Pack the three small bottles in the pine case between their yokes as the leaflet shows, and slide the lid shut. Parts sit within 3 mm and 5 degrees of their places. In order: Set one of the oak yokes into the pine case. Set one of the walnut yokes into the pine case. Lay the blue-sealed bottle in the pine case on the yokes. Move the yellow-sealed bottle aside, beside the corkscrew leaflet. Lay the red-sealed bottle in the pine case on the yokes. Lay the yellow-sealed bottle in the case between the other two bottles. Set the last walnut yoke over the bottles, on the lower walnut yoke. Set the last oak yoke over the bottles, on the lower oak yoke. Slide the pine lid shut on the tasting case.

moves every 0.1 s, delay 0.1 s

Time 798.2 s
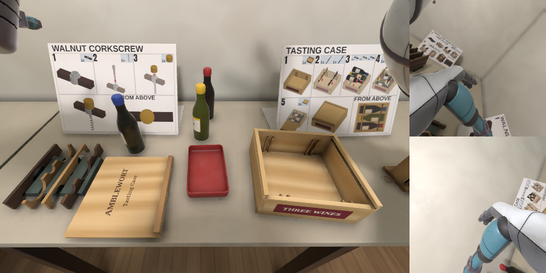C543 R525488357440508579580509560119t521486652i530630654m506630655e622555304 L401517340469536588594500533119t521513652i530370654m506370654e364454243

hold
R500498500e494505503 L500498500
R500493499e481514508 L500493499e503491497
R500487499e472517511 L500487499e505482495
R500481499e468513510 L500481499e506476495
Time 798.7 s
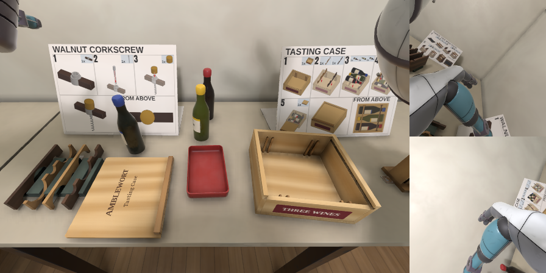C543 R525487357439508579580509560119t521486652i530630654m506630655e615561308 L401516341469535588594500533119t521513652i530370654m506370654e365453242

R500476499e466507509 L500476499e506473494
R500472499501501500500e464502509 L500472500e506472492
R499473500e468498507 L500473500500500500500e505474493
R499476501e475495504 L500477500e504476495
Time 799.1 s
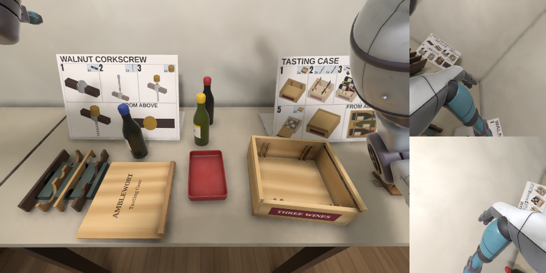C543 R525486358439508579580508560119t521486652i530630654m506630655e605571313 L401515343469535588594500533119t521513652i530370654m506370654e367452242

R500478501e479493502 L500479500e503477496
R501479500e482493501 L500480500e503477497
R500480500e481492500 L500478500e503476496
R500478499e481490500 L500477500e504476496
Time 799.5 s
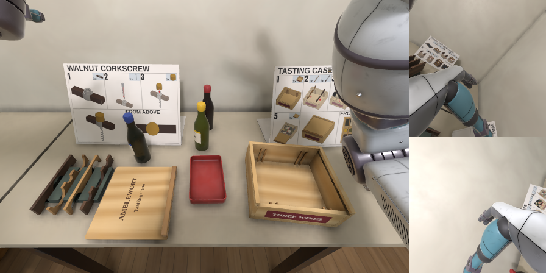C543 R526485361440508579580508560119t521486652i530630654m506630655e595576316 L401515345469535588594500533119t521513652i530370654m506370654e368451243

R499477500e480489501 L500477499e504476496
R500477500e480489500 L500478499e503476496
R500478500e480489499 L500478500501500500500e503476497
R500479500e481490498 L500478500e504476498
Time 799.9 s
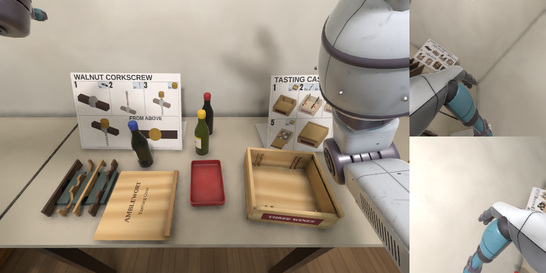C543 R526485363440508579580508560119t521486652i530630654m506630655e587581319 L401514347469535588594500533119t521513652i530370654m506370654e370451243

R500479500e480489498 L500478500e504475497
R499478500e476489498 L500477500e504474496
R500478500e474490497 L500478500e505474498
R500480501e472492495 L500480500e505474499
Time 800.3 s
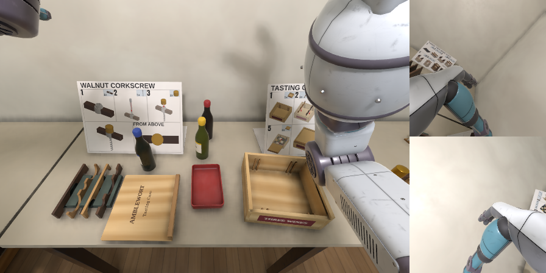C543 R526486365440508579580508560119t521486652i530630654m506630655e579586321 L401515349469534589594500533119t521513652i530370654m506370654e371450245

R500483502e471495492 L500484501499500500500e505475501
R499489502e470500490 L500489502e505477504
R500497502e469506492 L500496502e504486504
R500502502e477508496 L500501501e502495502
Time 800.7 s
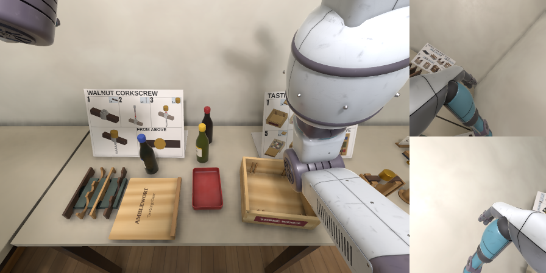C543 R526490369440508579580508560119t521486652i530630654m506630655e567594322 L401519353469535588594500533119t521513652i530370654m506370654e374450249

L500502500499500500500
R500498500500500501500
R500498499
R500499499500500500500
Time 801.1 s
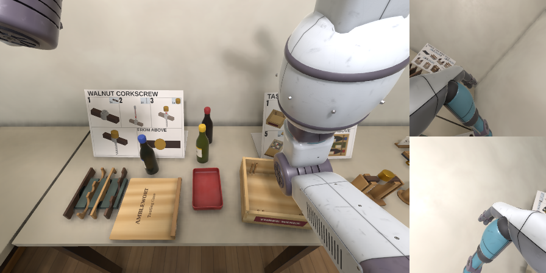C543 R526491370439508579580509560119t521486652i530630654m506630655e561596320 L401520354469536588594500533119t521513652i530370654m506370654e375449250

L500499500 B497501501
B489503505
B477505510
B464507516
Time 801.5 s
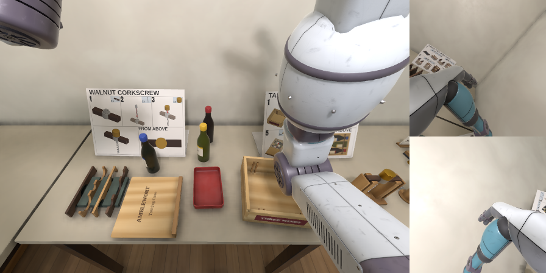C544 R526491370439508579580509560119t521486652i530630654m506630655e561596320 L401520354469536588594501533119t521514652i530370654m506370654e375448250

B453510520
B445512524
B439513526
B435513528
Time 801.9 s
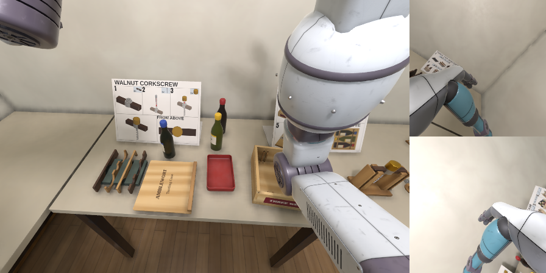C543 R526491370439508579580509560119t521486652i530630654m506630655e563596323 L401519354469536588594500533119t521514652i530370654m506370654e376449254

B433514529
B433514530
B435513528
B440512526
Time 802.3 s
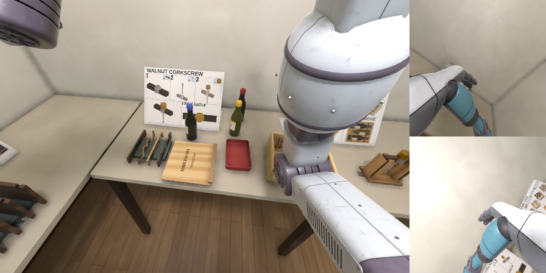C543 R526491370440508579580509560119t521486652i530630654m506630655e563596323 L401519354469536588594500533119t521514652i530370654m506370654e376449254

B447511523
B455510520
B466508515
B477505510
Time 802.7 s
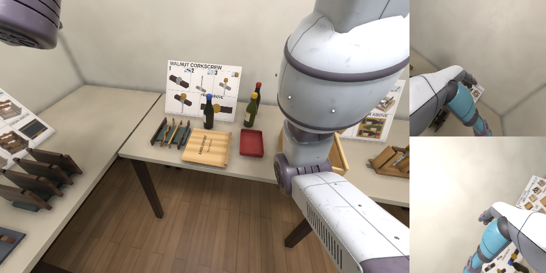C543 R526490370440508579580509560119t521486652i530630654m506630655e563596323 L401519354469535588594500533119t521514652i530370654m506370654e376449253

B489502505
hold
hold
hold
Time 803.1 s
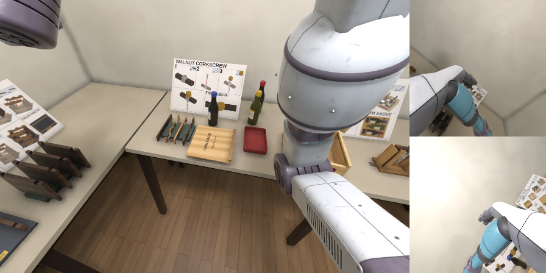C543 R526491370440508579580509560119t521486652i530630654m506630655e561596321 L401519354469535588594500533119t521514652i530370654m506370654e375449250

hold
hold
R499498497
hold
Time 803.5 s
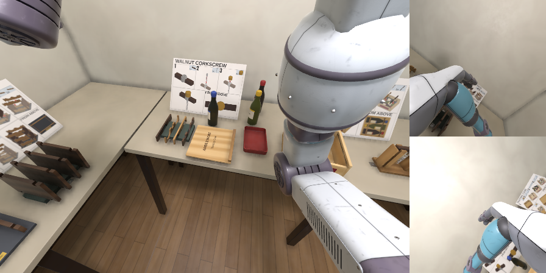C543 R526491370440508579580509560119t521486652i530630654m506630655e561596321 L401519354469536588594500533119t521514652i530370654m506370654e375449250

hold
hold
Ri499500500m500495500
Ri496500500m500471496
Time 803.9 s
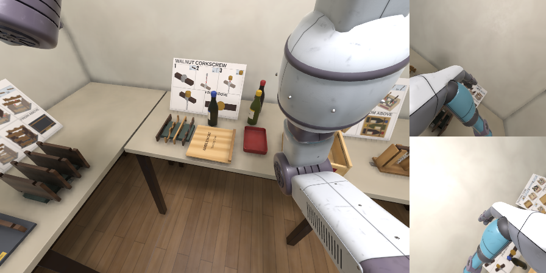C543 R526491370440508579580509560119t521486652i530630654m506630654e561596320 L401519354469536588594500533119t521514652i530370654m506370654e375449249

Ri494500499m501438475
Ri493500499m502438452
Rm502461449
Rm502485469
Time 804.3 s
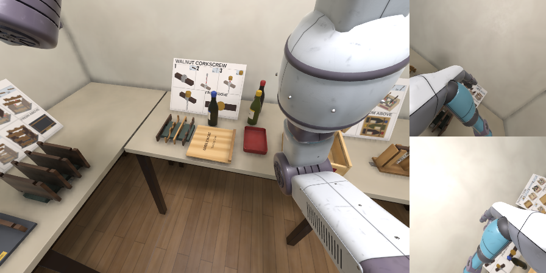C543 R526491370440508579580509560089t521486652i523629653m507562617e561596321 L401519354469536588594500533119t521514652i530370654m506370654e375449250

Rm501496489
Rm500498493
hold
hold
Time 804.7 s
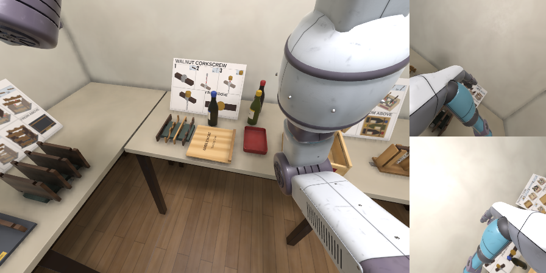C543 R526491370440508579580509560086t521486652i522630653m508555595e561596320 L401519354469536588594500533119t521514652i530370654m506370654e375449250

hold
hold
R497507505501498496500t500501500i500492502e517505495
R493514511503495491500t500505501i500488502e527513489
R491523517504492486500t500508501i500487501e530522483
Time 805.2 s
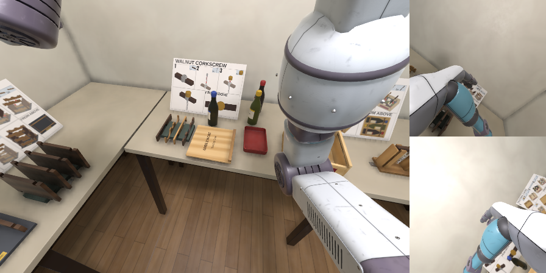C543 R525491371439509579579507561084t522487652i522628653m508554593e563596320 L401519354469536588594500533119t521514652i530370654m506370654e375449250

R490529519505491484500t500509501i500489500e528526479
R488533520505490483500t500510500i500490500e530527477
R487534520506490483500t500510500i500490500e530524476
R486534520506490483500t500511500i500489500e530521476
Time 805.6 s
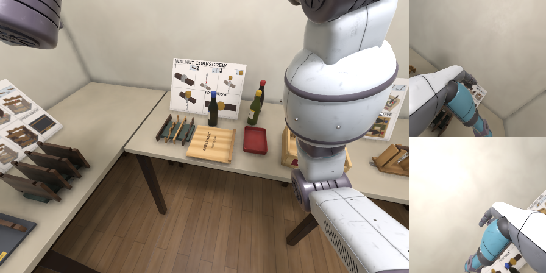C543 R521503378433519572571487569065t522497653i522611654m508555593e575605312 L401519354469536588594500533119t521514652i530370654m506370654e374449250

R486535520505490484500t500511500i500489500e529517477
R486536520505490484500t500511500i500489500e528513479
R486538521505490483500t499511500i500489500e527511481
R485539521505490483500t500511500i501489500e526507483
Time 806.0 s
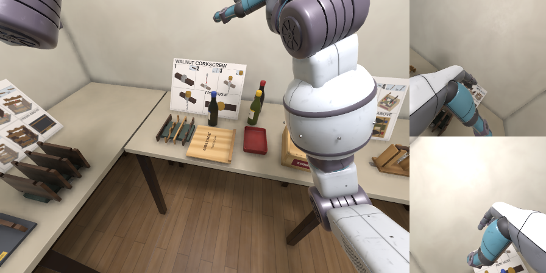C543 R514518386430531565555466576044t522511653i522597654m508554593e587612304 L401519354469536588594500533119t521514652i530370654m506370654e375449250

R484539521505490483500t500510500i501489500e525503485
R483539520505490483500t500510500i500496500e524500488
R483540520505490483500t500510500i500496500e522497491
R482542521505490484500t500510500i500497500e520495494
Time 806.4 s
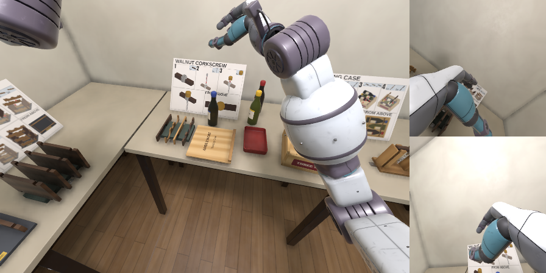C543 R508534394431544558534450579026t521524653i523585655m508554593e597613298 L401519354469536588594500533119t521514652i530370654m506370654e375449250

R481542521505490484500t501503499i501493499m500500499e517492497
R481543521505490483500t500499500i500499500m501500500
R480542521505490483500t500501500
R479543520504490483500t500504500i500497500
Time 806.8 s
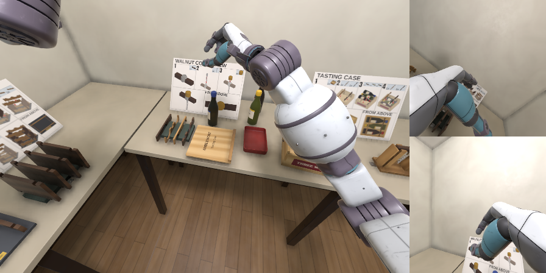C543 R501552402436557552509439579017t522531653i523581654m508554592e603610297 L401519353469536588594500533119t521514652i530370654m506370654e375449249

R479544520504490483500t501514497i502487497m500500497
R479544520505490483500t500501500i500501500m499500500
R477546520505490483500t499498501e502480513
R476545519504490483500e498478515
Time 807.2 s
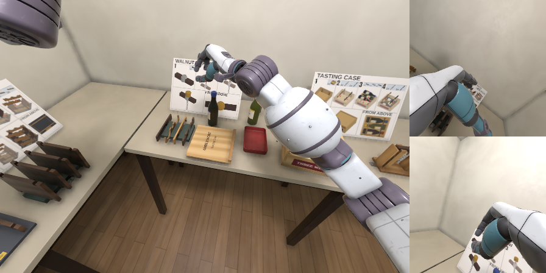C543 R492571410445569548483435574005t522539652i524574653m509554591e605604300 L401519354469536588594500533119t521514652i530370654m506370654e375449250

R476545519504490483500m500500501e494479517
R475545518504490483500e490480518
R475546518504490483500
R475544518505490483500
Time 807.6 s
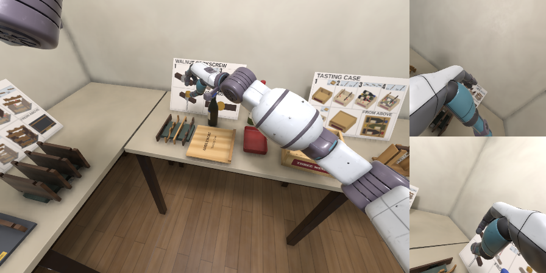C543 R483590418457578545458438566014t521534653i523582654m508554593e603596307 L401520354469536588594500533119t521514652i530370654m506370654e375449250

R474546517504490483500
R474546516504490483500
R474544516504490483500
R474545516505490483500e469478522
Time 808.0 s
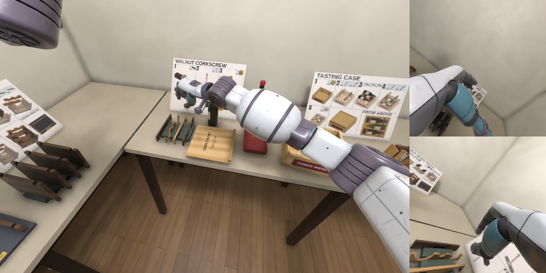C543 R473609425470584545435448555014t521534653i523582654m508554593e595588315 L401519354469536588594500533119t521514652i530370654m506370654e375449250

R474544515505490483500e465478521
R476544514504490483500e462481519
R477543513504490483500
R482539510503491485500
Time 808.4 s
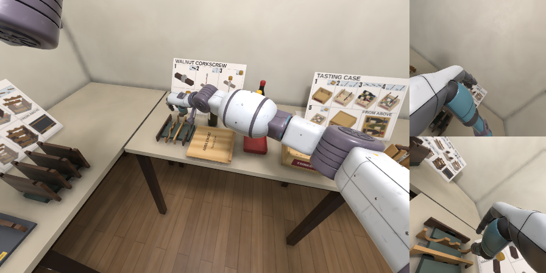C543 R464628431484587547417463541014t521534653i523582654m508554593e581580324 L401520354469536588594500533119t521514652i530370654m506370654e375449250

R487530507503493488500
R495517503502496493500
hold
R500499500
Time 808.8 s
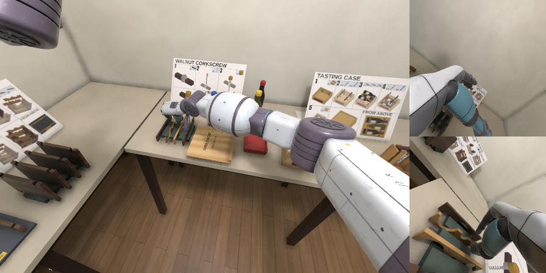C543 R459641435494587550408476531014t521534653i523582654m508554593e569578327 L401520354469536588594500533119t521514652i530370654m506370654e375449250

hold
R499501500t500503500
R499507500500501499500t500504500i500497501
R498512499
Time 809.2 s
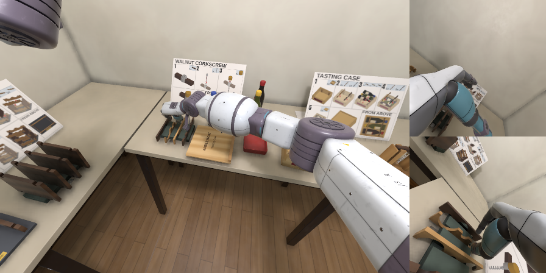C543 R459641435495587550408476531013t521535653i523582655m508554593e568578327 L401519354469536588594500533119t521514652i530370654m506370654e375449250

R498515499i500499500
R500514500i500498500
R500509500
hold
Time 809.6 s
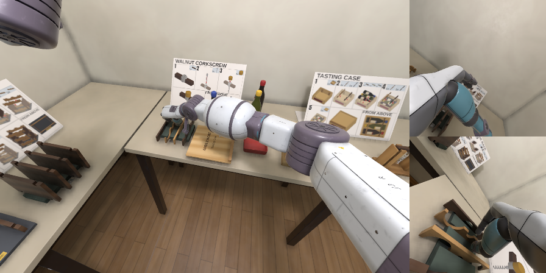C543 R458646435496587550408477532009t521537653i523580655m508554593e566581326 L401519354469536588594500533119t521514652i530370654m506370654e375449250

R500500500
hold
Rt501502500i501496500
Rt501505500i501493500
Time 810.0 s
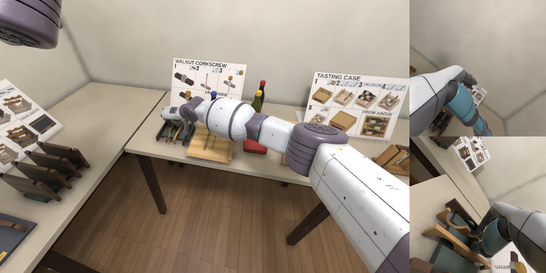C543 R458647435496587550408477532009t521538653i523579655m508554593e566581326 L401519354469536588594500533119t521514652i530370654m506370654e375449250

Ri501493500
Rt500505500i501493500
Rt500505500i501493500
Rt500505500i501493499
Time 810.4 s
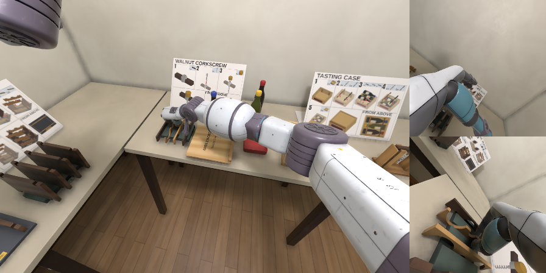C543 R458647434496587550408477532000t522543653i524571656m508554593e566581326 L401519354469536588594500533119t521514652i530370654m506370654e375449250

Rt500502499
Rt500507497i501491496m500500498
Rt501513496i502486495m500499496
Rt501515495i502486495
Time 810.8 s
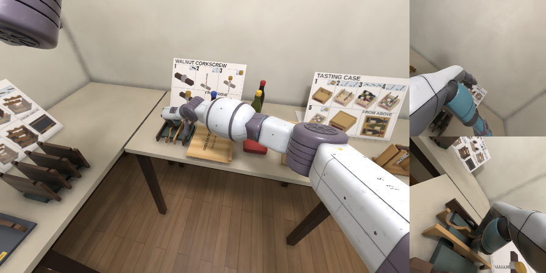C543 R458647435496587550408477532000t521543653i525567655m508554593e566581326 L401519354469536588594500533119t521514652i530370654m506370654e375449250

R500498500m500500496
R500490500i503485495m500500496
R500480499t502514496m500500496
R503470496m500500496e513485503
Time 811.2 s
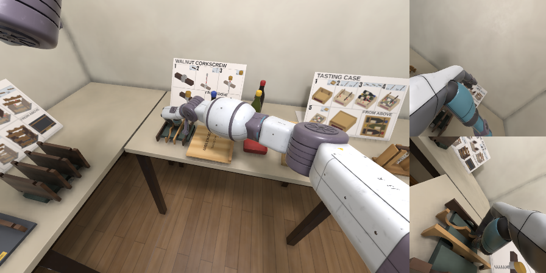C543 R458646434496587550408477532000t521545653i525567655m508554587e567581326 L401519354469536588594500533119t521514652i530370654m506370654e375449250

R509466492501501501500e523485501
R519461486502501502500m501500496
R530462480502501502500
R539465477502501502500t504514495m500501497
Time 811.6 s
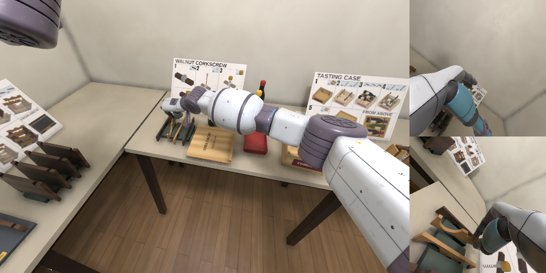C543 R462632431495586551409475532000t520545653i526567656m509554583e576575326 L401519354469536588594500533119t521514652i530370654m506370654e375449250

R544470476502500502500
R548476477501500502500
R550479478501501502500t505514496m500501499e554491478
R552483480500501502500
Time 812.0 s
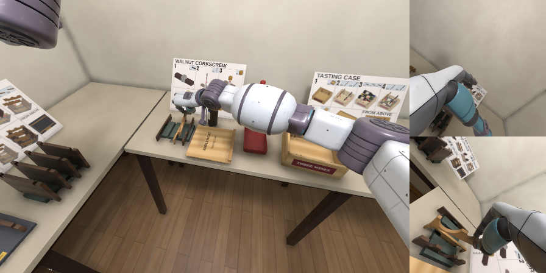C543 R479619422493584554410472532000t520545653i526567656m509555580e598573320 L401519354469536588594500533119t521514652i530370654m506370654e374449250

R553485481500500502500
R554488483500500501500
R555490483500501501500
R556492485e543485469
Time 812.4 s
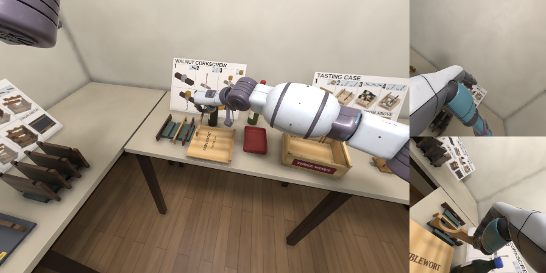C543 R500612414492583556411469533000t520545653i526567656m509556579e619569309 L401519354469536588594500533119t521514652i530370654m506370654e374449249

R557494486500501500500e541482468
R557494487t506514496i501486495e538481468
R557497488499501500500e535482467
R557498489
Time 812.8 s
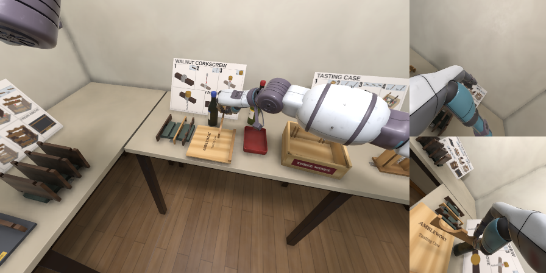C543 R523609407492582557411468534000t520545653i526567655m509556579e636564295 L401519354469536588594500533119t521514652i530370654m506370654e375449250

R557499490
R558500490499501499500
R558501492498501499500
R558503492498501499500e521490469
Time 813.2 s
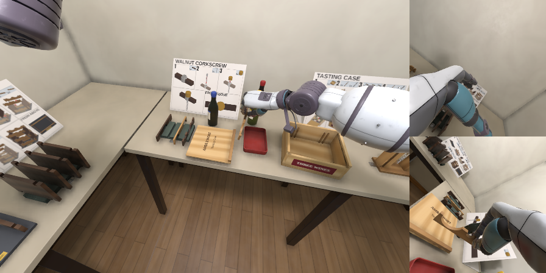C543 R547608403493582556412469535000t521544653i525567655m509556579e649558281 L401520354469536588594500533119t521514652i530370654m506370654e375449250

R557505493498501499500e519493470
R557506494498501499500e516496472
R557508494498501498500
R557508496498502498500
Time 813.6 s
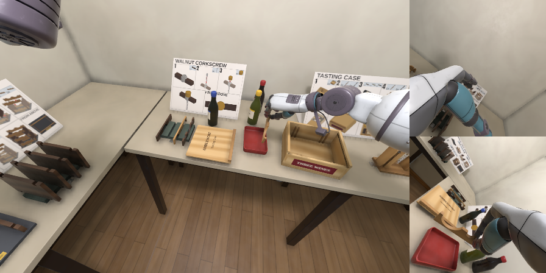C543 R571610399495584554412471537000t521544653i525567655m509556579e657555269 L401519354469536588594500533119t521514652i530370654m506370654e375449250

R556512496497502498500
R555515497497501498500
R552519497497501497500e505502487
R541523498498501497500
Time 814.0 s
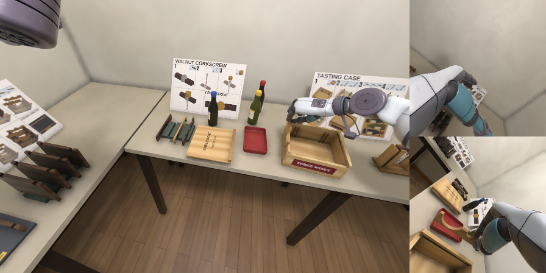C543 R594614397498586552412474540000t521544653i525567655m509556579e661557259 L401519354469536588594500533119t521514652i530370654m506370654e375449250

R530523500498502497500
R515517500t506515496i502487495
R505505501
R500500500
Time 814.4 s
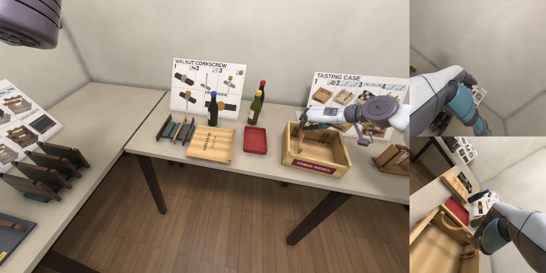C543 R607623397502587549412478541000t521544653i525567655m509556579e661558257 L401519354469536588594500533119t521514652i530370654m506370654e374449250

hold
Rt504514495
hold
hold
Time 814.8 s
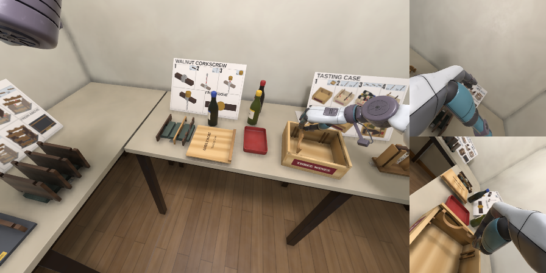C543 R608623397502587549412479542000t521545653i525567655m509556579e661558257 L401519354469536588594500533119t521514652i530370654m506370654e375449250

hold
hold
hold
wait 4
R499499502495498500500
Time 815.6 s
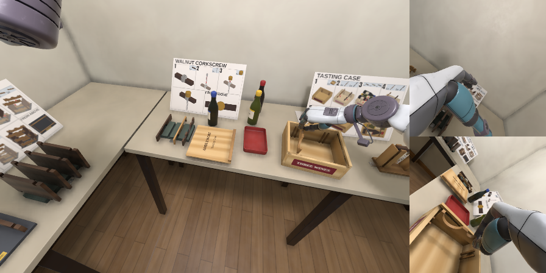C543 R608623397502587549412479542000t521545653i525567655m509556579e661558257 L401519354469536588594500533119t521514652i530370654m506370654e375449250

R499498503490495499500
R498497505487494498500
R498498505487495497500
R499503504491497498500
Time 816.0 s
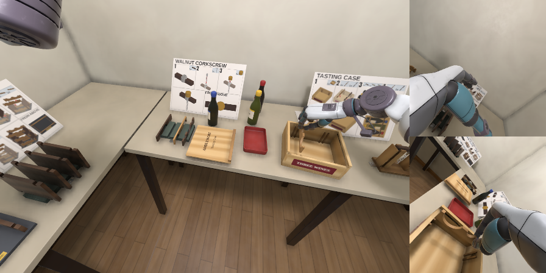C543 R607623397501593537409485539000t521545653i525567655m509556579e659558262 L401519354469536588594500533119t521514652i530370654m506370654e375449250

R500509502
R500511500
R501508501e499500502
R501505502
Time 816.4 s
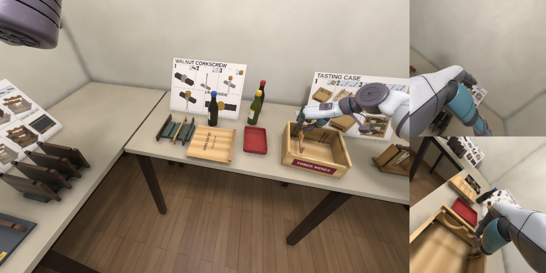C543 R607626398501595532408489538000t521545653i525567655m509556579e657559267 L401519354469536588594500533119t521514652i530370654m506370654e375449250

R501504504
R500504503
R501505502
R501506501
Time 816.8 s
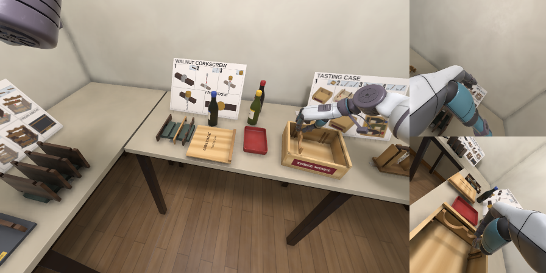C543 R607628399501595532408489538000t521545653i525567655m509556579e656559268 L401519354469536588594500533119t521514652i530370654m506370654e375449250

R501507500
R500506500
hold
hold
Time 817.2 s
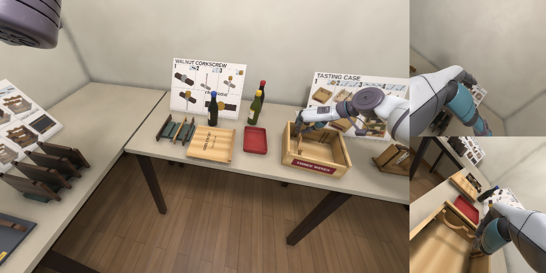C543 R607630399501595532408489538000t521545653i525567655m509556579e656560268 L401519354469536588594500533119t521514652i530370654m506370654e375449250

hold
R500501500
R500503499
R500506499
R500508500
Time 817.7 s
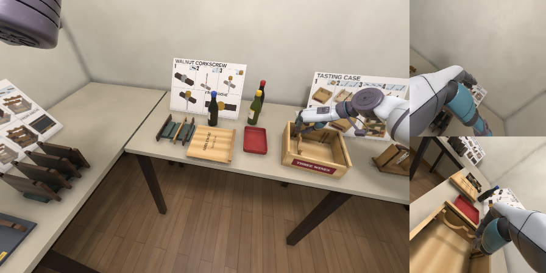C543 R607631399501595532408489538000t521545653i525567655m509556579e656560268 L401519354469536588594500533119t521514652i530370654m506370654e375449250

R500511500
R500513500
R500513500
R500512500
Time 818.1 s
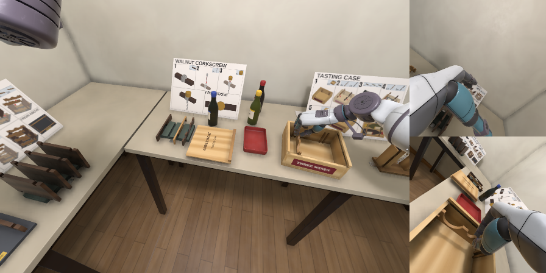C543 R607635399501595532408489538000t521545653i525567655m509556579e655562269 L401519354469536588594500533119t521514652i530370654m506370654e375449250

R500513500501500503500
R501515499503500506500e500510497
R502516499504500510500
R503514499505500513500
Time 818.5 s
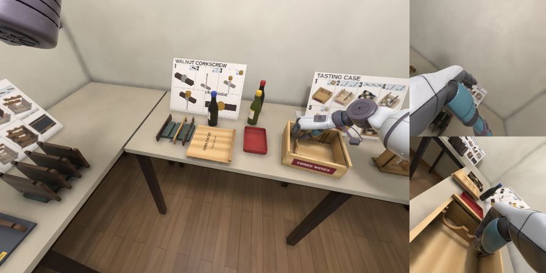C543 R607640399498594533409484537000t521545653i525567655m509556579e655565268 L401519354469536588594500533119t521514652i530370654m506370654e375449250

R503515499504500512500
R502513499503500508500
R501508500
hold
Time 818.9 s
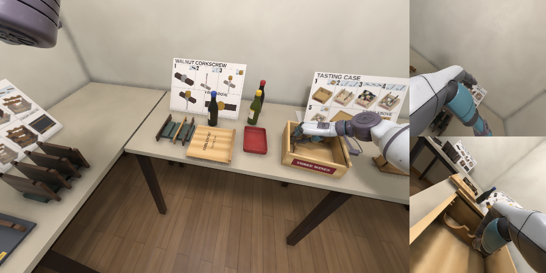C543 R608645398484591538412469536000t521546652i525568655m509556579e654573266 L401519353469536588594500533119t521514652i530370654m506370654e374449249

hold
hold
Rt503510497i502489496
Rt501503499i501496499
Rt500499500i500501500
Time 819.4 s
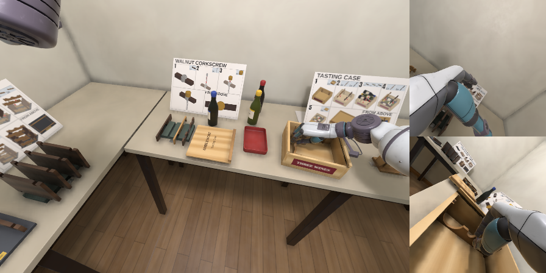C543 R608646398483591539412468536000t520546652i525568656m509556579e654574265 L401519354469536588594500533119t521514652i530370654m506370654e375449250

hold
Rt500499500
Ri500500499
Rt500497500i499503500
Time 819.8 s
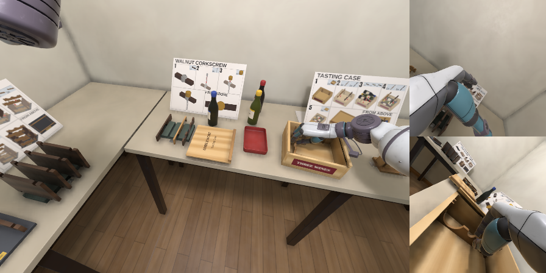C543 R608646398483591539412468536000t520544653i524570656m509556579e654574265 L401519354469536588594500533119t521514652i530370654m506370654e375449249

Rt501493500i499508499m500499503
Rt501492500i499509499m500498505
Rt501496501i499505500m500497507
R500498500t501500500i500501500m500500508
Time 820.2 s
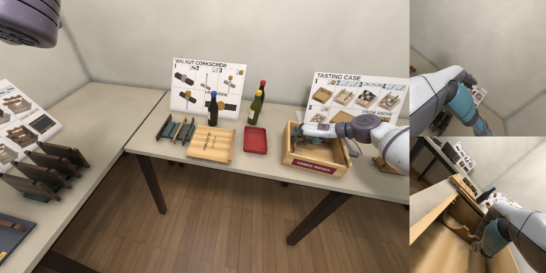C543 R608646398483591539412468536009t521536653i523578655m509553584e654574265 L401519354469536588594500533119t521514652i530370654m506370654e375449249

R499488500t500502500
R499475500500500499500t500503500m500502504
R499461500499500496500m500500503e507475499
R499452500498500494500m500500503e508468500
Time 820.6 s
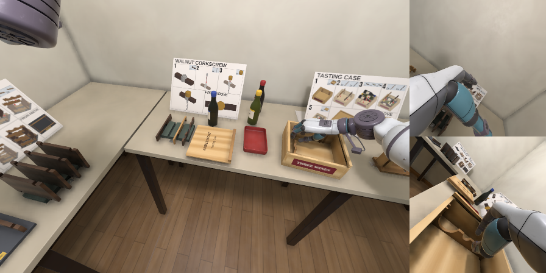C543 R608640398484591539412469536007t521539653i524577655m509555590e655572265 L401519354469536588594500533119t521514652i530370654m506370654e375449249

R498452501497500494500
R499463500497500495500
R499478501
R500492500499500499500
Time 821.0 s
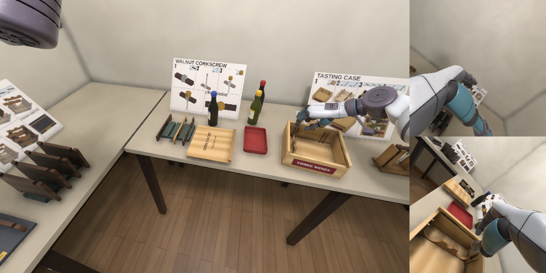C543 R608622399492593536410477537006t521540653i524577655m509554593e658561265 L401519354469536588594500533119t521514652i530370654m506370654e375449250

hold
hold
R486498503504500498500t500497500i499502500
R471495507507500495500t500494500i499505500
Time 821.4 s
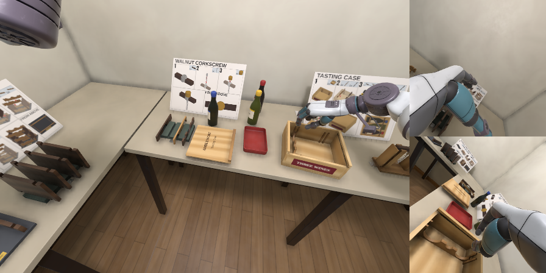C543 R607622399492593536410478537006t521540653i524577655m509554593e657560265 L401519354469536588594500533119t521514652i530370654m506370654e375449250

R456496510509500493500e496495509
R448498513510500493500e493494516
R443502513510500494500e491495519
R443504513509500494500
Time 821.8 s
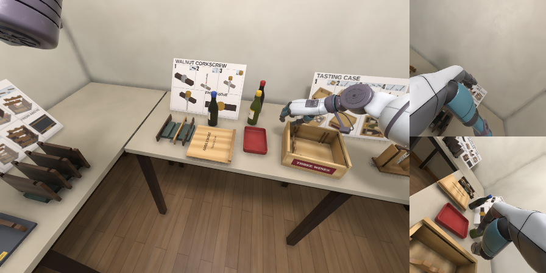C543 R589621404501588547408482535014t521534653i523582655m509554593e656559269 L401519354469536588594500533119t521514652i530370654m506370654e375448250

R443503514508500495500
R443504514507500495500
R443506513506501496500
R444506513505501497500e476506531
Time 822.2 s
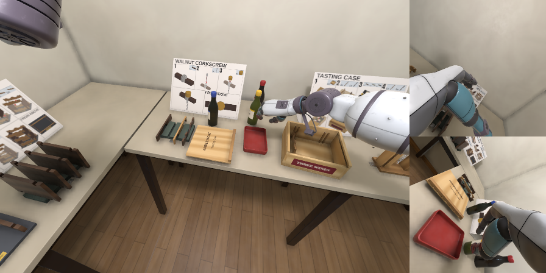C543 R567622410507582556407486533014t521534653i523582655m509554593e649558280 L401519354469536588594500533119t521514652i530370654m506370654e375449250

R444507513504500497500
R444507514503500497500
R444509513502500498500
R444508514501500498500
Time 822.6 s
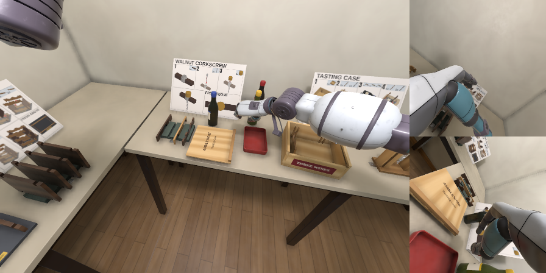C543 R544625416511579560406488533014t521534653i523582655m509554593e638563293 L401520354469536588594500533119t521514652i530370654m506370654e375449250

R445509514500500498500e462514532
R444508514499500499500e460510532
R445507514498500499500
R444506515497499499500
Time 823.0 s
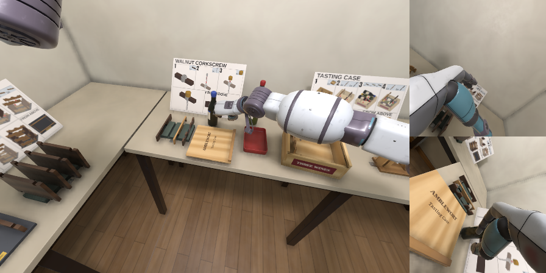C543 R521628422512580559406490533014t521534653i523582655m509554593e623568306 L401519354469536588594500533119t521514652i530370654m506370654e375448250

R445507515495499500500
R445507516494499500500
R446507516494499500500e447498527
R447508516494499500500e446497524
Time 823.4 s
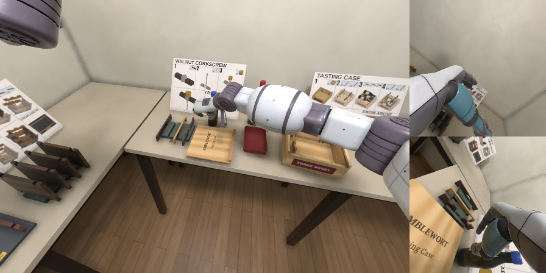C543 R495631429512585552406493532014t521534653i523582655m509554593e598570321 L401519354469536588594500533119t521514652i530370654m506370654e375448250

R456511514494499500500e452500518
R467512510494499501500e461503512
R483508506
hold
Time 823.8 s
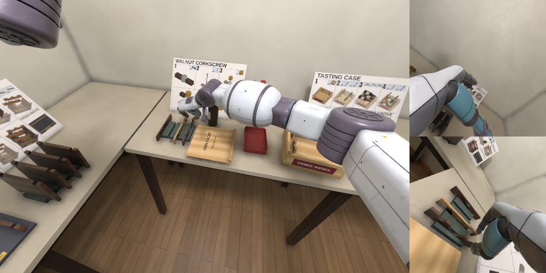C543 R481636433511589545405495532014t521534653i523582655m509554593e582570326 L401519354469536588594500533119t521514652i530370654m506370654e375448250

R501500500
hold
R500501500t500502500i500499500
R499509500t500501500
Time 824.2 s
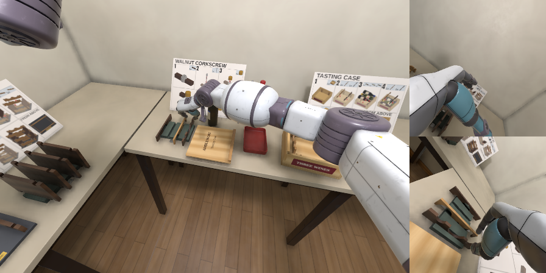C543 R481636434510588546405495532014t521534653i523582655m509554593e581570327 L401519354469536588594500533119t521514652i530370654m506370654e375449250

R499517499t500504499i500497499m500500499
R500522498t500501500i500499500m499500500
R501521499501500500500t500499500i500501500
R500518500t501504499i501496499m500500499
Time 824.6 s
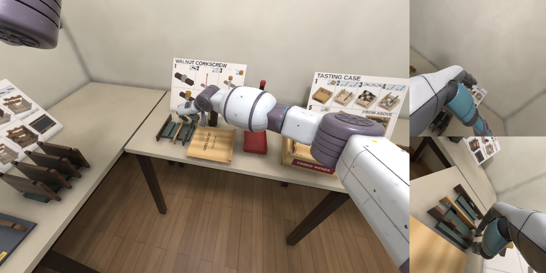C543 R481643433511588545405495532011t521536653i523580654m508554592e580574326 L401519354469536588594500533119t521514652i530370654m506370654e375449250

R500513500t501510498i501490498m501500496
R500507500t501513497i501488497
Ri501491498m500500496
R499500500t499493502i499508502m499500504
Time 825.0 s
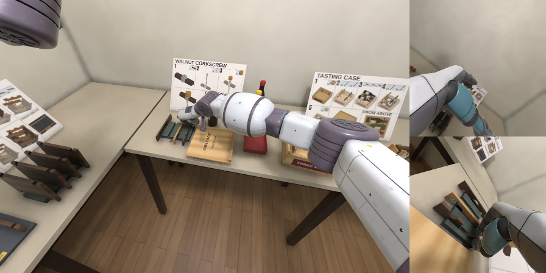C543 R481647433511588546405495532000t522546651i525571652m509554589e580577325 L401519354469536588594500533119t521514652i530370654m506370654e375449250

Rt499494502i499505502m500500504
Rt500500501i500500501m500499500
Rt500497501i500502501m500500501
Rt500501501i500501501
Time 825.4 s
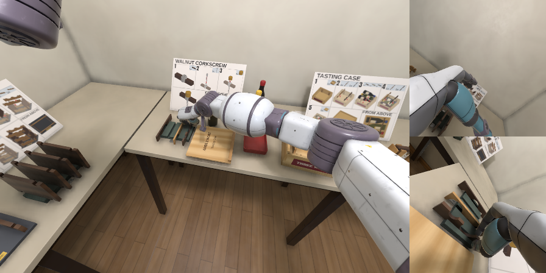C543 R481647433510588546405495532002t522542652i524574654m509554591e579577325 L401519354469536588594500533119t521514652i530370654m506370654e375449250

Rt500503501i500498501
hold
Rt500505500i501494500
Rt500505500i501494500
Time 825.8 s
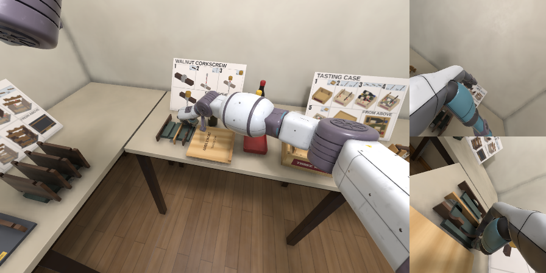C543 R481647433510588546405495532000t522545653i524573655m508554593e579577325 L401519354469536588594500533119t521514652i530370654m506370654e375449250

Rt500505500i501494500
Rt500503499i500496499
Rt501508497i501491497m500500498
Rt501513495i502487495m500499496
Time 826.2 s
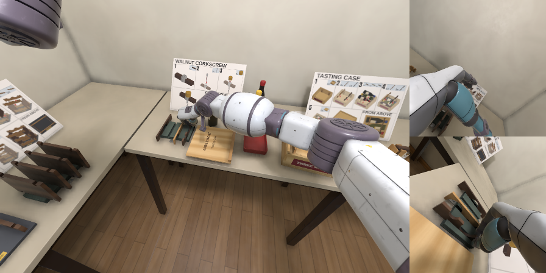C543 R481647433510588546405495532000t522546654i524570656m508554593e579577325 L401519354469536588594500533119t521514652i530370654m506370654e375449250

Rt501515495i502486495
R500495500t501516495i502485494m500500496
R500486500m500500496e503490503
R502476497500501500500t502515495m500500496e509485502
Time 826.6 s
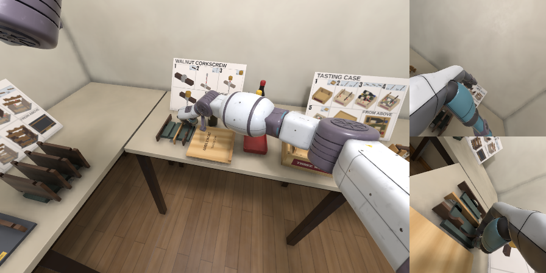C543 R481646433510588546405495532000t521547653i524569655m508554587e579577325 L401519354469536588594500533119t521514652i530370654m506370654e375449250

R506471491501502499500m500500496
R514469482502502499500
R524469472503502499500m500500496
R533472467503503500500
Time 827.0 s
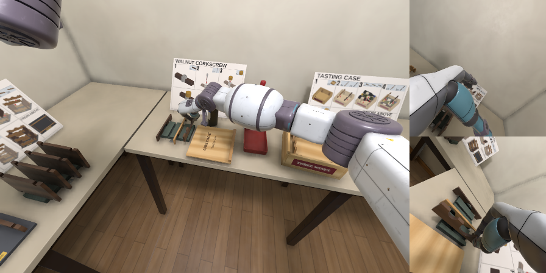C543 R485634428512587548406495534000t521547653i524570655m509554583e587571325 L401520354469536588594500533119t521514652i530370654m506370654e375449250

R538475467503503500500m500501497
R542479469502502500500e550491477
R545481473502502499500e548489476
R549484477502502499500m500501499e547489473
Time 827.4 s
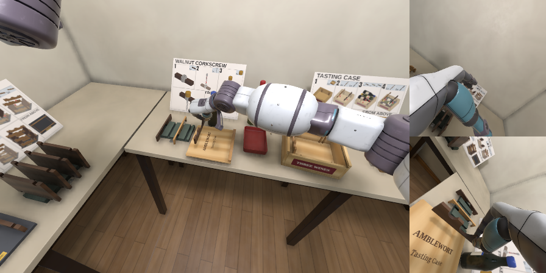C543 R500624415514584552407493537000t521547653i524570655m509555580e607568316 L401519354469536588594500533119t521514652i530370654m506370654e374449250

R551486479501502499500e545491471
R553487483501502500500e542490470
R554489485501502500500e540489469
R555491488e538487468
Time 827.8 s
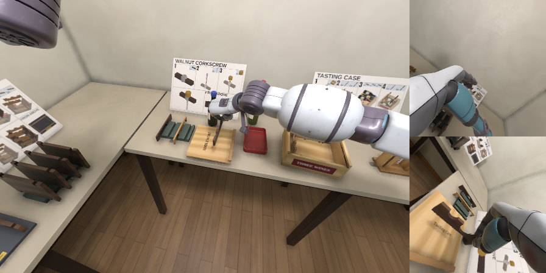C543 R521618407516583554408492539000t521547653i524570655m509556579e626564305 L401519354469536588594500533119t521514652i530370654m506370654e374449250

R556492490500501500500e535487467
R556494492500502500500e532488467
R556495493e530488467
R556497493e528488467
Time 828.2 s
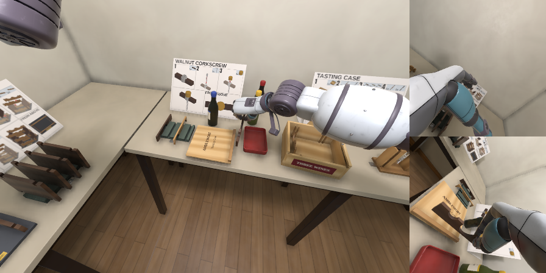C543 R544615402517582555409492541000t521547653i524570655m509556579e641560291 L401519354469536588594500533119t521514652i530370654m506370654e375449250

R557495494e526488466
R556496494499501500500e523487468
R557498495e521488468
R556500495e518490470
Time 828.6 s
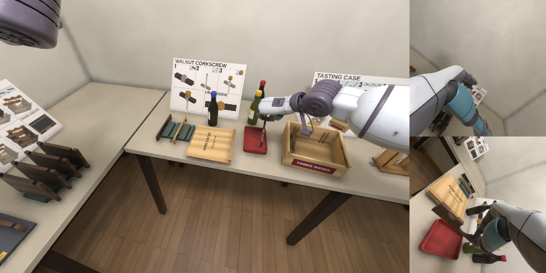C543 R567613400518582554410492542000t521547653i524570655m509556579e652554277 L401519354469536588594500533119t521514652i530370654m506370654e374449250

R557499496499501500500
R556501494498501500500
R556502494498500500500
R556502494498500500500
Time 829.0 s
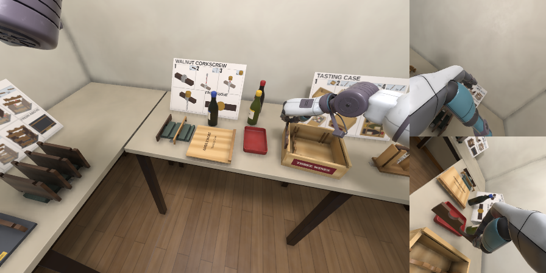C543 R591613397518583553410493543000t521547653i524570655m509556579e659552264 L401520354469536588594500533119t521514652i530370654m506370654e375449250

R557504494497500500500
R556505493497500500500e508496480
R555506493497500501500
R555508493497500501500
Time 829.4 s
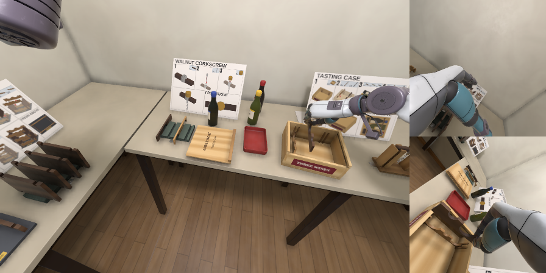C543 R614615394517585550410494542000t521547653i524570655m509556579e663551255 L401519354469536588594500533119t521514652i530370654m506370654e375449250

R555511492496500500500
R548515492496500500500
R537518493497500500500
R523516495498500500500e500502500
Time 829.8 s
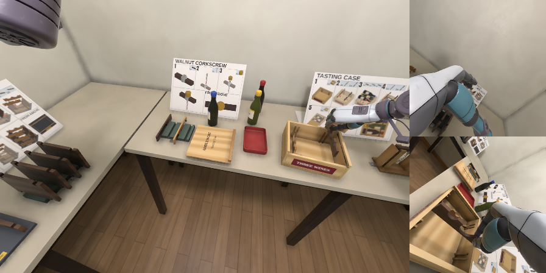C543 R635620390516587546410494542000t521547653i524570655m509556579e665552249 L401519354469536588594500533119t521514652i530370654m506370654e374449250

R511509498e500498500
hold
hold
hold
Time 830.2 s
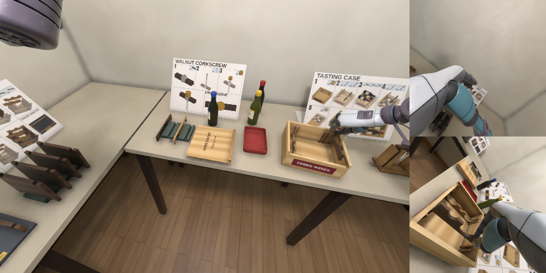C543 R639623390516588545410495542000t521547653i524570655m509556579e665552249 L401520354469536588594500533119t521514652i530370654m506370654e375449250

Rt504514496i503485495
hold
hold
Rt503514495
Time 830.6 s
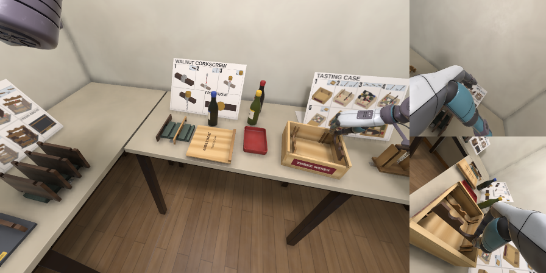C543 R639623390516588545410495542000t522547653i525570655m509556579e665552249 L401520354469536588594500533119t521514652i530370654m506370654e375449250

Rt502514495
hold
hold
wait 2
R501500501501501504500
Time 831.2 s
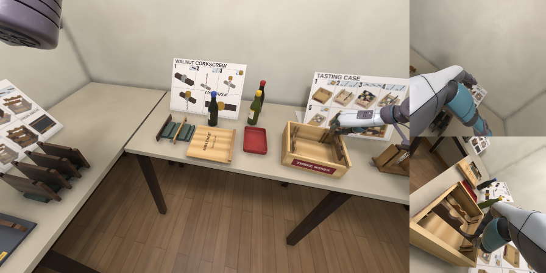C543 R639623389516588545410495542000t522547653i525570655m509556579e665552249 L401520354469536588594500533119t521514652i530370654m506370654e375449250

R501500501501501508500
R502505501501501507500
R501510501
R500512501
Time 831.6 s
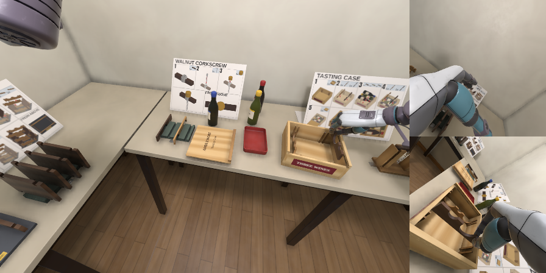C543 R639624390510589545411488543000t522547653i525570655m509556579e665554249 L401520354469536588594500533119t521514652i530370654m506370654e375449250

R500508502
R500505503
R501503504
R501504503
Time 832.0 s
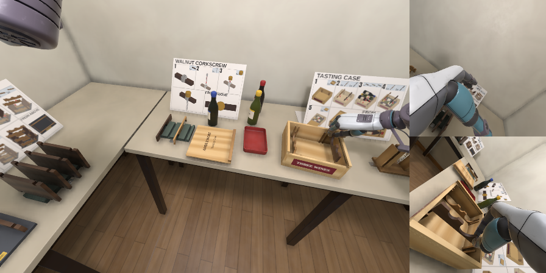C543 R639628391510588546411488544000t522547653i525570655m509556579e664555250 L401520354469536588594500533119t521514652i530370654m506370654e375449250

R501505501
R500506500
R500507501
R500506501
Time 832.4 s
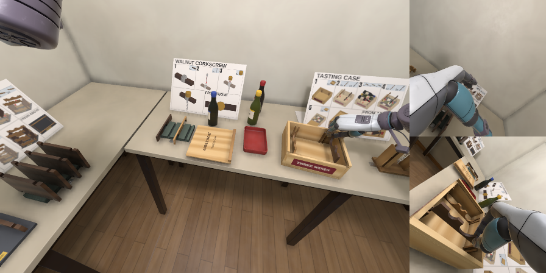C543 R640630391510588546411488543000t522547653i525570655m509556579e664556251 L401520354469536588594500533119t521514652i530370654m506370654e375449250

hold
hold
hold
R501501499
R501503499
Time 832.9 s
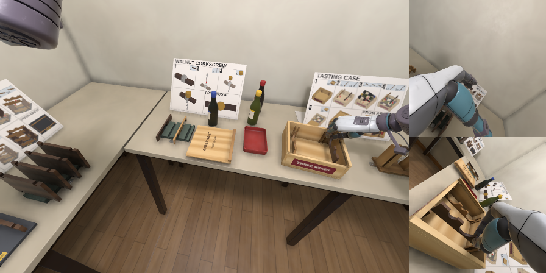C543 R640631391510588546411488543000t522547653i525570655m509556579e664557251 L401520354469536588594500533119t521514652i530370654m506370654e375449250

R500507499
R499509500499500498500
R498511501497500492500
R497512501495500488500
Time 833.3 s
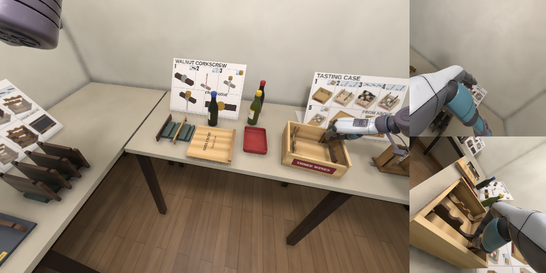C543 R640633391511589545411489544000t522547653i525570655m509556579e663557251 L401520354469536588594500533119t521514652i530370654m506370654e375449250

R497513501495500487500
R498513501496500489500e497494511
R498513500496500490500
R499514500496500490500
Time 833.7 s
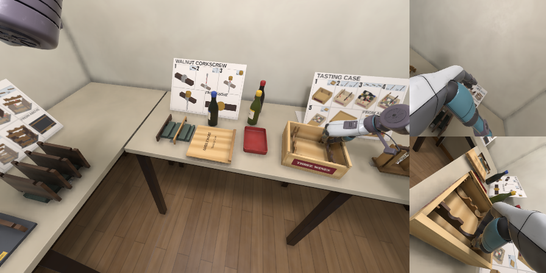C543 R639639391526588539410507543000t522547653i525570655m509556579e662555256 L401520354469536588594500533119t521514652i530370654m506370654e375449250

R498516500496500490500
R498516500497500491500
R499518500497500493500
R500517501497500494500
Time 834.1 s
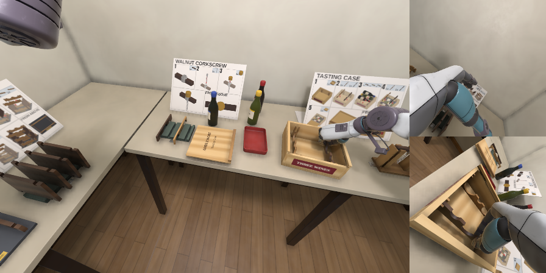C543 R639643392537586536412519543000t521546653i525569655m509556579e661555260 L401519354469536588594500533119t521514652i530370654m506370654e375449250

R500513501
hold
hold
Rt502512496i501490496
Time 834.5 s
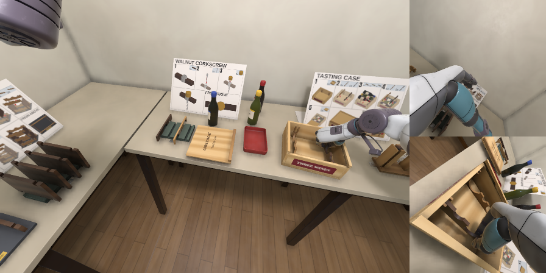C543 R639646392541584534413525543000t521545654i525568655m509556579e660555262 L401520354469536588594500533119t521514652i530370654m506370654e375449250

Rt501504499i501496499
Rt501500500i500501500
Rt501500500
R501502500t500499500i500501500
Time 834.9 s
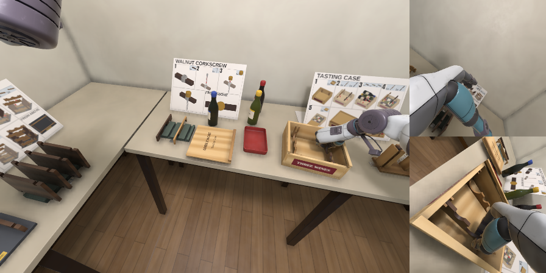C543 R639647391541585534413525542000t521543654i525569655m509556579e660556262 L401519354469536588594500533119t521514652i530370654m506370654e375449250

hold
Rt500497500i500502500
Rt500495499i499507499m500499504
Rt500497499i498507499m500500507
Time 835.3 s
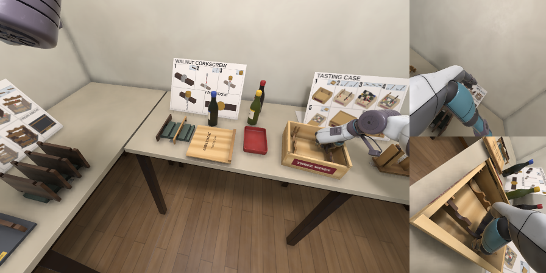C543 R639647391541585534413525542002t521541654i525572655m509556579e660556262 L401519354469536588594500533119t521514652i530370654m506370654e375449250

Ri498505500
R500498500i499501500m500500503
R500488500501500501500m500498506
R501476500501500502500i500499500
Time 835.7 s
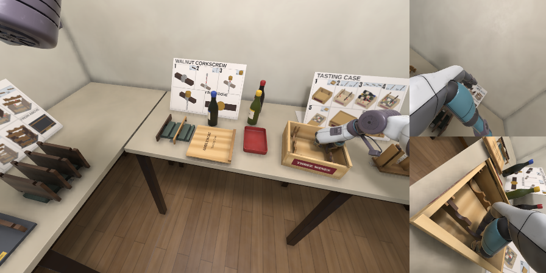C543 R639647391541585534413525542007t521539653i523578655m509555585e660556261 L401519354469536588594500533119t521514652i530370654m506370654e375449250

R502461499502500506500m500499505e506489489
R502453499503500511500e508487483
R503452499504500512500m500501502e507489484
R502462499504500511500
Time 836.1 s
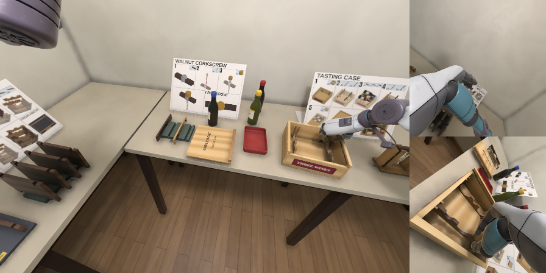C543 R639630391532587537411514543006t521539653i523577655m509553592e663551255 L401519354469536588594500533119t521514652i530370654m506370654e375448250

R502478500
R501495500
hold
hold
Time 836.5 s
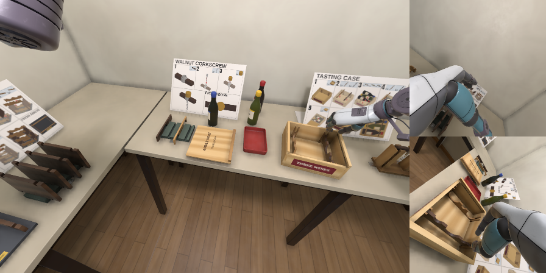C543 R639623391526588540410506544006t521539653i523577655m509554593e664550253 L401520354469536588594500533119t521514652i530370654m506370654e375449250

R498502493495499502500i500499500
R495504486490499503500t500504500i500496500
R492506480486499504500
R491509478483499505500i500495500
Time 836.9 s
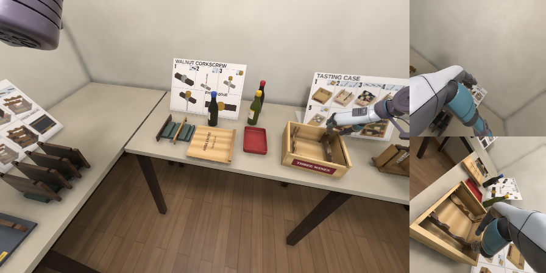C543 R639624388523591534410507542005t521540653i524576655m509554593e663550254 L401520354469536588594500533119t521514652i530370654m506370654e375449250

R491509476482499505500t500503500i501495500
R490509476481499505500t500503500i501495500
R490509475481499505500t500503500i501495500e496499512
R490510475481499505500t500503500i500495500e495499514
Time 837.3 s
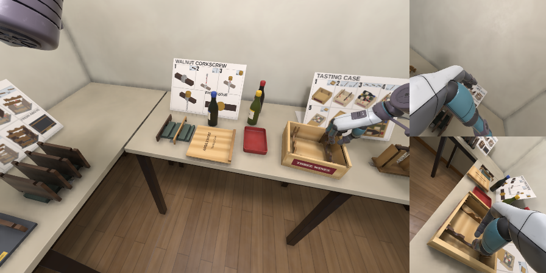C543 R635628378517598512409511539000t521544653i525570655m509554593e662551256 L401520354469536588594500533119t521514652i530370654m506370654e375449250

R491510476482499505500t500503500i500496500
R491510479483499505500t500503501
R494515485488499503500t500504500
R497517493493499502500t500503500
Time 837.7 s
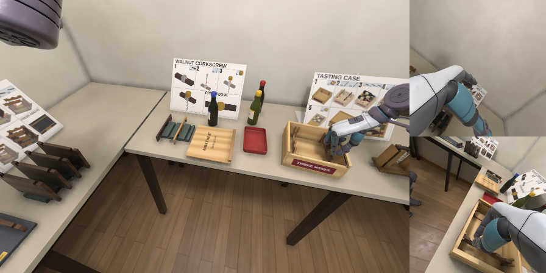C543 R630631367510599488407513535000t521547653i525566655m509554593e661551261 L401520354469536588594500533119t521514652i530370654m506370654e375449250

R499517497t500504499i501495499
R500513499t500503499i501496499m500500498
R500509500m500500497
R500508500t500504499i500496499m500499496
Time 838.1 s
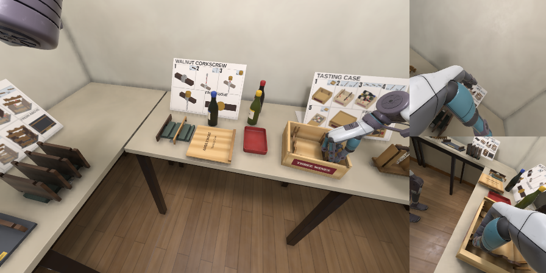C543 R630638364508598482407514533000t521549654i525565655m509554592e659554263 L401520354469536588594500533119t521514652i530370654m506370654e375449250

R500508500t500503499m500500497
R500507500i500497499
hold
Ri501496499
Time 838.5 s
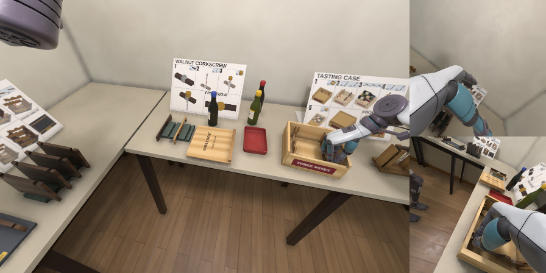C543 R630641364508598482407514533000t521549653i525565655m509554588e659555264 L401520354469536588594500533119t521514652i530370654m506370654e375449250

Rm500500499
R500500500m500500498
Rt500502499i500497499
Ri500498499m500500499
Rm500500501
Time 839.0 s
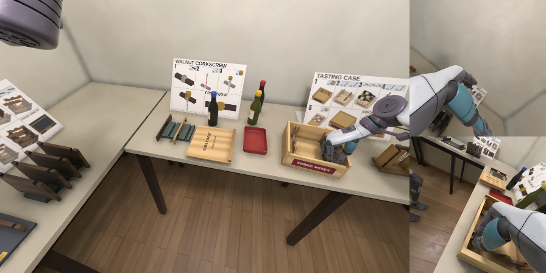C543 R630641364508598482407514533000t521548653i525564655m509554586e659555264 L401520354469536588594500533119t521514652i530370654m506370654e375449250

Rt500503499i500501500m500500502
Rm500500503
Rm500500503
R500496500t500503499
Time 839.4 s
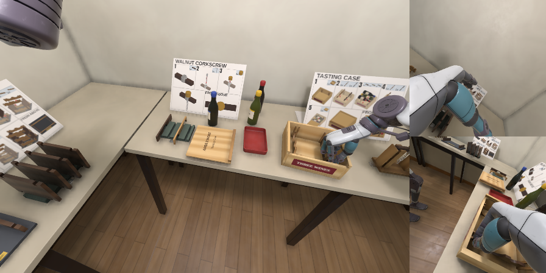C543 R630641364508598482407514533000t521546654i525563654m509554589e659555264 L401520354469536588594500533119t521514652i530370654m506370654e375449250

R500486500
R500474500e503488496
R500464500e504485494
R500460499e504486494
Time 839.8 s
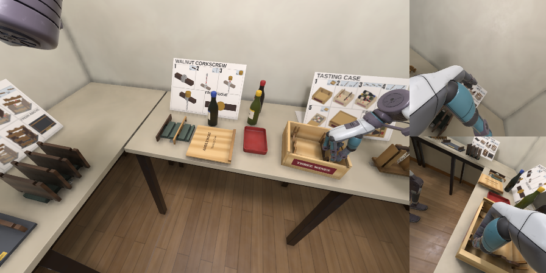C543 R629634364508598482407514533000t521546653i525562654m509554590e659553263 L401520354469536588594500533119t521514652i530370654m506370654e375449250

R500463499e503489495
R500471500
R500485501m500500499
hold
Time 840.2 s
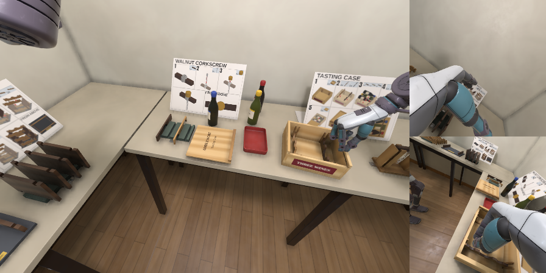C543 R629620364508598482407514533000t521546653i525562654m509554590e661548261 L401519354469536588594500533119t521514652i530370654m506370654e375449250

hold
hold
hold
Ri500502501
hold
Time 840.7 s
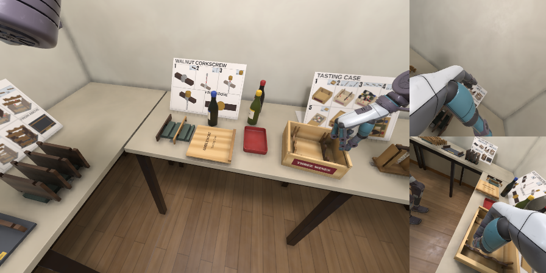C543 R629620364508598482407514533000t521546653i525562654m509554589e661547261 L401519354469536588594500533119t521514652i530370654m506370654e375449250

hold
Rt500504498i500500499
Ri501499499m500500498
Rt500501500i500504501m500500499
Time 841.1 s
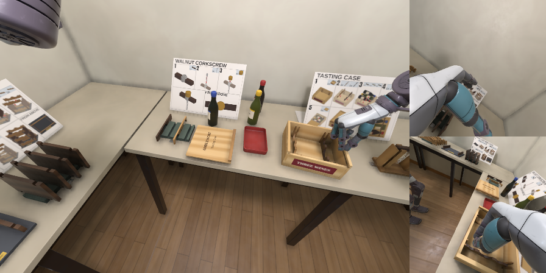C543 R629620364508598482407514533000t521547653i526564655m509554589e661547261 L401519354469536588594500533119t521514652i530370654m506370654e375449250

Rt500489502i499518504m499499515
Rt499467504i500544504m498515545
Rt500446500i503555500m497552561
Rt501456498i505548495m498566546
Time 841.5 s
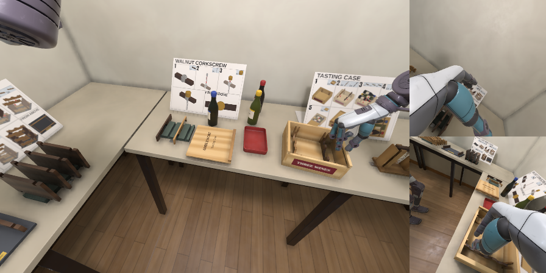C543 R629620364508598482407514533013t521534655i525582659m508554609e661547261 L401519354469536588594500533119t521514652i530370654m506370654e375449250

Rt501472495m499552519
Rt500487496i502512496m500525502
Rm500515500
Rt500497499
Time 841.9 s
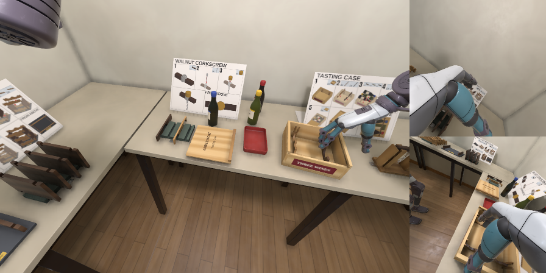C543 R629620364508598482407514533116t521489652i530629654m506621654e661547261 L401519354469536588594500533119t521514652i530370654m506370654e375449250

hold
Ri500504499
hold
R499500500500501500500t500508502i500501500m500499500
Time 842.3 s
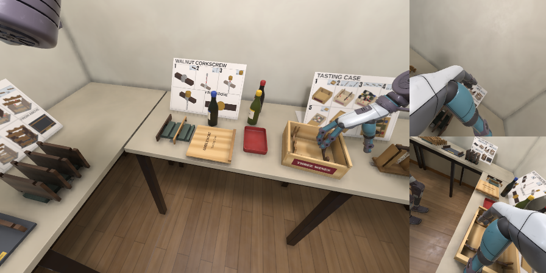C543 R629620364508598482407514533119t521486651i530626655m505630655e661547261 L401519354469536588594500533119t521514652i530370654m506370654e375449250

R491497504498505501500t500511502i500496500m500495500
R479494509497510502500m500492500
R466493516496514503500t500506500i500496500m500490500
R457494519496517504500t500502500i500495500m500495500
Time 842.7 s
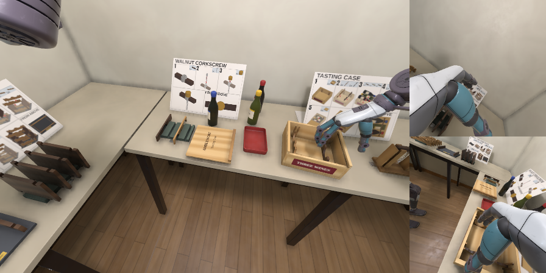C543 R625618366505598479409513540108t521495653i530623655m505625655e660547262 L401519354469536588594500533119t521514652i530370654m506370654e374449250

R451495521496519504500i500499500m501500500e493498515
R450496521496519504500t500505501i500496501m500499500e493497514
R449496522497519505500t500501500i500499500m500498500e492498516
R448498521498520505500t500503500i500498500m500498500e493501513
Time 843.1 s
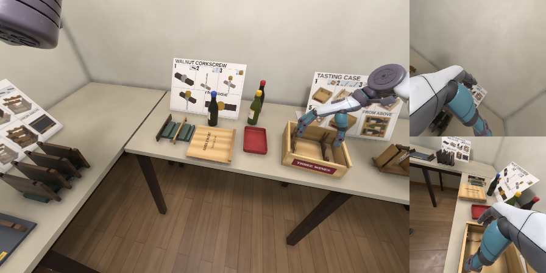C543 R606616374494596473421512561102t521498654i530620655m506621655e657547269 L401519354469536588594500533119t521514652i530370654m506370654e375449250

R448496522499520505500t500505500i500497500m500498500e492499515
R448497522500519506500t500498500i500500499m500499500e492499514
R448497523500519506500e490499517
R449498524501520506500i500502500e490499516
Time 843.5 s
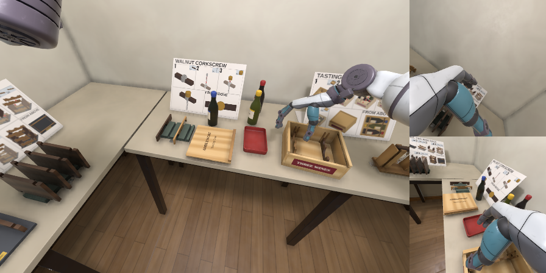C543 R584615384480594474440510580095t521502654i530616655m506618655e654547275 L401519354469536588594500533119t521514652i530370654m506370654e375449250

R451499525501520507500e489499517
R454500526502519507500e487499519
R458501529502519507500e486499520
R462503531503519508500e484499522
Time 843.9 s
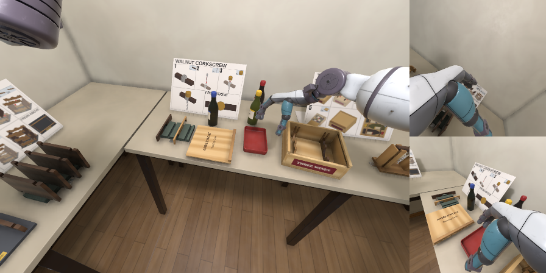C543 R564614394465592481464505593100t521498654i530618655m506618655e648546283 L401520354469536588594500533119t521514652i530370654m506370654e375449250

R466506532503519508500
R470506533503519508500
R474508533503519508500
R477510533503519509500
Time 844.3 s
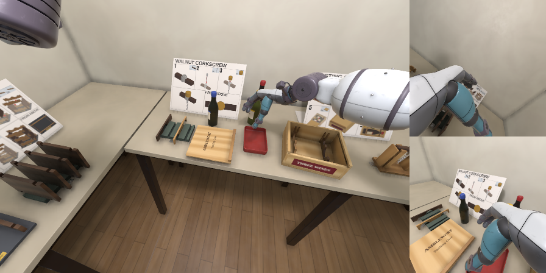C543 R549616408452588494489500599100t521498654i530618655m506618655e641546293 L401519354469536588594500533119t521514652i530370654m506370654e375449250

R478510533503518509500
R478511531503518509500
R479511530503519509500
R479513527503519510500
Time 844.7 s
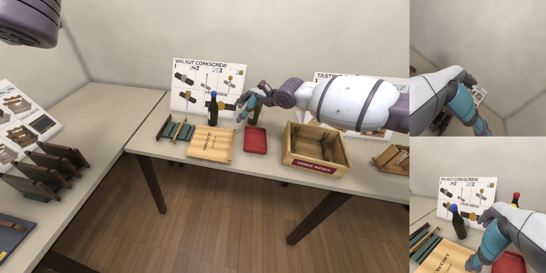C543 R539619422442581510515498599100t521498654i530618655m506618655e633552300 L401519354469536588594500533119t521514652i530370654m506370654e375449250

R480513526503518510500
R480514523503518510500e477541509
R482514519503517510500
R484513514502514508500
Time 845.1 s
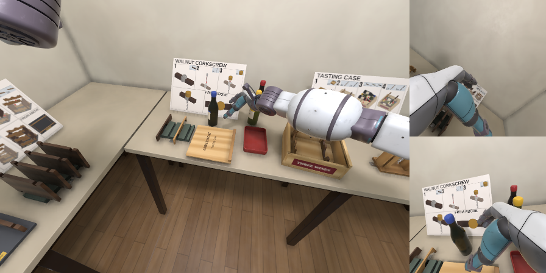C543 R530624433436572528539499592100t521498654i530618655m506618655e624567305 L401519354469536588594500533119t521514652i530370654m506370654e375449250

R491509508502509505500
R497503504
R501501501
hold
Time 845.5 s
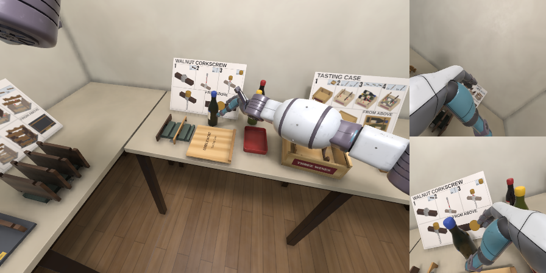C543 R525627438435566538551501586100t521498654i530618655m506618655e619576306 L401519353469536588594500533119t521514652i530370654m506370654e375449249

hold
hold
hold
R499500500
hold
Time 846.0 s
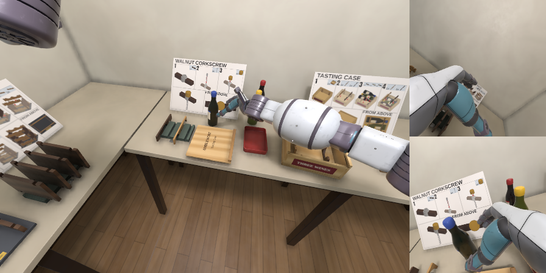C543 R525627438435566538551501586100t521498654i530618655m506618655e619577306 L401519354469536588594500533119t521514652i530370654m506370654e375449249

hold
hold
R494507504501500500500t500502500i500498500m500497500
R487514508502500501500t500505500i500495500m500493500
R481520510502500501500t500508500i500492500m500491500
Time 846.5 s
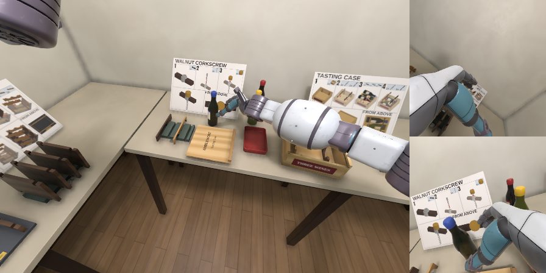C543 R525627439435565539551500586099t521498654i530618655m506617655e618578307 L401519354469536588594500533119t521514652i530370654m506370654e375449250

R481519511503501500500t500510500i500490500m500490500e479516507
R482518510t500510500i500490500m500489500
R485515509t500509500i500490500m500489500
R488512507t500509500i500490500m500489500
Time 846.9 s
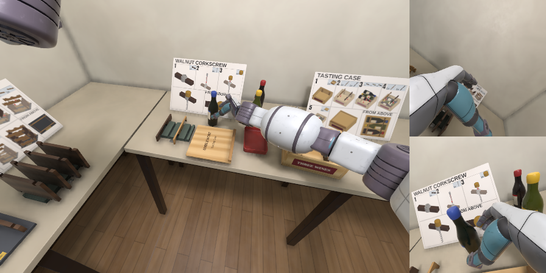C543 R516636443435564541551498586073t522511654i530605655m506603655e607585310 L401519353469536588594500533119t521514652i530370654m506370654e375448249

R491510505t500509500i500489500m500489500
R495505503t500509500i500489500m500489500
Rt500509500i500489500m500489500
Rt500496500i500489500m500489500
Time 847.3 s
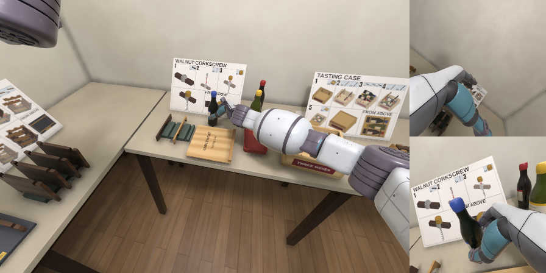C543 R513639445435564541551498586053t521519654i530593655m506591655e604587311 L401519353469536588594500533119t521514652i530370654m506370654e375448249

Rt500504499i500496499m500498499
R499501500t501517497i500491497m500497497
Rt502531494i500488496m500496497
R500498500t502531494i500484496m500493498
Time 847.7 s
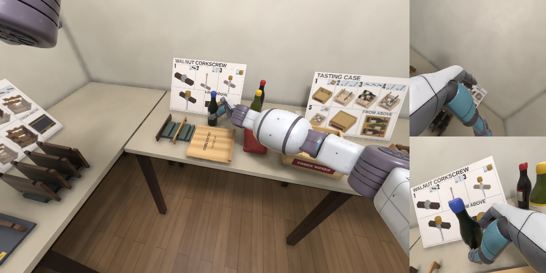C543 R513639445435564541551497586049t522518653i530588655m506587654e604587311 L401519353469536588594500533119t521514652i530370654m506370654e375449249

R501491500501498500500t502531494i500481496m500490498
R502484500503496499500
R506479497506492496500m501489497
R511479493509489493500e520483495
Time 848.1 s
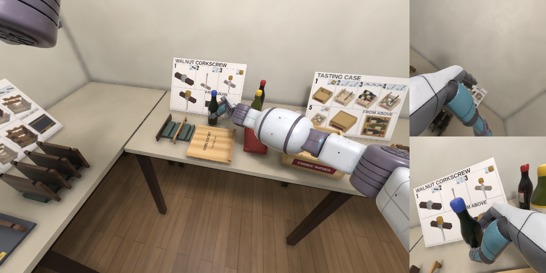C543 R513636445434564540548495588047t520520653i530588655m505587655e607584310 L401519353469536588594500533119t521514652i530370654m506370654e375448249

R516481491511487492500
R517482490511486492500
R519486489511485492500
R519486488511485492500
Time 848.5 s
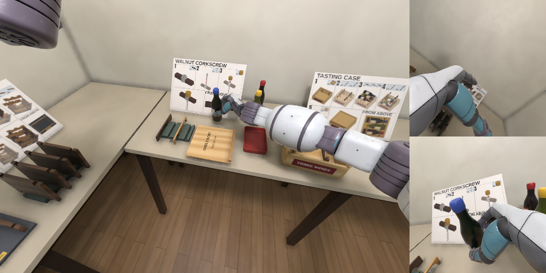C543 R518630442435566538532479592047t520520653i530588655m506587655e614580308 L401519354469536588594500533119t521514652i530370654m506370654e375449250

R520488487511486492500
R520487487511486492500t505531493i499482495
R520488487511486492500
R521488487512486492500
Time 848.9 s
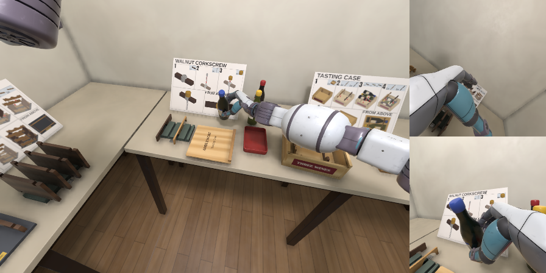C543 R527624436436568535507459591047t521520653i530588655m506587655e625574302 L401519354469536588594500533119t521514652i530370654m506370654e375449249

R521488487512486492500
R521488486511486492500
R520487486511486492500
R520489486512486492500
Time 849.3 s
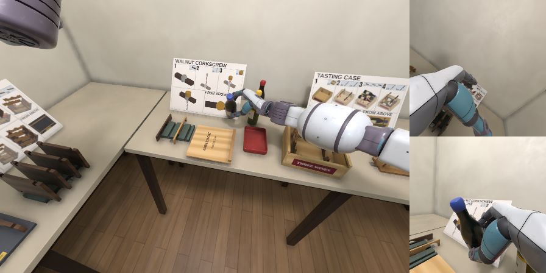C543 R534621431438570535486447583047t522520653i530588655m506587655e630571298 L401519354469536588594500533119t521514652i530370654m506370654e375449249

R521489487512486492500
R521489486512487492500
R520489486512487491500
R520489486511487491500e510495491
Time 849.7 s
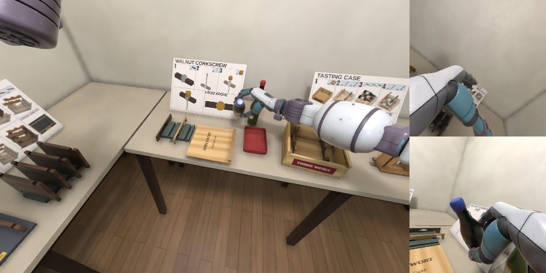C543 R543617426440572535464436568047t522519653i530588655m506586655e636568294 L401519354469536588594500533119t521514652i530370654m506370654e375449249

R520489487511487491500e509495492
R520491486512487491500e509494491
R521490488512487491500
R522490489512487491500
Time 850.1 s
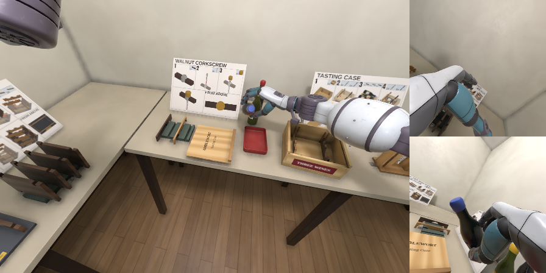C543 R551614420443573537444433549047t522519653i530588655m506586655e640566290 L401519354469536588594500533119t521514652i530370654m506370654e375449249

R522492489512487491500
R523494489512487491500t502531494m500491497
R523495491512488491500
R523496492512488491500
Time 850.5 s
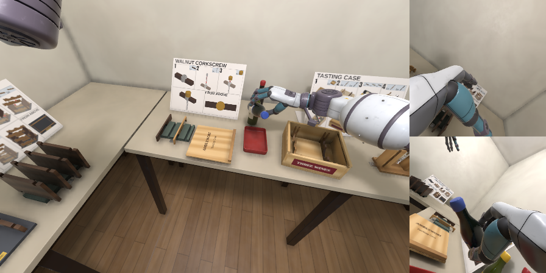C543 R560611415446574540429434525047t523519653i530588655m506586654e643564287 L401520354469536588594500533119t521514652i530370654m506370654e375449250

R523497493511488490500
R524497493511488490500
R524498494512488490500
R524500494512488490500
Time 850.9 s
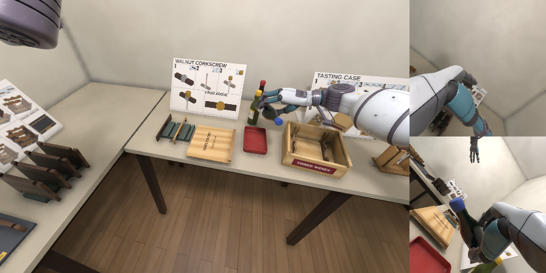C543 R569610412449574544418443501047t523519654i530588655m506586654e644562286 L401519354469536588594500533119t521514652i530370654m506370654e375449250

R523501495512488490500
R523501495512488490500
R523501496512488490500
R523501496512488489500
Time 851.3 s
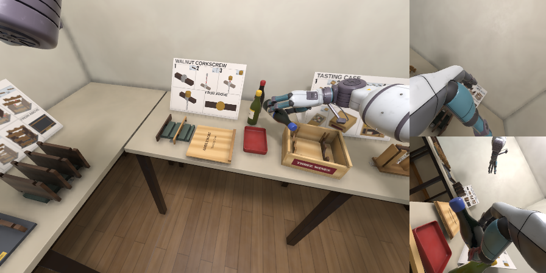C543 R579611410451573548413457477047t523519654i530588655m506586654e644561286 L401519354469536588594500533119t521514652i530370654m506370654e375449250

R522502496512488489500t501532493
R522502496512488489500
R522503496512489489500e501491501
R522503496512489489500
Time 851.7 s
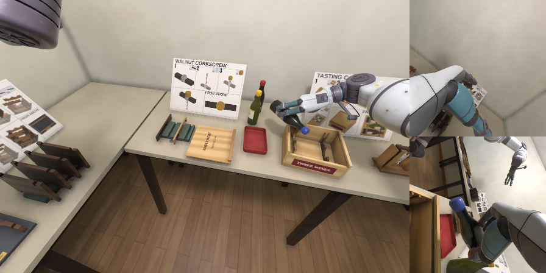C543 R589612408453571552414476455047t523519653i530588655m506586654e644559287 L401519354469536588594500533119t521514652i530370654m506370654e375449250

R522503495511489489500
R521504495511488489500
R521503496512488488500
R520504496512489488500
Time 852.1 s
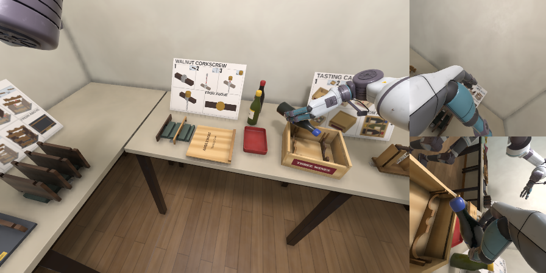C543 R598614406454568557421497439047t523519653i530588655m506586654e645557286 L401520354469536588594500533119t521514652i530370654m506370654e375449250

R519504496511489489500t500531493
R520505496511489489500
R520505496511489488500
R520505496511489488500
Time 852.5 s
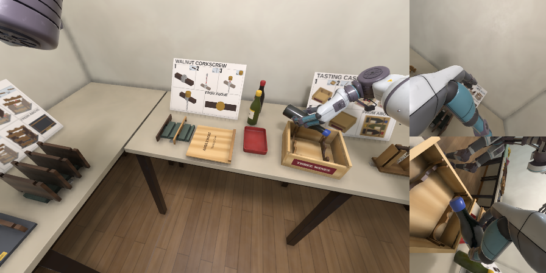C543 R606617405455566561433520428047t523520653i530588655m506586654e646555285 L401520354469536588594500533119t521514652i530370654m506370654e375449250

R518505496511488488500
R517506495511488488500
R516508495511489488500
R516509496511489488500
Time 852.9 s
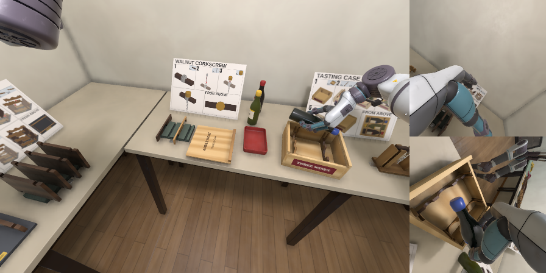C543 R614620403455563563451542423047t523520653i530588655m506586654e648554282 L401520354469536588594500533119t521514652i530370654m506370654e375449250

R512509497510490489500
R509508498508492491500
R504505499504495495500t499530493
R501501499
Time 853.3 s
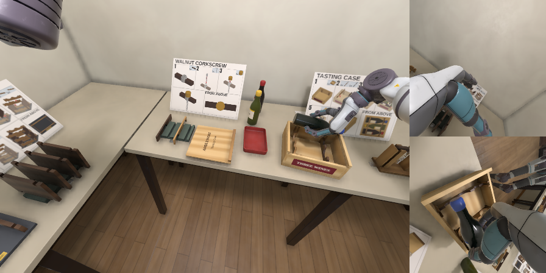C543 R619624402455561565470559425047t523520653i530588655m506587654e651553279 L401520354469536588594500533119t521514652i530370654m506370654e375449250

Re501496499
hold
hold
R500497498498499498500
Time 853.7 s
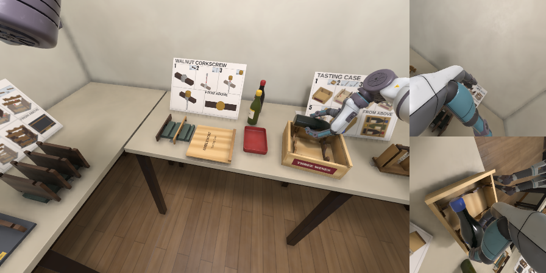C543 R619624402454561565472560425047t522520653i530589655m506587655e651552278 L401519353469536588594500533119t521514652i530370654m506370654e375449249

R499498495496498497500
R499504496
R500513498498500499500
R501521500
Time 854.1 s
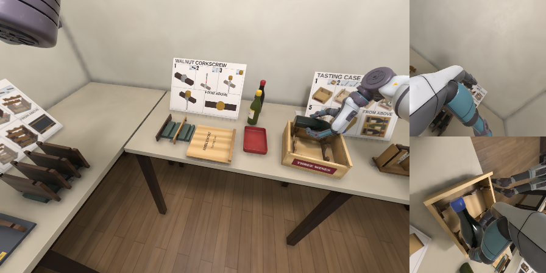C543 R619624401455564562475558422047t521520653i530589655m506587655e650551280 L401519353469536588594500533119t521514652i530370654m506370654e375448249

R500523501
R500525501
R500525501
R501522501
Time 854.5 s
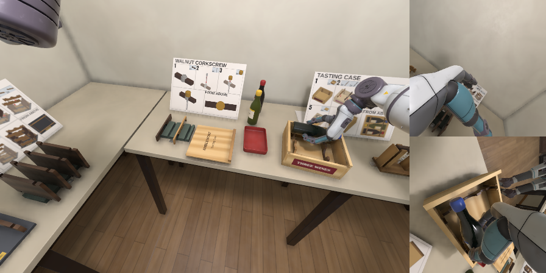C543 R619634401455565561475557422047t521520653i530589655m506587655e648555281 L401519353469536588594500533119t521514652i530370654m506370654e374448249

R500518501
R500514500
R500512500
R500510500
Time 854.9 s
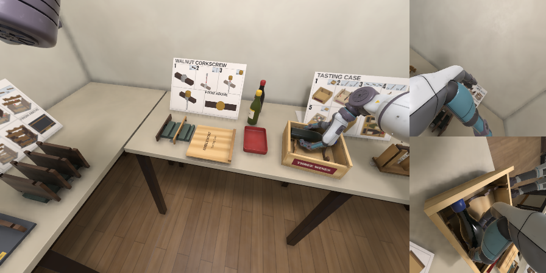C543 R620642402455565562475557422047t521521653i530589655m506587655e647559283 L401519353469536588594500533119t521514652i530370654m506370654e375448249

R500506500
R500503499
hold
hold
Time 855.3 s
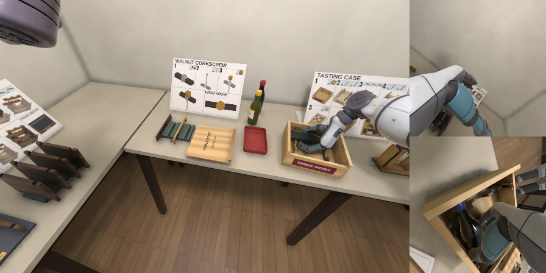C543 R620646402455565562475557422047t521521653i530589655m506587655e646561283 L401519353469536588594500533119t521514652i530370654m506370654e375449249

hold
R500501500t501515498i500490498m501494498
Rt501500500i500500501m500499500
Rt500499500i500501500m500501500
R501500500
Rt500499500i500502500m500501500
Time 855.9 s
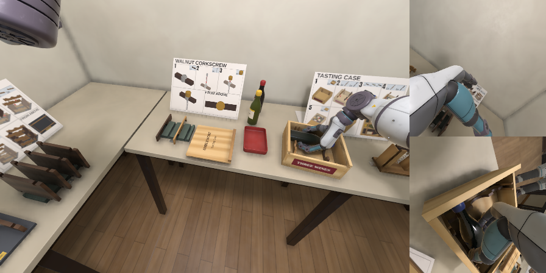C543 R620646402455565562475557422049t520519653i530589655m506588655e646561284 L401519353469536588594500533119t521514652i530370654m506370654e375449250

Rt500498500i500502500m500501500
R500500500500500500500t500494500i500506500m500506500
Rt501494500i500510500m500509500
Ri500511500m500507500
Rt502494500i501511500
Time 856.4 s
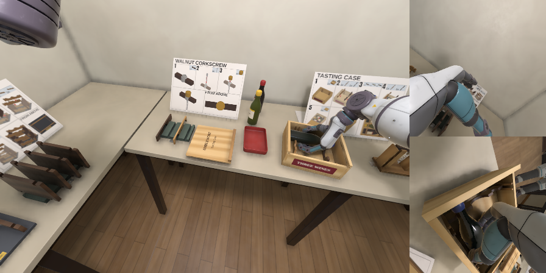C543 R620646402455565562475557422055t520519653i529592654m506596655e647561283 L401519353469536588594500533119t521514652i530370654m506370654e375449250

Ri501510500
Ri501510500
R500500500498500501500i501510500
R500495498494500502500t502493501e495495507
R499491497490500504500i501509501e490494514
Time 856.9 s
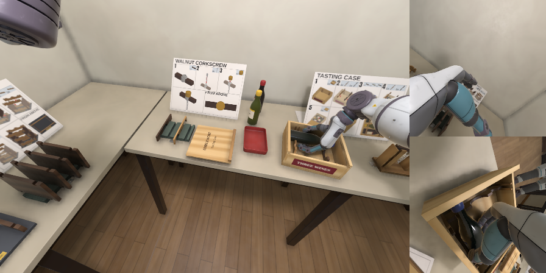C543 R620645402455565561475557422058t521518653i530596654m506598655e646561284 L401519354469536588594500533119t521514652i530370654m506370654e375449250

R498489497487500505500
R497487497488500504500t500502500i500497500
R498483496491500503500t499504500i499496500
R499475497494500502500i499495500
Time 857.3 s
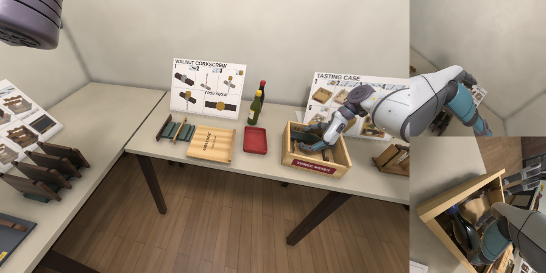C543 R619642399451571551471542414067t522514654i531604655m506598655e642559289 L401520354469536588594500533119t521514652i530370654m506370654e375449250

R500466498t499501499i500499500m500499499
R499463499t500505499i500497500m500498499
R500466500t500501500i500499500m501500500
R499477500t500501500i500498500
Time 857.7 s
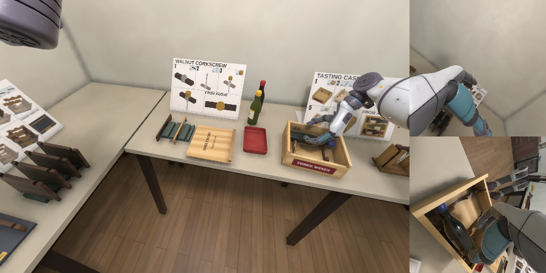C543 R619629398450573548470538412059t521519653i530600655m506596654e643555290 L401519354469536588594500533119t521514652i530370654m506370654e375449250

Rt500499500i500498500m500501500
R500499500
hold
hold
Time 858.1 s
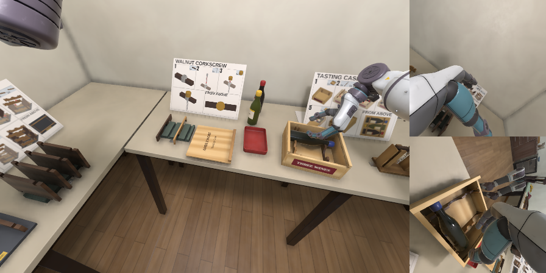C543 R618623398450573547471537412058t521519653i530597655m506597654e644552289 L401520354469536588594500533119t521514652i530370654m506370654e375449250

hold
R495494502499504502500t500498500i500502500m500502500
R489488505499509504500t500494500i500505500m500505500
R481485509499514506500t500491500i500509500m500508500
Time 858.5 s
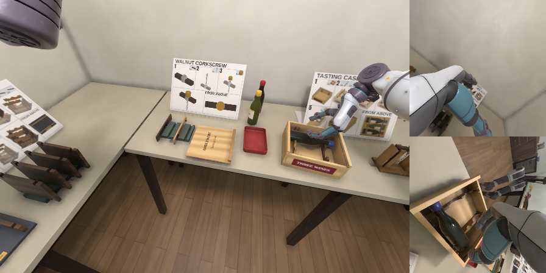C543 R618623399451572548469537412058t521519653i530597655m506598654e644552289 L401520354469536588594500533119t521514652i530370654m506370654e375449250

R475485511498517508500t500489500i500510500m500510500
R469486513498518509500t500489500i500511500m500511500
R467488515498518508500t500489500i500511500m500511500e502499499
R465492518498518508500t500491500i500509500m500509500e500500501
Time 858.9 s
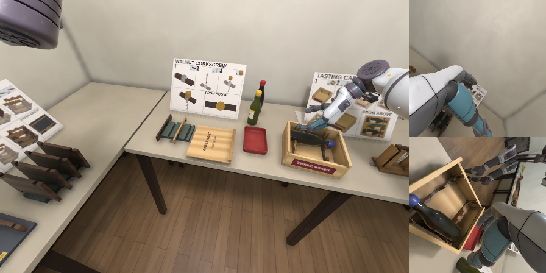C543 R608617404456569557446531421082t521507653i530609655m506609654e645552287 L401520354469536588594500533119t521514652i530370654m506370654e375449250

R464496520498518509500t500494500e498503503
R463505521498517509500
R464509523498517509500m500501500
R463513525498518509500
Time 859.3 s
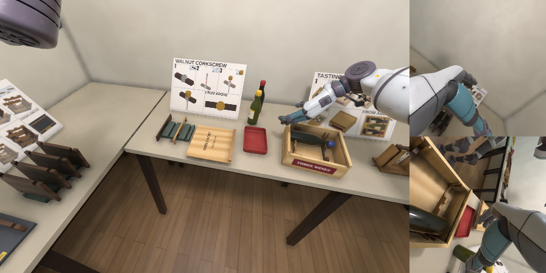C543 R594615412464567565425521437100t521498653i530618655m506618654e644553288 L401519354469536588594500533119t521514652i530370654m506370654e375449250

R464515526498518509500
R464517527499518508500
R467518528499517508500
R473518526499515508500
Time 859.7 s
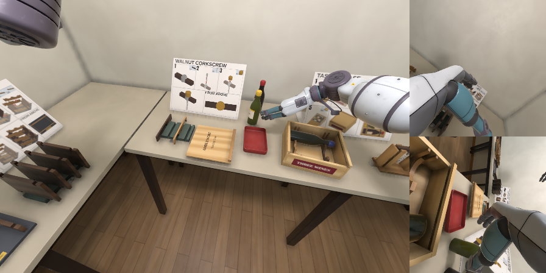C543 R580621423474566571410509458100t521498653i530618655m506618654e640559293 L401519354469536588594500533119t521514652i530370654m506370654e375449250

R481516522499513507500
R490510513500508504500
R496504505
hold
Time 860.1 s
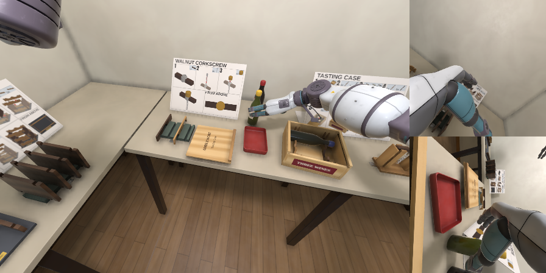C543 R572627432481565573403500474100t521498653i530618655m506618654e634564297 L401519354469536588594500533119t521514652i530370654m506370654e375449249

hold
R497507506500501500500t500503500i500499500m500498500
R493515513501501500500t500506500i500495500m500494500
R490521518501501499500t500509500i500492500m500491500
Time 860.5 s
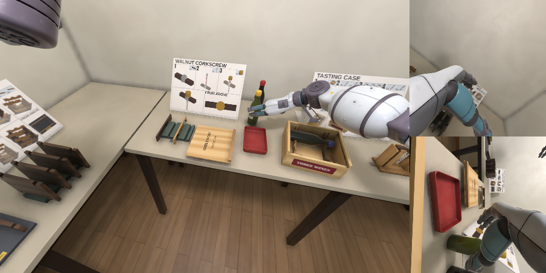C543 R572628433481565574403500475099t521498653i530618655m506618654e633564298 L401519354469536588594500533119t521514652i530370654m506370654e375449250

R490521519501501499500t500510500i500490500m500490500
R492517519501501500500t500511500i500490500m500490500
R495515516501501500500t500511500i500490500m500489500
R497512514t500511500i500489500m500489500
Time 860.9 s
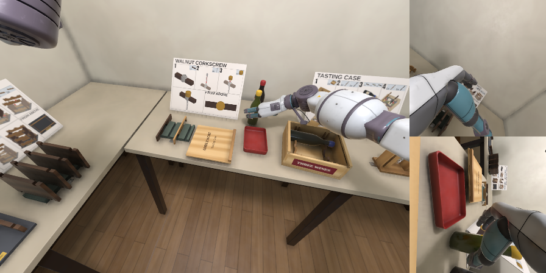C543 R568636440482564575403501476076t521510653i530607655m506606654e625570304 L401519354469536588594500533119t521514652i530370654m506370654e375448249

R497509511t500510500i500489500m500489500
R498505506t500509500i500489500m500489500
Rt500497500i500489500m500489500
Ri500489500m500497500
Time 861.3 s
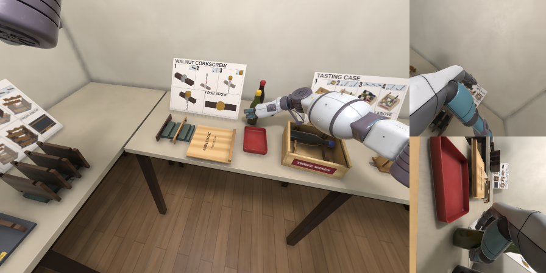C543 R567640445483564575403501477052t521520653i530593655m506592654e619573308 L401519354469536588594500533119t521514652i530370654m506370654e375449250

Rt501505499i500498499
Rt501520498i500495498m500499499
Rt502530495i500489497m500494498
R500499500t502530494i500484496m500491497
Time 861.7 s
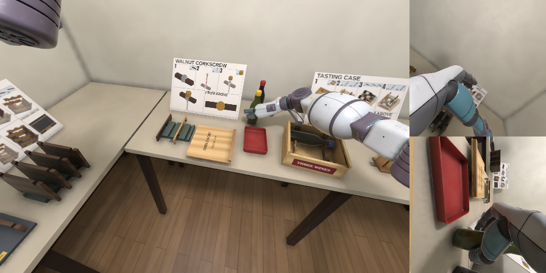C543 R567640445483564575403501477049t521519653i530589655m506590655e619573308 L401519354469536588594500533119t521514652i530370654m506370654e375449250

R499490500t503530494i499481496m501488497
R496480500
R486470499t502529494
R474467495
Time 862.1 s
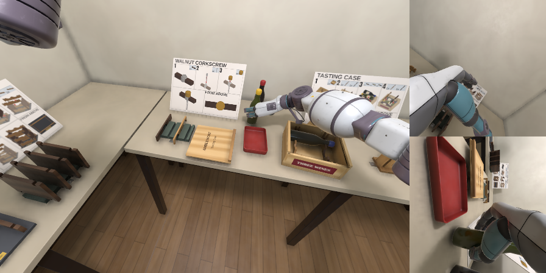C543 R566637445483564575403501477047t522522653i530589655m506589655e620571307 L401519354469536588594500533119t521514652i530370654m506370654e375448249

R461475492e503482503
R453485493e497486506
R448499494e490494509
R448507495t500530493e485500511
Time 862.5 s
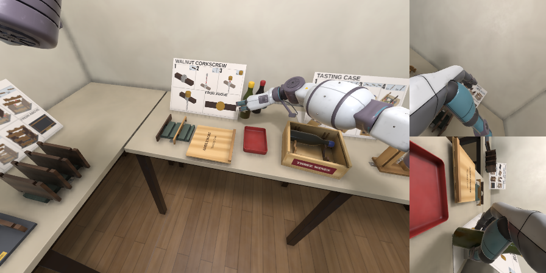C543 R552627443483564575403501477047t523521653i530588655m506589655e621564309 L401519354469536588594500533119t521514652i530370654m506370654e375449250

R453514496e483504511
R461518496
R475522496
R489520498
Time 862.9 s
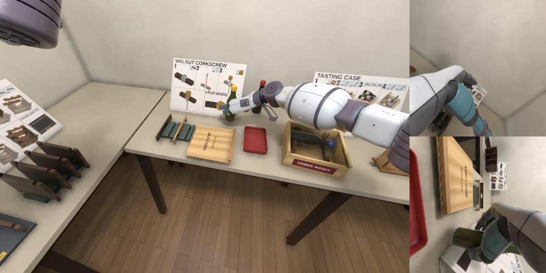C543 R533633442483564575403501477047t522522653i530589655m506589655e614565313 L401519354469536588594500533119t521514652i530370654m506370654e375448250

R498515499
R500509499
R500502499
hold
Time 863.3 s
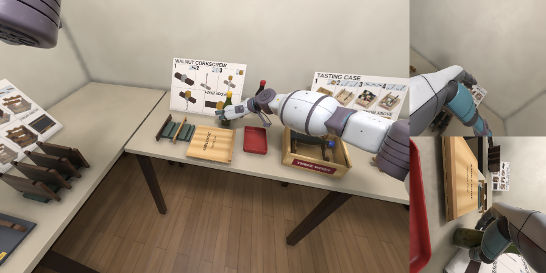C543 R530639441483564575403501477047t522522653i530589655m506589655e611570313 L401519354469536588594500533119t521514652i530370654m506370654e375448249

R500500499
hold
R500501500t500522496i500486497m500491498
Rt500508499i500495499m500497499
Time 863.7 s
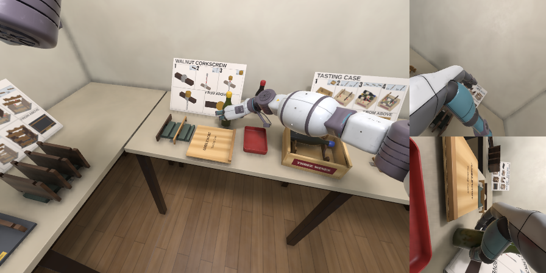C543 R530640441483564575403501477047t521522653i530588655m506590655e611570314 L401519354469536588594500533119t521514652i530370654m506370654e375449250

Rt500499500i500501500m501500500
Rm500501500
Ri500501500
Rt501500500i500501500m500501500
Rt500498500i500503500m500503500
Rt500494500i500508500m500508500
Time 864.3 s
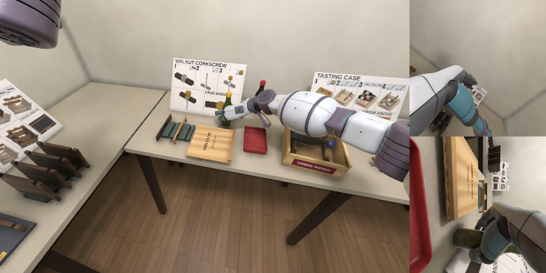C543 R530640441483564575403501477052t521519653i530591655m506592655e611570314 L401519354469536588594500533119t521514652i530370654m506370654e375449250

Rt500492500i500511500m500510499
Rt500491500i500511500m500510499
Rt500491500i500510500m500510500
Rt500491500i500510500m500510500
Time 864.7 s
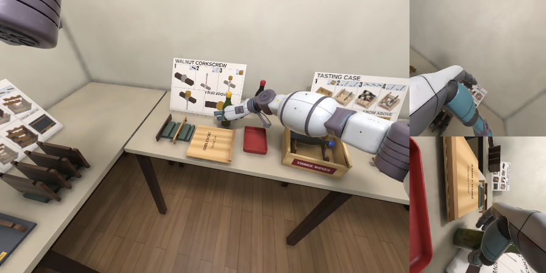C543 R530640441483564575403501477073t521510653i530603655m506603654e611570314 L401519354469536588594500533119t521514652i530370654m506370654e375449250

Rt500492500i500508500m500508500
Rt500496500
Rt500499500
hold
R500499499
R502493492
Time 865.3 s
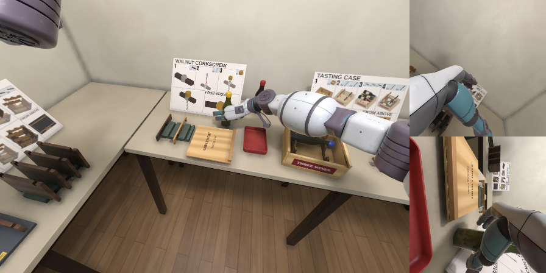C543 R530640441483564575403501477090t521502653i530613655m506613655e611570314 L401519354469536588594500533119t521514652i530370654m506370654e375449250

R504486484
R507480477
R506477473
R506479474
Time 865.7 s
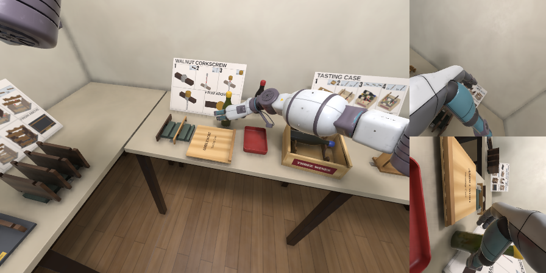C543 R531635436483563576403501477090t521502653i530613655m506613655e618565310 L401519354469536588594500533119t521514652i530370654m506370654e375449249

R505482480
R503491489
R501497496
hold
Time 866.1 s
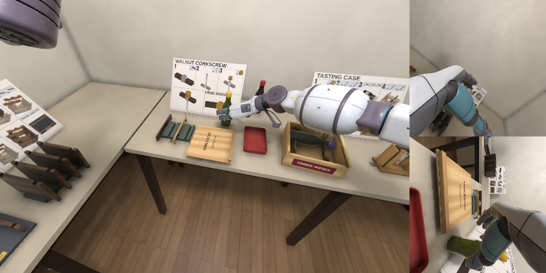C543 R533628427483563576403501477090t521502653i530613655m506613655e626558306 L401519354469536588594500533119t521514652i530370654m506370654e375449250

hold
hold
hold
hold
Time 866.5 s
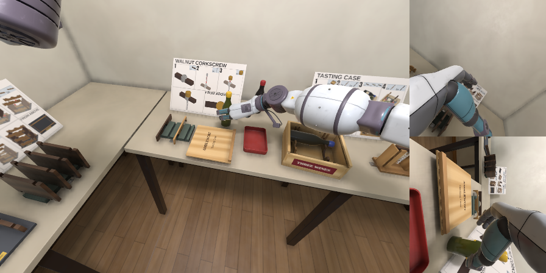C543 R533628427483563575403501477090t521502653i530613655m506613655e626558306 L401519354469536588594500533119t521514652i530370654m506370654e375449250

hold
hold
R506493498503503502500t500503500i500499500m500497500
R514487496507507504500t500504500i500496500m500495500
R527486496509511505500i500498500m500495500
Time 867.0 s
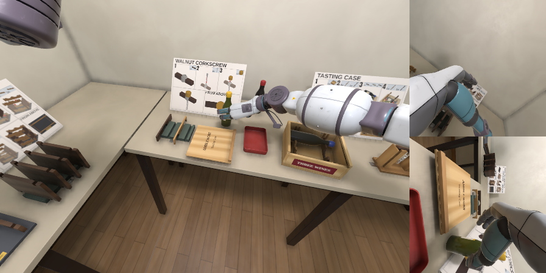C543 R536625426485560579402500481086t521505653i530611655m506610655e630557303 L401519354469536588594500533119t521514652i530370654m506370654e375449249

R535489498510513506500t500504500i500497500m500495500
R540494507509515506500t500504500i500498500
R539500517508517505500
R535505527506518504500t500503500i500497500
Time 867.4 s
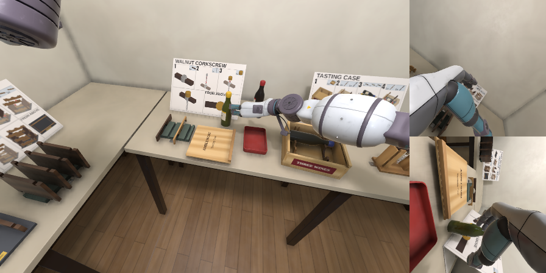C543 R549622429496550587400494499078t521508653i530609655m506606655e637558296 L401519354469535588594500533119t521514652i530370654m506370654e374449250

R528509534505519502500
R521512538503520500500i500497500
R517512540501520498500t500503500i500500499m500499500
R515513541499520497500t501500500m500500499
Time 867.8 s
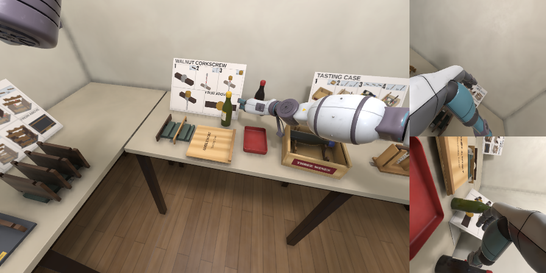C543 R561625442518545588404490525075t521511653i530605655m506605655e632553301 L401519354469536588594500533119t521514652i530370654m506370654e375449250

R513514540497519495500t500501500i500500499m500499500
R511513535497517494500t500499500i500499500m500501500
R508510527497514494500e456486528
R504507515498509496500e472493516
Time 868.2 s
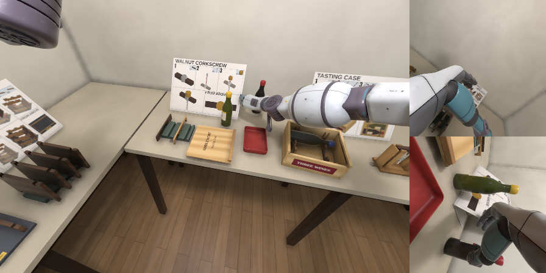C543 R568631457541545579412497547074t521511653i530605654m506605654e614543316 L401519354469536588594500533119t521514652i530370654m506370654e375448250

Re488497507
hold
hold
R506505510t500501500i500497500m500498500e500517499
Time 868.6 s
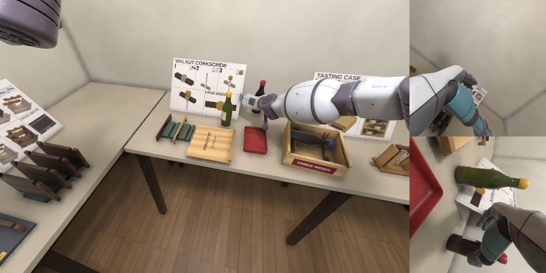C543 R569632459546545576415500552074t521511653i530605654m506606654e607542320 L401519354469536588594500533119t521514652i530370654m506370654e375449250

R512513520501500500500i500498500m500499500e497533500
R517518524t500508500i500495500m500497500e492537502
R516516524t500502500i500499500
R513511520501500499500t500504500i500497500m500498500
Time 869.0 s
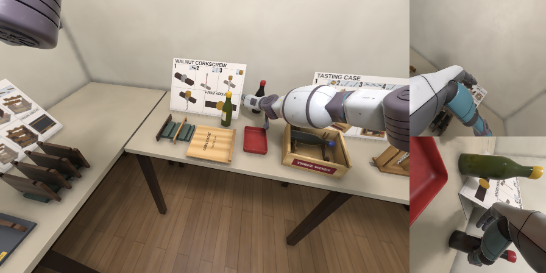C543 R575637468547545576415499552066t521516653i530601654m506603654e604555320 L401519354469536588594500533119t521514652i530370654m506370654e375449249

R509510514t500498500i500501500
R505504508
hold
R500500500
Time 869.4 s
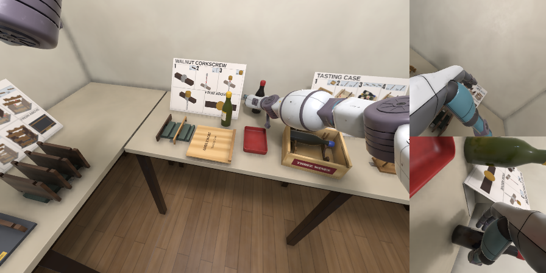C543 R577639472547544577415500552067t521514653i530602654m506602654e601560321 L401519354469536588594500533119t521514652i530370654m506370654e375449250

hold
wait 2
Rt500503500i500496500m500497500
Rt500505500i500495500m500495500
Ri500495500m500495500
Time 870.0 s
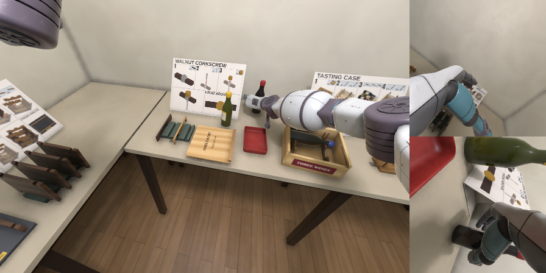C543 R577640472547544577415500552067t521514653i530601654m506602654e601561321 L401519354469536588594500533119t521514652i530370654m506370654e375449250

Rt500504500i500495500m500495500
Rt500504500i500495500m500495500
Rt500504500i500495500m500495500
Rt500504500i500496500m500495500
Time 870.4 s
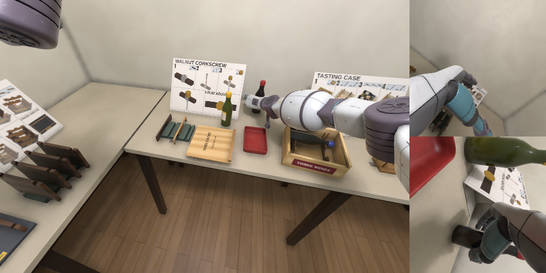C543 R577640472547544577415500552054t522520653i530594654m506595654e601561321 L401519354469536588594500533119t521514652i530370654m506370654e375449250

Rt500504500i500501500m500501500
Rt500505499i500497500m500498499
Rt501516497i500490498m500495498
Rt502525494i500483496m500490497
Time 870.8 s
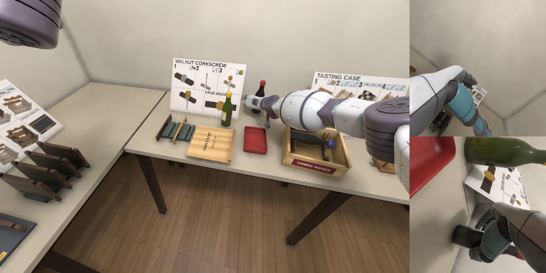C543 R577640472547544577415500552050t522523653i530592655m506594654e601561321 L401519354469536588594500533119t521514652i530370654m506370654e375449250

Rt502527494i499482496m500489497
R500495499501501501500t502527493i499481496m500488497
R500487499501502502500t502527494
R502479495502505505500
R506475488504509509500
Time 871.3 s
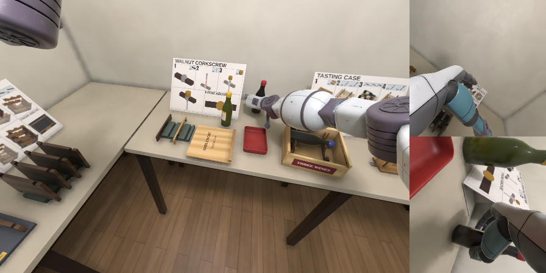C543 R577638472547544576416498553047t523524653i530591654m506592654e602559321 L401519354469536588594500533119t521514652i530370654m506370654e375449249

R509479479504512512500e525484489
R511481475504513513500e527487487
R511483474504513514500e528490485
R512488472502513514500
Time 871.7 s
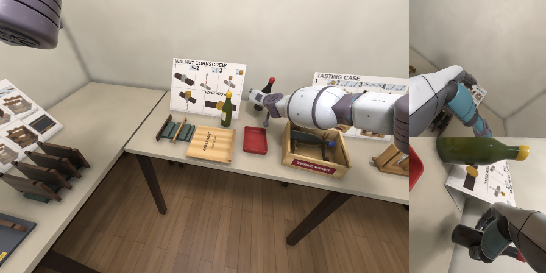C543 R580630465551548571426483565047t523524653i530590654m506592654e612553317 L401519354469536588594500533119t521514652i530370654m506370654e375449250

R512487472502512515500t499528493m501490498
R512484471501512516500
R511488469500511516500
R511487470499510516500e524494481
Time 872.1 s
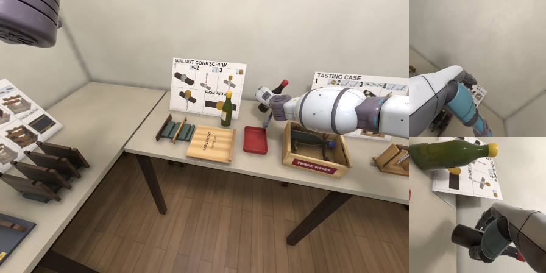C543 R585625452552558563445466576047t523524653i530590654m506592654e624551309 L401519353469536588594500533119t521514652i530370654m506370654e375449249

R511488471499510516500e524493479
R510487471498509517500e523493479
R509489470497508517500e523494478
R509486471496508517500e523492477
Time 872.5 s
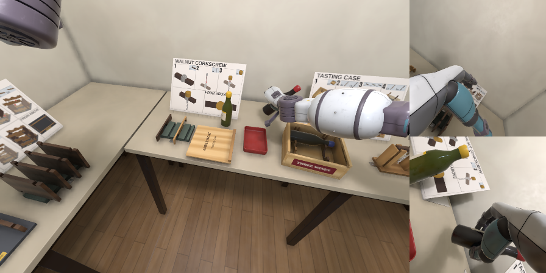C543 R589622440544571555465457583047t522523653i530590654m506592655e634549300 L401520354469536588594500533119t521514652i530370654m506370654e375449250

R509488470495508518500e522492477
R508487471494507518500e521491476
R507486471494506517500e519489477
R506487472493505517500e518489477
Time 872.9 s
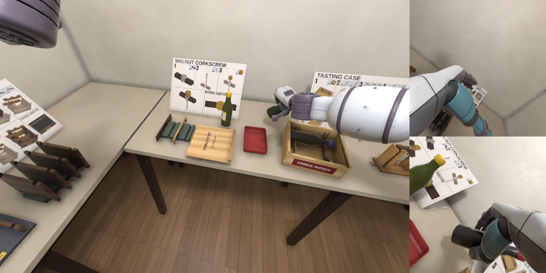C543 R593618427530584546486456589047t522523653i530590654m506592655e643546290 L401519354469536588594500533119t521514652i530370654m506370654e374449249

R506489472492505517500e517490477
R506487473492505517500e516490477
R506488473491505517500e515490477
R507491473490505517500e514490477
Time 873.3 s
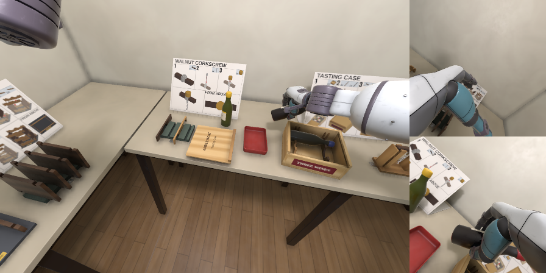C543 R594614415512593535503464593047t521523653i530590654m506592655e651542280 L401519354469536588594500533119t521514652i530370654m506370654e375449249

R508492474489505516500
R509494474489504516500
R510496475488504516500
R512498476488504515500
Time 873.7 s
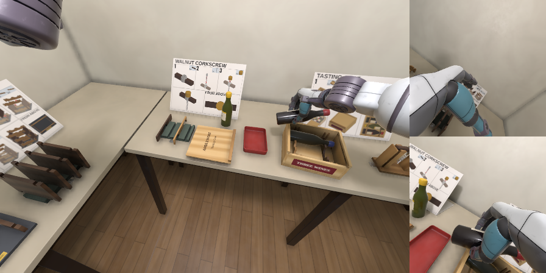C543 R596612403491597521516480597047t521523653i530590654m506592655e656539271 L401520354469536588594500533119t521514652i530370654m506370654e375449250

R513500478487504514500
R515502479487505514500
R515503480486505514500
R516505480485505513500
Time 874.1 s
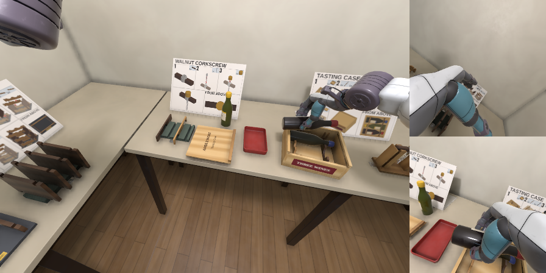C543 R600613393472596505525502597047t520524653i530590654m506592655e660538263 L401520354469536588594500533119t521514652i530370654m506370654e375449250

R516506482485504512500e503499493
R516508483485505512500e502498495
R515510484485505511500
R515512485484505510500
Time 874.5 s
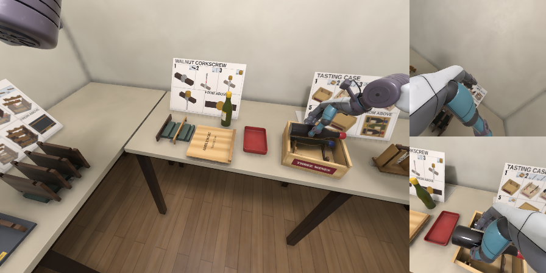C543 R606616384454588489529527592047t520524653i530590654m506592655e662538259 L401519354469536588594500533119t521514652i530370654m506370654e375449250

R512515488484505509500
R509515492485505508500
R506512496489504505500
R503505499
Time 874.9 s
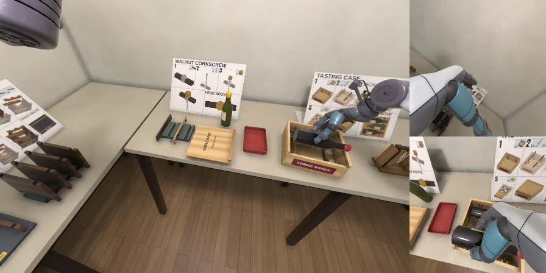C543 R610622378441577475530550581047t520524653i530590654m506593655e661541261 L401520354469536588594500533119t521514652i530370654m506370654e375449250

R500500500499500500500t504528493i500483496
hold
hold
R500497503496500497500
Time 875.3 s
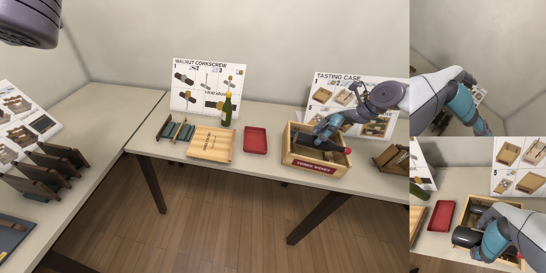C543 R611623378439574472530554579047t520524653i530590654m506593655e660541263 L401520354469536588594500533119t521514652i530370654m506370654e375449250

R499497505493499495500
R498503505
R499512502
R500519499t504527494m500488496
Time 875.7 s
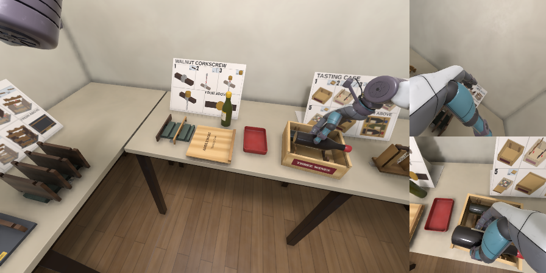C543 R611624379443575467532557575047t520524653i530590654m506593655e658541267 L401520354469536588594500533119t521514652i530370654m506370654e375449250

R501522498e498506505
R500525498e498505504
R499525499e498505503
R499522499
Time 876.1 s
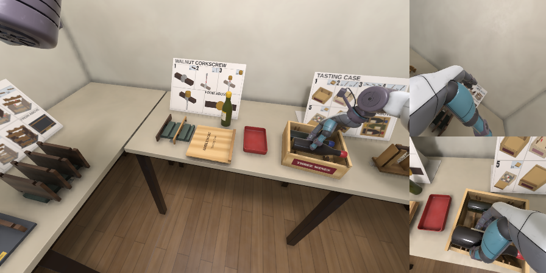C543 R610633378443575467531557576047t521524653i530590654m506592655e657543269 L401519354469536588594500533119t521514652i530370654m506370654e374449250

R499519498
R500515499
R500512499
R500508500
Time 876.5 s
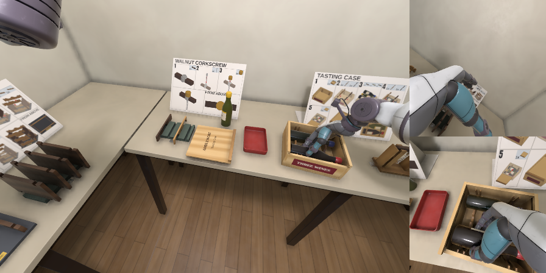C543 R610642378443575467531557576047t521524653i530590654m506592655e656546270 L401520354469536588594500533119t521514652i530370654m506370654e375449250

R500506500
hold
R501501500
hold
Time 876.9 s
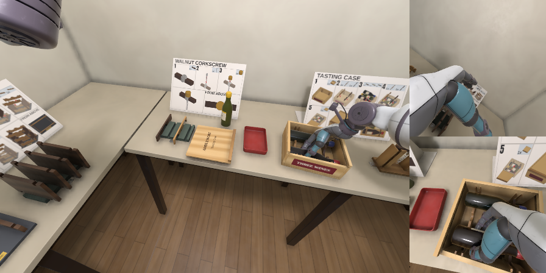C543 R610645378443575467531557576047t521524653i530590654m506592655e656547271 L401519354469536588594500533119t521514652i530370654m506370654e375449250

hold
R500499500
hold
hold
hold
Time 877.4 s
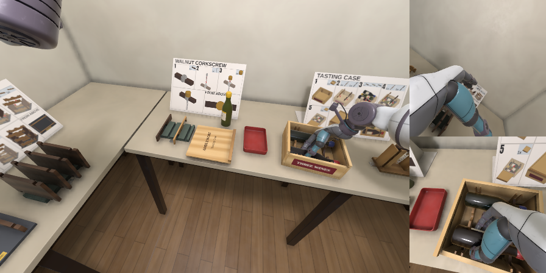C543 R610645378443575467531557576047t521524653i530590654m506592655e656547271 L401519354469536588594500533119t521514652i530370654m506370654e375449250

R500500500t504524495i499485497m500490497
Rt502510499i500494499m500496499
Rt500499500i500501500m500501500
hold
Ri500501500m500501500
Rt501500500i500501500m500501500
Rt500499500i500502500m500502500
Rt500495500i500505500m500505500
Rt500496500m500503500
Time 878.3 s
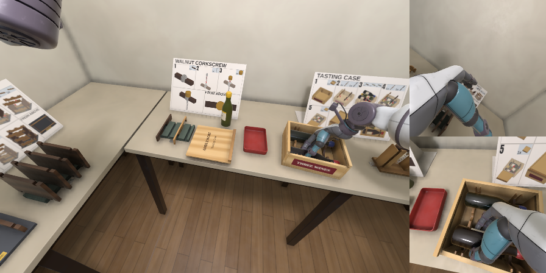C543 R610645378443575467532557576053t521521653i530593654m506595655e656547271 L401519354469536588594500533119t521514652i530370654m506370654e375449250

Rt501497500m500501500
hold
R500496501503500499500
R501491502507500498500
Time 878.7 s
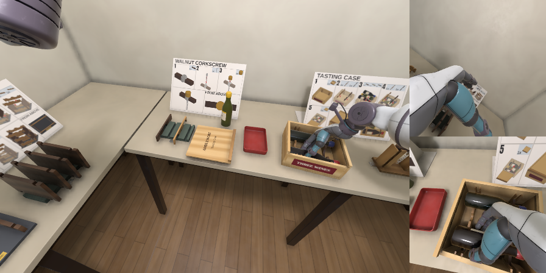C543 R610645378443575467532557576057t521519653i530597654m506597655e656547271 L401519354469536588594500533119t521514652i530370654m506370654e375449250

R502488503511501496500t500499500
R502488503513501495500t500501500
R501485503511500496500
R501481504508500497500e505491490
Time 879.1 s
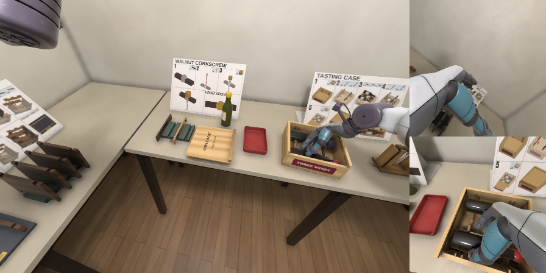C543 R611640380448583480535543583059t522518653i530597654m506597655e659546265 L401519354469536588594500533119t521514652i530370654m506370654e375449250

R501473503
R500466501
R500464500
R500468500
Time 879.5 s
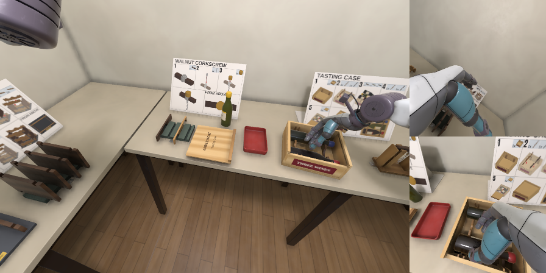C543 R611629381449585484536538585058t522519653i530597654m506597655e661542261 L401519354469536588594500533119t521514652i530370654m506370654e375449250

R500481500
R500492501
hold
hold
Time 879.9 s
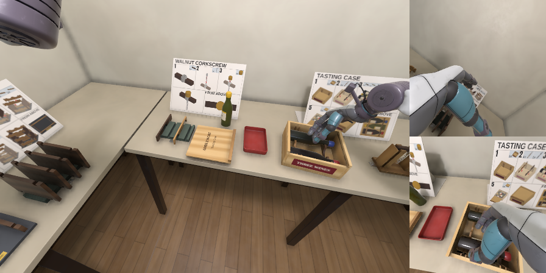C543 R611622381449585484536538585058t522519653i530597654m506597655e662540259 L401519354469536588594500533119t521514652i530370654m506370654e375449250

hold
R500500499
hold
hold
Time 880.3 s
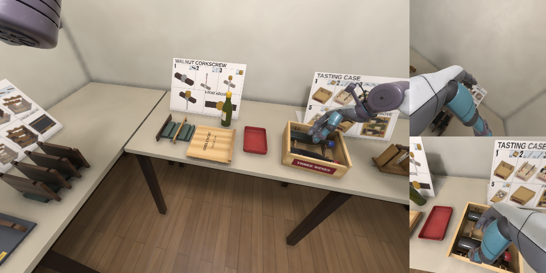C543 R611622381449585484536538585058t522519653i530597654m506597655e662540259 L401519354469536588594500533119t521514652i530370654m506370654e375449250

hold
R494497503505501501500t500497500i500503500m500503500
R486493507511502502500t500494500i500506500m500506500
R477491513515502504500t500491500i500509500m500509500e502499495
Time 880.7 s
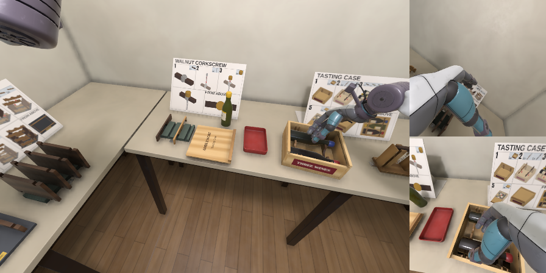C543 R610621382448585488536534587061t522517653i530599654m506599655e662540259 L401519354469536588594500533119t521514652i530370654m506370654e375449249

R471491518517503505500t500489500i500511500m500510500
R465493523518504506500t500489500i500511500m500511500
R462496526517505507500t500489500i500511500m500511500
R460498530516505508500t500491500i500508500m500508500
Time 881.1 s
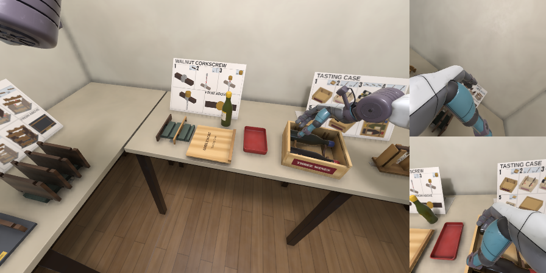C543 R597618391443582510539516591087t521505653i530612655m506612655e662541258 L401519354469536588594500533119t521514652i530370654m506370654e375449250

R459499533516506508500
R459504534514507508500t500498500
R459509534512508508500
R460516532510510507500
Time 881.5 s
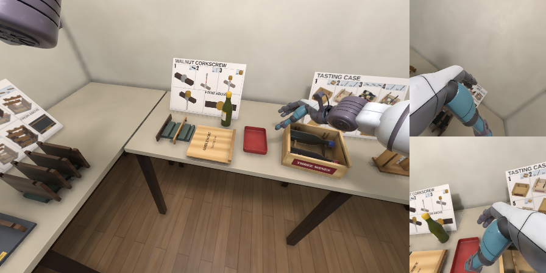C543 R581617405437571530545502589100t521497653i530618655m506618655e658548267 L401519354469536588594500533119t521514652i530370654m506370654e375449250

R460522528509512507500e477551525
R457524523508514507500
R454524520507515507500
R454524518505517506500e463555525
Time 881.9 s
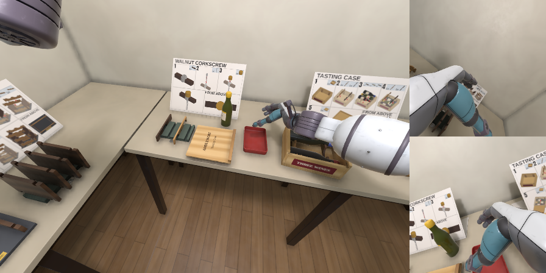C543 R563625417437561548559497581100t521498653i530618655m506618655e649567278 L401519354469536588594500533119t521514652i530370654m506370654e375449250

R455522517504519506500e459549527
R457519517504520505500e455545528
R461519516504520504500e452541527
R469515515503518503500
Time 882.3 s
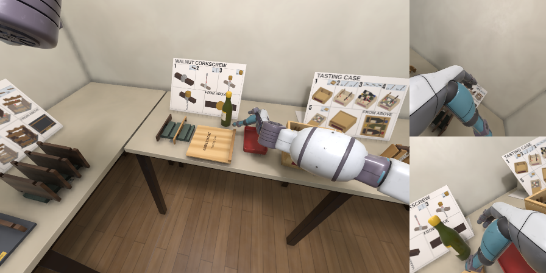C543 R546633424447554565577499564100t521498653i530618655m506618655e633586288 L401519354469536588594500533119t521514652i530370654m506370654e375448250

R476512513502515503500e459531517
R487508509501510502500e473523508
hold
hold
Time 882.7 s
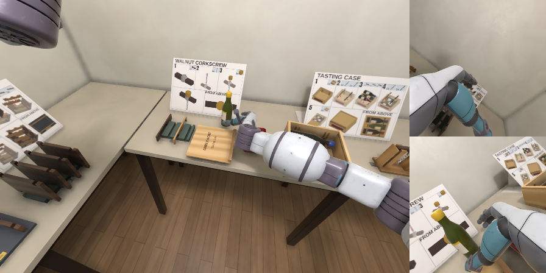C543 R539637429457550575587500550100t521498653i530618655m506618655e617599295 L401519354469536588594500533119t521514652i530370654m506370654e375448249

hold
hold
hold
hold
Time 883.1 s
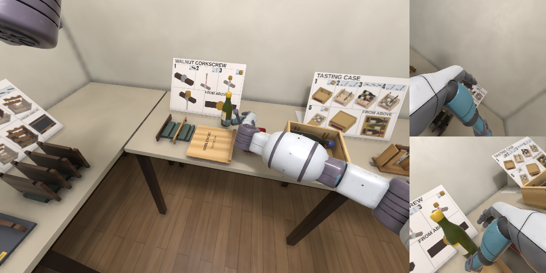C543 R539637430457550575587500550100t521498653i530618655m506618655e617599296 L401519354469536588594500533119t521514652i530370654m506370654e375449250

R499501501
hold
hold
hold
R494506509t500503500i500497500m500498500e486514501
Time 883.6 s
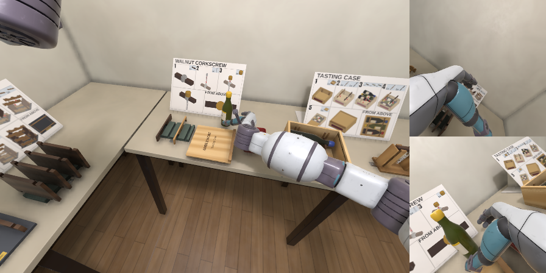C543 R538637430457550575587500549100t521498653i530618655m506618655e617599296 L401519354469536588594500533119t521514652i530370654m506370654e375449250

R487512519501501500500t500506500i500493500m500494500e473521505
R483517523t500509500i500490500m500491500
R485515523t500510500i500489500m500489500
R488513519t500511500i500489500m500489500
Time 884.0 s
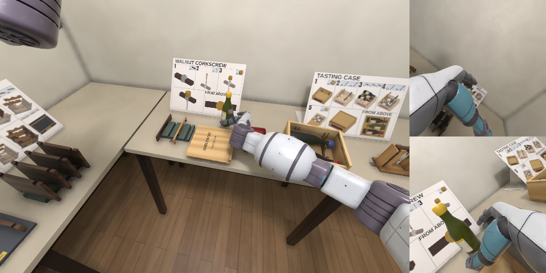C543 R534641436458550576587500549088t522503653i530611655m506612655e608605298 L401519354469536588594500533119t521514652i530370654m506370654e375449250

R492510514t500511500i500490500m500489500
R496504508t500510500i500490500m500489500
R499501503t500509500i500489500m500489500
Rt500509500i500489500m500489500
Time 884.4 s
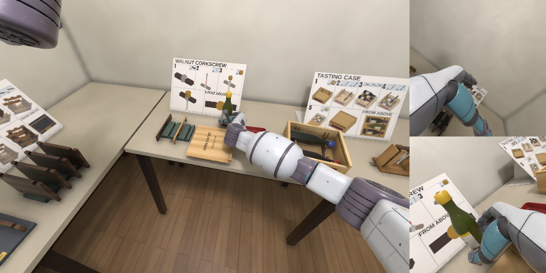C543 R531646442458550576587499549061t522517653i530598655m506598655e601606301 L401519354469536588594500533119t521514652i530370654m506370654e375449250

Rt500509500i500489500m500489500
Rt500503499i500497499m500498499
Rt501515498i499492498m500496498
Rt502526494i499486496m500493496
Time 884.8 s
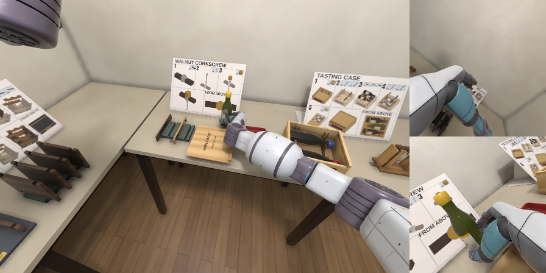C543 R531646442458550576587499549050t522520654i530591655m506590656e601606301 L401519354469536588594500533119t521514652i530370654m506370654e375449250

Rt502527494i499483496m500491497
R500499500t502529494i500480496m501488497
R501491499500500499500e504493503
R503480498499499496500
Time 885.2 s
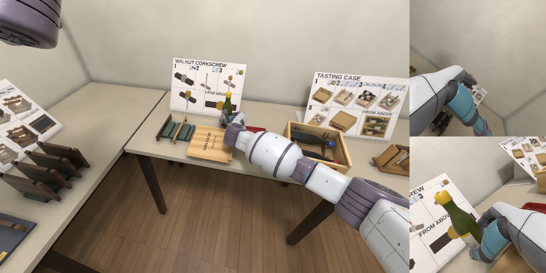C543 R530646442458550576587499549048t522523653i530591655m506591655e601606301 L401519354469536588594500533119t521514652i530370654m506370654e375449250

R510470496497497491500
R517466491494495487500e526472502
R525466487493494485500e532467500
R530467484492495484500e534466497
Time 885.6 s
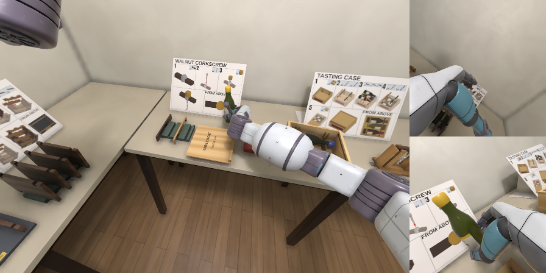C543 R536635439463559571584490553048t520522653i530590655m506591655e607599302 L401519354469536588594500533119t521514652i530370654m506370654e375449249

R533472482492495483500e533468495
R533472483492495483500t505529493e532468494
R535474482491495484500e530468492
R536475481490496484500e528468491
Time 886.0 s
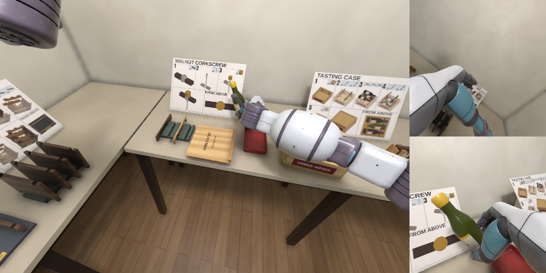C543 R549624432474574562577477560048t520522653i531590655m506591655e620586300 L401519354469536588594500533119t521514652i530370654m506370654e375448249

R538475481490496484500e527468490
R538478480490496484500e525471489
R539479479490496484500e524472487
R539481478489497484500e523472486
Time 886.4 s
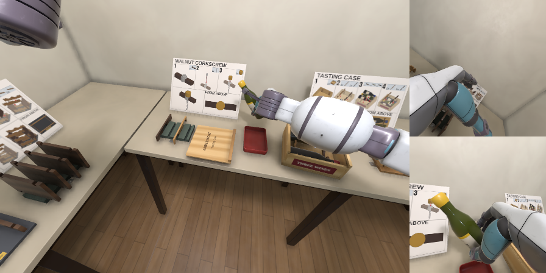C543 R565616423490586549567469567048t521522653i531590655m506590655e631574296 L401519354469536588594500533119t521514652i530370654m506370654e375449249

R540484478489497485500e521475486
R541486478489497485500t505530493m500489497e520478484
R542489477488497485500e519480483
R543491476488497485500e518480483
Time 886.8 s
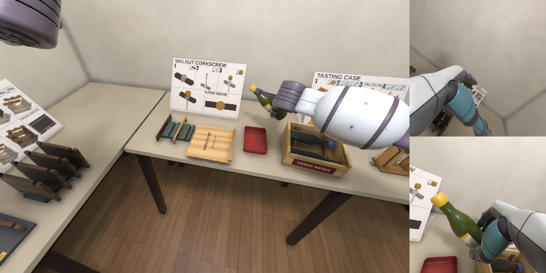C543 R583611414509593536557466575048t521522653i531590655m506590655e640564290 L401519354469536588594500533119t521514652i530370654m506370654e375449250

R542496474487497486500e518483482
R542497474487498487500e517485481
R543499474487498487500e515487481
R543501474486498487500e514488481
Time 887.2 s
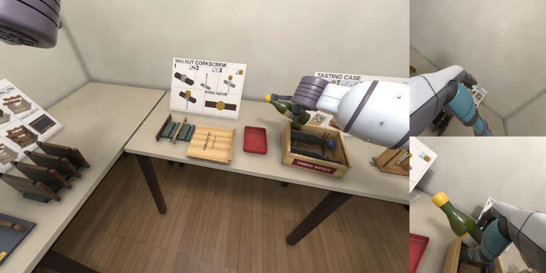C543 R601610402527594519547470583048t522522653i531590655m506590655e648557283 L401519354469536588594500533119t521514652i530370654m506370654e375449249

R543505473485497488500e514491480
R542508473486497488500e513492481
R542512474486497489500e512494481
R540514475485498490500e509495485
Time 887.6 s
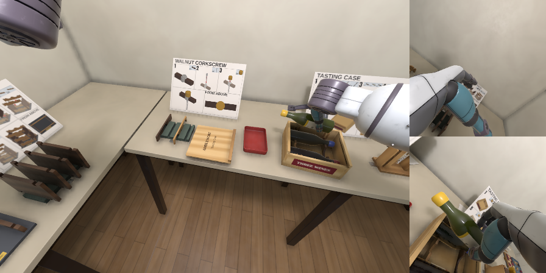C543 R620613390543590502539480590048t523522653i531590655m506590655e653553275 L401519354469536588594500533119t521514652i530370654m506370654e375448249

R532518480486498491500
R521520486489498493500
R510513493494498496500
R503503498
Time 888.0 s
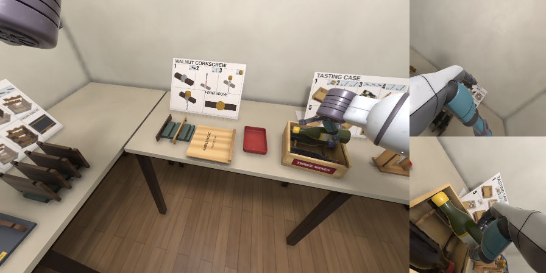C543 R632620382554583487534492594048t523522653i531590655m506590655e656553270 L401519354469536588594500533119t521514652i530370654m506370654e374449250

hold
hold
Rt501530493i499481495m500490497
hold
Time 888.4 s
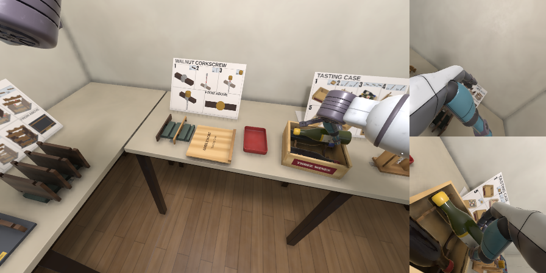C543 R632620382555583487534492594048t524522653i531590655m506590655e656553270 L401519354469536588594500533119t521514652i530370654m506370654e375449250

R501498502500500503500
R503497505501498507500
R504500505502498507500
R503507502
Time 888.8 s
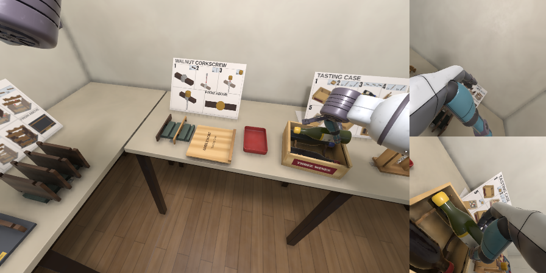C543 R633620384550586489533493594048t523522653i530590655m506590654e656553269 L401519354469536588594500533119t521514652i530370654m506370654e375449249

R500516500
R499522500500500501500t500529494
R499525500e498507502
R499525500e497506504
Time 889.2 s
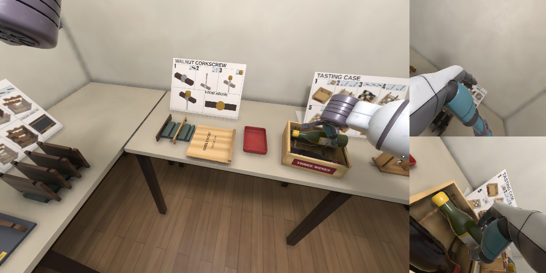C543 R634628384548587489533494594048t523522653i530590655m506590654e657555268 L401519354469536588594500533119t521514652i530370654m506370654e375449249

R500523500e498506502
R500521499e498507502
R500516499e498506502
R499513500e498505502
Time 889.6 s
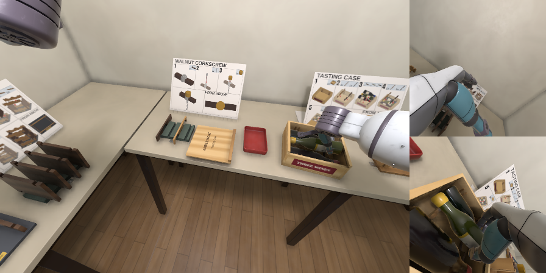C543 R634638384548587489533494594048t522521653i530590655m506590654e655558270 L401519354469536588594500533119t521514652i530370654m506370654e375448250

R499510500e499503501
R499508500
R499504500
hold
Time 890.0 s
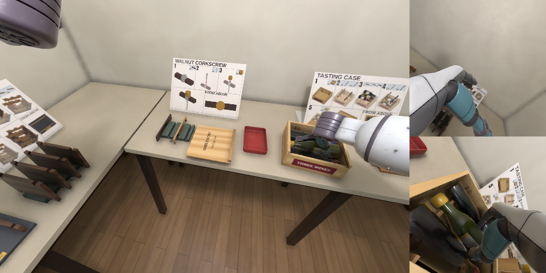C543 R633642384549587489533493594048t522521653i530590655m506590654e655559271 L401519354469536588594500533119t521514652i530370654m506370654e375449250

hold
hold
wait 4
R501502499t501515498i500491498m500495499
Rt500499500i500499500m500499500
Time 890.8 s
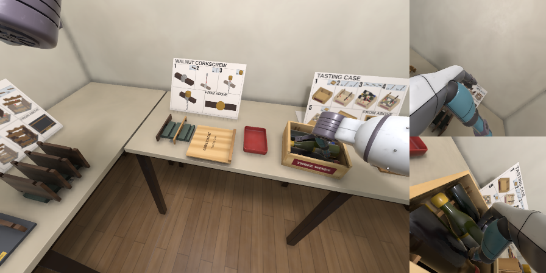C543 R633642384548587489533494594048t521522653i530590655m505590654e655559271 L401519354469536588594500533119t521514652i530370654m506370654e375449250

Ri500501500m500501500
Rt500499500
R501502500t500499500i500501500m500501500
hold
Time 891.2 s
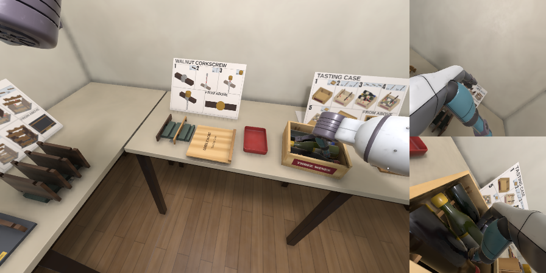C543 R633642384548587489533494594050t521520653i530591655m505591655e655560271 L401519354469536588594500533119t521514652i530370654m506370654e375449250

Rt500495500i500505500m500504500
Rt500495500
Rt500494500i500505500
Ri501505500
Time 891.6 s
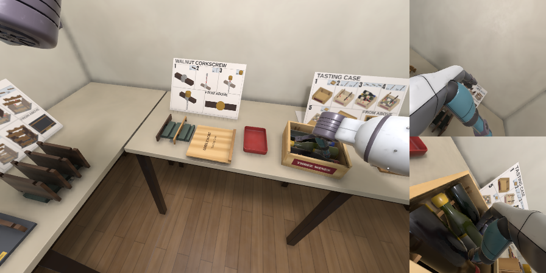C543 R633642384548587489533493594055t522518653i530593655m505594655e655560271 L401519354469536588594500533119t521514652i530370654m506370654e375449250

R501496500t500495500
R501485500i501505500
R501470501
R500458500t500503500i500501500m500501500
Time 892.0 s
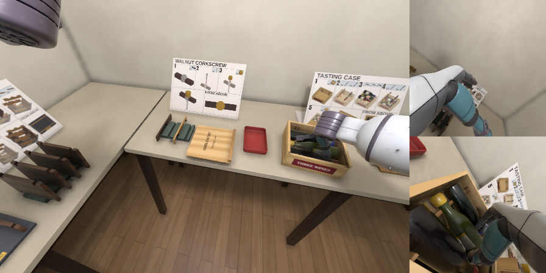C543 R634640384548587489533493594062t521514653i530597655m505595655e655559270 L401519354469536588594500533119t521514652i530370654m506370654e375449249

R500456499t500506500i499499500e505483495
R500461500i499498500
R500473500t500504500
hold
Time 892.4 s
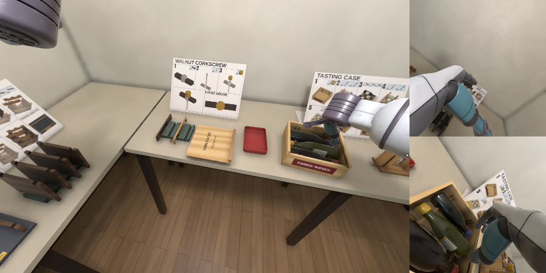C543 R634623384548587490533493594058t521518653i530597655m505596655e657553268 L401519354469536588594500533119t521514652i530370654m506370654e375449250

R500498501
hold
hold
Ri500501500m500499499
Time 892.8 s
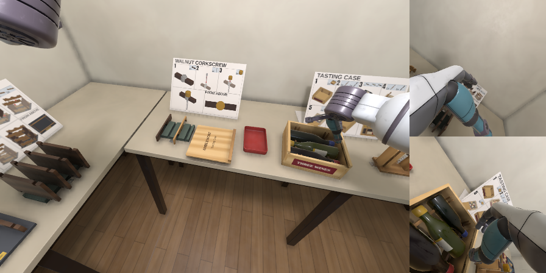C543 R634620384548587489533493594056t522520653i530596655m505596655e657552268 L401519354469536588594500533119t521514652i530370654m506370654e375449249

Rt499493502i498510502m501487494
Rt500481502i496518502m501469476
Rt500476500i493527498m502462452
R500500500t501475497i494522496m502476454
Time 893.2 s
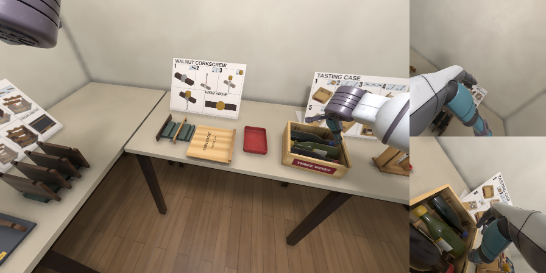C543 R634620384548587489533493594064t521506655i527611657m506571638e657552268 L401519354469536588594500533119t521514652i530370654m506370654e375449250

Rt500484497m502492468
Rm501499486
Rm501499493
Ri500501500m500499497
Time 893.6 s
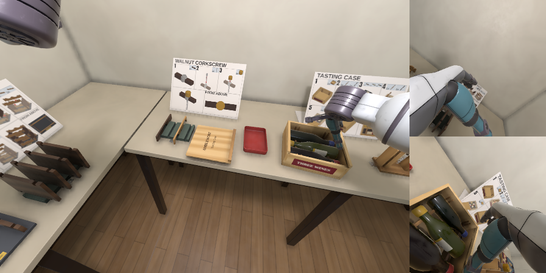C543 R634620384548587489533493594085t521487652i522629653m508555596e657552268 L401519354469536588594500533119t521514652i530370654m506370654e375449250

hold
hold
hold
R486498503501496497500t500503501i500497501
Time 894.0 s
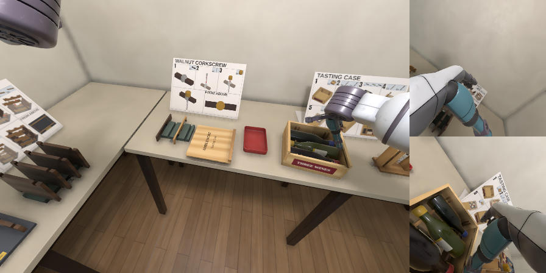C543 R634620384548587489533493594085t521486652i522630653m508554593e657552268 L401519354469536588594500533119t521514652i530370654m506370654e375449249

R471495507501492494500t500506501i500493502
R455496511501489491500t500509501i500491502e487502523
R447498513501488490500t500510501i500490501e483502529
R441500514501487490500t500510500i500490500e480504532
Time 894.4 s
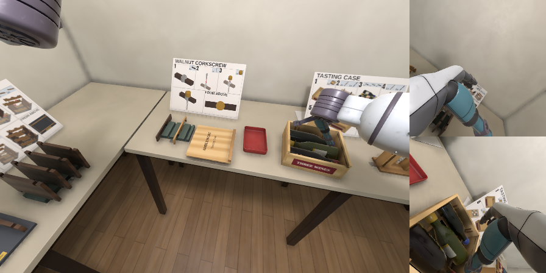C543 R621619388557582497521489597073t522495653i522621655m508554593e655553273 L401519354469535588594500533119t521514652i530370654m506370654e375449250

R442502514500486490500t500511500i500490500e478507532
R443502515500486491500t500510500i500490500e476505533
R443503515500487492500t500510500i500490500e474504533
R443503515499487493500t500510500i500490500e473504532
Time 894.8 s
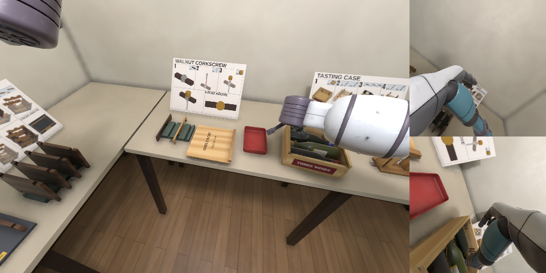C543 R597619394567574509500488599053t522507654i522608655m508554593e646555286 L401519354469536588594500533119t521514652i530370654m506370654e375448250

R443502516498486493500t500510500i500490500e472502531
R444504515498486493500t500509500i500489500e471502530
R444502516498486494500t500509500i500489500e471502528
R444503516497486496500t500509500i501489500e470501527
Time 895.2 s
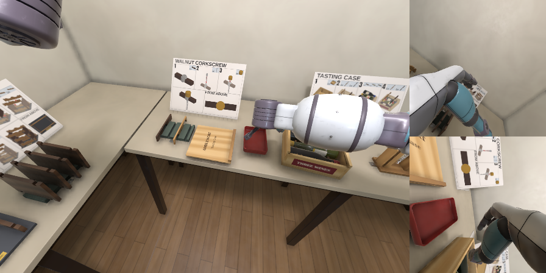C543 R574620401571567521480491598035t521519654i522594655m508554593e634556299 L401519354469536588594500533119t521514652i530370654m506370654e375449250

R445503516497486496500t500509500i501494500e469501526
R445503516497486497500t500510500i501494500e469500524
R445504517497487497500t500502499i500494499m500500499e468500523
R445504517497487498500t501510498i502485497m500500497e467500522
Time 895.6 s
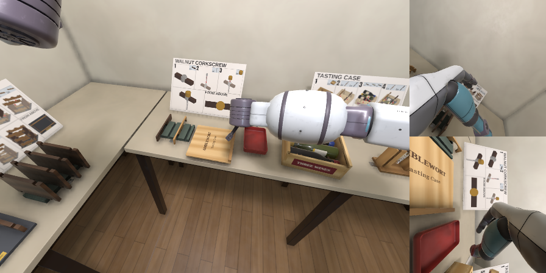C543 R551621409570564531461498592019t521530654i523585655m509554593e621556310 L401519354469536588594500533119t521514652i530370654m506370654e375449250

R445505516496486499500t500501500i500499500m500501500e468500520
R445503517496486499500t500502500i500499500m500500501e468500518
R446503517496486500500t500509498i500494498m500500498e467500517
R446504517496486501500t499500500i499503500m500500501e468500516
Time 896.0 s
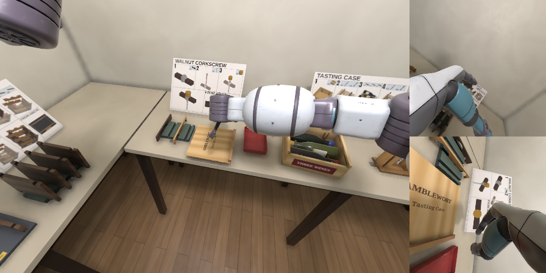C543 R528623416565564540445504583013t522534653i524579654m509555593e606556319 L401519354469536588594500533119t521514652i530370654m506370654e375449250

R446505517496486502500m500500501e467501515
R446506517496486502500i499507502e467502513
R446504517497487503500t500498501e467501512
R447506516496487504500e467503511
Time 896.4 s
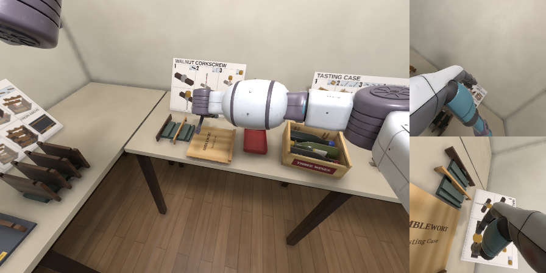C543 R505625424556568548430508571014t521534653i523582655m509555593e592557326 L401519354469536588594500533119t521514652i530370654m506370654e375449250

R446506516496486505500e467504509
R447505517497486506500e466504508
R447506516497487506500e465505507
R447508516497487507500e464507506
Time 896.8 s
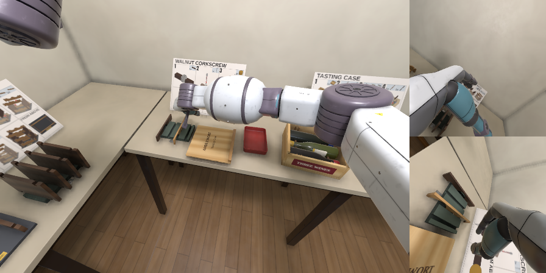C543 R482628431543573553418507556014t521534653i523582655m509555593e577557330 L401519354469536588594500533119t521514652i530370654m506370654e375448250

R447507516497487508500e462508505
R448508516497487509500e461509503
R450511515497488509500e460511501
R458513513498489508500e464513500
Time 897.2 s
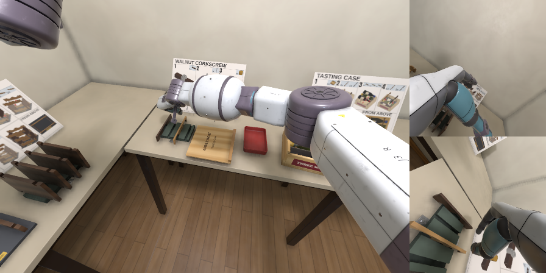C543 R457632439523580555408500539014t521534653i523582655m509555593e556561333 L401520354469536588594500533119t521514652i530370654m506370654e375449250

R468513511499491507500e472513498
R483509507500495505500e485508498
hold
hold
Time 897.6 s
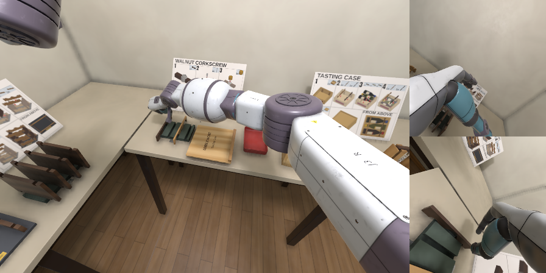C543 R448635441514582556405495531014t521534653i523582655m509555593e548564332 L401519354469536588594500533119t521514652i530370654m506370654e375448249

R502500500500500501500
hold
hold
R500510499t500503500i500498500
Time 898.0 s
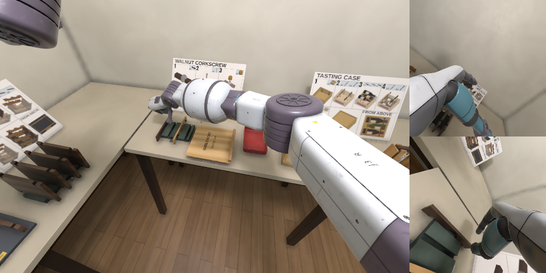C543 R448636441513582556405494531014t521534653i523582655m509555593e548564332 L401519354469536588594500533119t521514652i530370654m506370654e375449250

R500519498
R500524498t501507499i501494499m500500498
R500521500t500502500i500498500m500499500
R500518500t500505499i500496499m500500499
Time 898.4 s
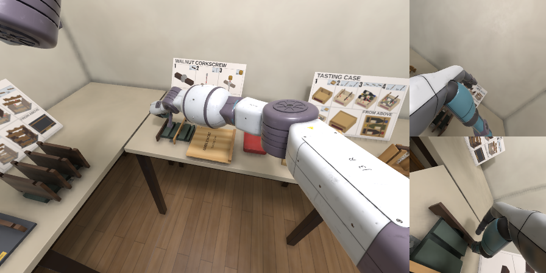C543 R448643441513582556405494531008t522538653i524578654m509555592e547568331 L401519354469536588594500533119t521514652i530370654m506370654e375449250

R500513500t500499500i500501500m500500501
R500507500
hold
hold
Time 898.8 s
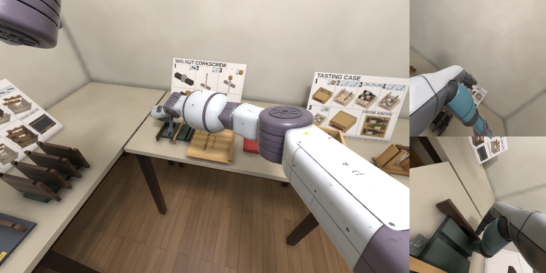C543 R448647441513582556405494531007t522538653i524578654m509554593e545572330 L401519354469536588594500533119t521514652i530370654m506370654e375449250

R500500500
Rt500501500
Rt500504500i500497500
hold
Rt500504500i500497500
Rt499504500i500497500
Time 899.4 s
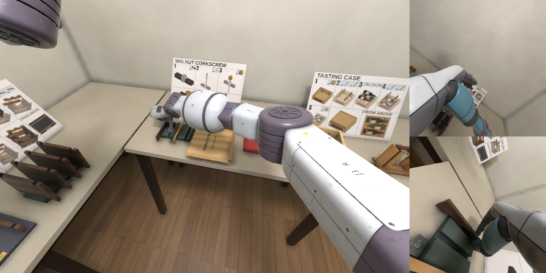C543 R448647441513582556405494531003t522541653i524576654m509554593e545572330 L401519354469536588594500533119t521514652i530370654m506370654e375449250

Ri500497500
Rt500504500i501497500
Rt500504500i500496500
Rt500504500
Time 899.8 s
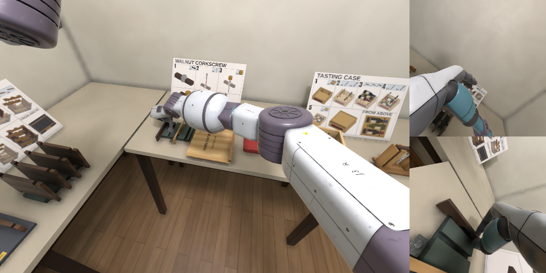C543 R448647441513582556405494531000t521546653i524573655m509554593e545572330 L401519354469536588594500533119t521514652i530370654m506370654e375449250

Rt500501500i500499500
Rt501506498i501494498m500500498
Rt502511496i502489496m500499496
R500499500t502513495i502488495
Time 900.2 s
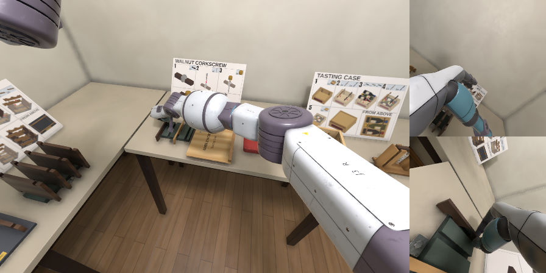C543 R448647441513582556405494531000t521547653i524571655m509554592e545572330 L401519354469536588594500533119t521514652i530370654m506370654e375449250

R500491500t501513496i502487496m500500496
R502481500m500500496
R509473498501501500500m500500496e519483504
R519472495m500500496e530482504
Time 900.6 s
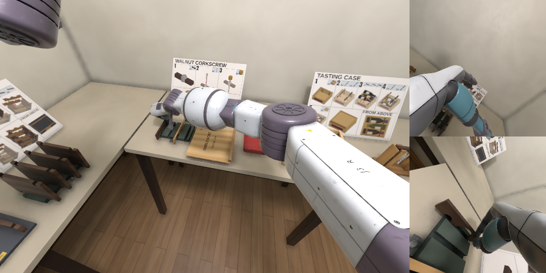C543 R449641440513582556405494532000t521548653i524571655m509554586e549568331 L401519354469536588594500533119t521514652i530370654m506370654e375449249

R534472493502501499500e545483502
R546475491502501499500m500500496e554486499
R553478490e559487495
R554481489501501499500m500501497e557488492
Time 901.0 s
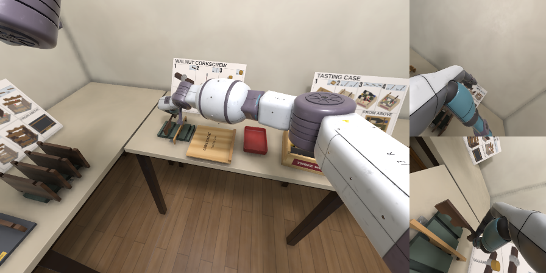C543 R466630437515580559406494533000t521548653i524571655m509554581e570562331 L401519354469536588594500533119t521514652i530370654m506370654e375449250

R554485488501501499500e555489489
R554485488501501499500e554489487
R555486488501501499500m500501499e552489485
R556488487e551490482
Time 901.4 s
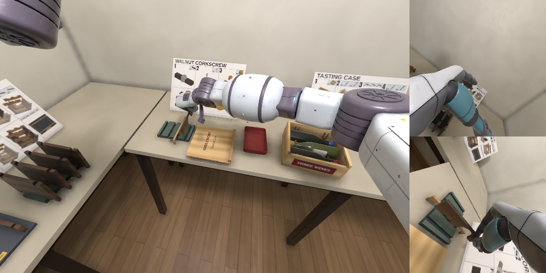C543 R488624432517578560406494534000t521548653i524571655m509555580e592558326 L401519354469536588594500533119t521514652i530370654m506370654e375449249

R556488487500501499500e549489480
R556490486500502499500e547489478
R556492486e545490476
R556491486500501499500e544490474
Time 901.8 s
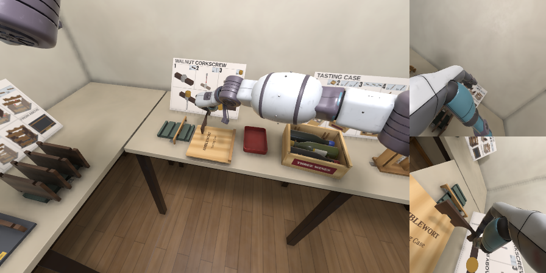C543 R508620427519577561407495535000t521548653i524571655m509556579e607555319 L401519354469536588594500533119t521514652i530370654m506370654e374449249

R556493485e543490472
R556495484500501500500e541490471
R556494485e540487469
R556495485
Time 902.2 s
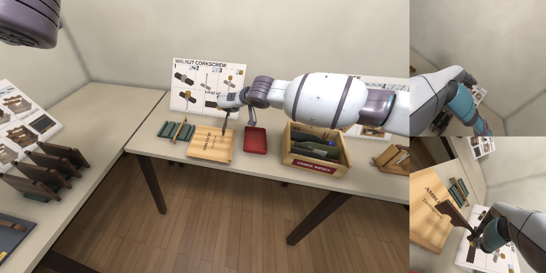C543 R531617420519576562407495536000t521548653i524571655m509556579e625551307 L401519354469536588594500533119t521514652i530370654m506370654e375449249

R556497485
R556497485499501500500
R555498484
R556499484e528487466
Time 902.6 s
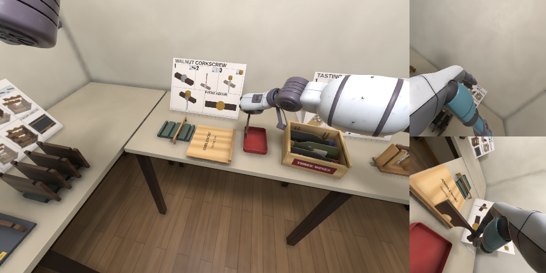C543 R554615414520577561407495537000t521548653i524571655m509556579e640547294 L401519354469536588594500533119t521514652i530370654m506370654e375449249

R555499484499501500500e525486467
R556499484
R555500484
R556500485499501501500
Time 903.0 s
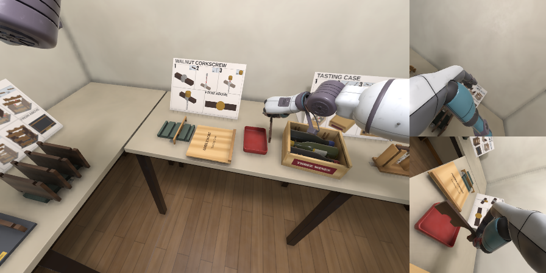C543 R579615406520577561407495538000t521548653i524571655m509556579e654542275 L401519354469536588594500533119t521514652i530370654m506370654e375449250

R555502485498501501500
R555502485498501500500e516497468
R555502485498501500500e514499469
R556503485498501501500e513503469
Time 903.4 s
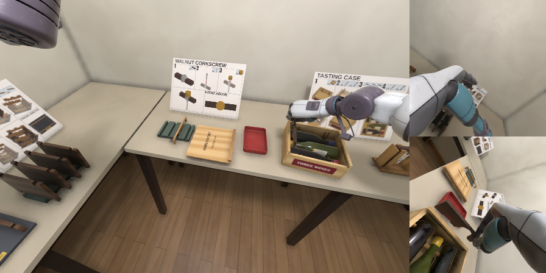C543 R599615400520578559408495539000t521548653i524571655m509556579e659541265 L401519354469536588594500533119t521514652i530370654m506370654e374449249

R556505485498501501500e512506469
R556506486498501501500e510507472
R555506486498501501500e508506475
R553509487497502501500e506505479
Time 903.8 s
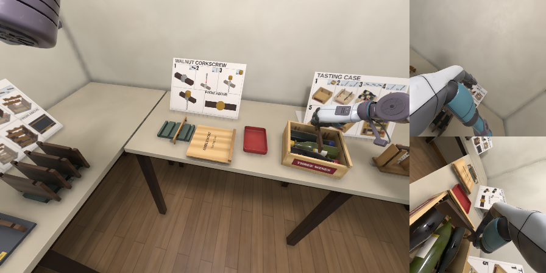C543 R622617394520580557409494540000t521548653i524571655m509556579e664543252 L401519353469536588594500533119t521514652i530370654m506370654e374449249

R544515489e504505486
R532517493498501500500
R517512497
hold
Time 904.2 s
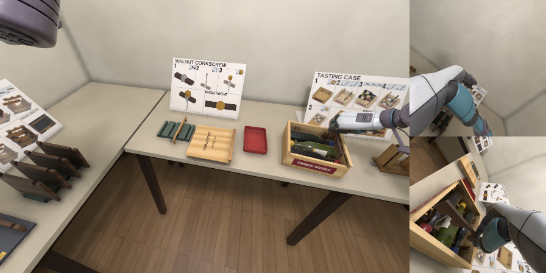C543 R639623389520582554409494542000t521548653i524571655m509556579e666546246 L401519353469536588594500533119t521514652i530370654m506370654e374449249

hold
hold
Rt503513495
hold
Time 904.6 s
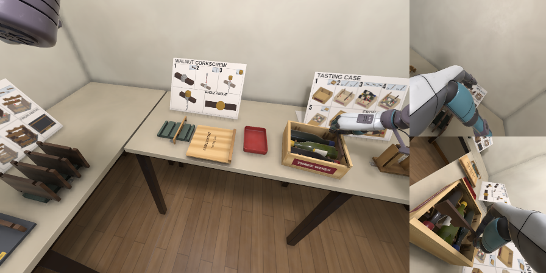C543 R639623389520582554409495542000t521548653i524571655m509556579e666546246 L401519353469536588594500533119t521514652i530370654m506370654e375448249

Rt503513496
hold
hold
Rt503513496
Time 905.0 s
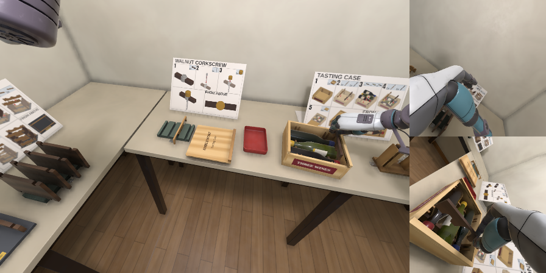C543 R639623389520582554409495542000t521548653i524571655m509556579e666546246 L401519353469536588594500533119t521514652i530370654m506370654e375448249

hold
Ri502487495
hold
hold
hold
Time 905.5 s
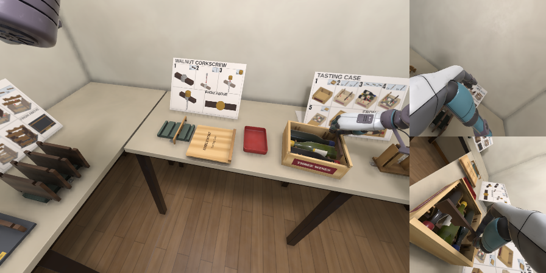C543 R639623389520582554409495542000t522548653i524570655m509556579e666546246 L401519353469536588594500533119t521514652i530370654m506370654e375448249

hold
R502500500500499506500
R503501500500499511500
R504506501500499509500
R502510501
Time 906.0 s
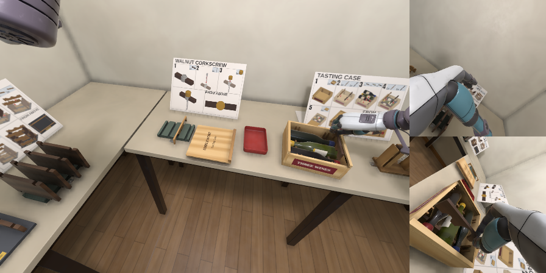C543 R639623389514583554410488541000t522548653i524570654m509556579e666547246 L401519353469536588594500533119t521514652i530370654m506370654e375448249

R500510501
R500508501
R500505503
R501504504
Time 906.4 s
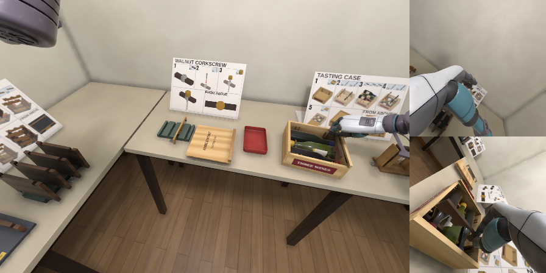C543 R640627390511583554410485541000t522548653i524570654m509556579e666549247 L401519353469536588594500533119t521514652i530370654m506370654e375448249

R501504503
R501505502
R500506501
R500507501
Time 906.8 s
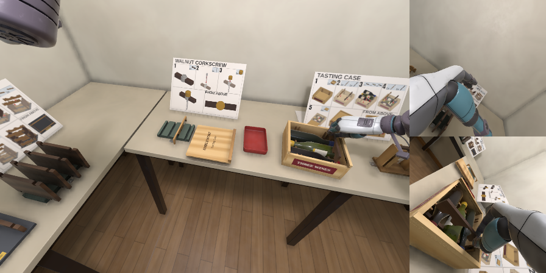C543 R640629391511583554410485541000t522548653i524570654m509556579e665550248 L401519353469536588594500533119t521514652i530370654m506370654e375448249

R501506501
hold
hold
hold
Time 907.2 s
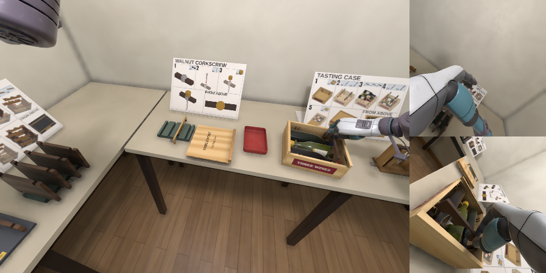C543 R640630391511583554410485540000t522548653i524570654m509556579e665551249 L401519353469536588594500533119t521514652i530370654m506370654e375448249

R499503500499500498500
R498505500498500495500
R498508500497500492500
R498508501497500491500e498490508
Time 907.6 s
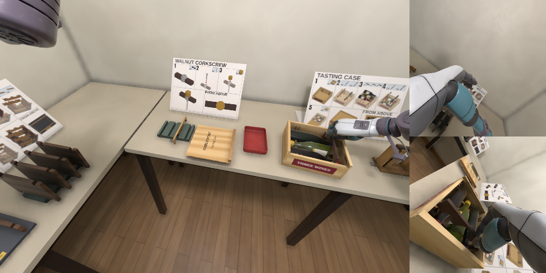C543 R640632391514584553409490541000t522548653i524570654m509556579e665551249 L401519353469536588594500533119t521514652i530370654m506370654e375448249

R497510501496500488500
R497510501495500486500
R497513501494500484500
R498512501494501485500
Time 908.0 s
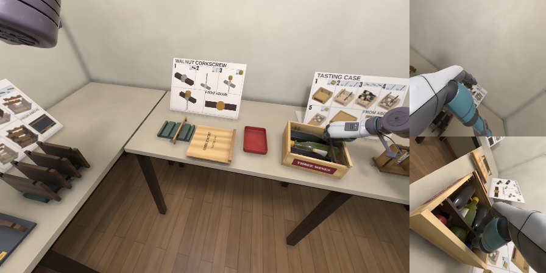C543 R639636391529583548409508540000t522547653i524570654m509556579e664547254 L401519353469536588594500533119t521514652i530370654m506370654e375448250

R498508501496501490500
hold
R501502499499500499500
hold
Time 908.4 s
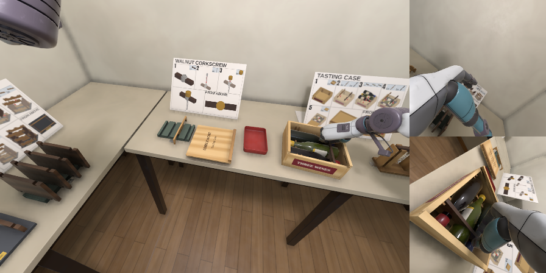C543 R639638391539581544411520541000t523547654i524570654m509556579e662544258 L401519354469536588594500533119t521514652i530370654m506370654e375448250

hold
Rt501511497i502491497
Rt500504499i500497499
Rt500499500i500501500
hold
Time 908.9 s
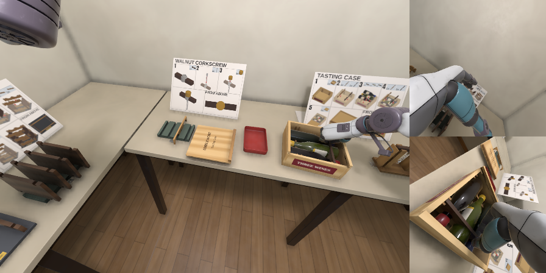C543 R639638391539581544411521540000t523546654i524571654m509556579e662544258 L401519353469536588594500533119t521514652i530370654m506370654e375449250

R501502500t500499500
Ri500501500
Rt501497500i500502500
Rt500494500i499505500m500499503
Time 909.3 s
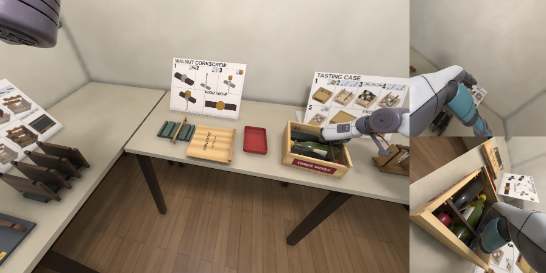C543 R639639391539581544411521540000t523544654i524573654m509556579e662544258 L401519353469536588594500533119t521514652i530370654m506370654e375449249

Ri499506500m500498505
Rt498497499i499504500m500499509
R500499500i500501500m500500507
R500491500i500499501m500501505
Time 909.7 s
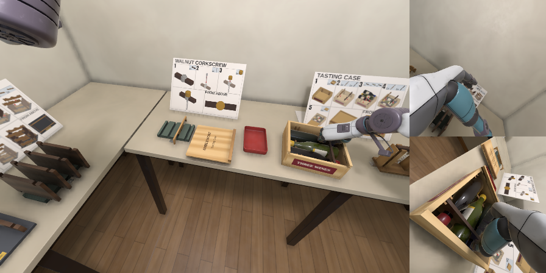C543 R639639391539581544411521540007t522539653i523578654m509554586e662544258 L401519353469536588594500533119t521514652i530370654m506370654e375448249

R500482500500500501500m500500503
R501473500502500505500i500499500m500500503
R502470499503500509500
R503471499503500510500m500500502e505497485
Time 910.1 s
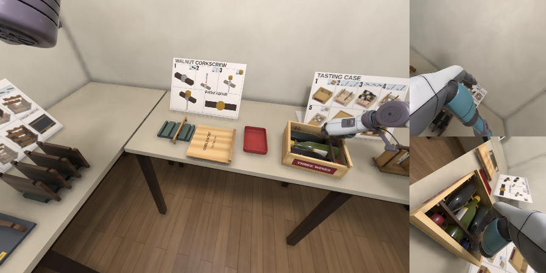C543 R640631391535582545410516541006t521539653i524577655m509554591e663543256 L401519353469536588594500533119t521514652i530370654m506370654e375448249

R502476499503500509500e504497488
R501486500
R500496500501500502500
hold
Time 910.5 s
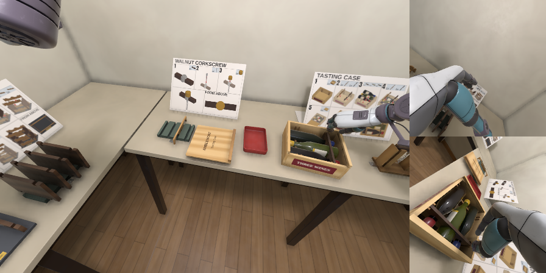C543 R640623391527583548409506541006t521539653i524577655m509554592e665542251 L401519354469536588594500533119t521514652i530370654m506370654e375449250

hold
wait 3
R500501499
hold
hold
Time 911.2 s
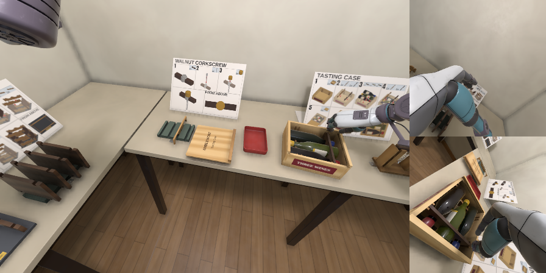C543 R640623391527583548409506541006t521539653i524577655m509554592e665543251 L401519353469536588594500533119t521514652i530370654m506370654e375449249

hold
R488497503501499500500t500495500i499504500
R473494506503499500500i499505500
R458493509504498499500
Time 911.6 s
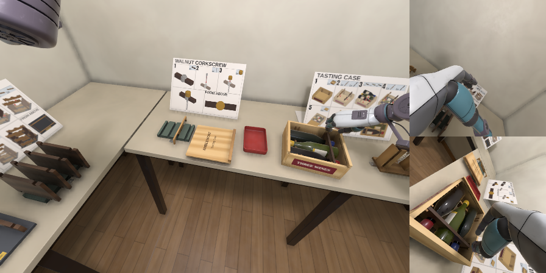C543 R636622391526583549409505540010t521537653i523579655m509554592e665543251 L401519353469536588594500533119t521514652i530370654m506370654e374449250

R451494511505498499500e495493515
R446496513505498499500t500499500i500501500
R445497513505498499500
R444500512504498499500
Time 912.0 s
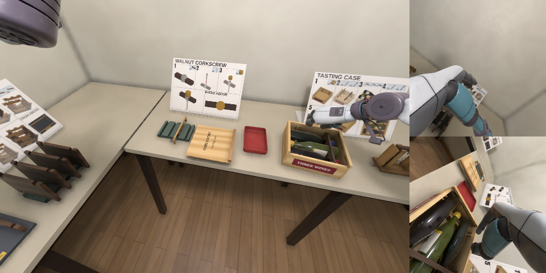C543 R616620396526579555408504539014t521534653i523582655m509554592e663540257 L401519353469536588594500533119t521514652i530370654m506370654e375448249

R445500512504498500500
R445500512504498500500e486498529
R446500511503498500500e485500529
R445501511503498501500e484504529
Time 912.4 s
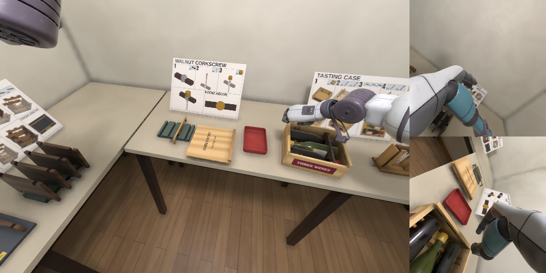C543 R594620402526576560407503536014t521534653i523582655m509554592e658540268 L401519354469536588594500533119t521514652i530370654m506370654e375449250

R445504511502498501500
R445503512503498501500
R445503512502498501500
R446504512502498501500
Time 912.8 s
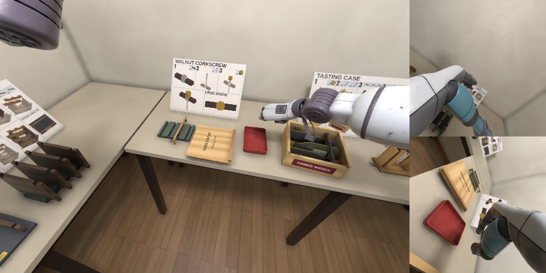C543 R571621407523574563406500534014t521534653i523582655m509554592e651544280 L401520354469536588594500533119t521514652i530370654m506370654e375449250

R445504512502498502500
R445506512e474516530
R446506513501499502500e472514531
R446506513501499502500
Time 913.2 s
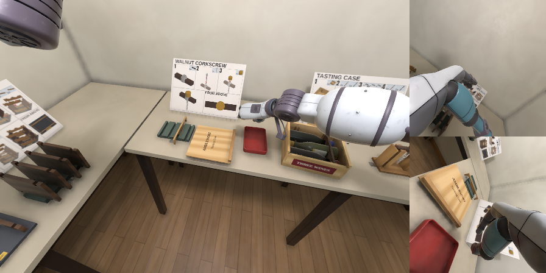C543 R548623413521574565405498532014t521534653i523582655m509554592e641551293 L401520354469536588594500533119t521514652i530370654m506370654e375449250

R446507512500499503500
R446506512500499503500
R447507513500499503500
R446509513499499503500e463511526
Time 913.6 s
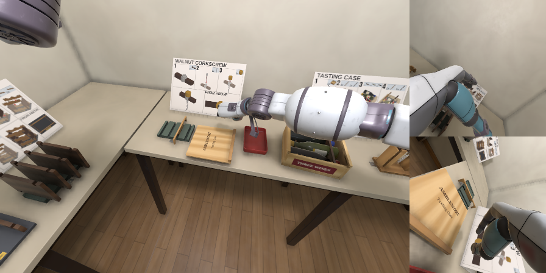C543 R523626419517575564405494531014t521534653i523582655m509554592e624558308 L401519353469536588594500533119t521514652i530370654m506370654e375448250

R446507513499499503500
R446507513499499503500
R446508513498499504500
R447507514498499504500
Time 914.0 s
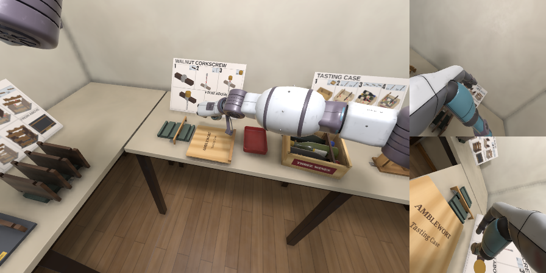C543 R503629424513577563405491530014t521534653i523582655m509554592e611561316 L401520354469536588594500533119t521514652i530370654m506370654e375448250

R447506515498500504500e454507520
R447507515497500504500
R448508514497500505500
R457511512497500504500
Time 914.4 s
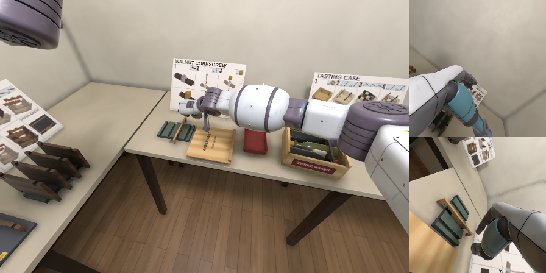C543 R478633431508581559406487531014t521534653i523582655m509554592e587566326 L401520354469536588594500533119t521514652i530370654m506370654e375449250

R468512509498500503500
R483507506
hold
R501499500501500501500
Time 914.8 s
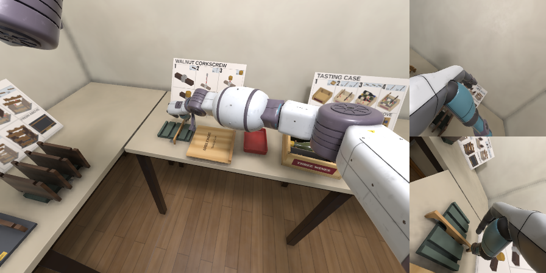C543 R469636433506582557406485531014t521534653i523582655m509554592e578568328 L401520354469536588594500533119t521514652i530370654m506370654e375449250

hold
hold
R500510500t500501500i500498500
R500519500501501500500t500504500i500496500
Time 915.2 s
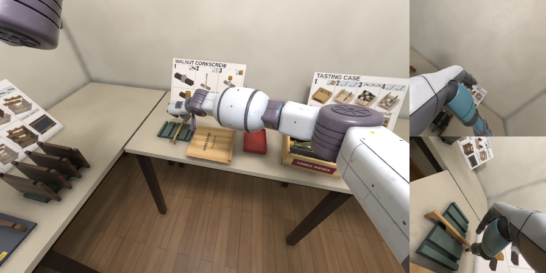C543 R469636433505582558406484531014t521534653i523582655m509554592e578569328 L401520354469536588594500533119t521514652i530370654m506370654e375449250

R500524500t501503500i501496499
R500521501t500500501i500499500e495511499
R500517500t500498500e496507499
R500514499t500504499i500496499m500500499
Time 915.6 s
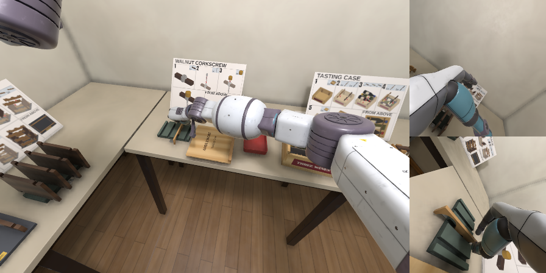C543 R469646433506581558407484532011t521536653i523579655m509554592e576574327 L401519354469536588594500533119t521514652i530370654m506370654e375449250

R500507500t500502500i500499500m500500501
Rt500503500i500497500m499500500
Rt501506499i501494499m500500497
Rt500499500i500501500m500500501
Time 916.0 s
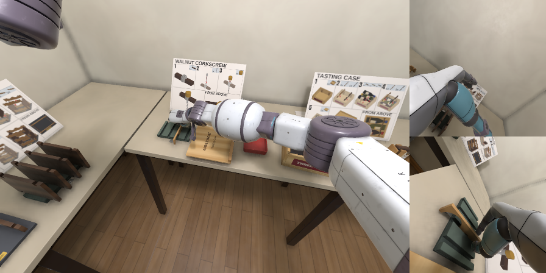C543 R470648433506581558407484532006t521539653i524576655m508554592e576576326 L401520354469536588594500533119t521514652i530370654m506370654e375449250

Rt500499501i500501501m500500501
Rt500501501i500499501
Rt500504500
Rt500506500i501494500
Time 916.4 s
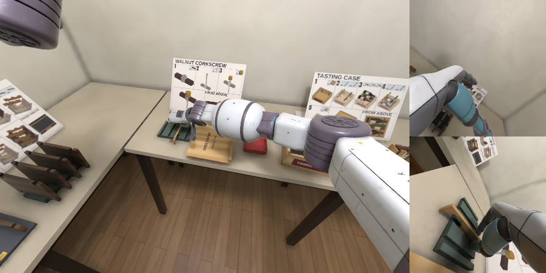C543 R469648433506581558407484532004t522540653i524574655m508554593e576576326 L401520354469536588594500533119t521514652i530370654m506370654e375449250

Rt500505500i501495500
Rt500504500i501495500
Rt500501500i500498500
Rt500505498i500494498m500500499
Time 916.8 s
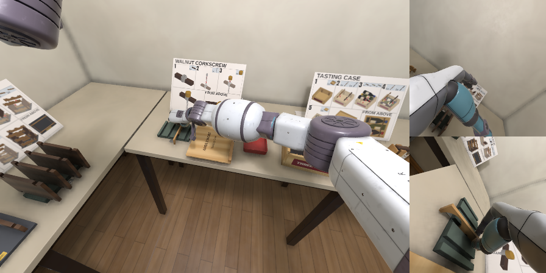C543 R469648433506581558407484532000t522545654i525570656m508554593e576576326 L401520354469536588594500533119t521514652i530370654m506370654e375449250

Rt501511497i502489496m500499496
Rt501514495i502486494
R500499500i502487495m500500496
R500491500t501514495i502486495m500500496
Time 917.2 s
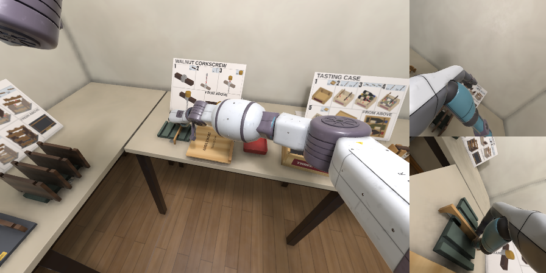C543 R470648433506581558407484532000t521546653i525569655m508554589e576576326 L401520354469536588594500533119t521514652i530370654m506370654e375449250

R501482499m500500496
R509475498m500500496
R519476495500500499500
R534478492501501499500m500500496
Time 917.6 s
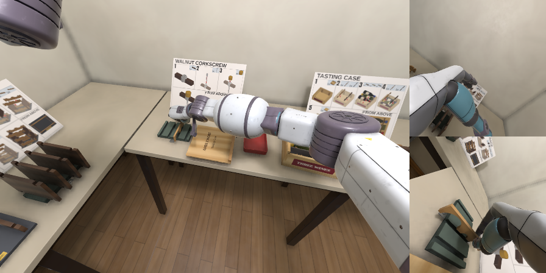C543 R472640432506581558407484532000t521546653i525569655m508554584e579573327 L401520354469536588594500533119t521514652i530370654m506370654e375449250

R545481489501501499500
R552484489501501500500m500501497e549488485
R553486489501501500500e548486483
R553488488501501499500
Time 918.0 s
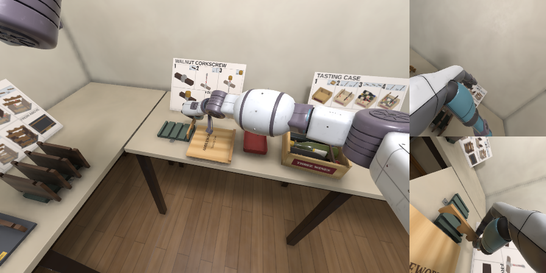C543 R490632428507580560407484533000t521546653i525569655m508555580e596568322 L401519354469536588594500533119t521514652i530370654m506370654e374449250

R553488488m500501498
R553488488500501499500
R553488488
R553488488500501500500e540482475
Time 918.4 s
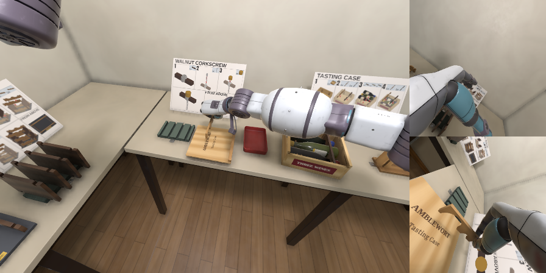C543 R512627423509579561407485534000t521546653i525569655m508556578e614563313 L401519354469536588594500533119t521514652i530370654m506370654e375449250

R553487488500501500500e538480474
R553487488e536479473
R553486488499501500500e534477473
R553486488e532478472
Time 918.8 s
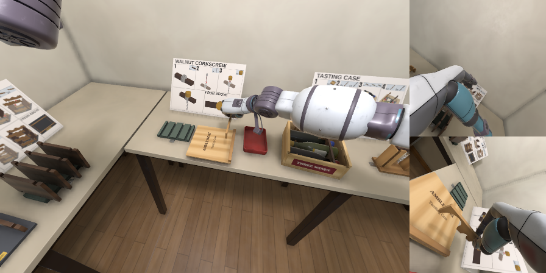C543 R533622418510578561407484535000t521546653i525569655m508556578e630556303 L401520354469536588594500533119t521514652i530370654m506370654e375449250

R552486487499501500500e530478471
R553486488e528477470
R553487488499501500500e526478470
R553488487499502500500e524479469
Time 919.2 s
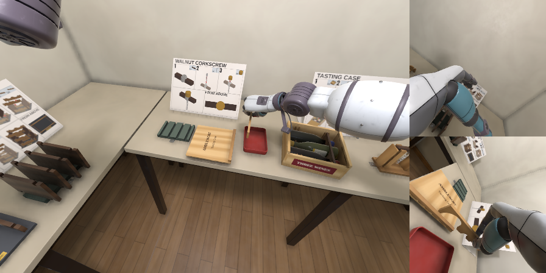C543 R555616412510579561408484536000t521546653i525569655m508556578e643548290 L401519354469536588594500533119t521514652i530370654m506370654e375449250

R553491486
R554493487499501500500
R554499486498501501500
R554502487498502501500
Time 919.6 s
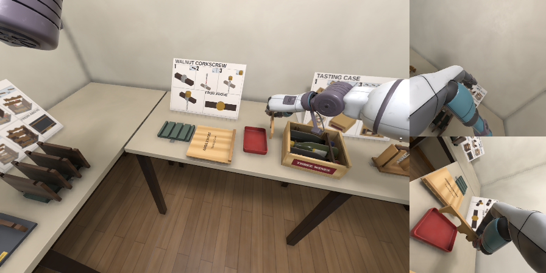C543 R577613406511579560409484538000t521546653i525569655m508556578e653541277 L401520354469536588594500533119t521514652i530370654m506370654e375449250

R553507486e516504469
R551513486499502500500e514507471
R548517487499502500500e512511473
R539522490498502501500e507513483
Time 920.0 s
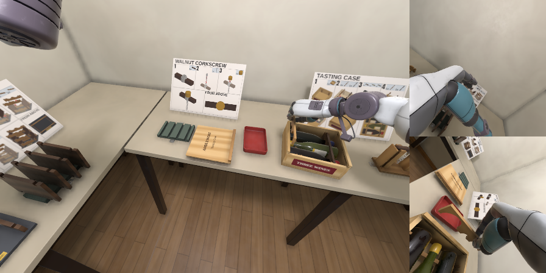C543 R598616400512580558410484540000t521546653i525569655m508556578e660542264 L401520354469536588594500533119t521514652i530370654m506370654e375448250

R527522494
R513516497499501500500
R504507499t502514496
hold
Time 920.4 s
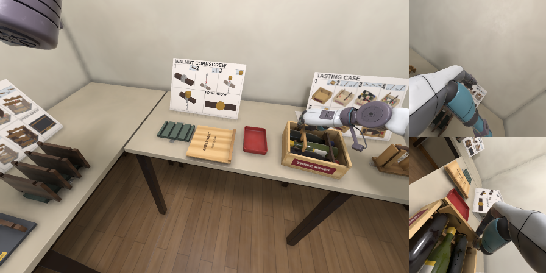C543 R608624397512581557411484542000t521546653i525569655m508556578e662547258 L401520354469536588594500533119t521514652i530370654m506370654e374449250

hold
hold
hold
Rt503513496
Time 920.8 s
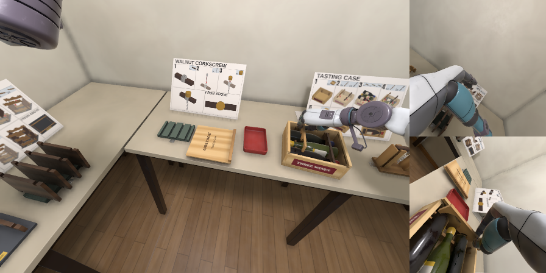C543 R608623398513581557411484542000t521546653i524569655m508556578e662547258 L401520354469536588594500533119t521514652i530370654m506370654e375449250

hold
hold
hold
hold
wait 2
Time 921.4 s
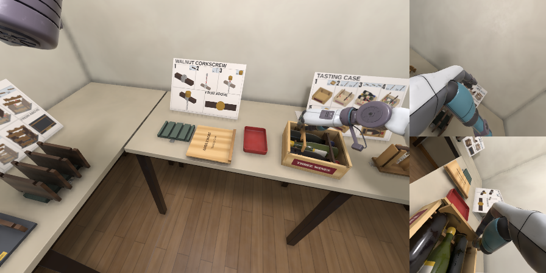C543 R608624398513581557411485542000t522546653i525569655m508556578e662547258 L401520354469536588594500533119t521514652i530370654m506370654e375449250

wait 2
R500505502499499501500
R499510503
R499512503
R500508502
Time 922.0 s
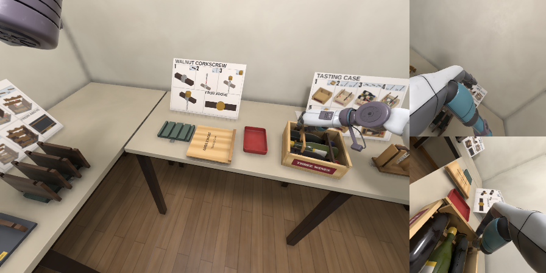C543 R608626398511582556410484541000t522546653i525569655m508556578e662548259 L401520354469536588594500533119t521514652i530370654m506370654e375449250

R502505502
R502503504
R501503503
R501505502
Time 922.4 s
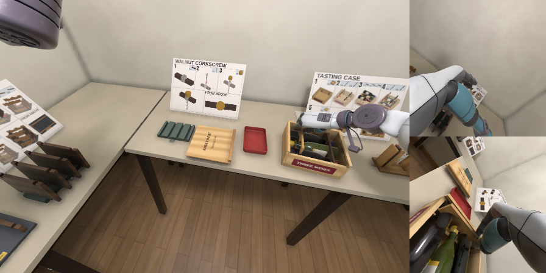C543 R608628399511582556410484541000t522546653i525569655m508556578e661550260 L401520354469536588594500533119t521514652i530370654m506370654e375449250

R501507501
R500508501
R500505501
hold
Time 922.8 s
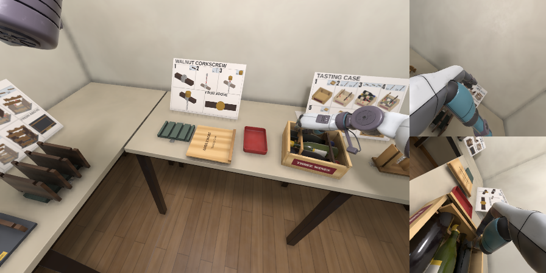C543 R608631400511582556410484541000t522546653i525569655m508556578e661551261 L401520354469536588594500533119t521514652i530370654m506370654e375449250

R500501501
hold
R500501501499500500500
R500503500499500499500
R499506500
R499508500500499499500
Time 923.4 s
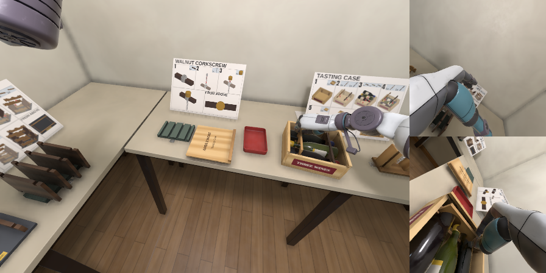C543 R608631399512582556410485541000t522546653i525569655m508556578e660551261 L401520354469536588594500533119t521514652i530370654m506370654e375449250

R499509500
R500510500
R500512500e499502502
R500512500501500504500
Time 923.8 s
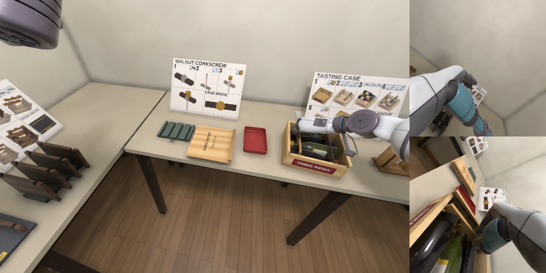C543 R608635399512582556410486541000t522546653i525569655m508556578e660553262 L401520354469536588594500533119t521514652i530370654m506370654e375449250

R501512500502500506500
R502508499502501505500
R501503500
R500502500500500501500
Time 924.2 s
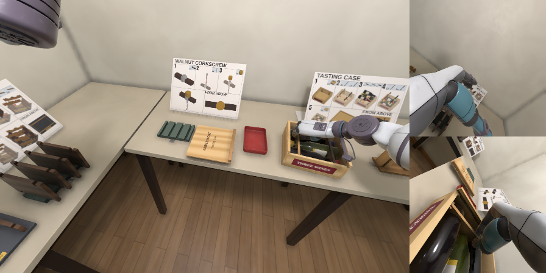C543 R608638399508582557411480541000t521546653i525568655m508556578e660557261 L401519354469536588594500533119t521514652i530370654m506370654e375449250

hold
hold
Rt502510497i502489496
Rt501503499i501496499
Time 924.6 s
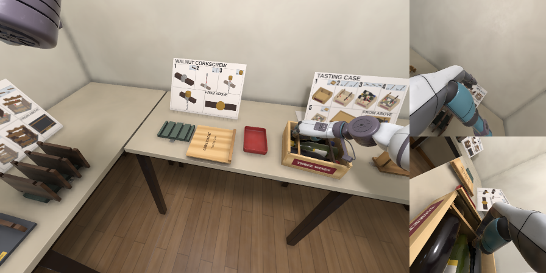C543 R608639399507582557411479541000t521546653i525568655m508556578e660558260 L401519354469536588594500533119t521514652i530370654m506370654e375449250

Rt500499500i500501500
hold
Rt500499500
Ri500501500
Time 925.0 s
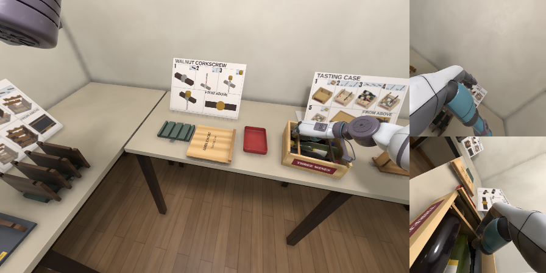C543 R608639399507582557411479541000t521544653i525570655m508556578e660558260 L401519354469536588594500533119t521514652i530370654m506370654e375449250

Rt500497500i499503500
Rt501494500i499507500m500498503
Rt501493500m500499505
Rt501494500m500499510
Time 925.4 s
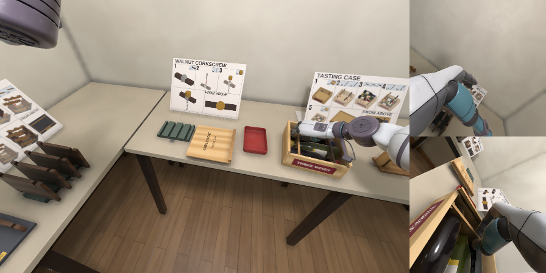C543 R608639399507582557411479541002t521542653i524573655m508555579e660558260 L401519354469536588594500533119t521514652i530370654m506370654e375449250

R500499500t500496500i500501500
R500492500m500500504
R500484501t499500500m500500503
R500474501500500499500t500503500m500500503
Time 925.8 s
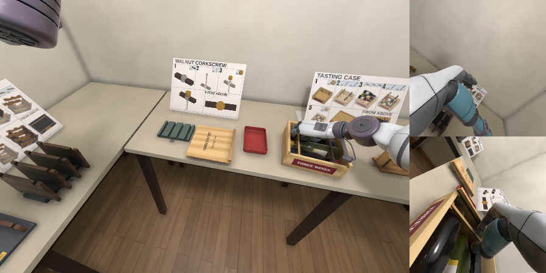C543 R608638399507582557411479541009t522536653i524577655m509554588e660558260 L401519354469536588594500533119t521514652i530370654m506370654e375449249

R500470500499500498500t500503500e503478499
R500470500499500497500m500500503
R500475500
R500486499499500499500
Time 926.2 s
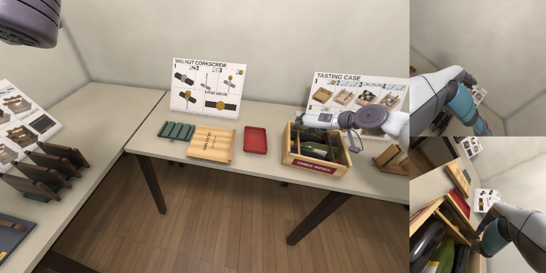C543 R608626399509582557411481541007t522539653i524577655m509554591e661550260 L401519354469536588594500533119t521514652i530370654m506370654e375448250

hold
hold
hold
hold
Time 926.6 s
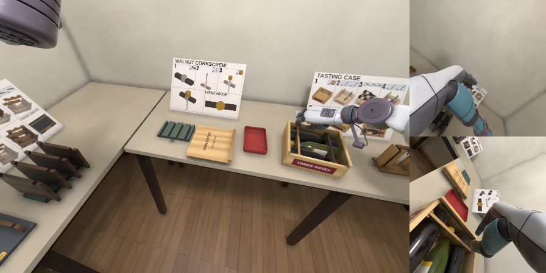C543 R608623399510582556411482541006t522539653i524577655m509554593e662548259 L401519354469536588594500533119t521514652i530370654m506370654e375448249

hold
R499500501
R499500501
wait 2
Rt500499501i500502501m500500501
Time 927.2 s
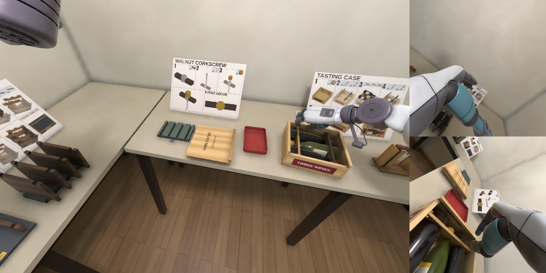C543 R608623399510582556411482541006t522539653i524577655m509554593e661548259 L401519354469536588594500533119t521514652i530370654m506370654e375448249

Rt499488503i500515503m499502514
Rt499471503i501531503m498512538
Rt500456499i504541499m497547555
Rt501464497i506536495m498571544
Rt501475495m499561520
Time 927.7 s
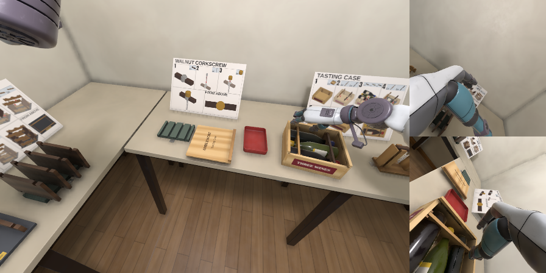C543 R608623399510582556411482541057t521511656i525609658m506568634e661548259 L401519354469536588594500533119t521514652i530370654m506370654e375449250

Rt500489497
Rm500511499
hold
hold
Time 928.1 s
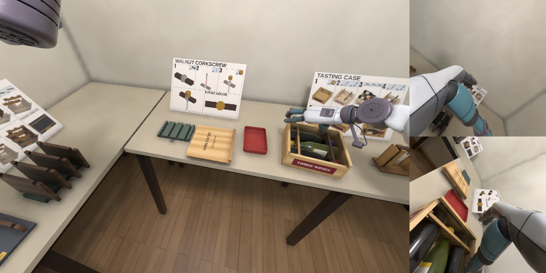C543 R608623399510582556411482541119t521487652i529629654m505630654e661548259 L401519354469536588594500533119t521514652i530370654m506370654e375449250

hold
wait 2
R489495500501500501500t500508501i500497501m500496500
R476490500502500503500t500511501i500494501m500493500
R461489501501499505500t500513501i500491501m500490500e496494510
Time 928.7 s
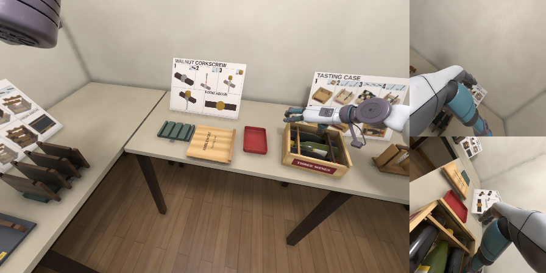C543 R605622399509582557411481541116t521491653i529628654m505628654e661548259 L401519354469536588594500533119t521514652i530370654m506370654e375449250

R454492501499498506500t500511500i500490500m500490500e493494517
R448495500497496506500t500511500i500490499m500490500e491499520
R448500499494494507500t500511500i501490499m500489500e489506522
R449505498492492507500t500511500i501490500m500489500e487510524
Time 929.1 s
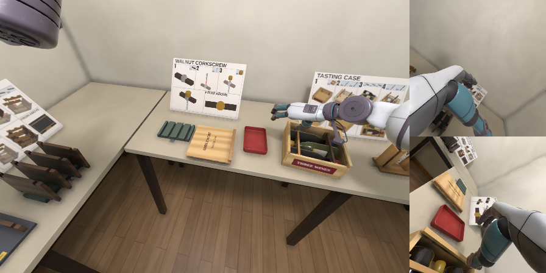C543 R586619400500583555411475538088t521506653i529614654m505615654e659546265 L401519354469536588594500533119t521514652i530370654m506370654e375449250

R450511497490491507500t500511500i500490500m500489500e485511527
R450516496488491506500t500511500i500490500m500489500e482514530
R451516498487491506500t500509500i500490500m500489500e479515532
R451516499486490505500t500508500i500490500m500489500e475514535
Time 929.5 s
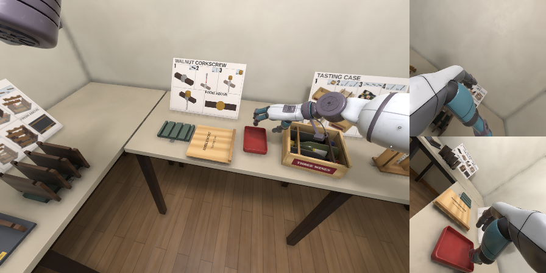C543 R564624398486590541409472531061t521520653i530601654m505601654e653550276 L401519353469536588594500533119t521514652i530370654m506370654e375449250

R451516501485490505500t500508500i500489500m500489500e470512539
R450517502484491503500t500497500i500499500m501500500
R452517502485492502500t500502500i500498500m500499500
R459517502487494501500t500499500m500499500
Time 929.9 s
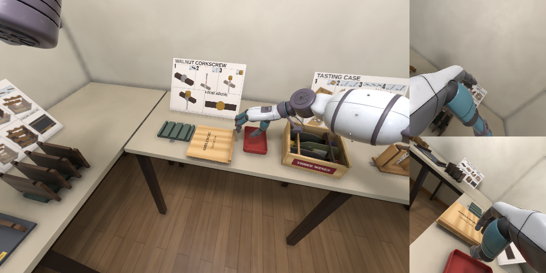C543 R543631397477596518407473525047t521524653i530592654m506592654e641556292 L401519354469536588594500533119t521514652i530370654m506370654e375448250

R470516502490495500500t500504500i500496500m500495500e473507525
R484510501t500504500i500496500m500495500
Ri500496500
R501500499500500500500t500504500m500499500
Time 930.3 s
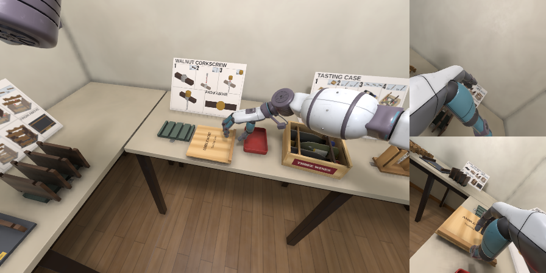C543 R533637397476597506406475523039t521528653i530588654m506588654e630559302 L401519353469536588594500533119t521514652i530370654m506370654e375448249

Rt500499500i500500501m500499500
R500500500t500501500i500499500
R500501501m500499500
R500508500t500505500i500495500m500496500
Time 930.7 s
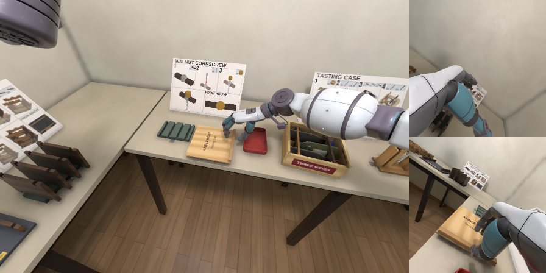C543 R533636397476597506406475523036t521530653i530586655m506586654e630559302 L401519354469536588594500533119t521514652i530370654m506370654e375449249

R499516499i500495500m500496500
R500520499500501500500t500501500i500499500m500501500
R500518501t500506499i500497499m500498500
R500516500t500501500i500499500m500499500e497507501
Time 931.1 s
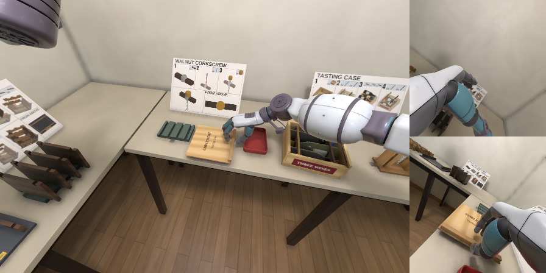C543 R533643397476597506406475523030t522533653i530583655m506584654e629562302 L401519354469536588594500533119t521514652i530370654m506370654e375449249

R499512500t500502500i500498500m500499500e497504501
Rt500507498i500495499m500498499e499502500
R501502500t499500500i500499500m500499500
Rt500498501i500501501
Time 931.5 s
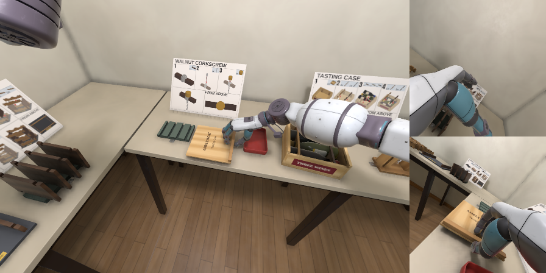C543 R533647397476597506406475523021t522539652i530579654m506582654e628565303 L401519354469536588594500533119t521514652i530370654m506370654e375448250

Ri500503501
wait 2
Rt500504500i500495500m500497501
Rt500506500i500494500m500496501
Rt500506500i500494500m500495500
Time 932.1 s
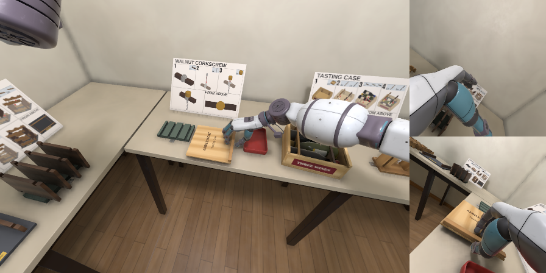C543 R533647397476597506406475523024t522536654i530580655m506581655e628565303 L401519354469536588594500533119t521514652i530370654m506370654e375449250

Rt500506500i500494500m500494500
Rt500505500i500494500m500494500
Rt500500499i500498500m500494500
Rt500506498i500495498m500498499
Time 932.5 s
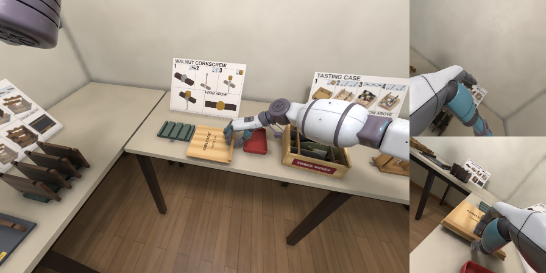C543 R533647397476597506406475523012t522542654i530574656m506574655e628565303 L401519354469536588594500533119t521514652i530370654m506370654e375449250

Rt501517495i500489496m500495497
Rt503528491i499483494m500493496
Rt503530489i499481493m501491496
Ri499480492
hold
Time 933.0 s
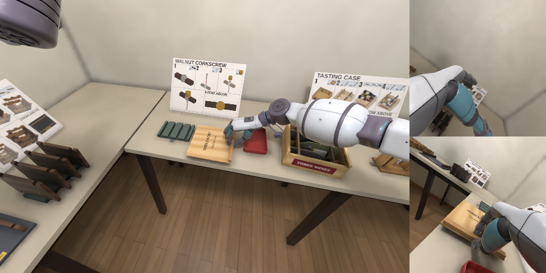C543 R533647397476597506406475523009t521543653i530572655m506573655e628565303 L401519354469536588594500533119t521514652i530370654m506370654e375449250

hold
Rt505528489
hold
hold
hold
Rt504528489
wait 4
R500492500
R500483500
R500475500e505486499
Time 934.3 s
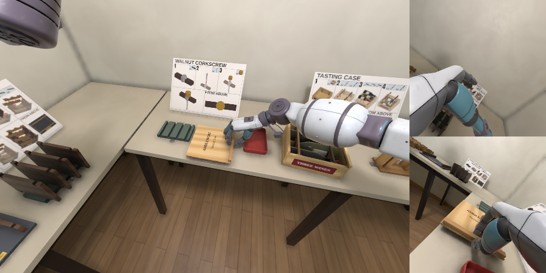C543 R533646397476597506406475523009t522544653i530572655m506573655e628564303 L401519354469536588594500533119t521514652i530370654m506370654e375449250

R499471499e505483499
R500465500e506481499
R500461500e506480498
R500460499e506480498
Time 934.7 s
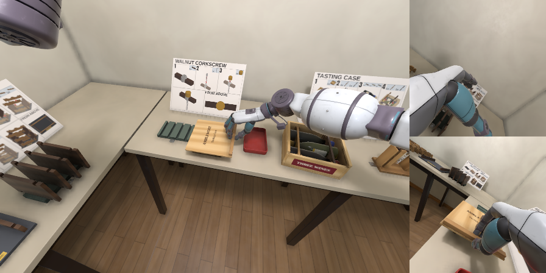C543 R533634397476597506406475523009t522544653i530572655m506573655e630558302 L401519354469536588594500533119t521514652i530370654m506370654e375449250

R500459500e505480498
R500466499e505483497
R500471500e503486499
R500483500e501493500
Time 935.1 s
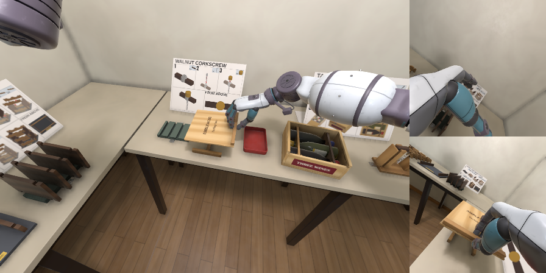C543 R533619397476597506406475523009t522544653i530572655m506573655e633550301 L401520354469536588594500533119t521514652i530370654m506370654e375449250

R500493500e501498499
Re500501500
hold
R500500500500500501500
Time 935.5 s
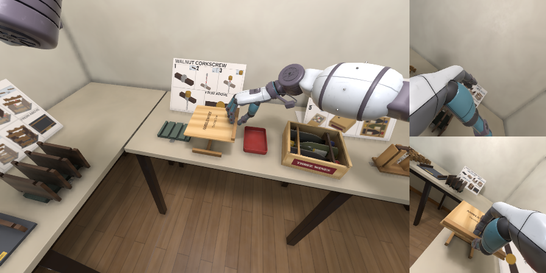C543 R533614397476597506406475523009t522544653i530572655m506573655e633547301 L401520354469536588594500533119t521514652i530370654m506370654e375449250

hold
B497500496
B489498485
B478497469
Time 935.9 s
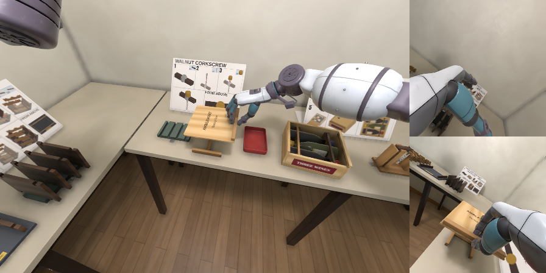C543 R533615397476597506406475523009t522544653i530572655m506573655e633548301 L401520354469536588594500533119t521514652i530370654m506370654e375448249

B467495453
B457495440
B451494431
B448494427
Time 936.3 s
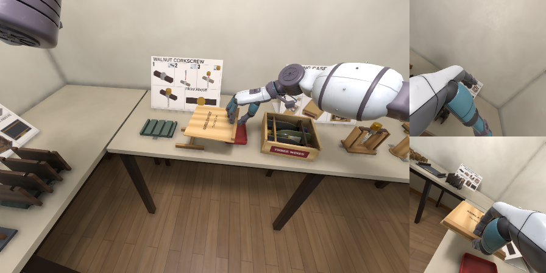C544 R533615397476597505406475524009t522544653i530572655m506573655e633547300 L401520354469536588594500533119t521514652i530370654m506370654e375448249

B449494428
B453495434
B460496443
B469496456
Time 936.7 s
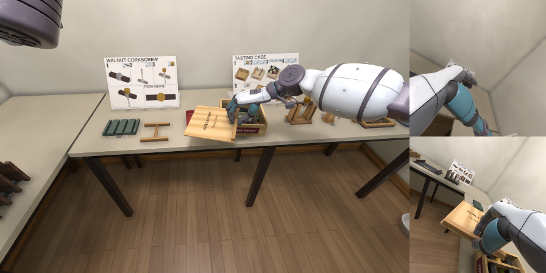C543 R533614397475597506406475523009t522544653i530572655m506573655e633548301 L401519354469536588594500533119t521514652i530370654m506370654e374448250

B481497472
hold
hold
hold
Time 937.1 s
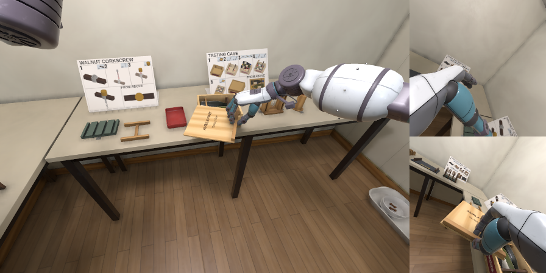C543 R533614398475597506406474523009t522544653i530572655m506573655e633548302 L401519354469535588594500533119t521514652i530370654m506370654e374449251

hold
hold
hold
hold
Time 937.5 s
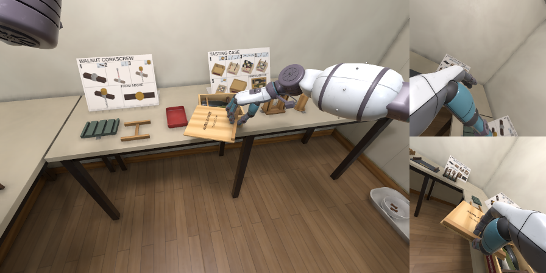C543 R533614397476597506406475523009t522544653i530572655m506573655e633548301 L401519354469536588594500533119t521514652i530370654m506370654e375449250

hold
hold
hold
R500499498
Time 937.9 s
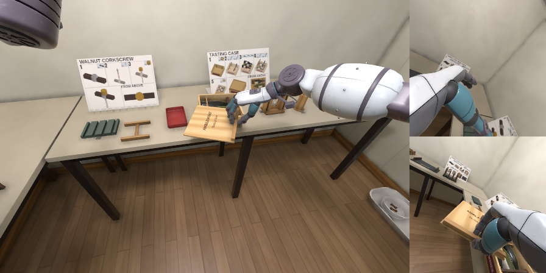C543 R533615397476597506406475523009t522544653i530572655m506573655e633548301 L401520354469536588594500533119t521514652i530370654m506370654e375449250

R501498490503503499500
R500498482506508498500
R500499475507513498500
R499500471507515499500e521468477
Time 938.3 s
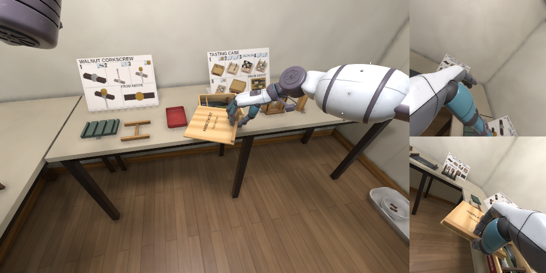C543 R533615394478597510407476527009t522544653i530572655m506573655e637545298 L401519354469536588594500533119t521514652i530370654m506370654e375449249

R499501474505514500500e514465483
R498502480504513500500e505462491
R498504484503512500500
R498503486502509501500e498471497
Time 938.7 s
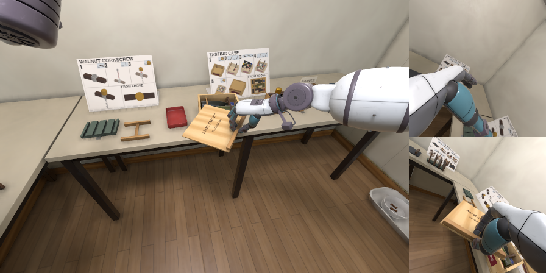C543 R533615385483596522414475544009t522544653i530572655m506573655e642531291 L401519353469536588594500533119t521514652i530370654m506370654e375449250

R499502489501507501500e505494493
R499504490501507501500e509514492
R497503491501507501500e511523491
R498503492501507501500e511531490
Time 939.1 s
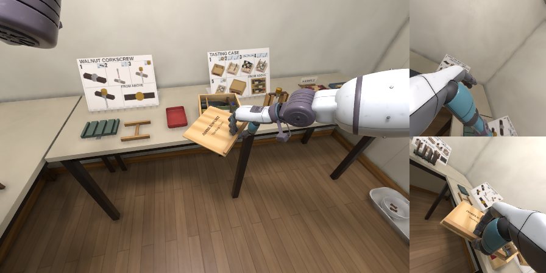C543 R532616379485595526421472554009t522544653i530572655m506573655e644528288 L401519353469536588594500533119t521514652i530370654m506370654e375449249

R498503491502510501500e512540487
R497506488502515502500e511547486
R495511486502518503500e508551488
R494511488503519504500e503546492
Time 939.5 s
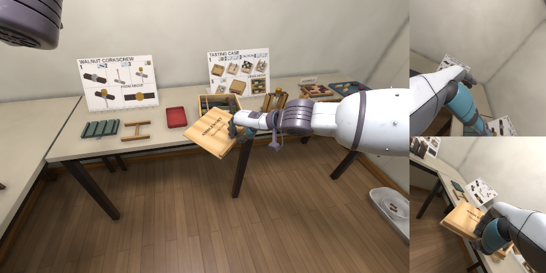C543 R531619375489595530431471567009t522544653i530572655m506573655e648546283 L401520354469536588594500533119t521514652i530370654m506370654e375449250

R493512491502519503500
R492513493501519503500
R491514496501519503500
R490516497500519503500
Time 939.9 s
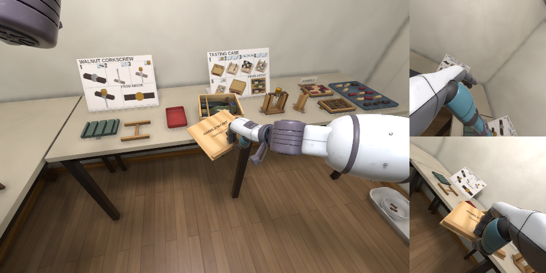C543 R528623372492594533450468580009t522544653i530572655m506573655e647556284 L401519354469536588594500533119t521514652i530370654m506370654e375449250

R490515500500518503500
R490514503499518503500e478522519
R491512507498518503500e477518521
R492510511497518502500e475515523
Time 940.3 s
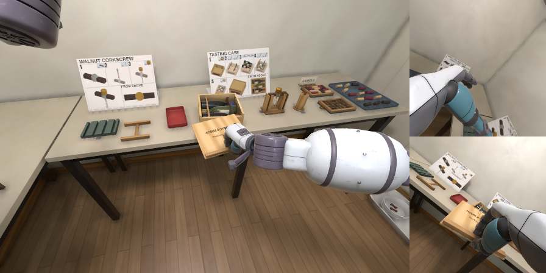C543 R525629372496594534474466591009t522544653i530572655m506573655e641567289 L401519354469536588594500533119t521514652i530370654m506370654e375449250

R494507514497517502500e476512521
R496503515497515502500
R498502510498509501500
R499501504499504500500
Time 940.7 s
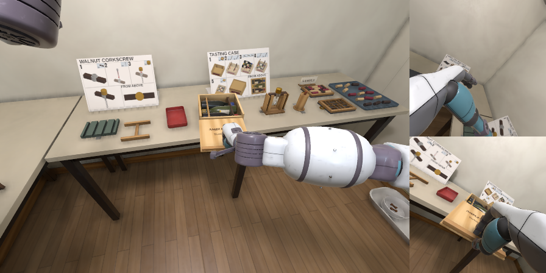C543 R523632377500595530498470595009t522544653i530572655m506573655e632572297 L401519354469536588594500533119t521514652i530370654m506370654e375448250

hold
hold
R500500499
hold
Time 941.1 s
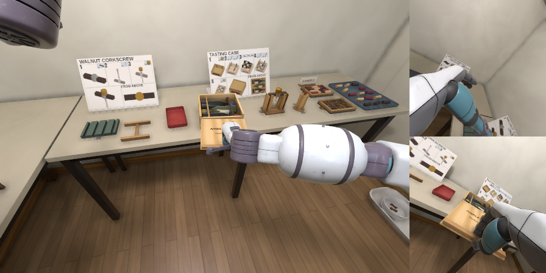C543 R523632378501596529502471596009t522544653i530572655m506573655e630573298 L401519354469536588594500533119t521514652i530370654m506370654e375449250

hold
R501500500
hold
hold
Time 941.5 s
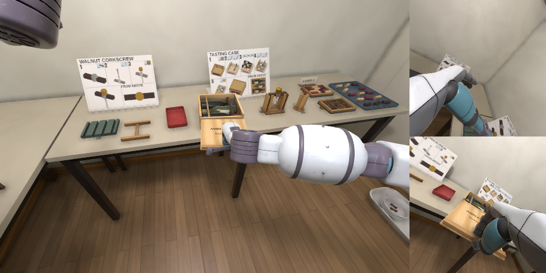C543 R523632378501596529502471596009t522544653i530572655m506573655e630573298 L401519354469536588594500533119t521514652i530370654m506370654e375449250

hold
R502499499502501500500
R503499499503501500500
R502499505
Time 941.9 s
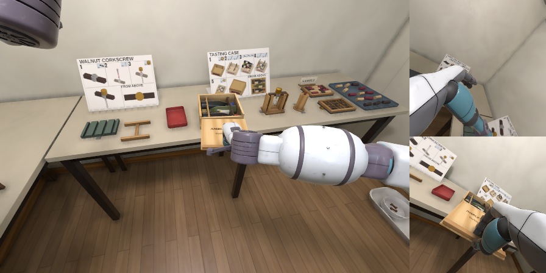C543 R523632378501595530502470595009t522544653i530572655m506573655e630573298 L401519354469536588594500533119t521514652i530370654m506370654e375448250

R500499512
R499499515
R499500513500500500500
R499499509498500500500
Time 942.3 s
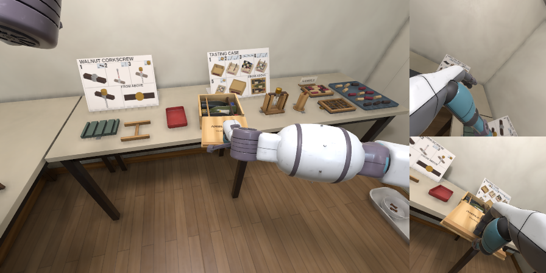C543 R524632383501595531502469595009t522544653i530572655m506573655e630573298 L401519354469536588594500533119t521514652i530370654m506370654e375449250

R499499505496500500500e496493506
R498498502497500500500
R498499500
R497500500
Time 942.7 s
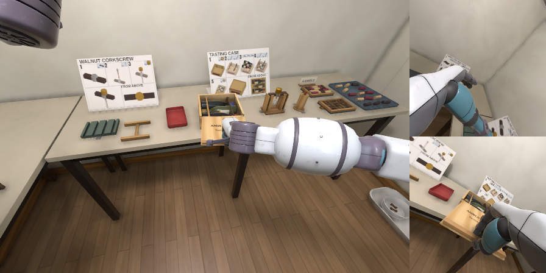C543 R523632385501596526502474596009t522544653i530572655m506573655e628571301 L401519354469536588594500533119t521514652i530370654m506370654e375448250

R497500501
R501500504500498500500
R507499507500495500500
R511499509501494500500
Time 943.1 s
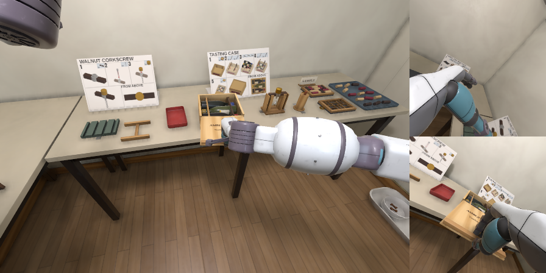C543 R523632386501597526501474597009t522544653i530572655m506573655e628572301 L401519354469536588594500533119t521514652i530370654m506370654e375449250

R510499508501494501500
R506499507
R502499506501499500500
hold
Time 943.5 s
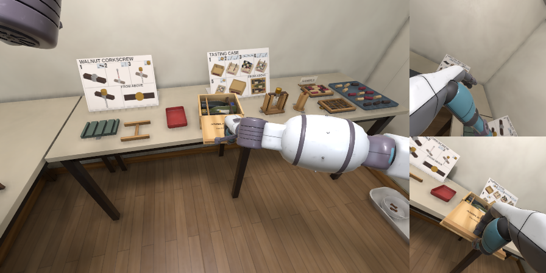C543 R526632389499596527494473596009t522544653i530572655m506573655e631570298 L401519354469536588594500533119t521514652i530370654m506370654e375449250

R499500501
hold
hold
hold
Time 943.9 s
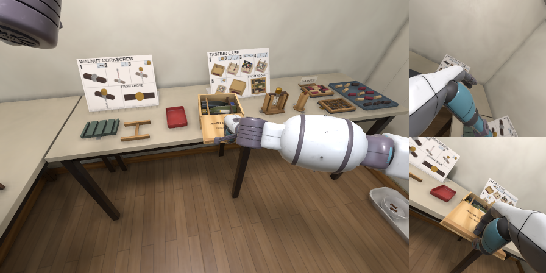C543 R526632390499596527494473596009t522544653i530572655m506573655e631570299 L401519354469536588594500533119t521514652i530370654m506370654e375449250

hold
hold
R499501509
R498501518501500501500e494498506
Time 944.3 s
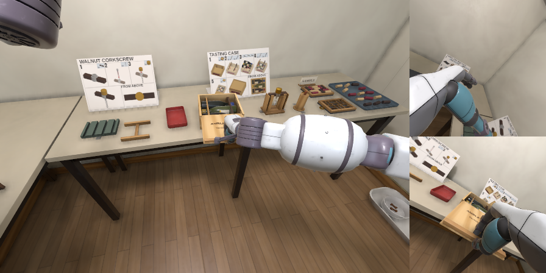C543 R526632390499596527494473596009t522544653i530572655m506573655e631570299 L401519354469536588594500533119t521514652i530370654m506370654e375449250

R498501525e490497510
R497500529e488498511
R497500532e485500513
R497498535501500500500e485498513
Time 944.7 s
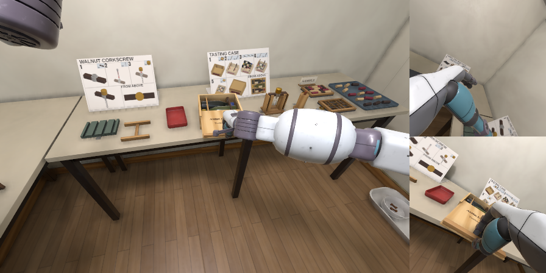C543 R525633401498596527495473596009t522544653i530572655m506573655e627570302 L401520354469536588594500533119t521514652i530370654m506370654e375449250

R497499536e483499514
R498499536e483499514
R497499536e483499513
R497500535e481499513
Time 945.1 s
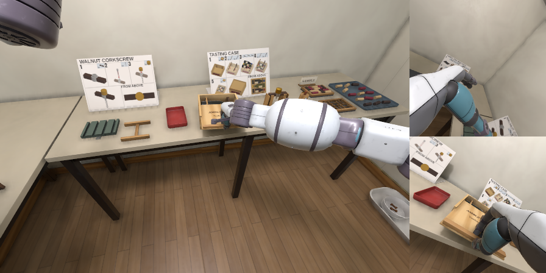C543 R524633415499596527495473596009t522544653i530572655m506573655e620568308 L401519354469536588594500533119t521514652i530370654m506370654e375448250

R498499534e481498513
R498500531
R498500527
R498500522
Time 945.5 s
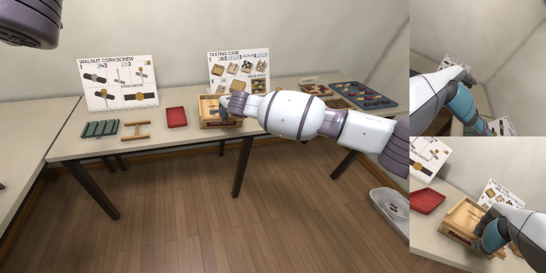C543 R523633429499596527494473596009t522544653i530572655m506573655e612568314 L401520354469536588594500533119t521514652i530370654m506370654e375449250

R498500517
R499500512
R499500508
R499500506
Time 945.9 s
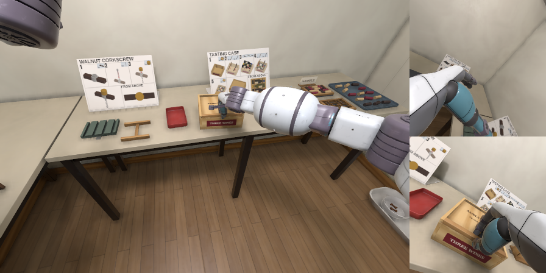C543 R522633436499596527494473596009t522544653i530572655m506573655e607568316 L401519354469536588594500533119t521514652i530370654m506370654e375449250

R500500503
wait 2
Rt504521492i499485494m500493497
Rt501507498i500495498m500498499
Rt500499500i500501500m500501500
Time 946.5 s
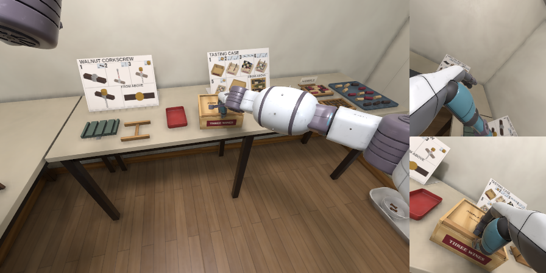C543 R522633437499596528494472596010t521542653i529572655m506573655e606568317 L401519354469536588594500533119t521514652i530370654m506370654e375449250

hold
Ri500501500m500501500
Rt501500500i500501500m500501500
Rt500498500i500503500m500503500
Rt500494500i500507500m500506500
Rt500491499i500509499m500509499
Rt500490500i500510500m500510500
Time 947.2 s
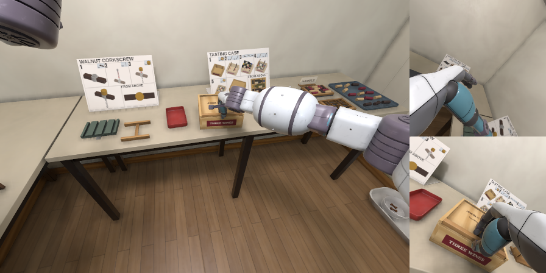C543 R522633437499596528494472596019t521538654i530577655m506577655e606568317 L401519354469536588594500533119t521514652i530370654m506370654e375449250

Rt500490500i500510500m500511500
R500500500t500490500i500511500m500511500
Rt500491500i500509500m500509500
hold
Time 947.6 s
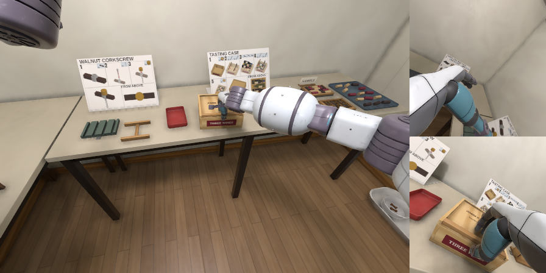C543 R522633437499596528495472596044t521526653i530590655m506591655e606568317 L401519354469536588594500533119t521514652i530370654m506370654e375449250

hold
Rt500499500
R500499500
R500491500e501491502
R500482500
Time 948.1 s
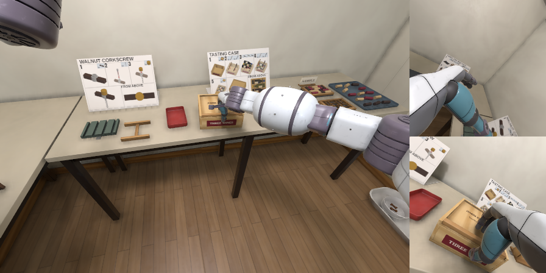C543 R522633437499596528494472596055t521520653i530595655m506596655e606568317 L401519354469536588594500533119t521514652i530370654m506370654e375449250

R500475498
R500476494
R501470488
R502466480e517481494
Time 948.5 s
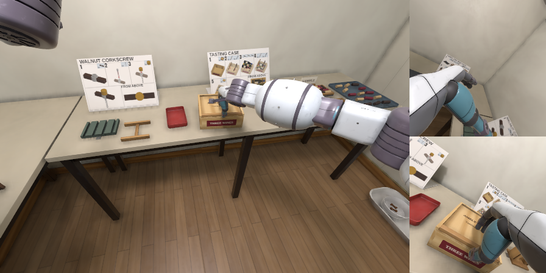C543 R523624436499596528495472596055t521520653i530595655m506596655e608564317 L401519354469536588594500533119t521514652i530370654m506370654e375449250

R503463474e520479492
R502463473e518480492
R502468477
R501476483
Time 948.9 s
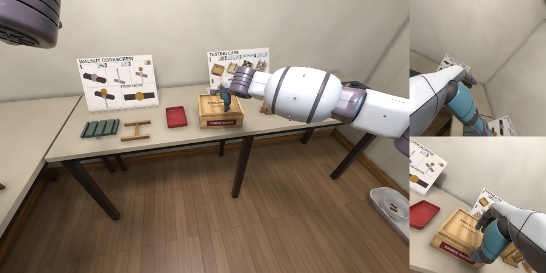C543 R523609426498596529495471596055t521520653i530595655m506596655e616556314 L401519354469536588594500533119t521514652i530370654m506370654e375449250

R500488491
R500495497
hold
hold
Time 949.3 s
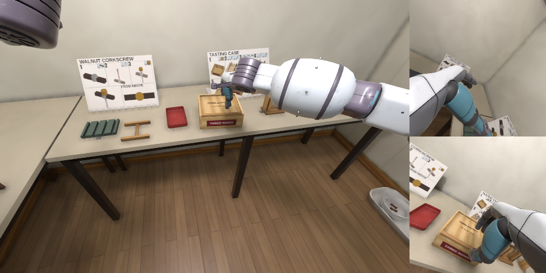C543 R523603422498596528495472596055t521520653i530595655m506596655e619553312 L401519354469536588594500533119t521514652i530370654m506370654e375449250

R500500500
hold
hold
hold
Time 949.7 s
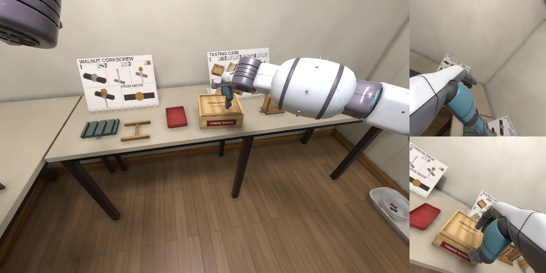C543 R524602422498596528495472596055t521520653i530595655m506596655e619553312 L401519354469536588594500533119t521514652i530370654m506370654e375449250

hold
hold
hold
hold
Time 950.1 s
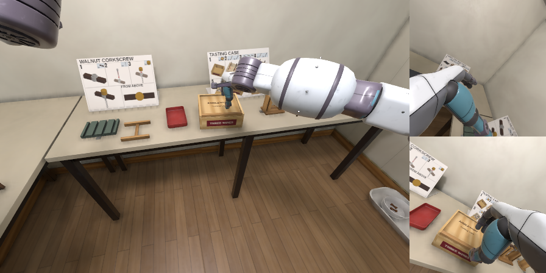C543 R524603422498596528495472596055t521520653i530595655m506596655e619553312 L401519354469536588594500533119t521514652i530370654m506370654e375448250

hold
hold
hold
hold
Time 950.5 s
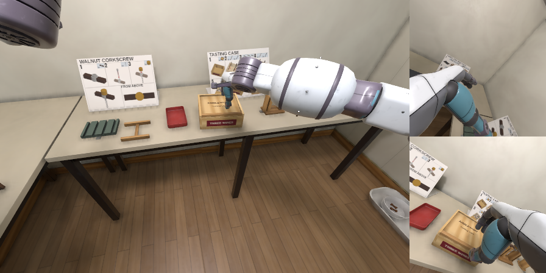C543 R524603422498596528495472596055t521520653i530595655m506596655e619553312 L401519354469536588594500533119t521514652i530370654m506370654e375449250

done
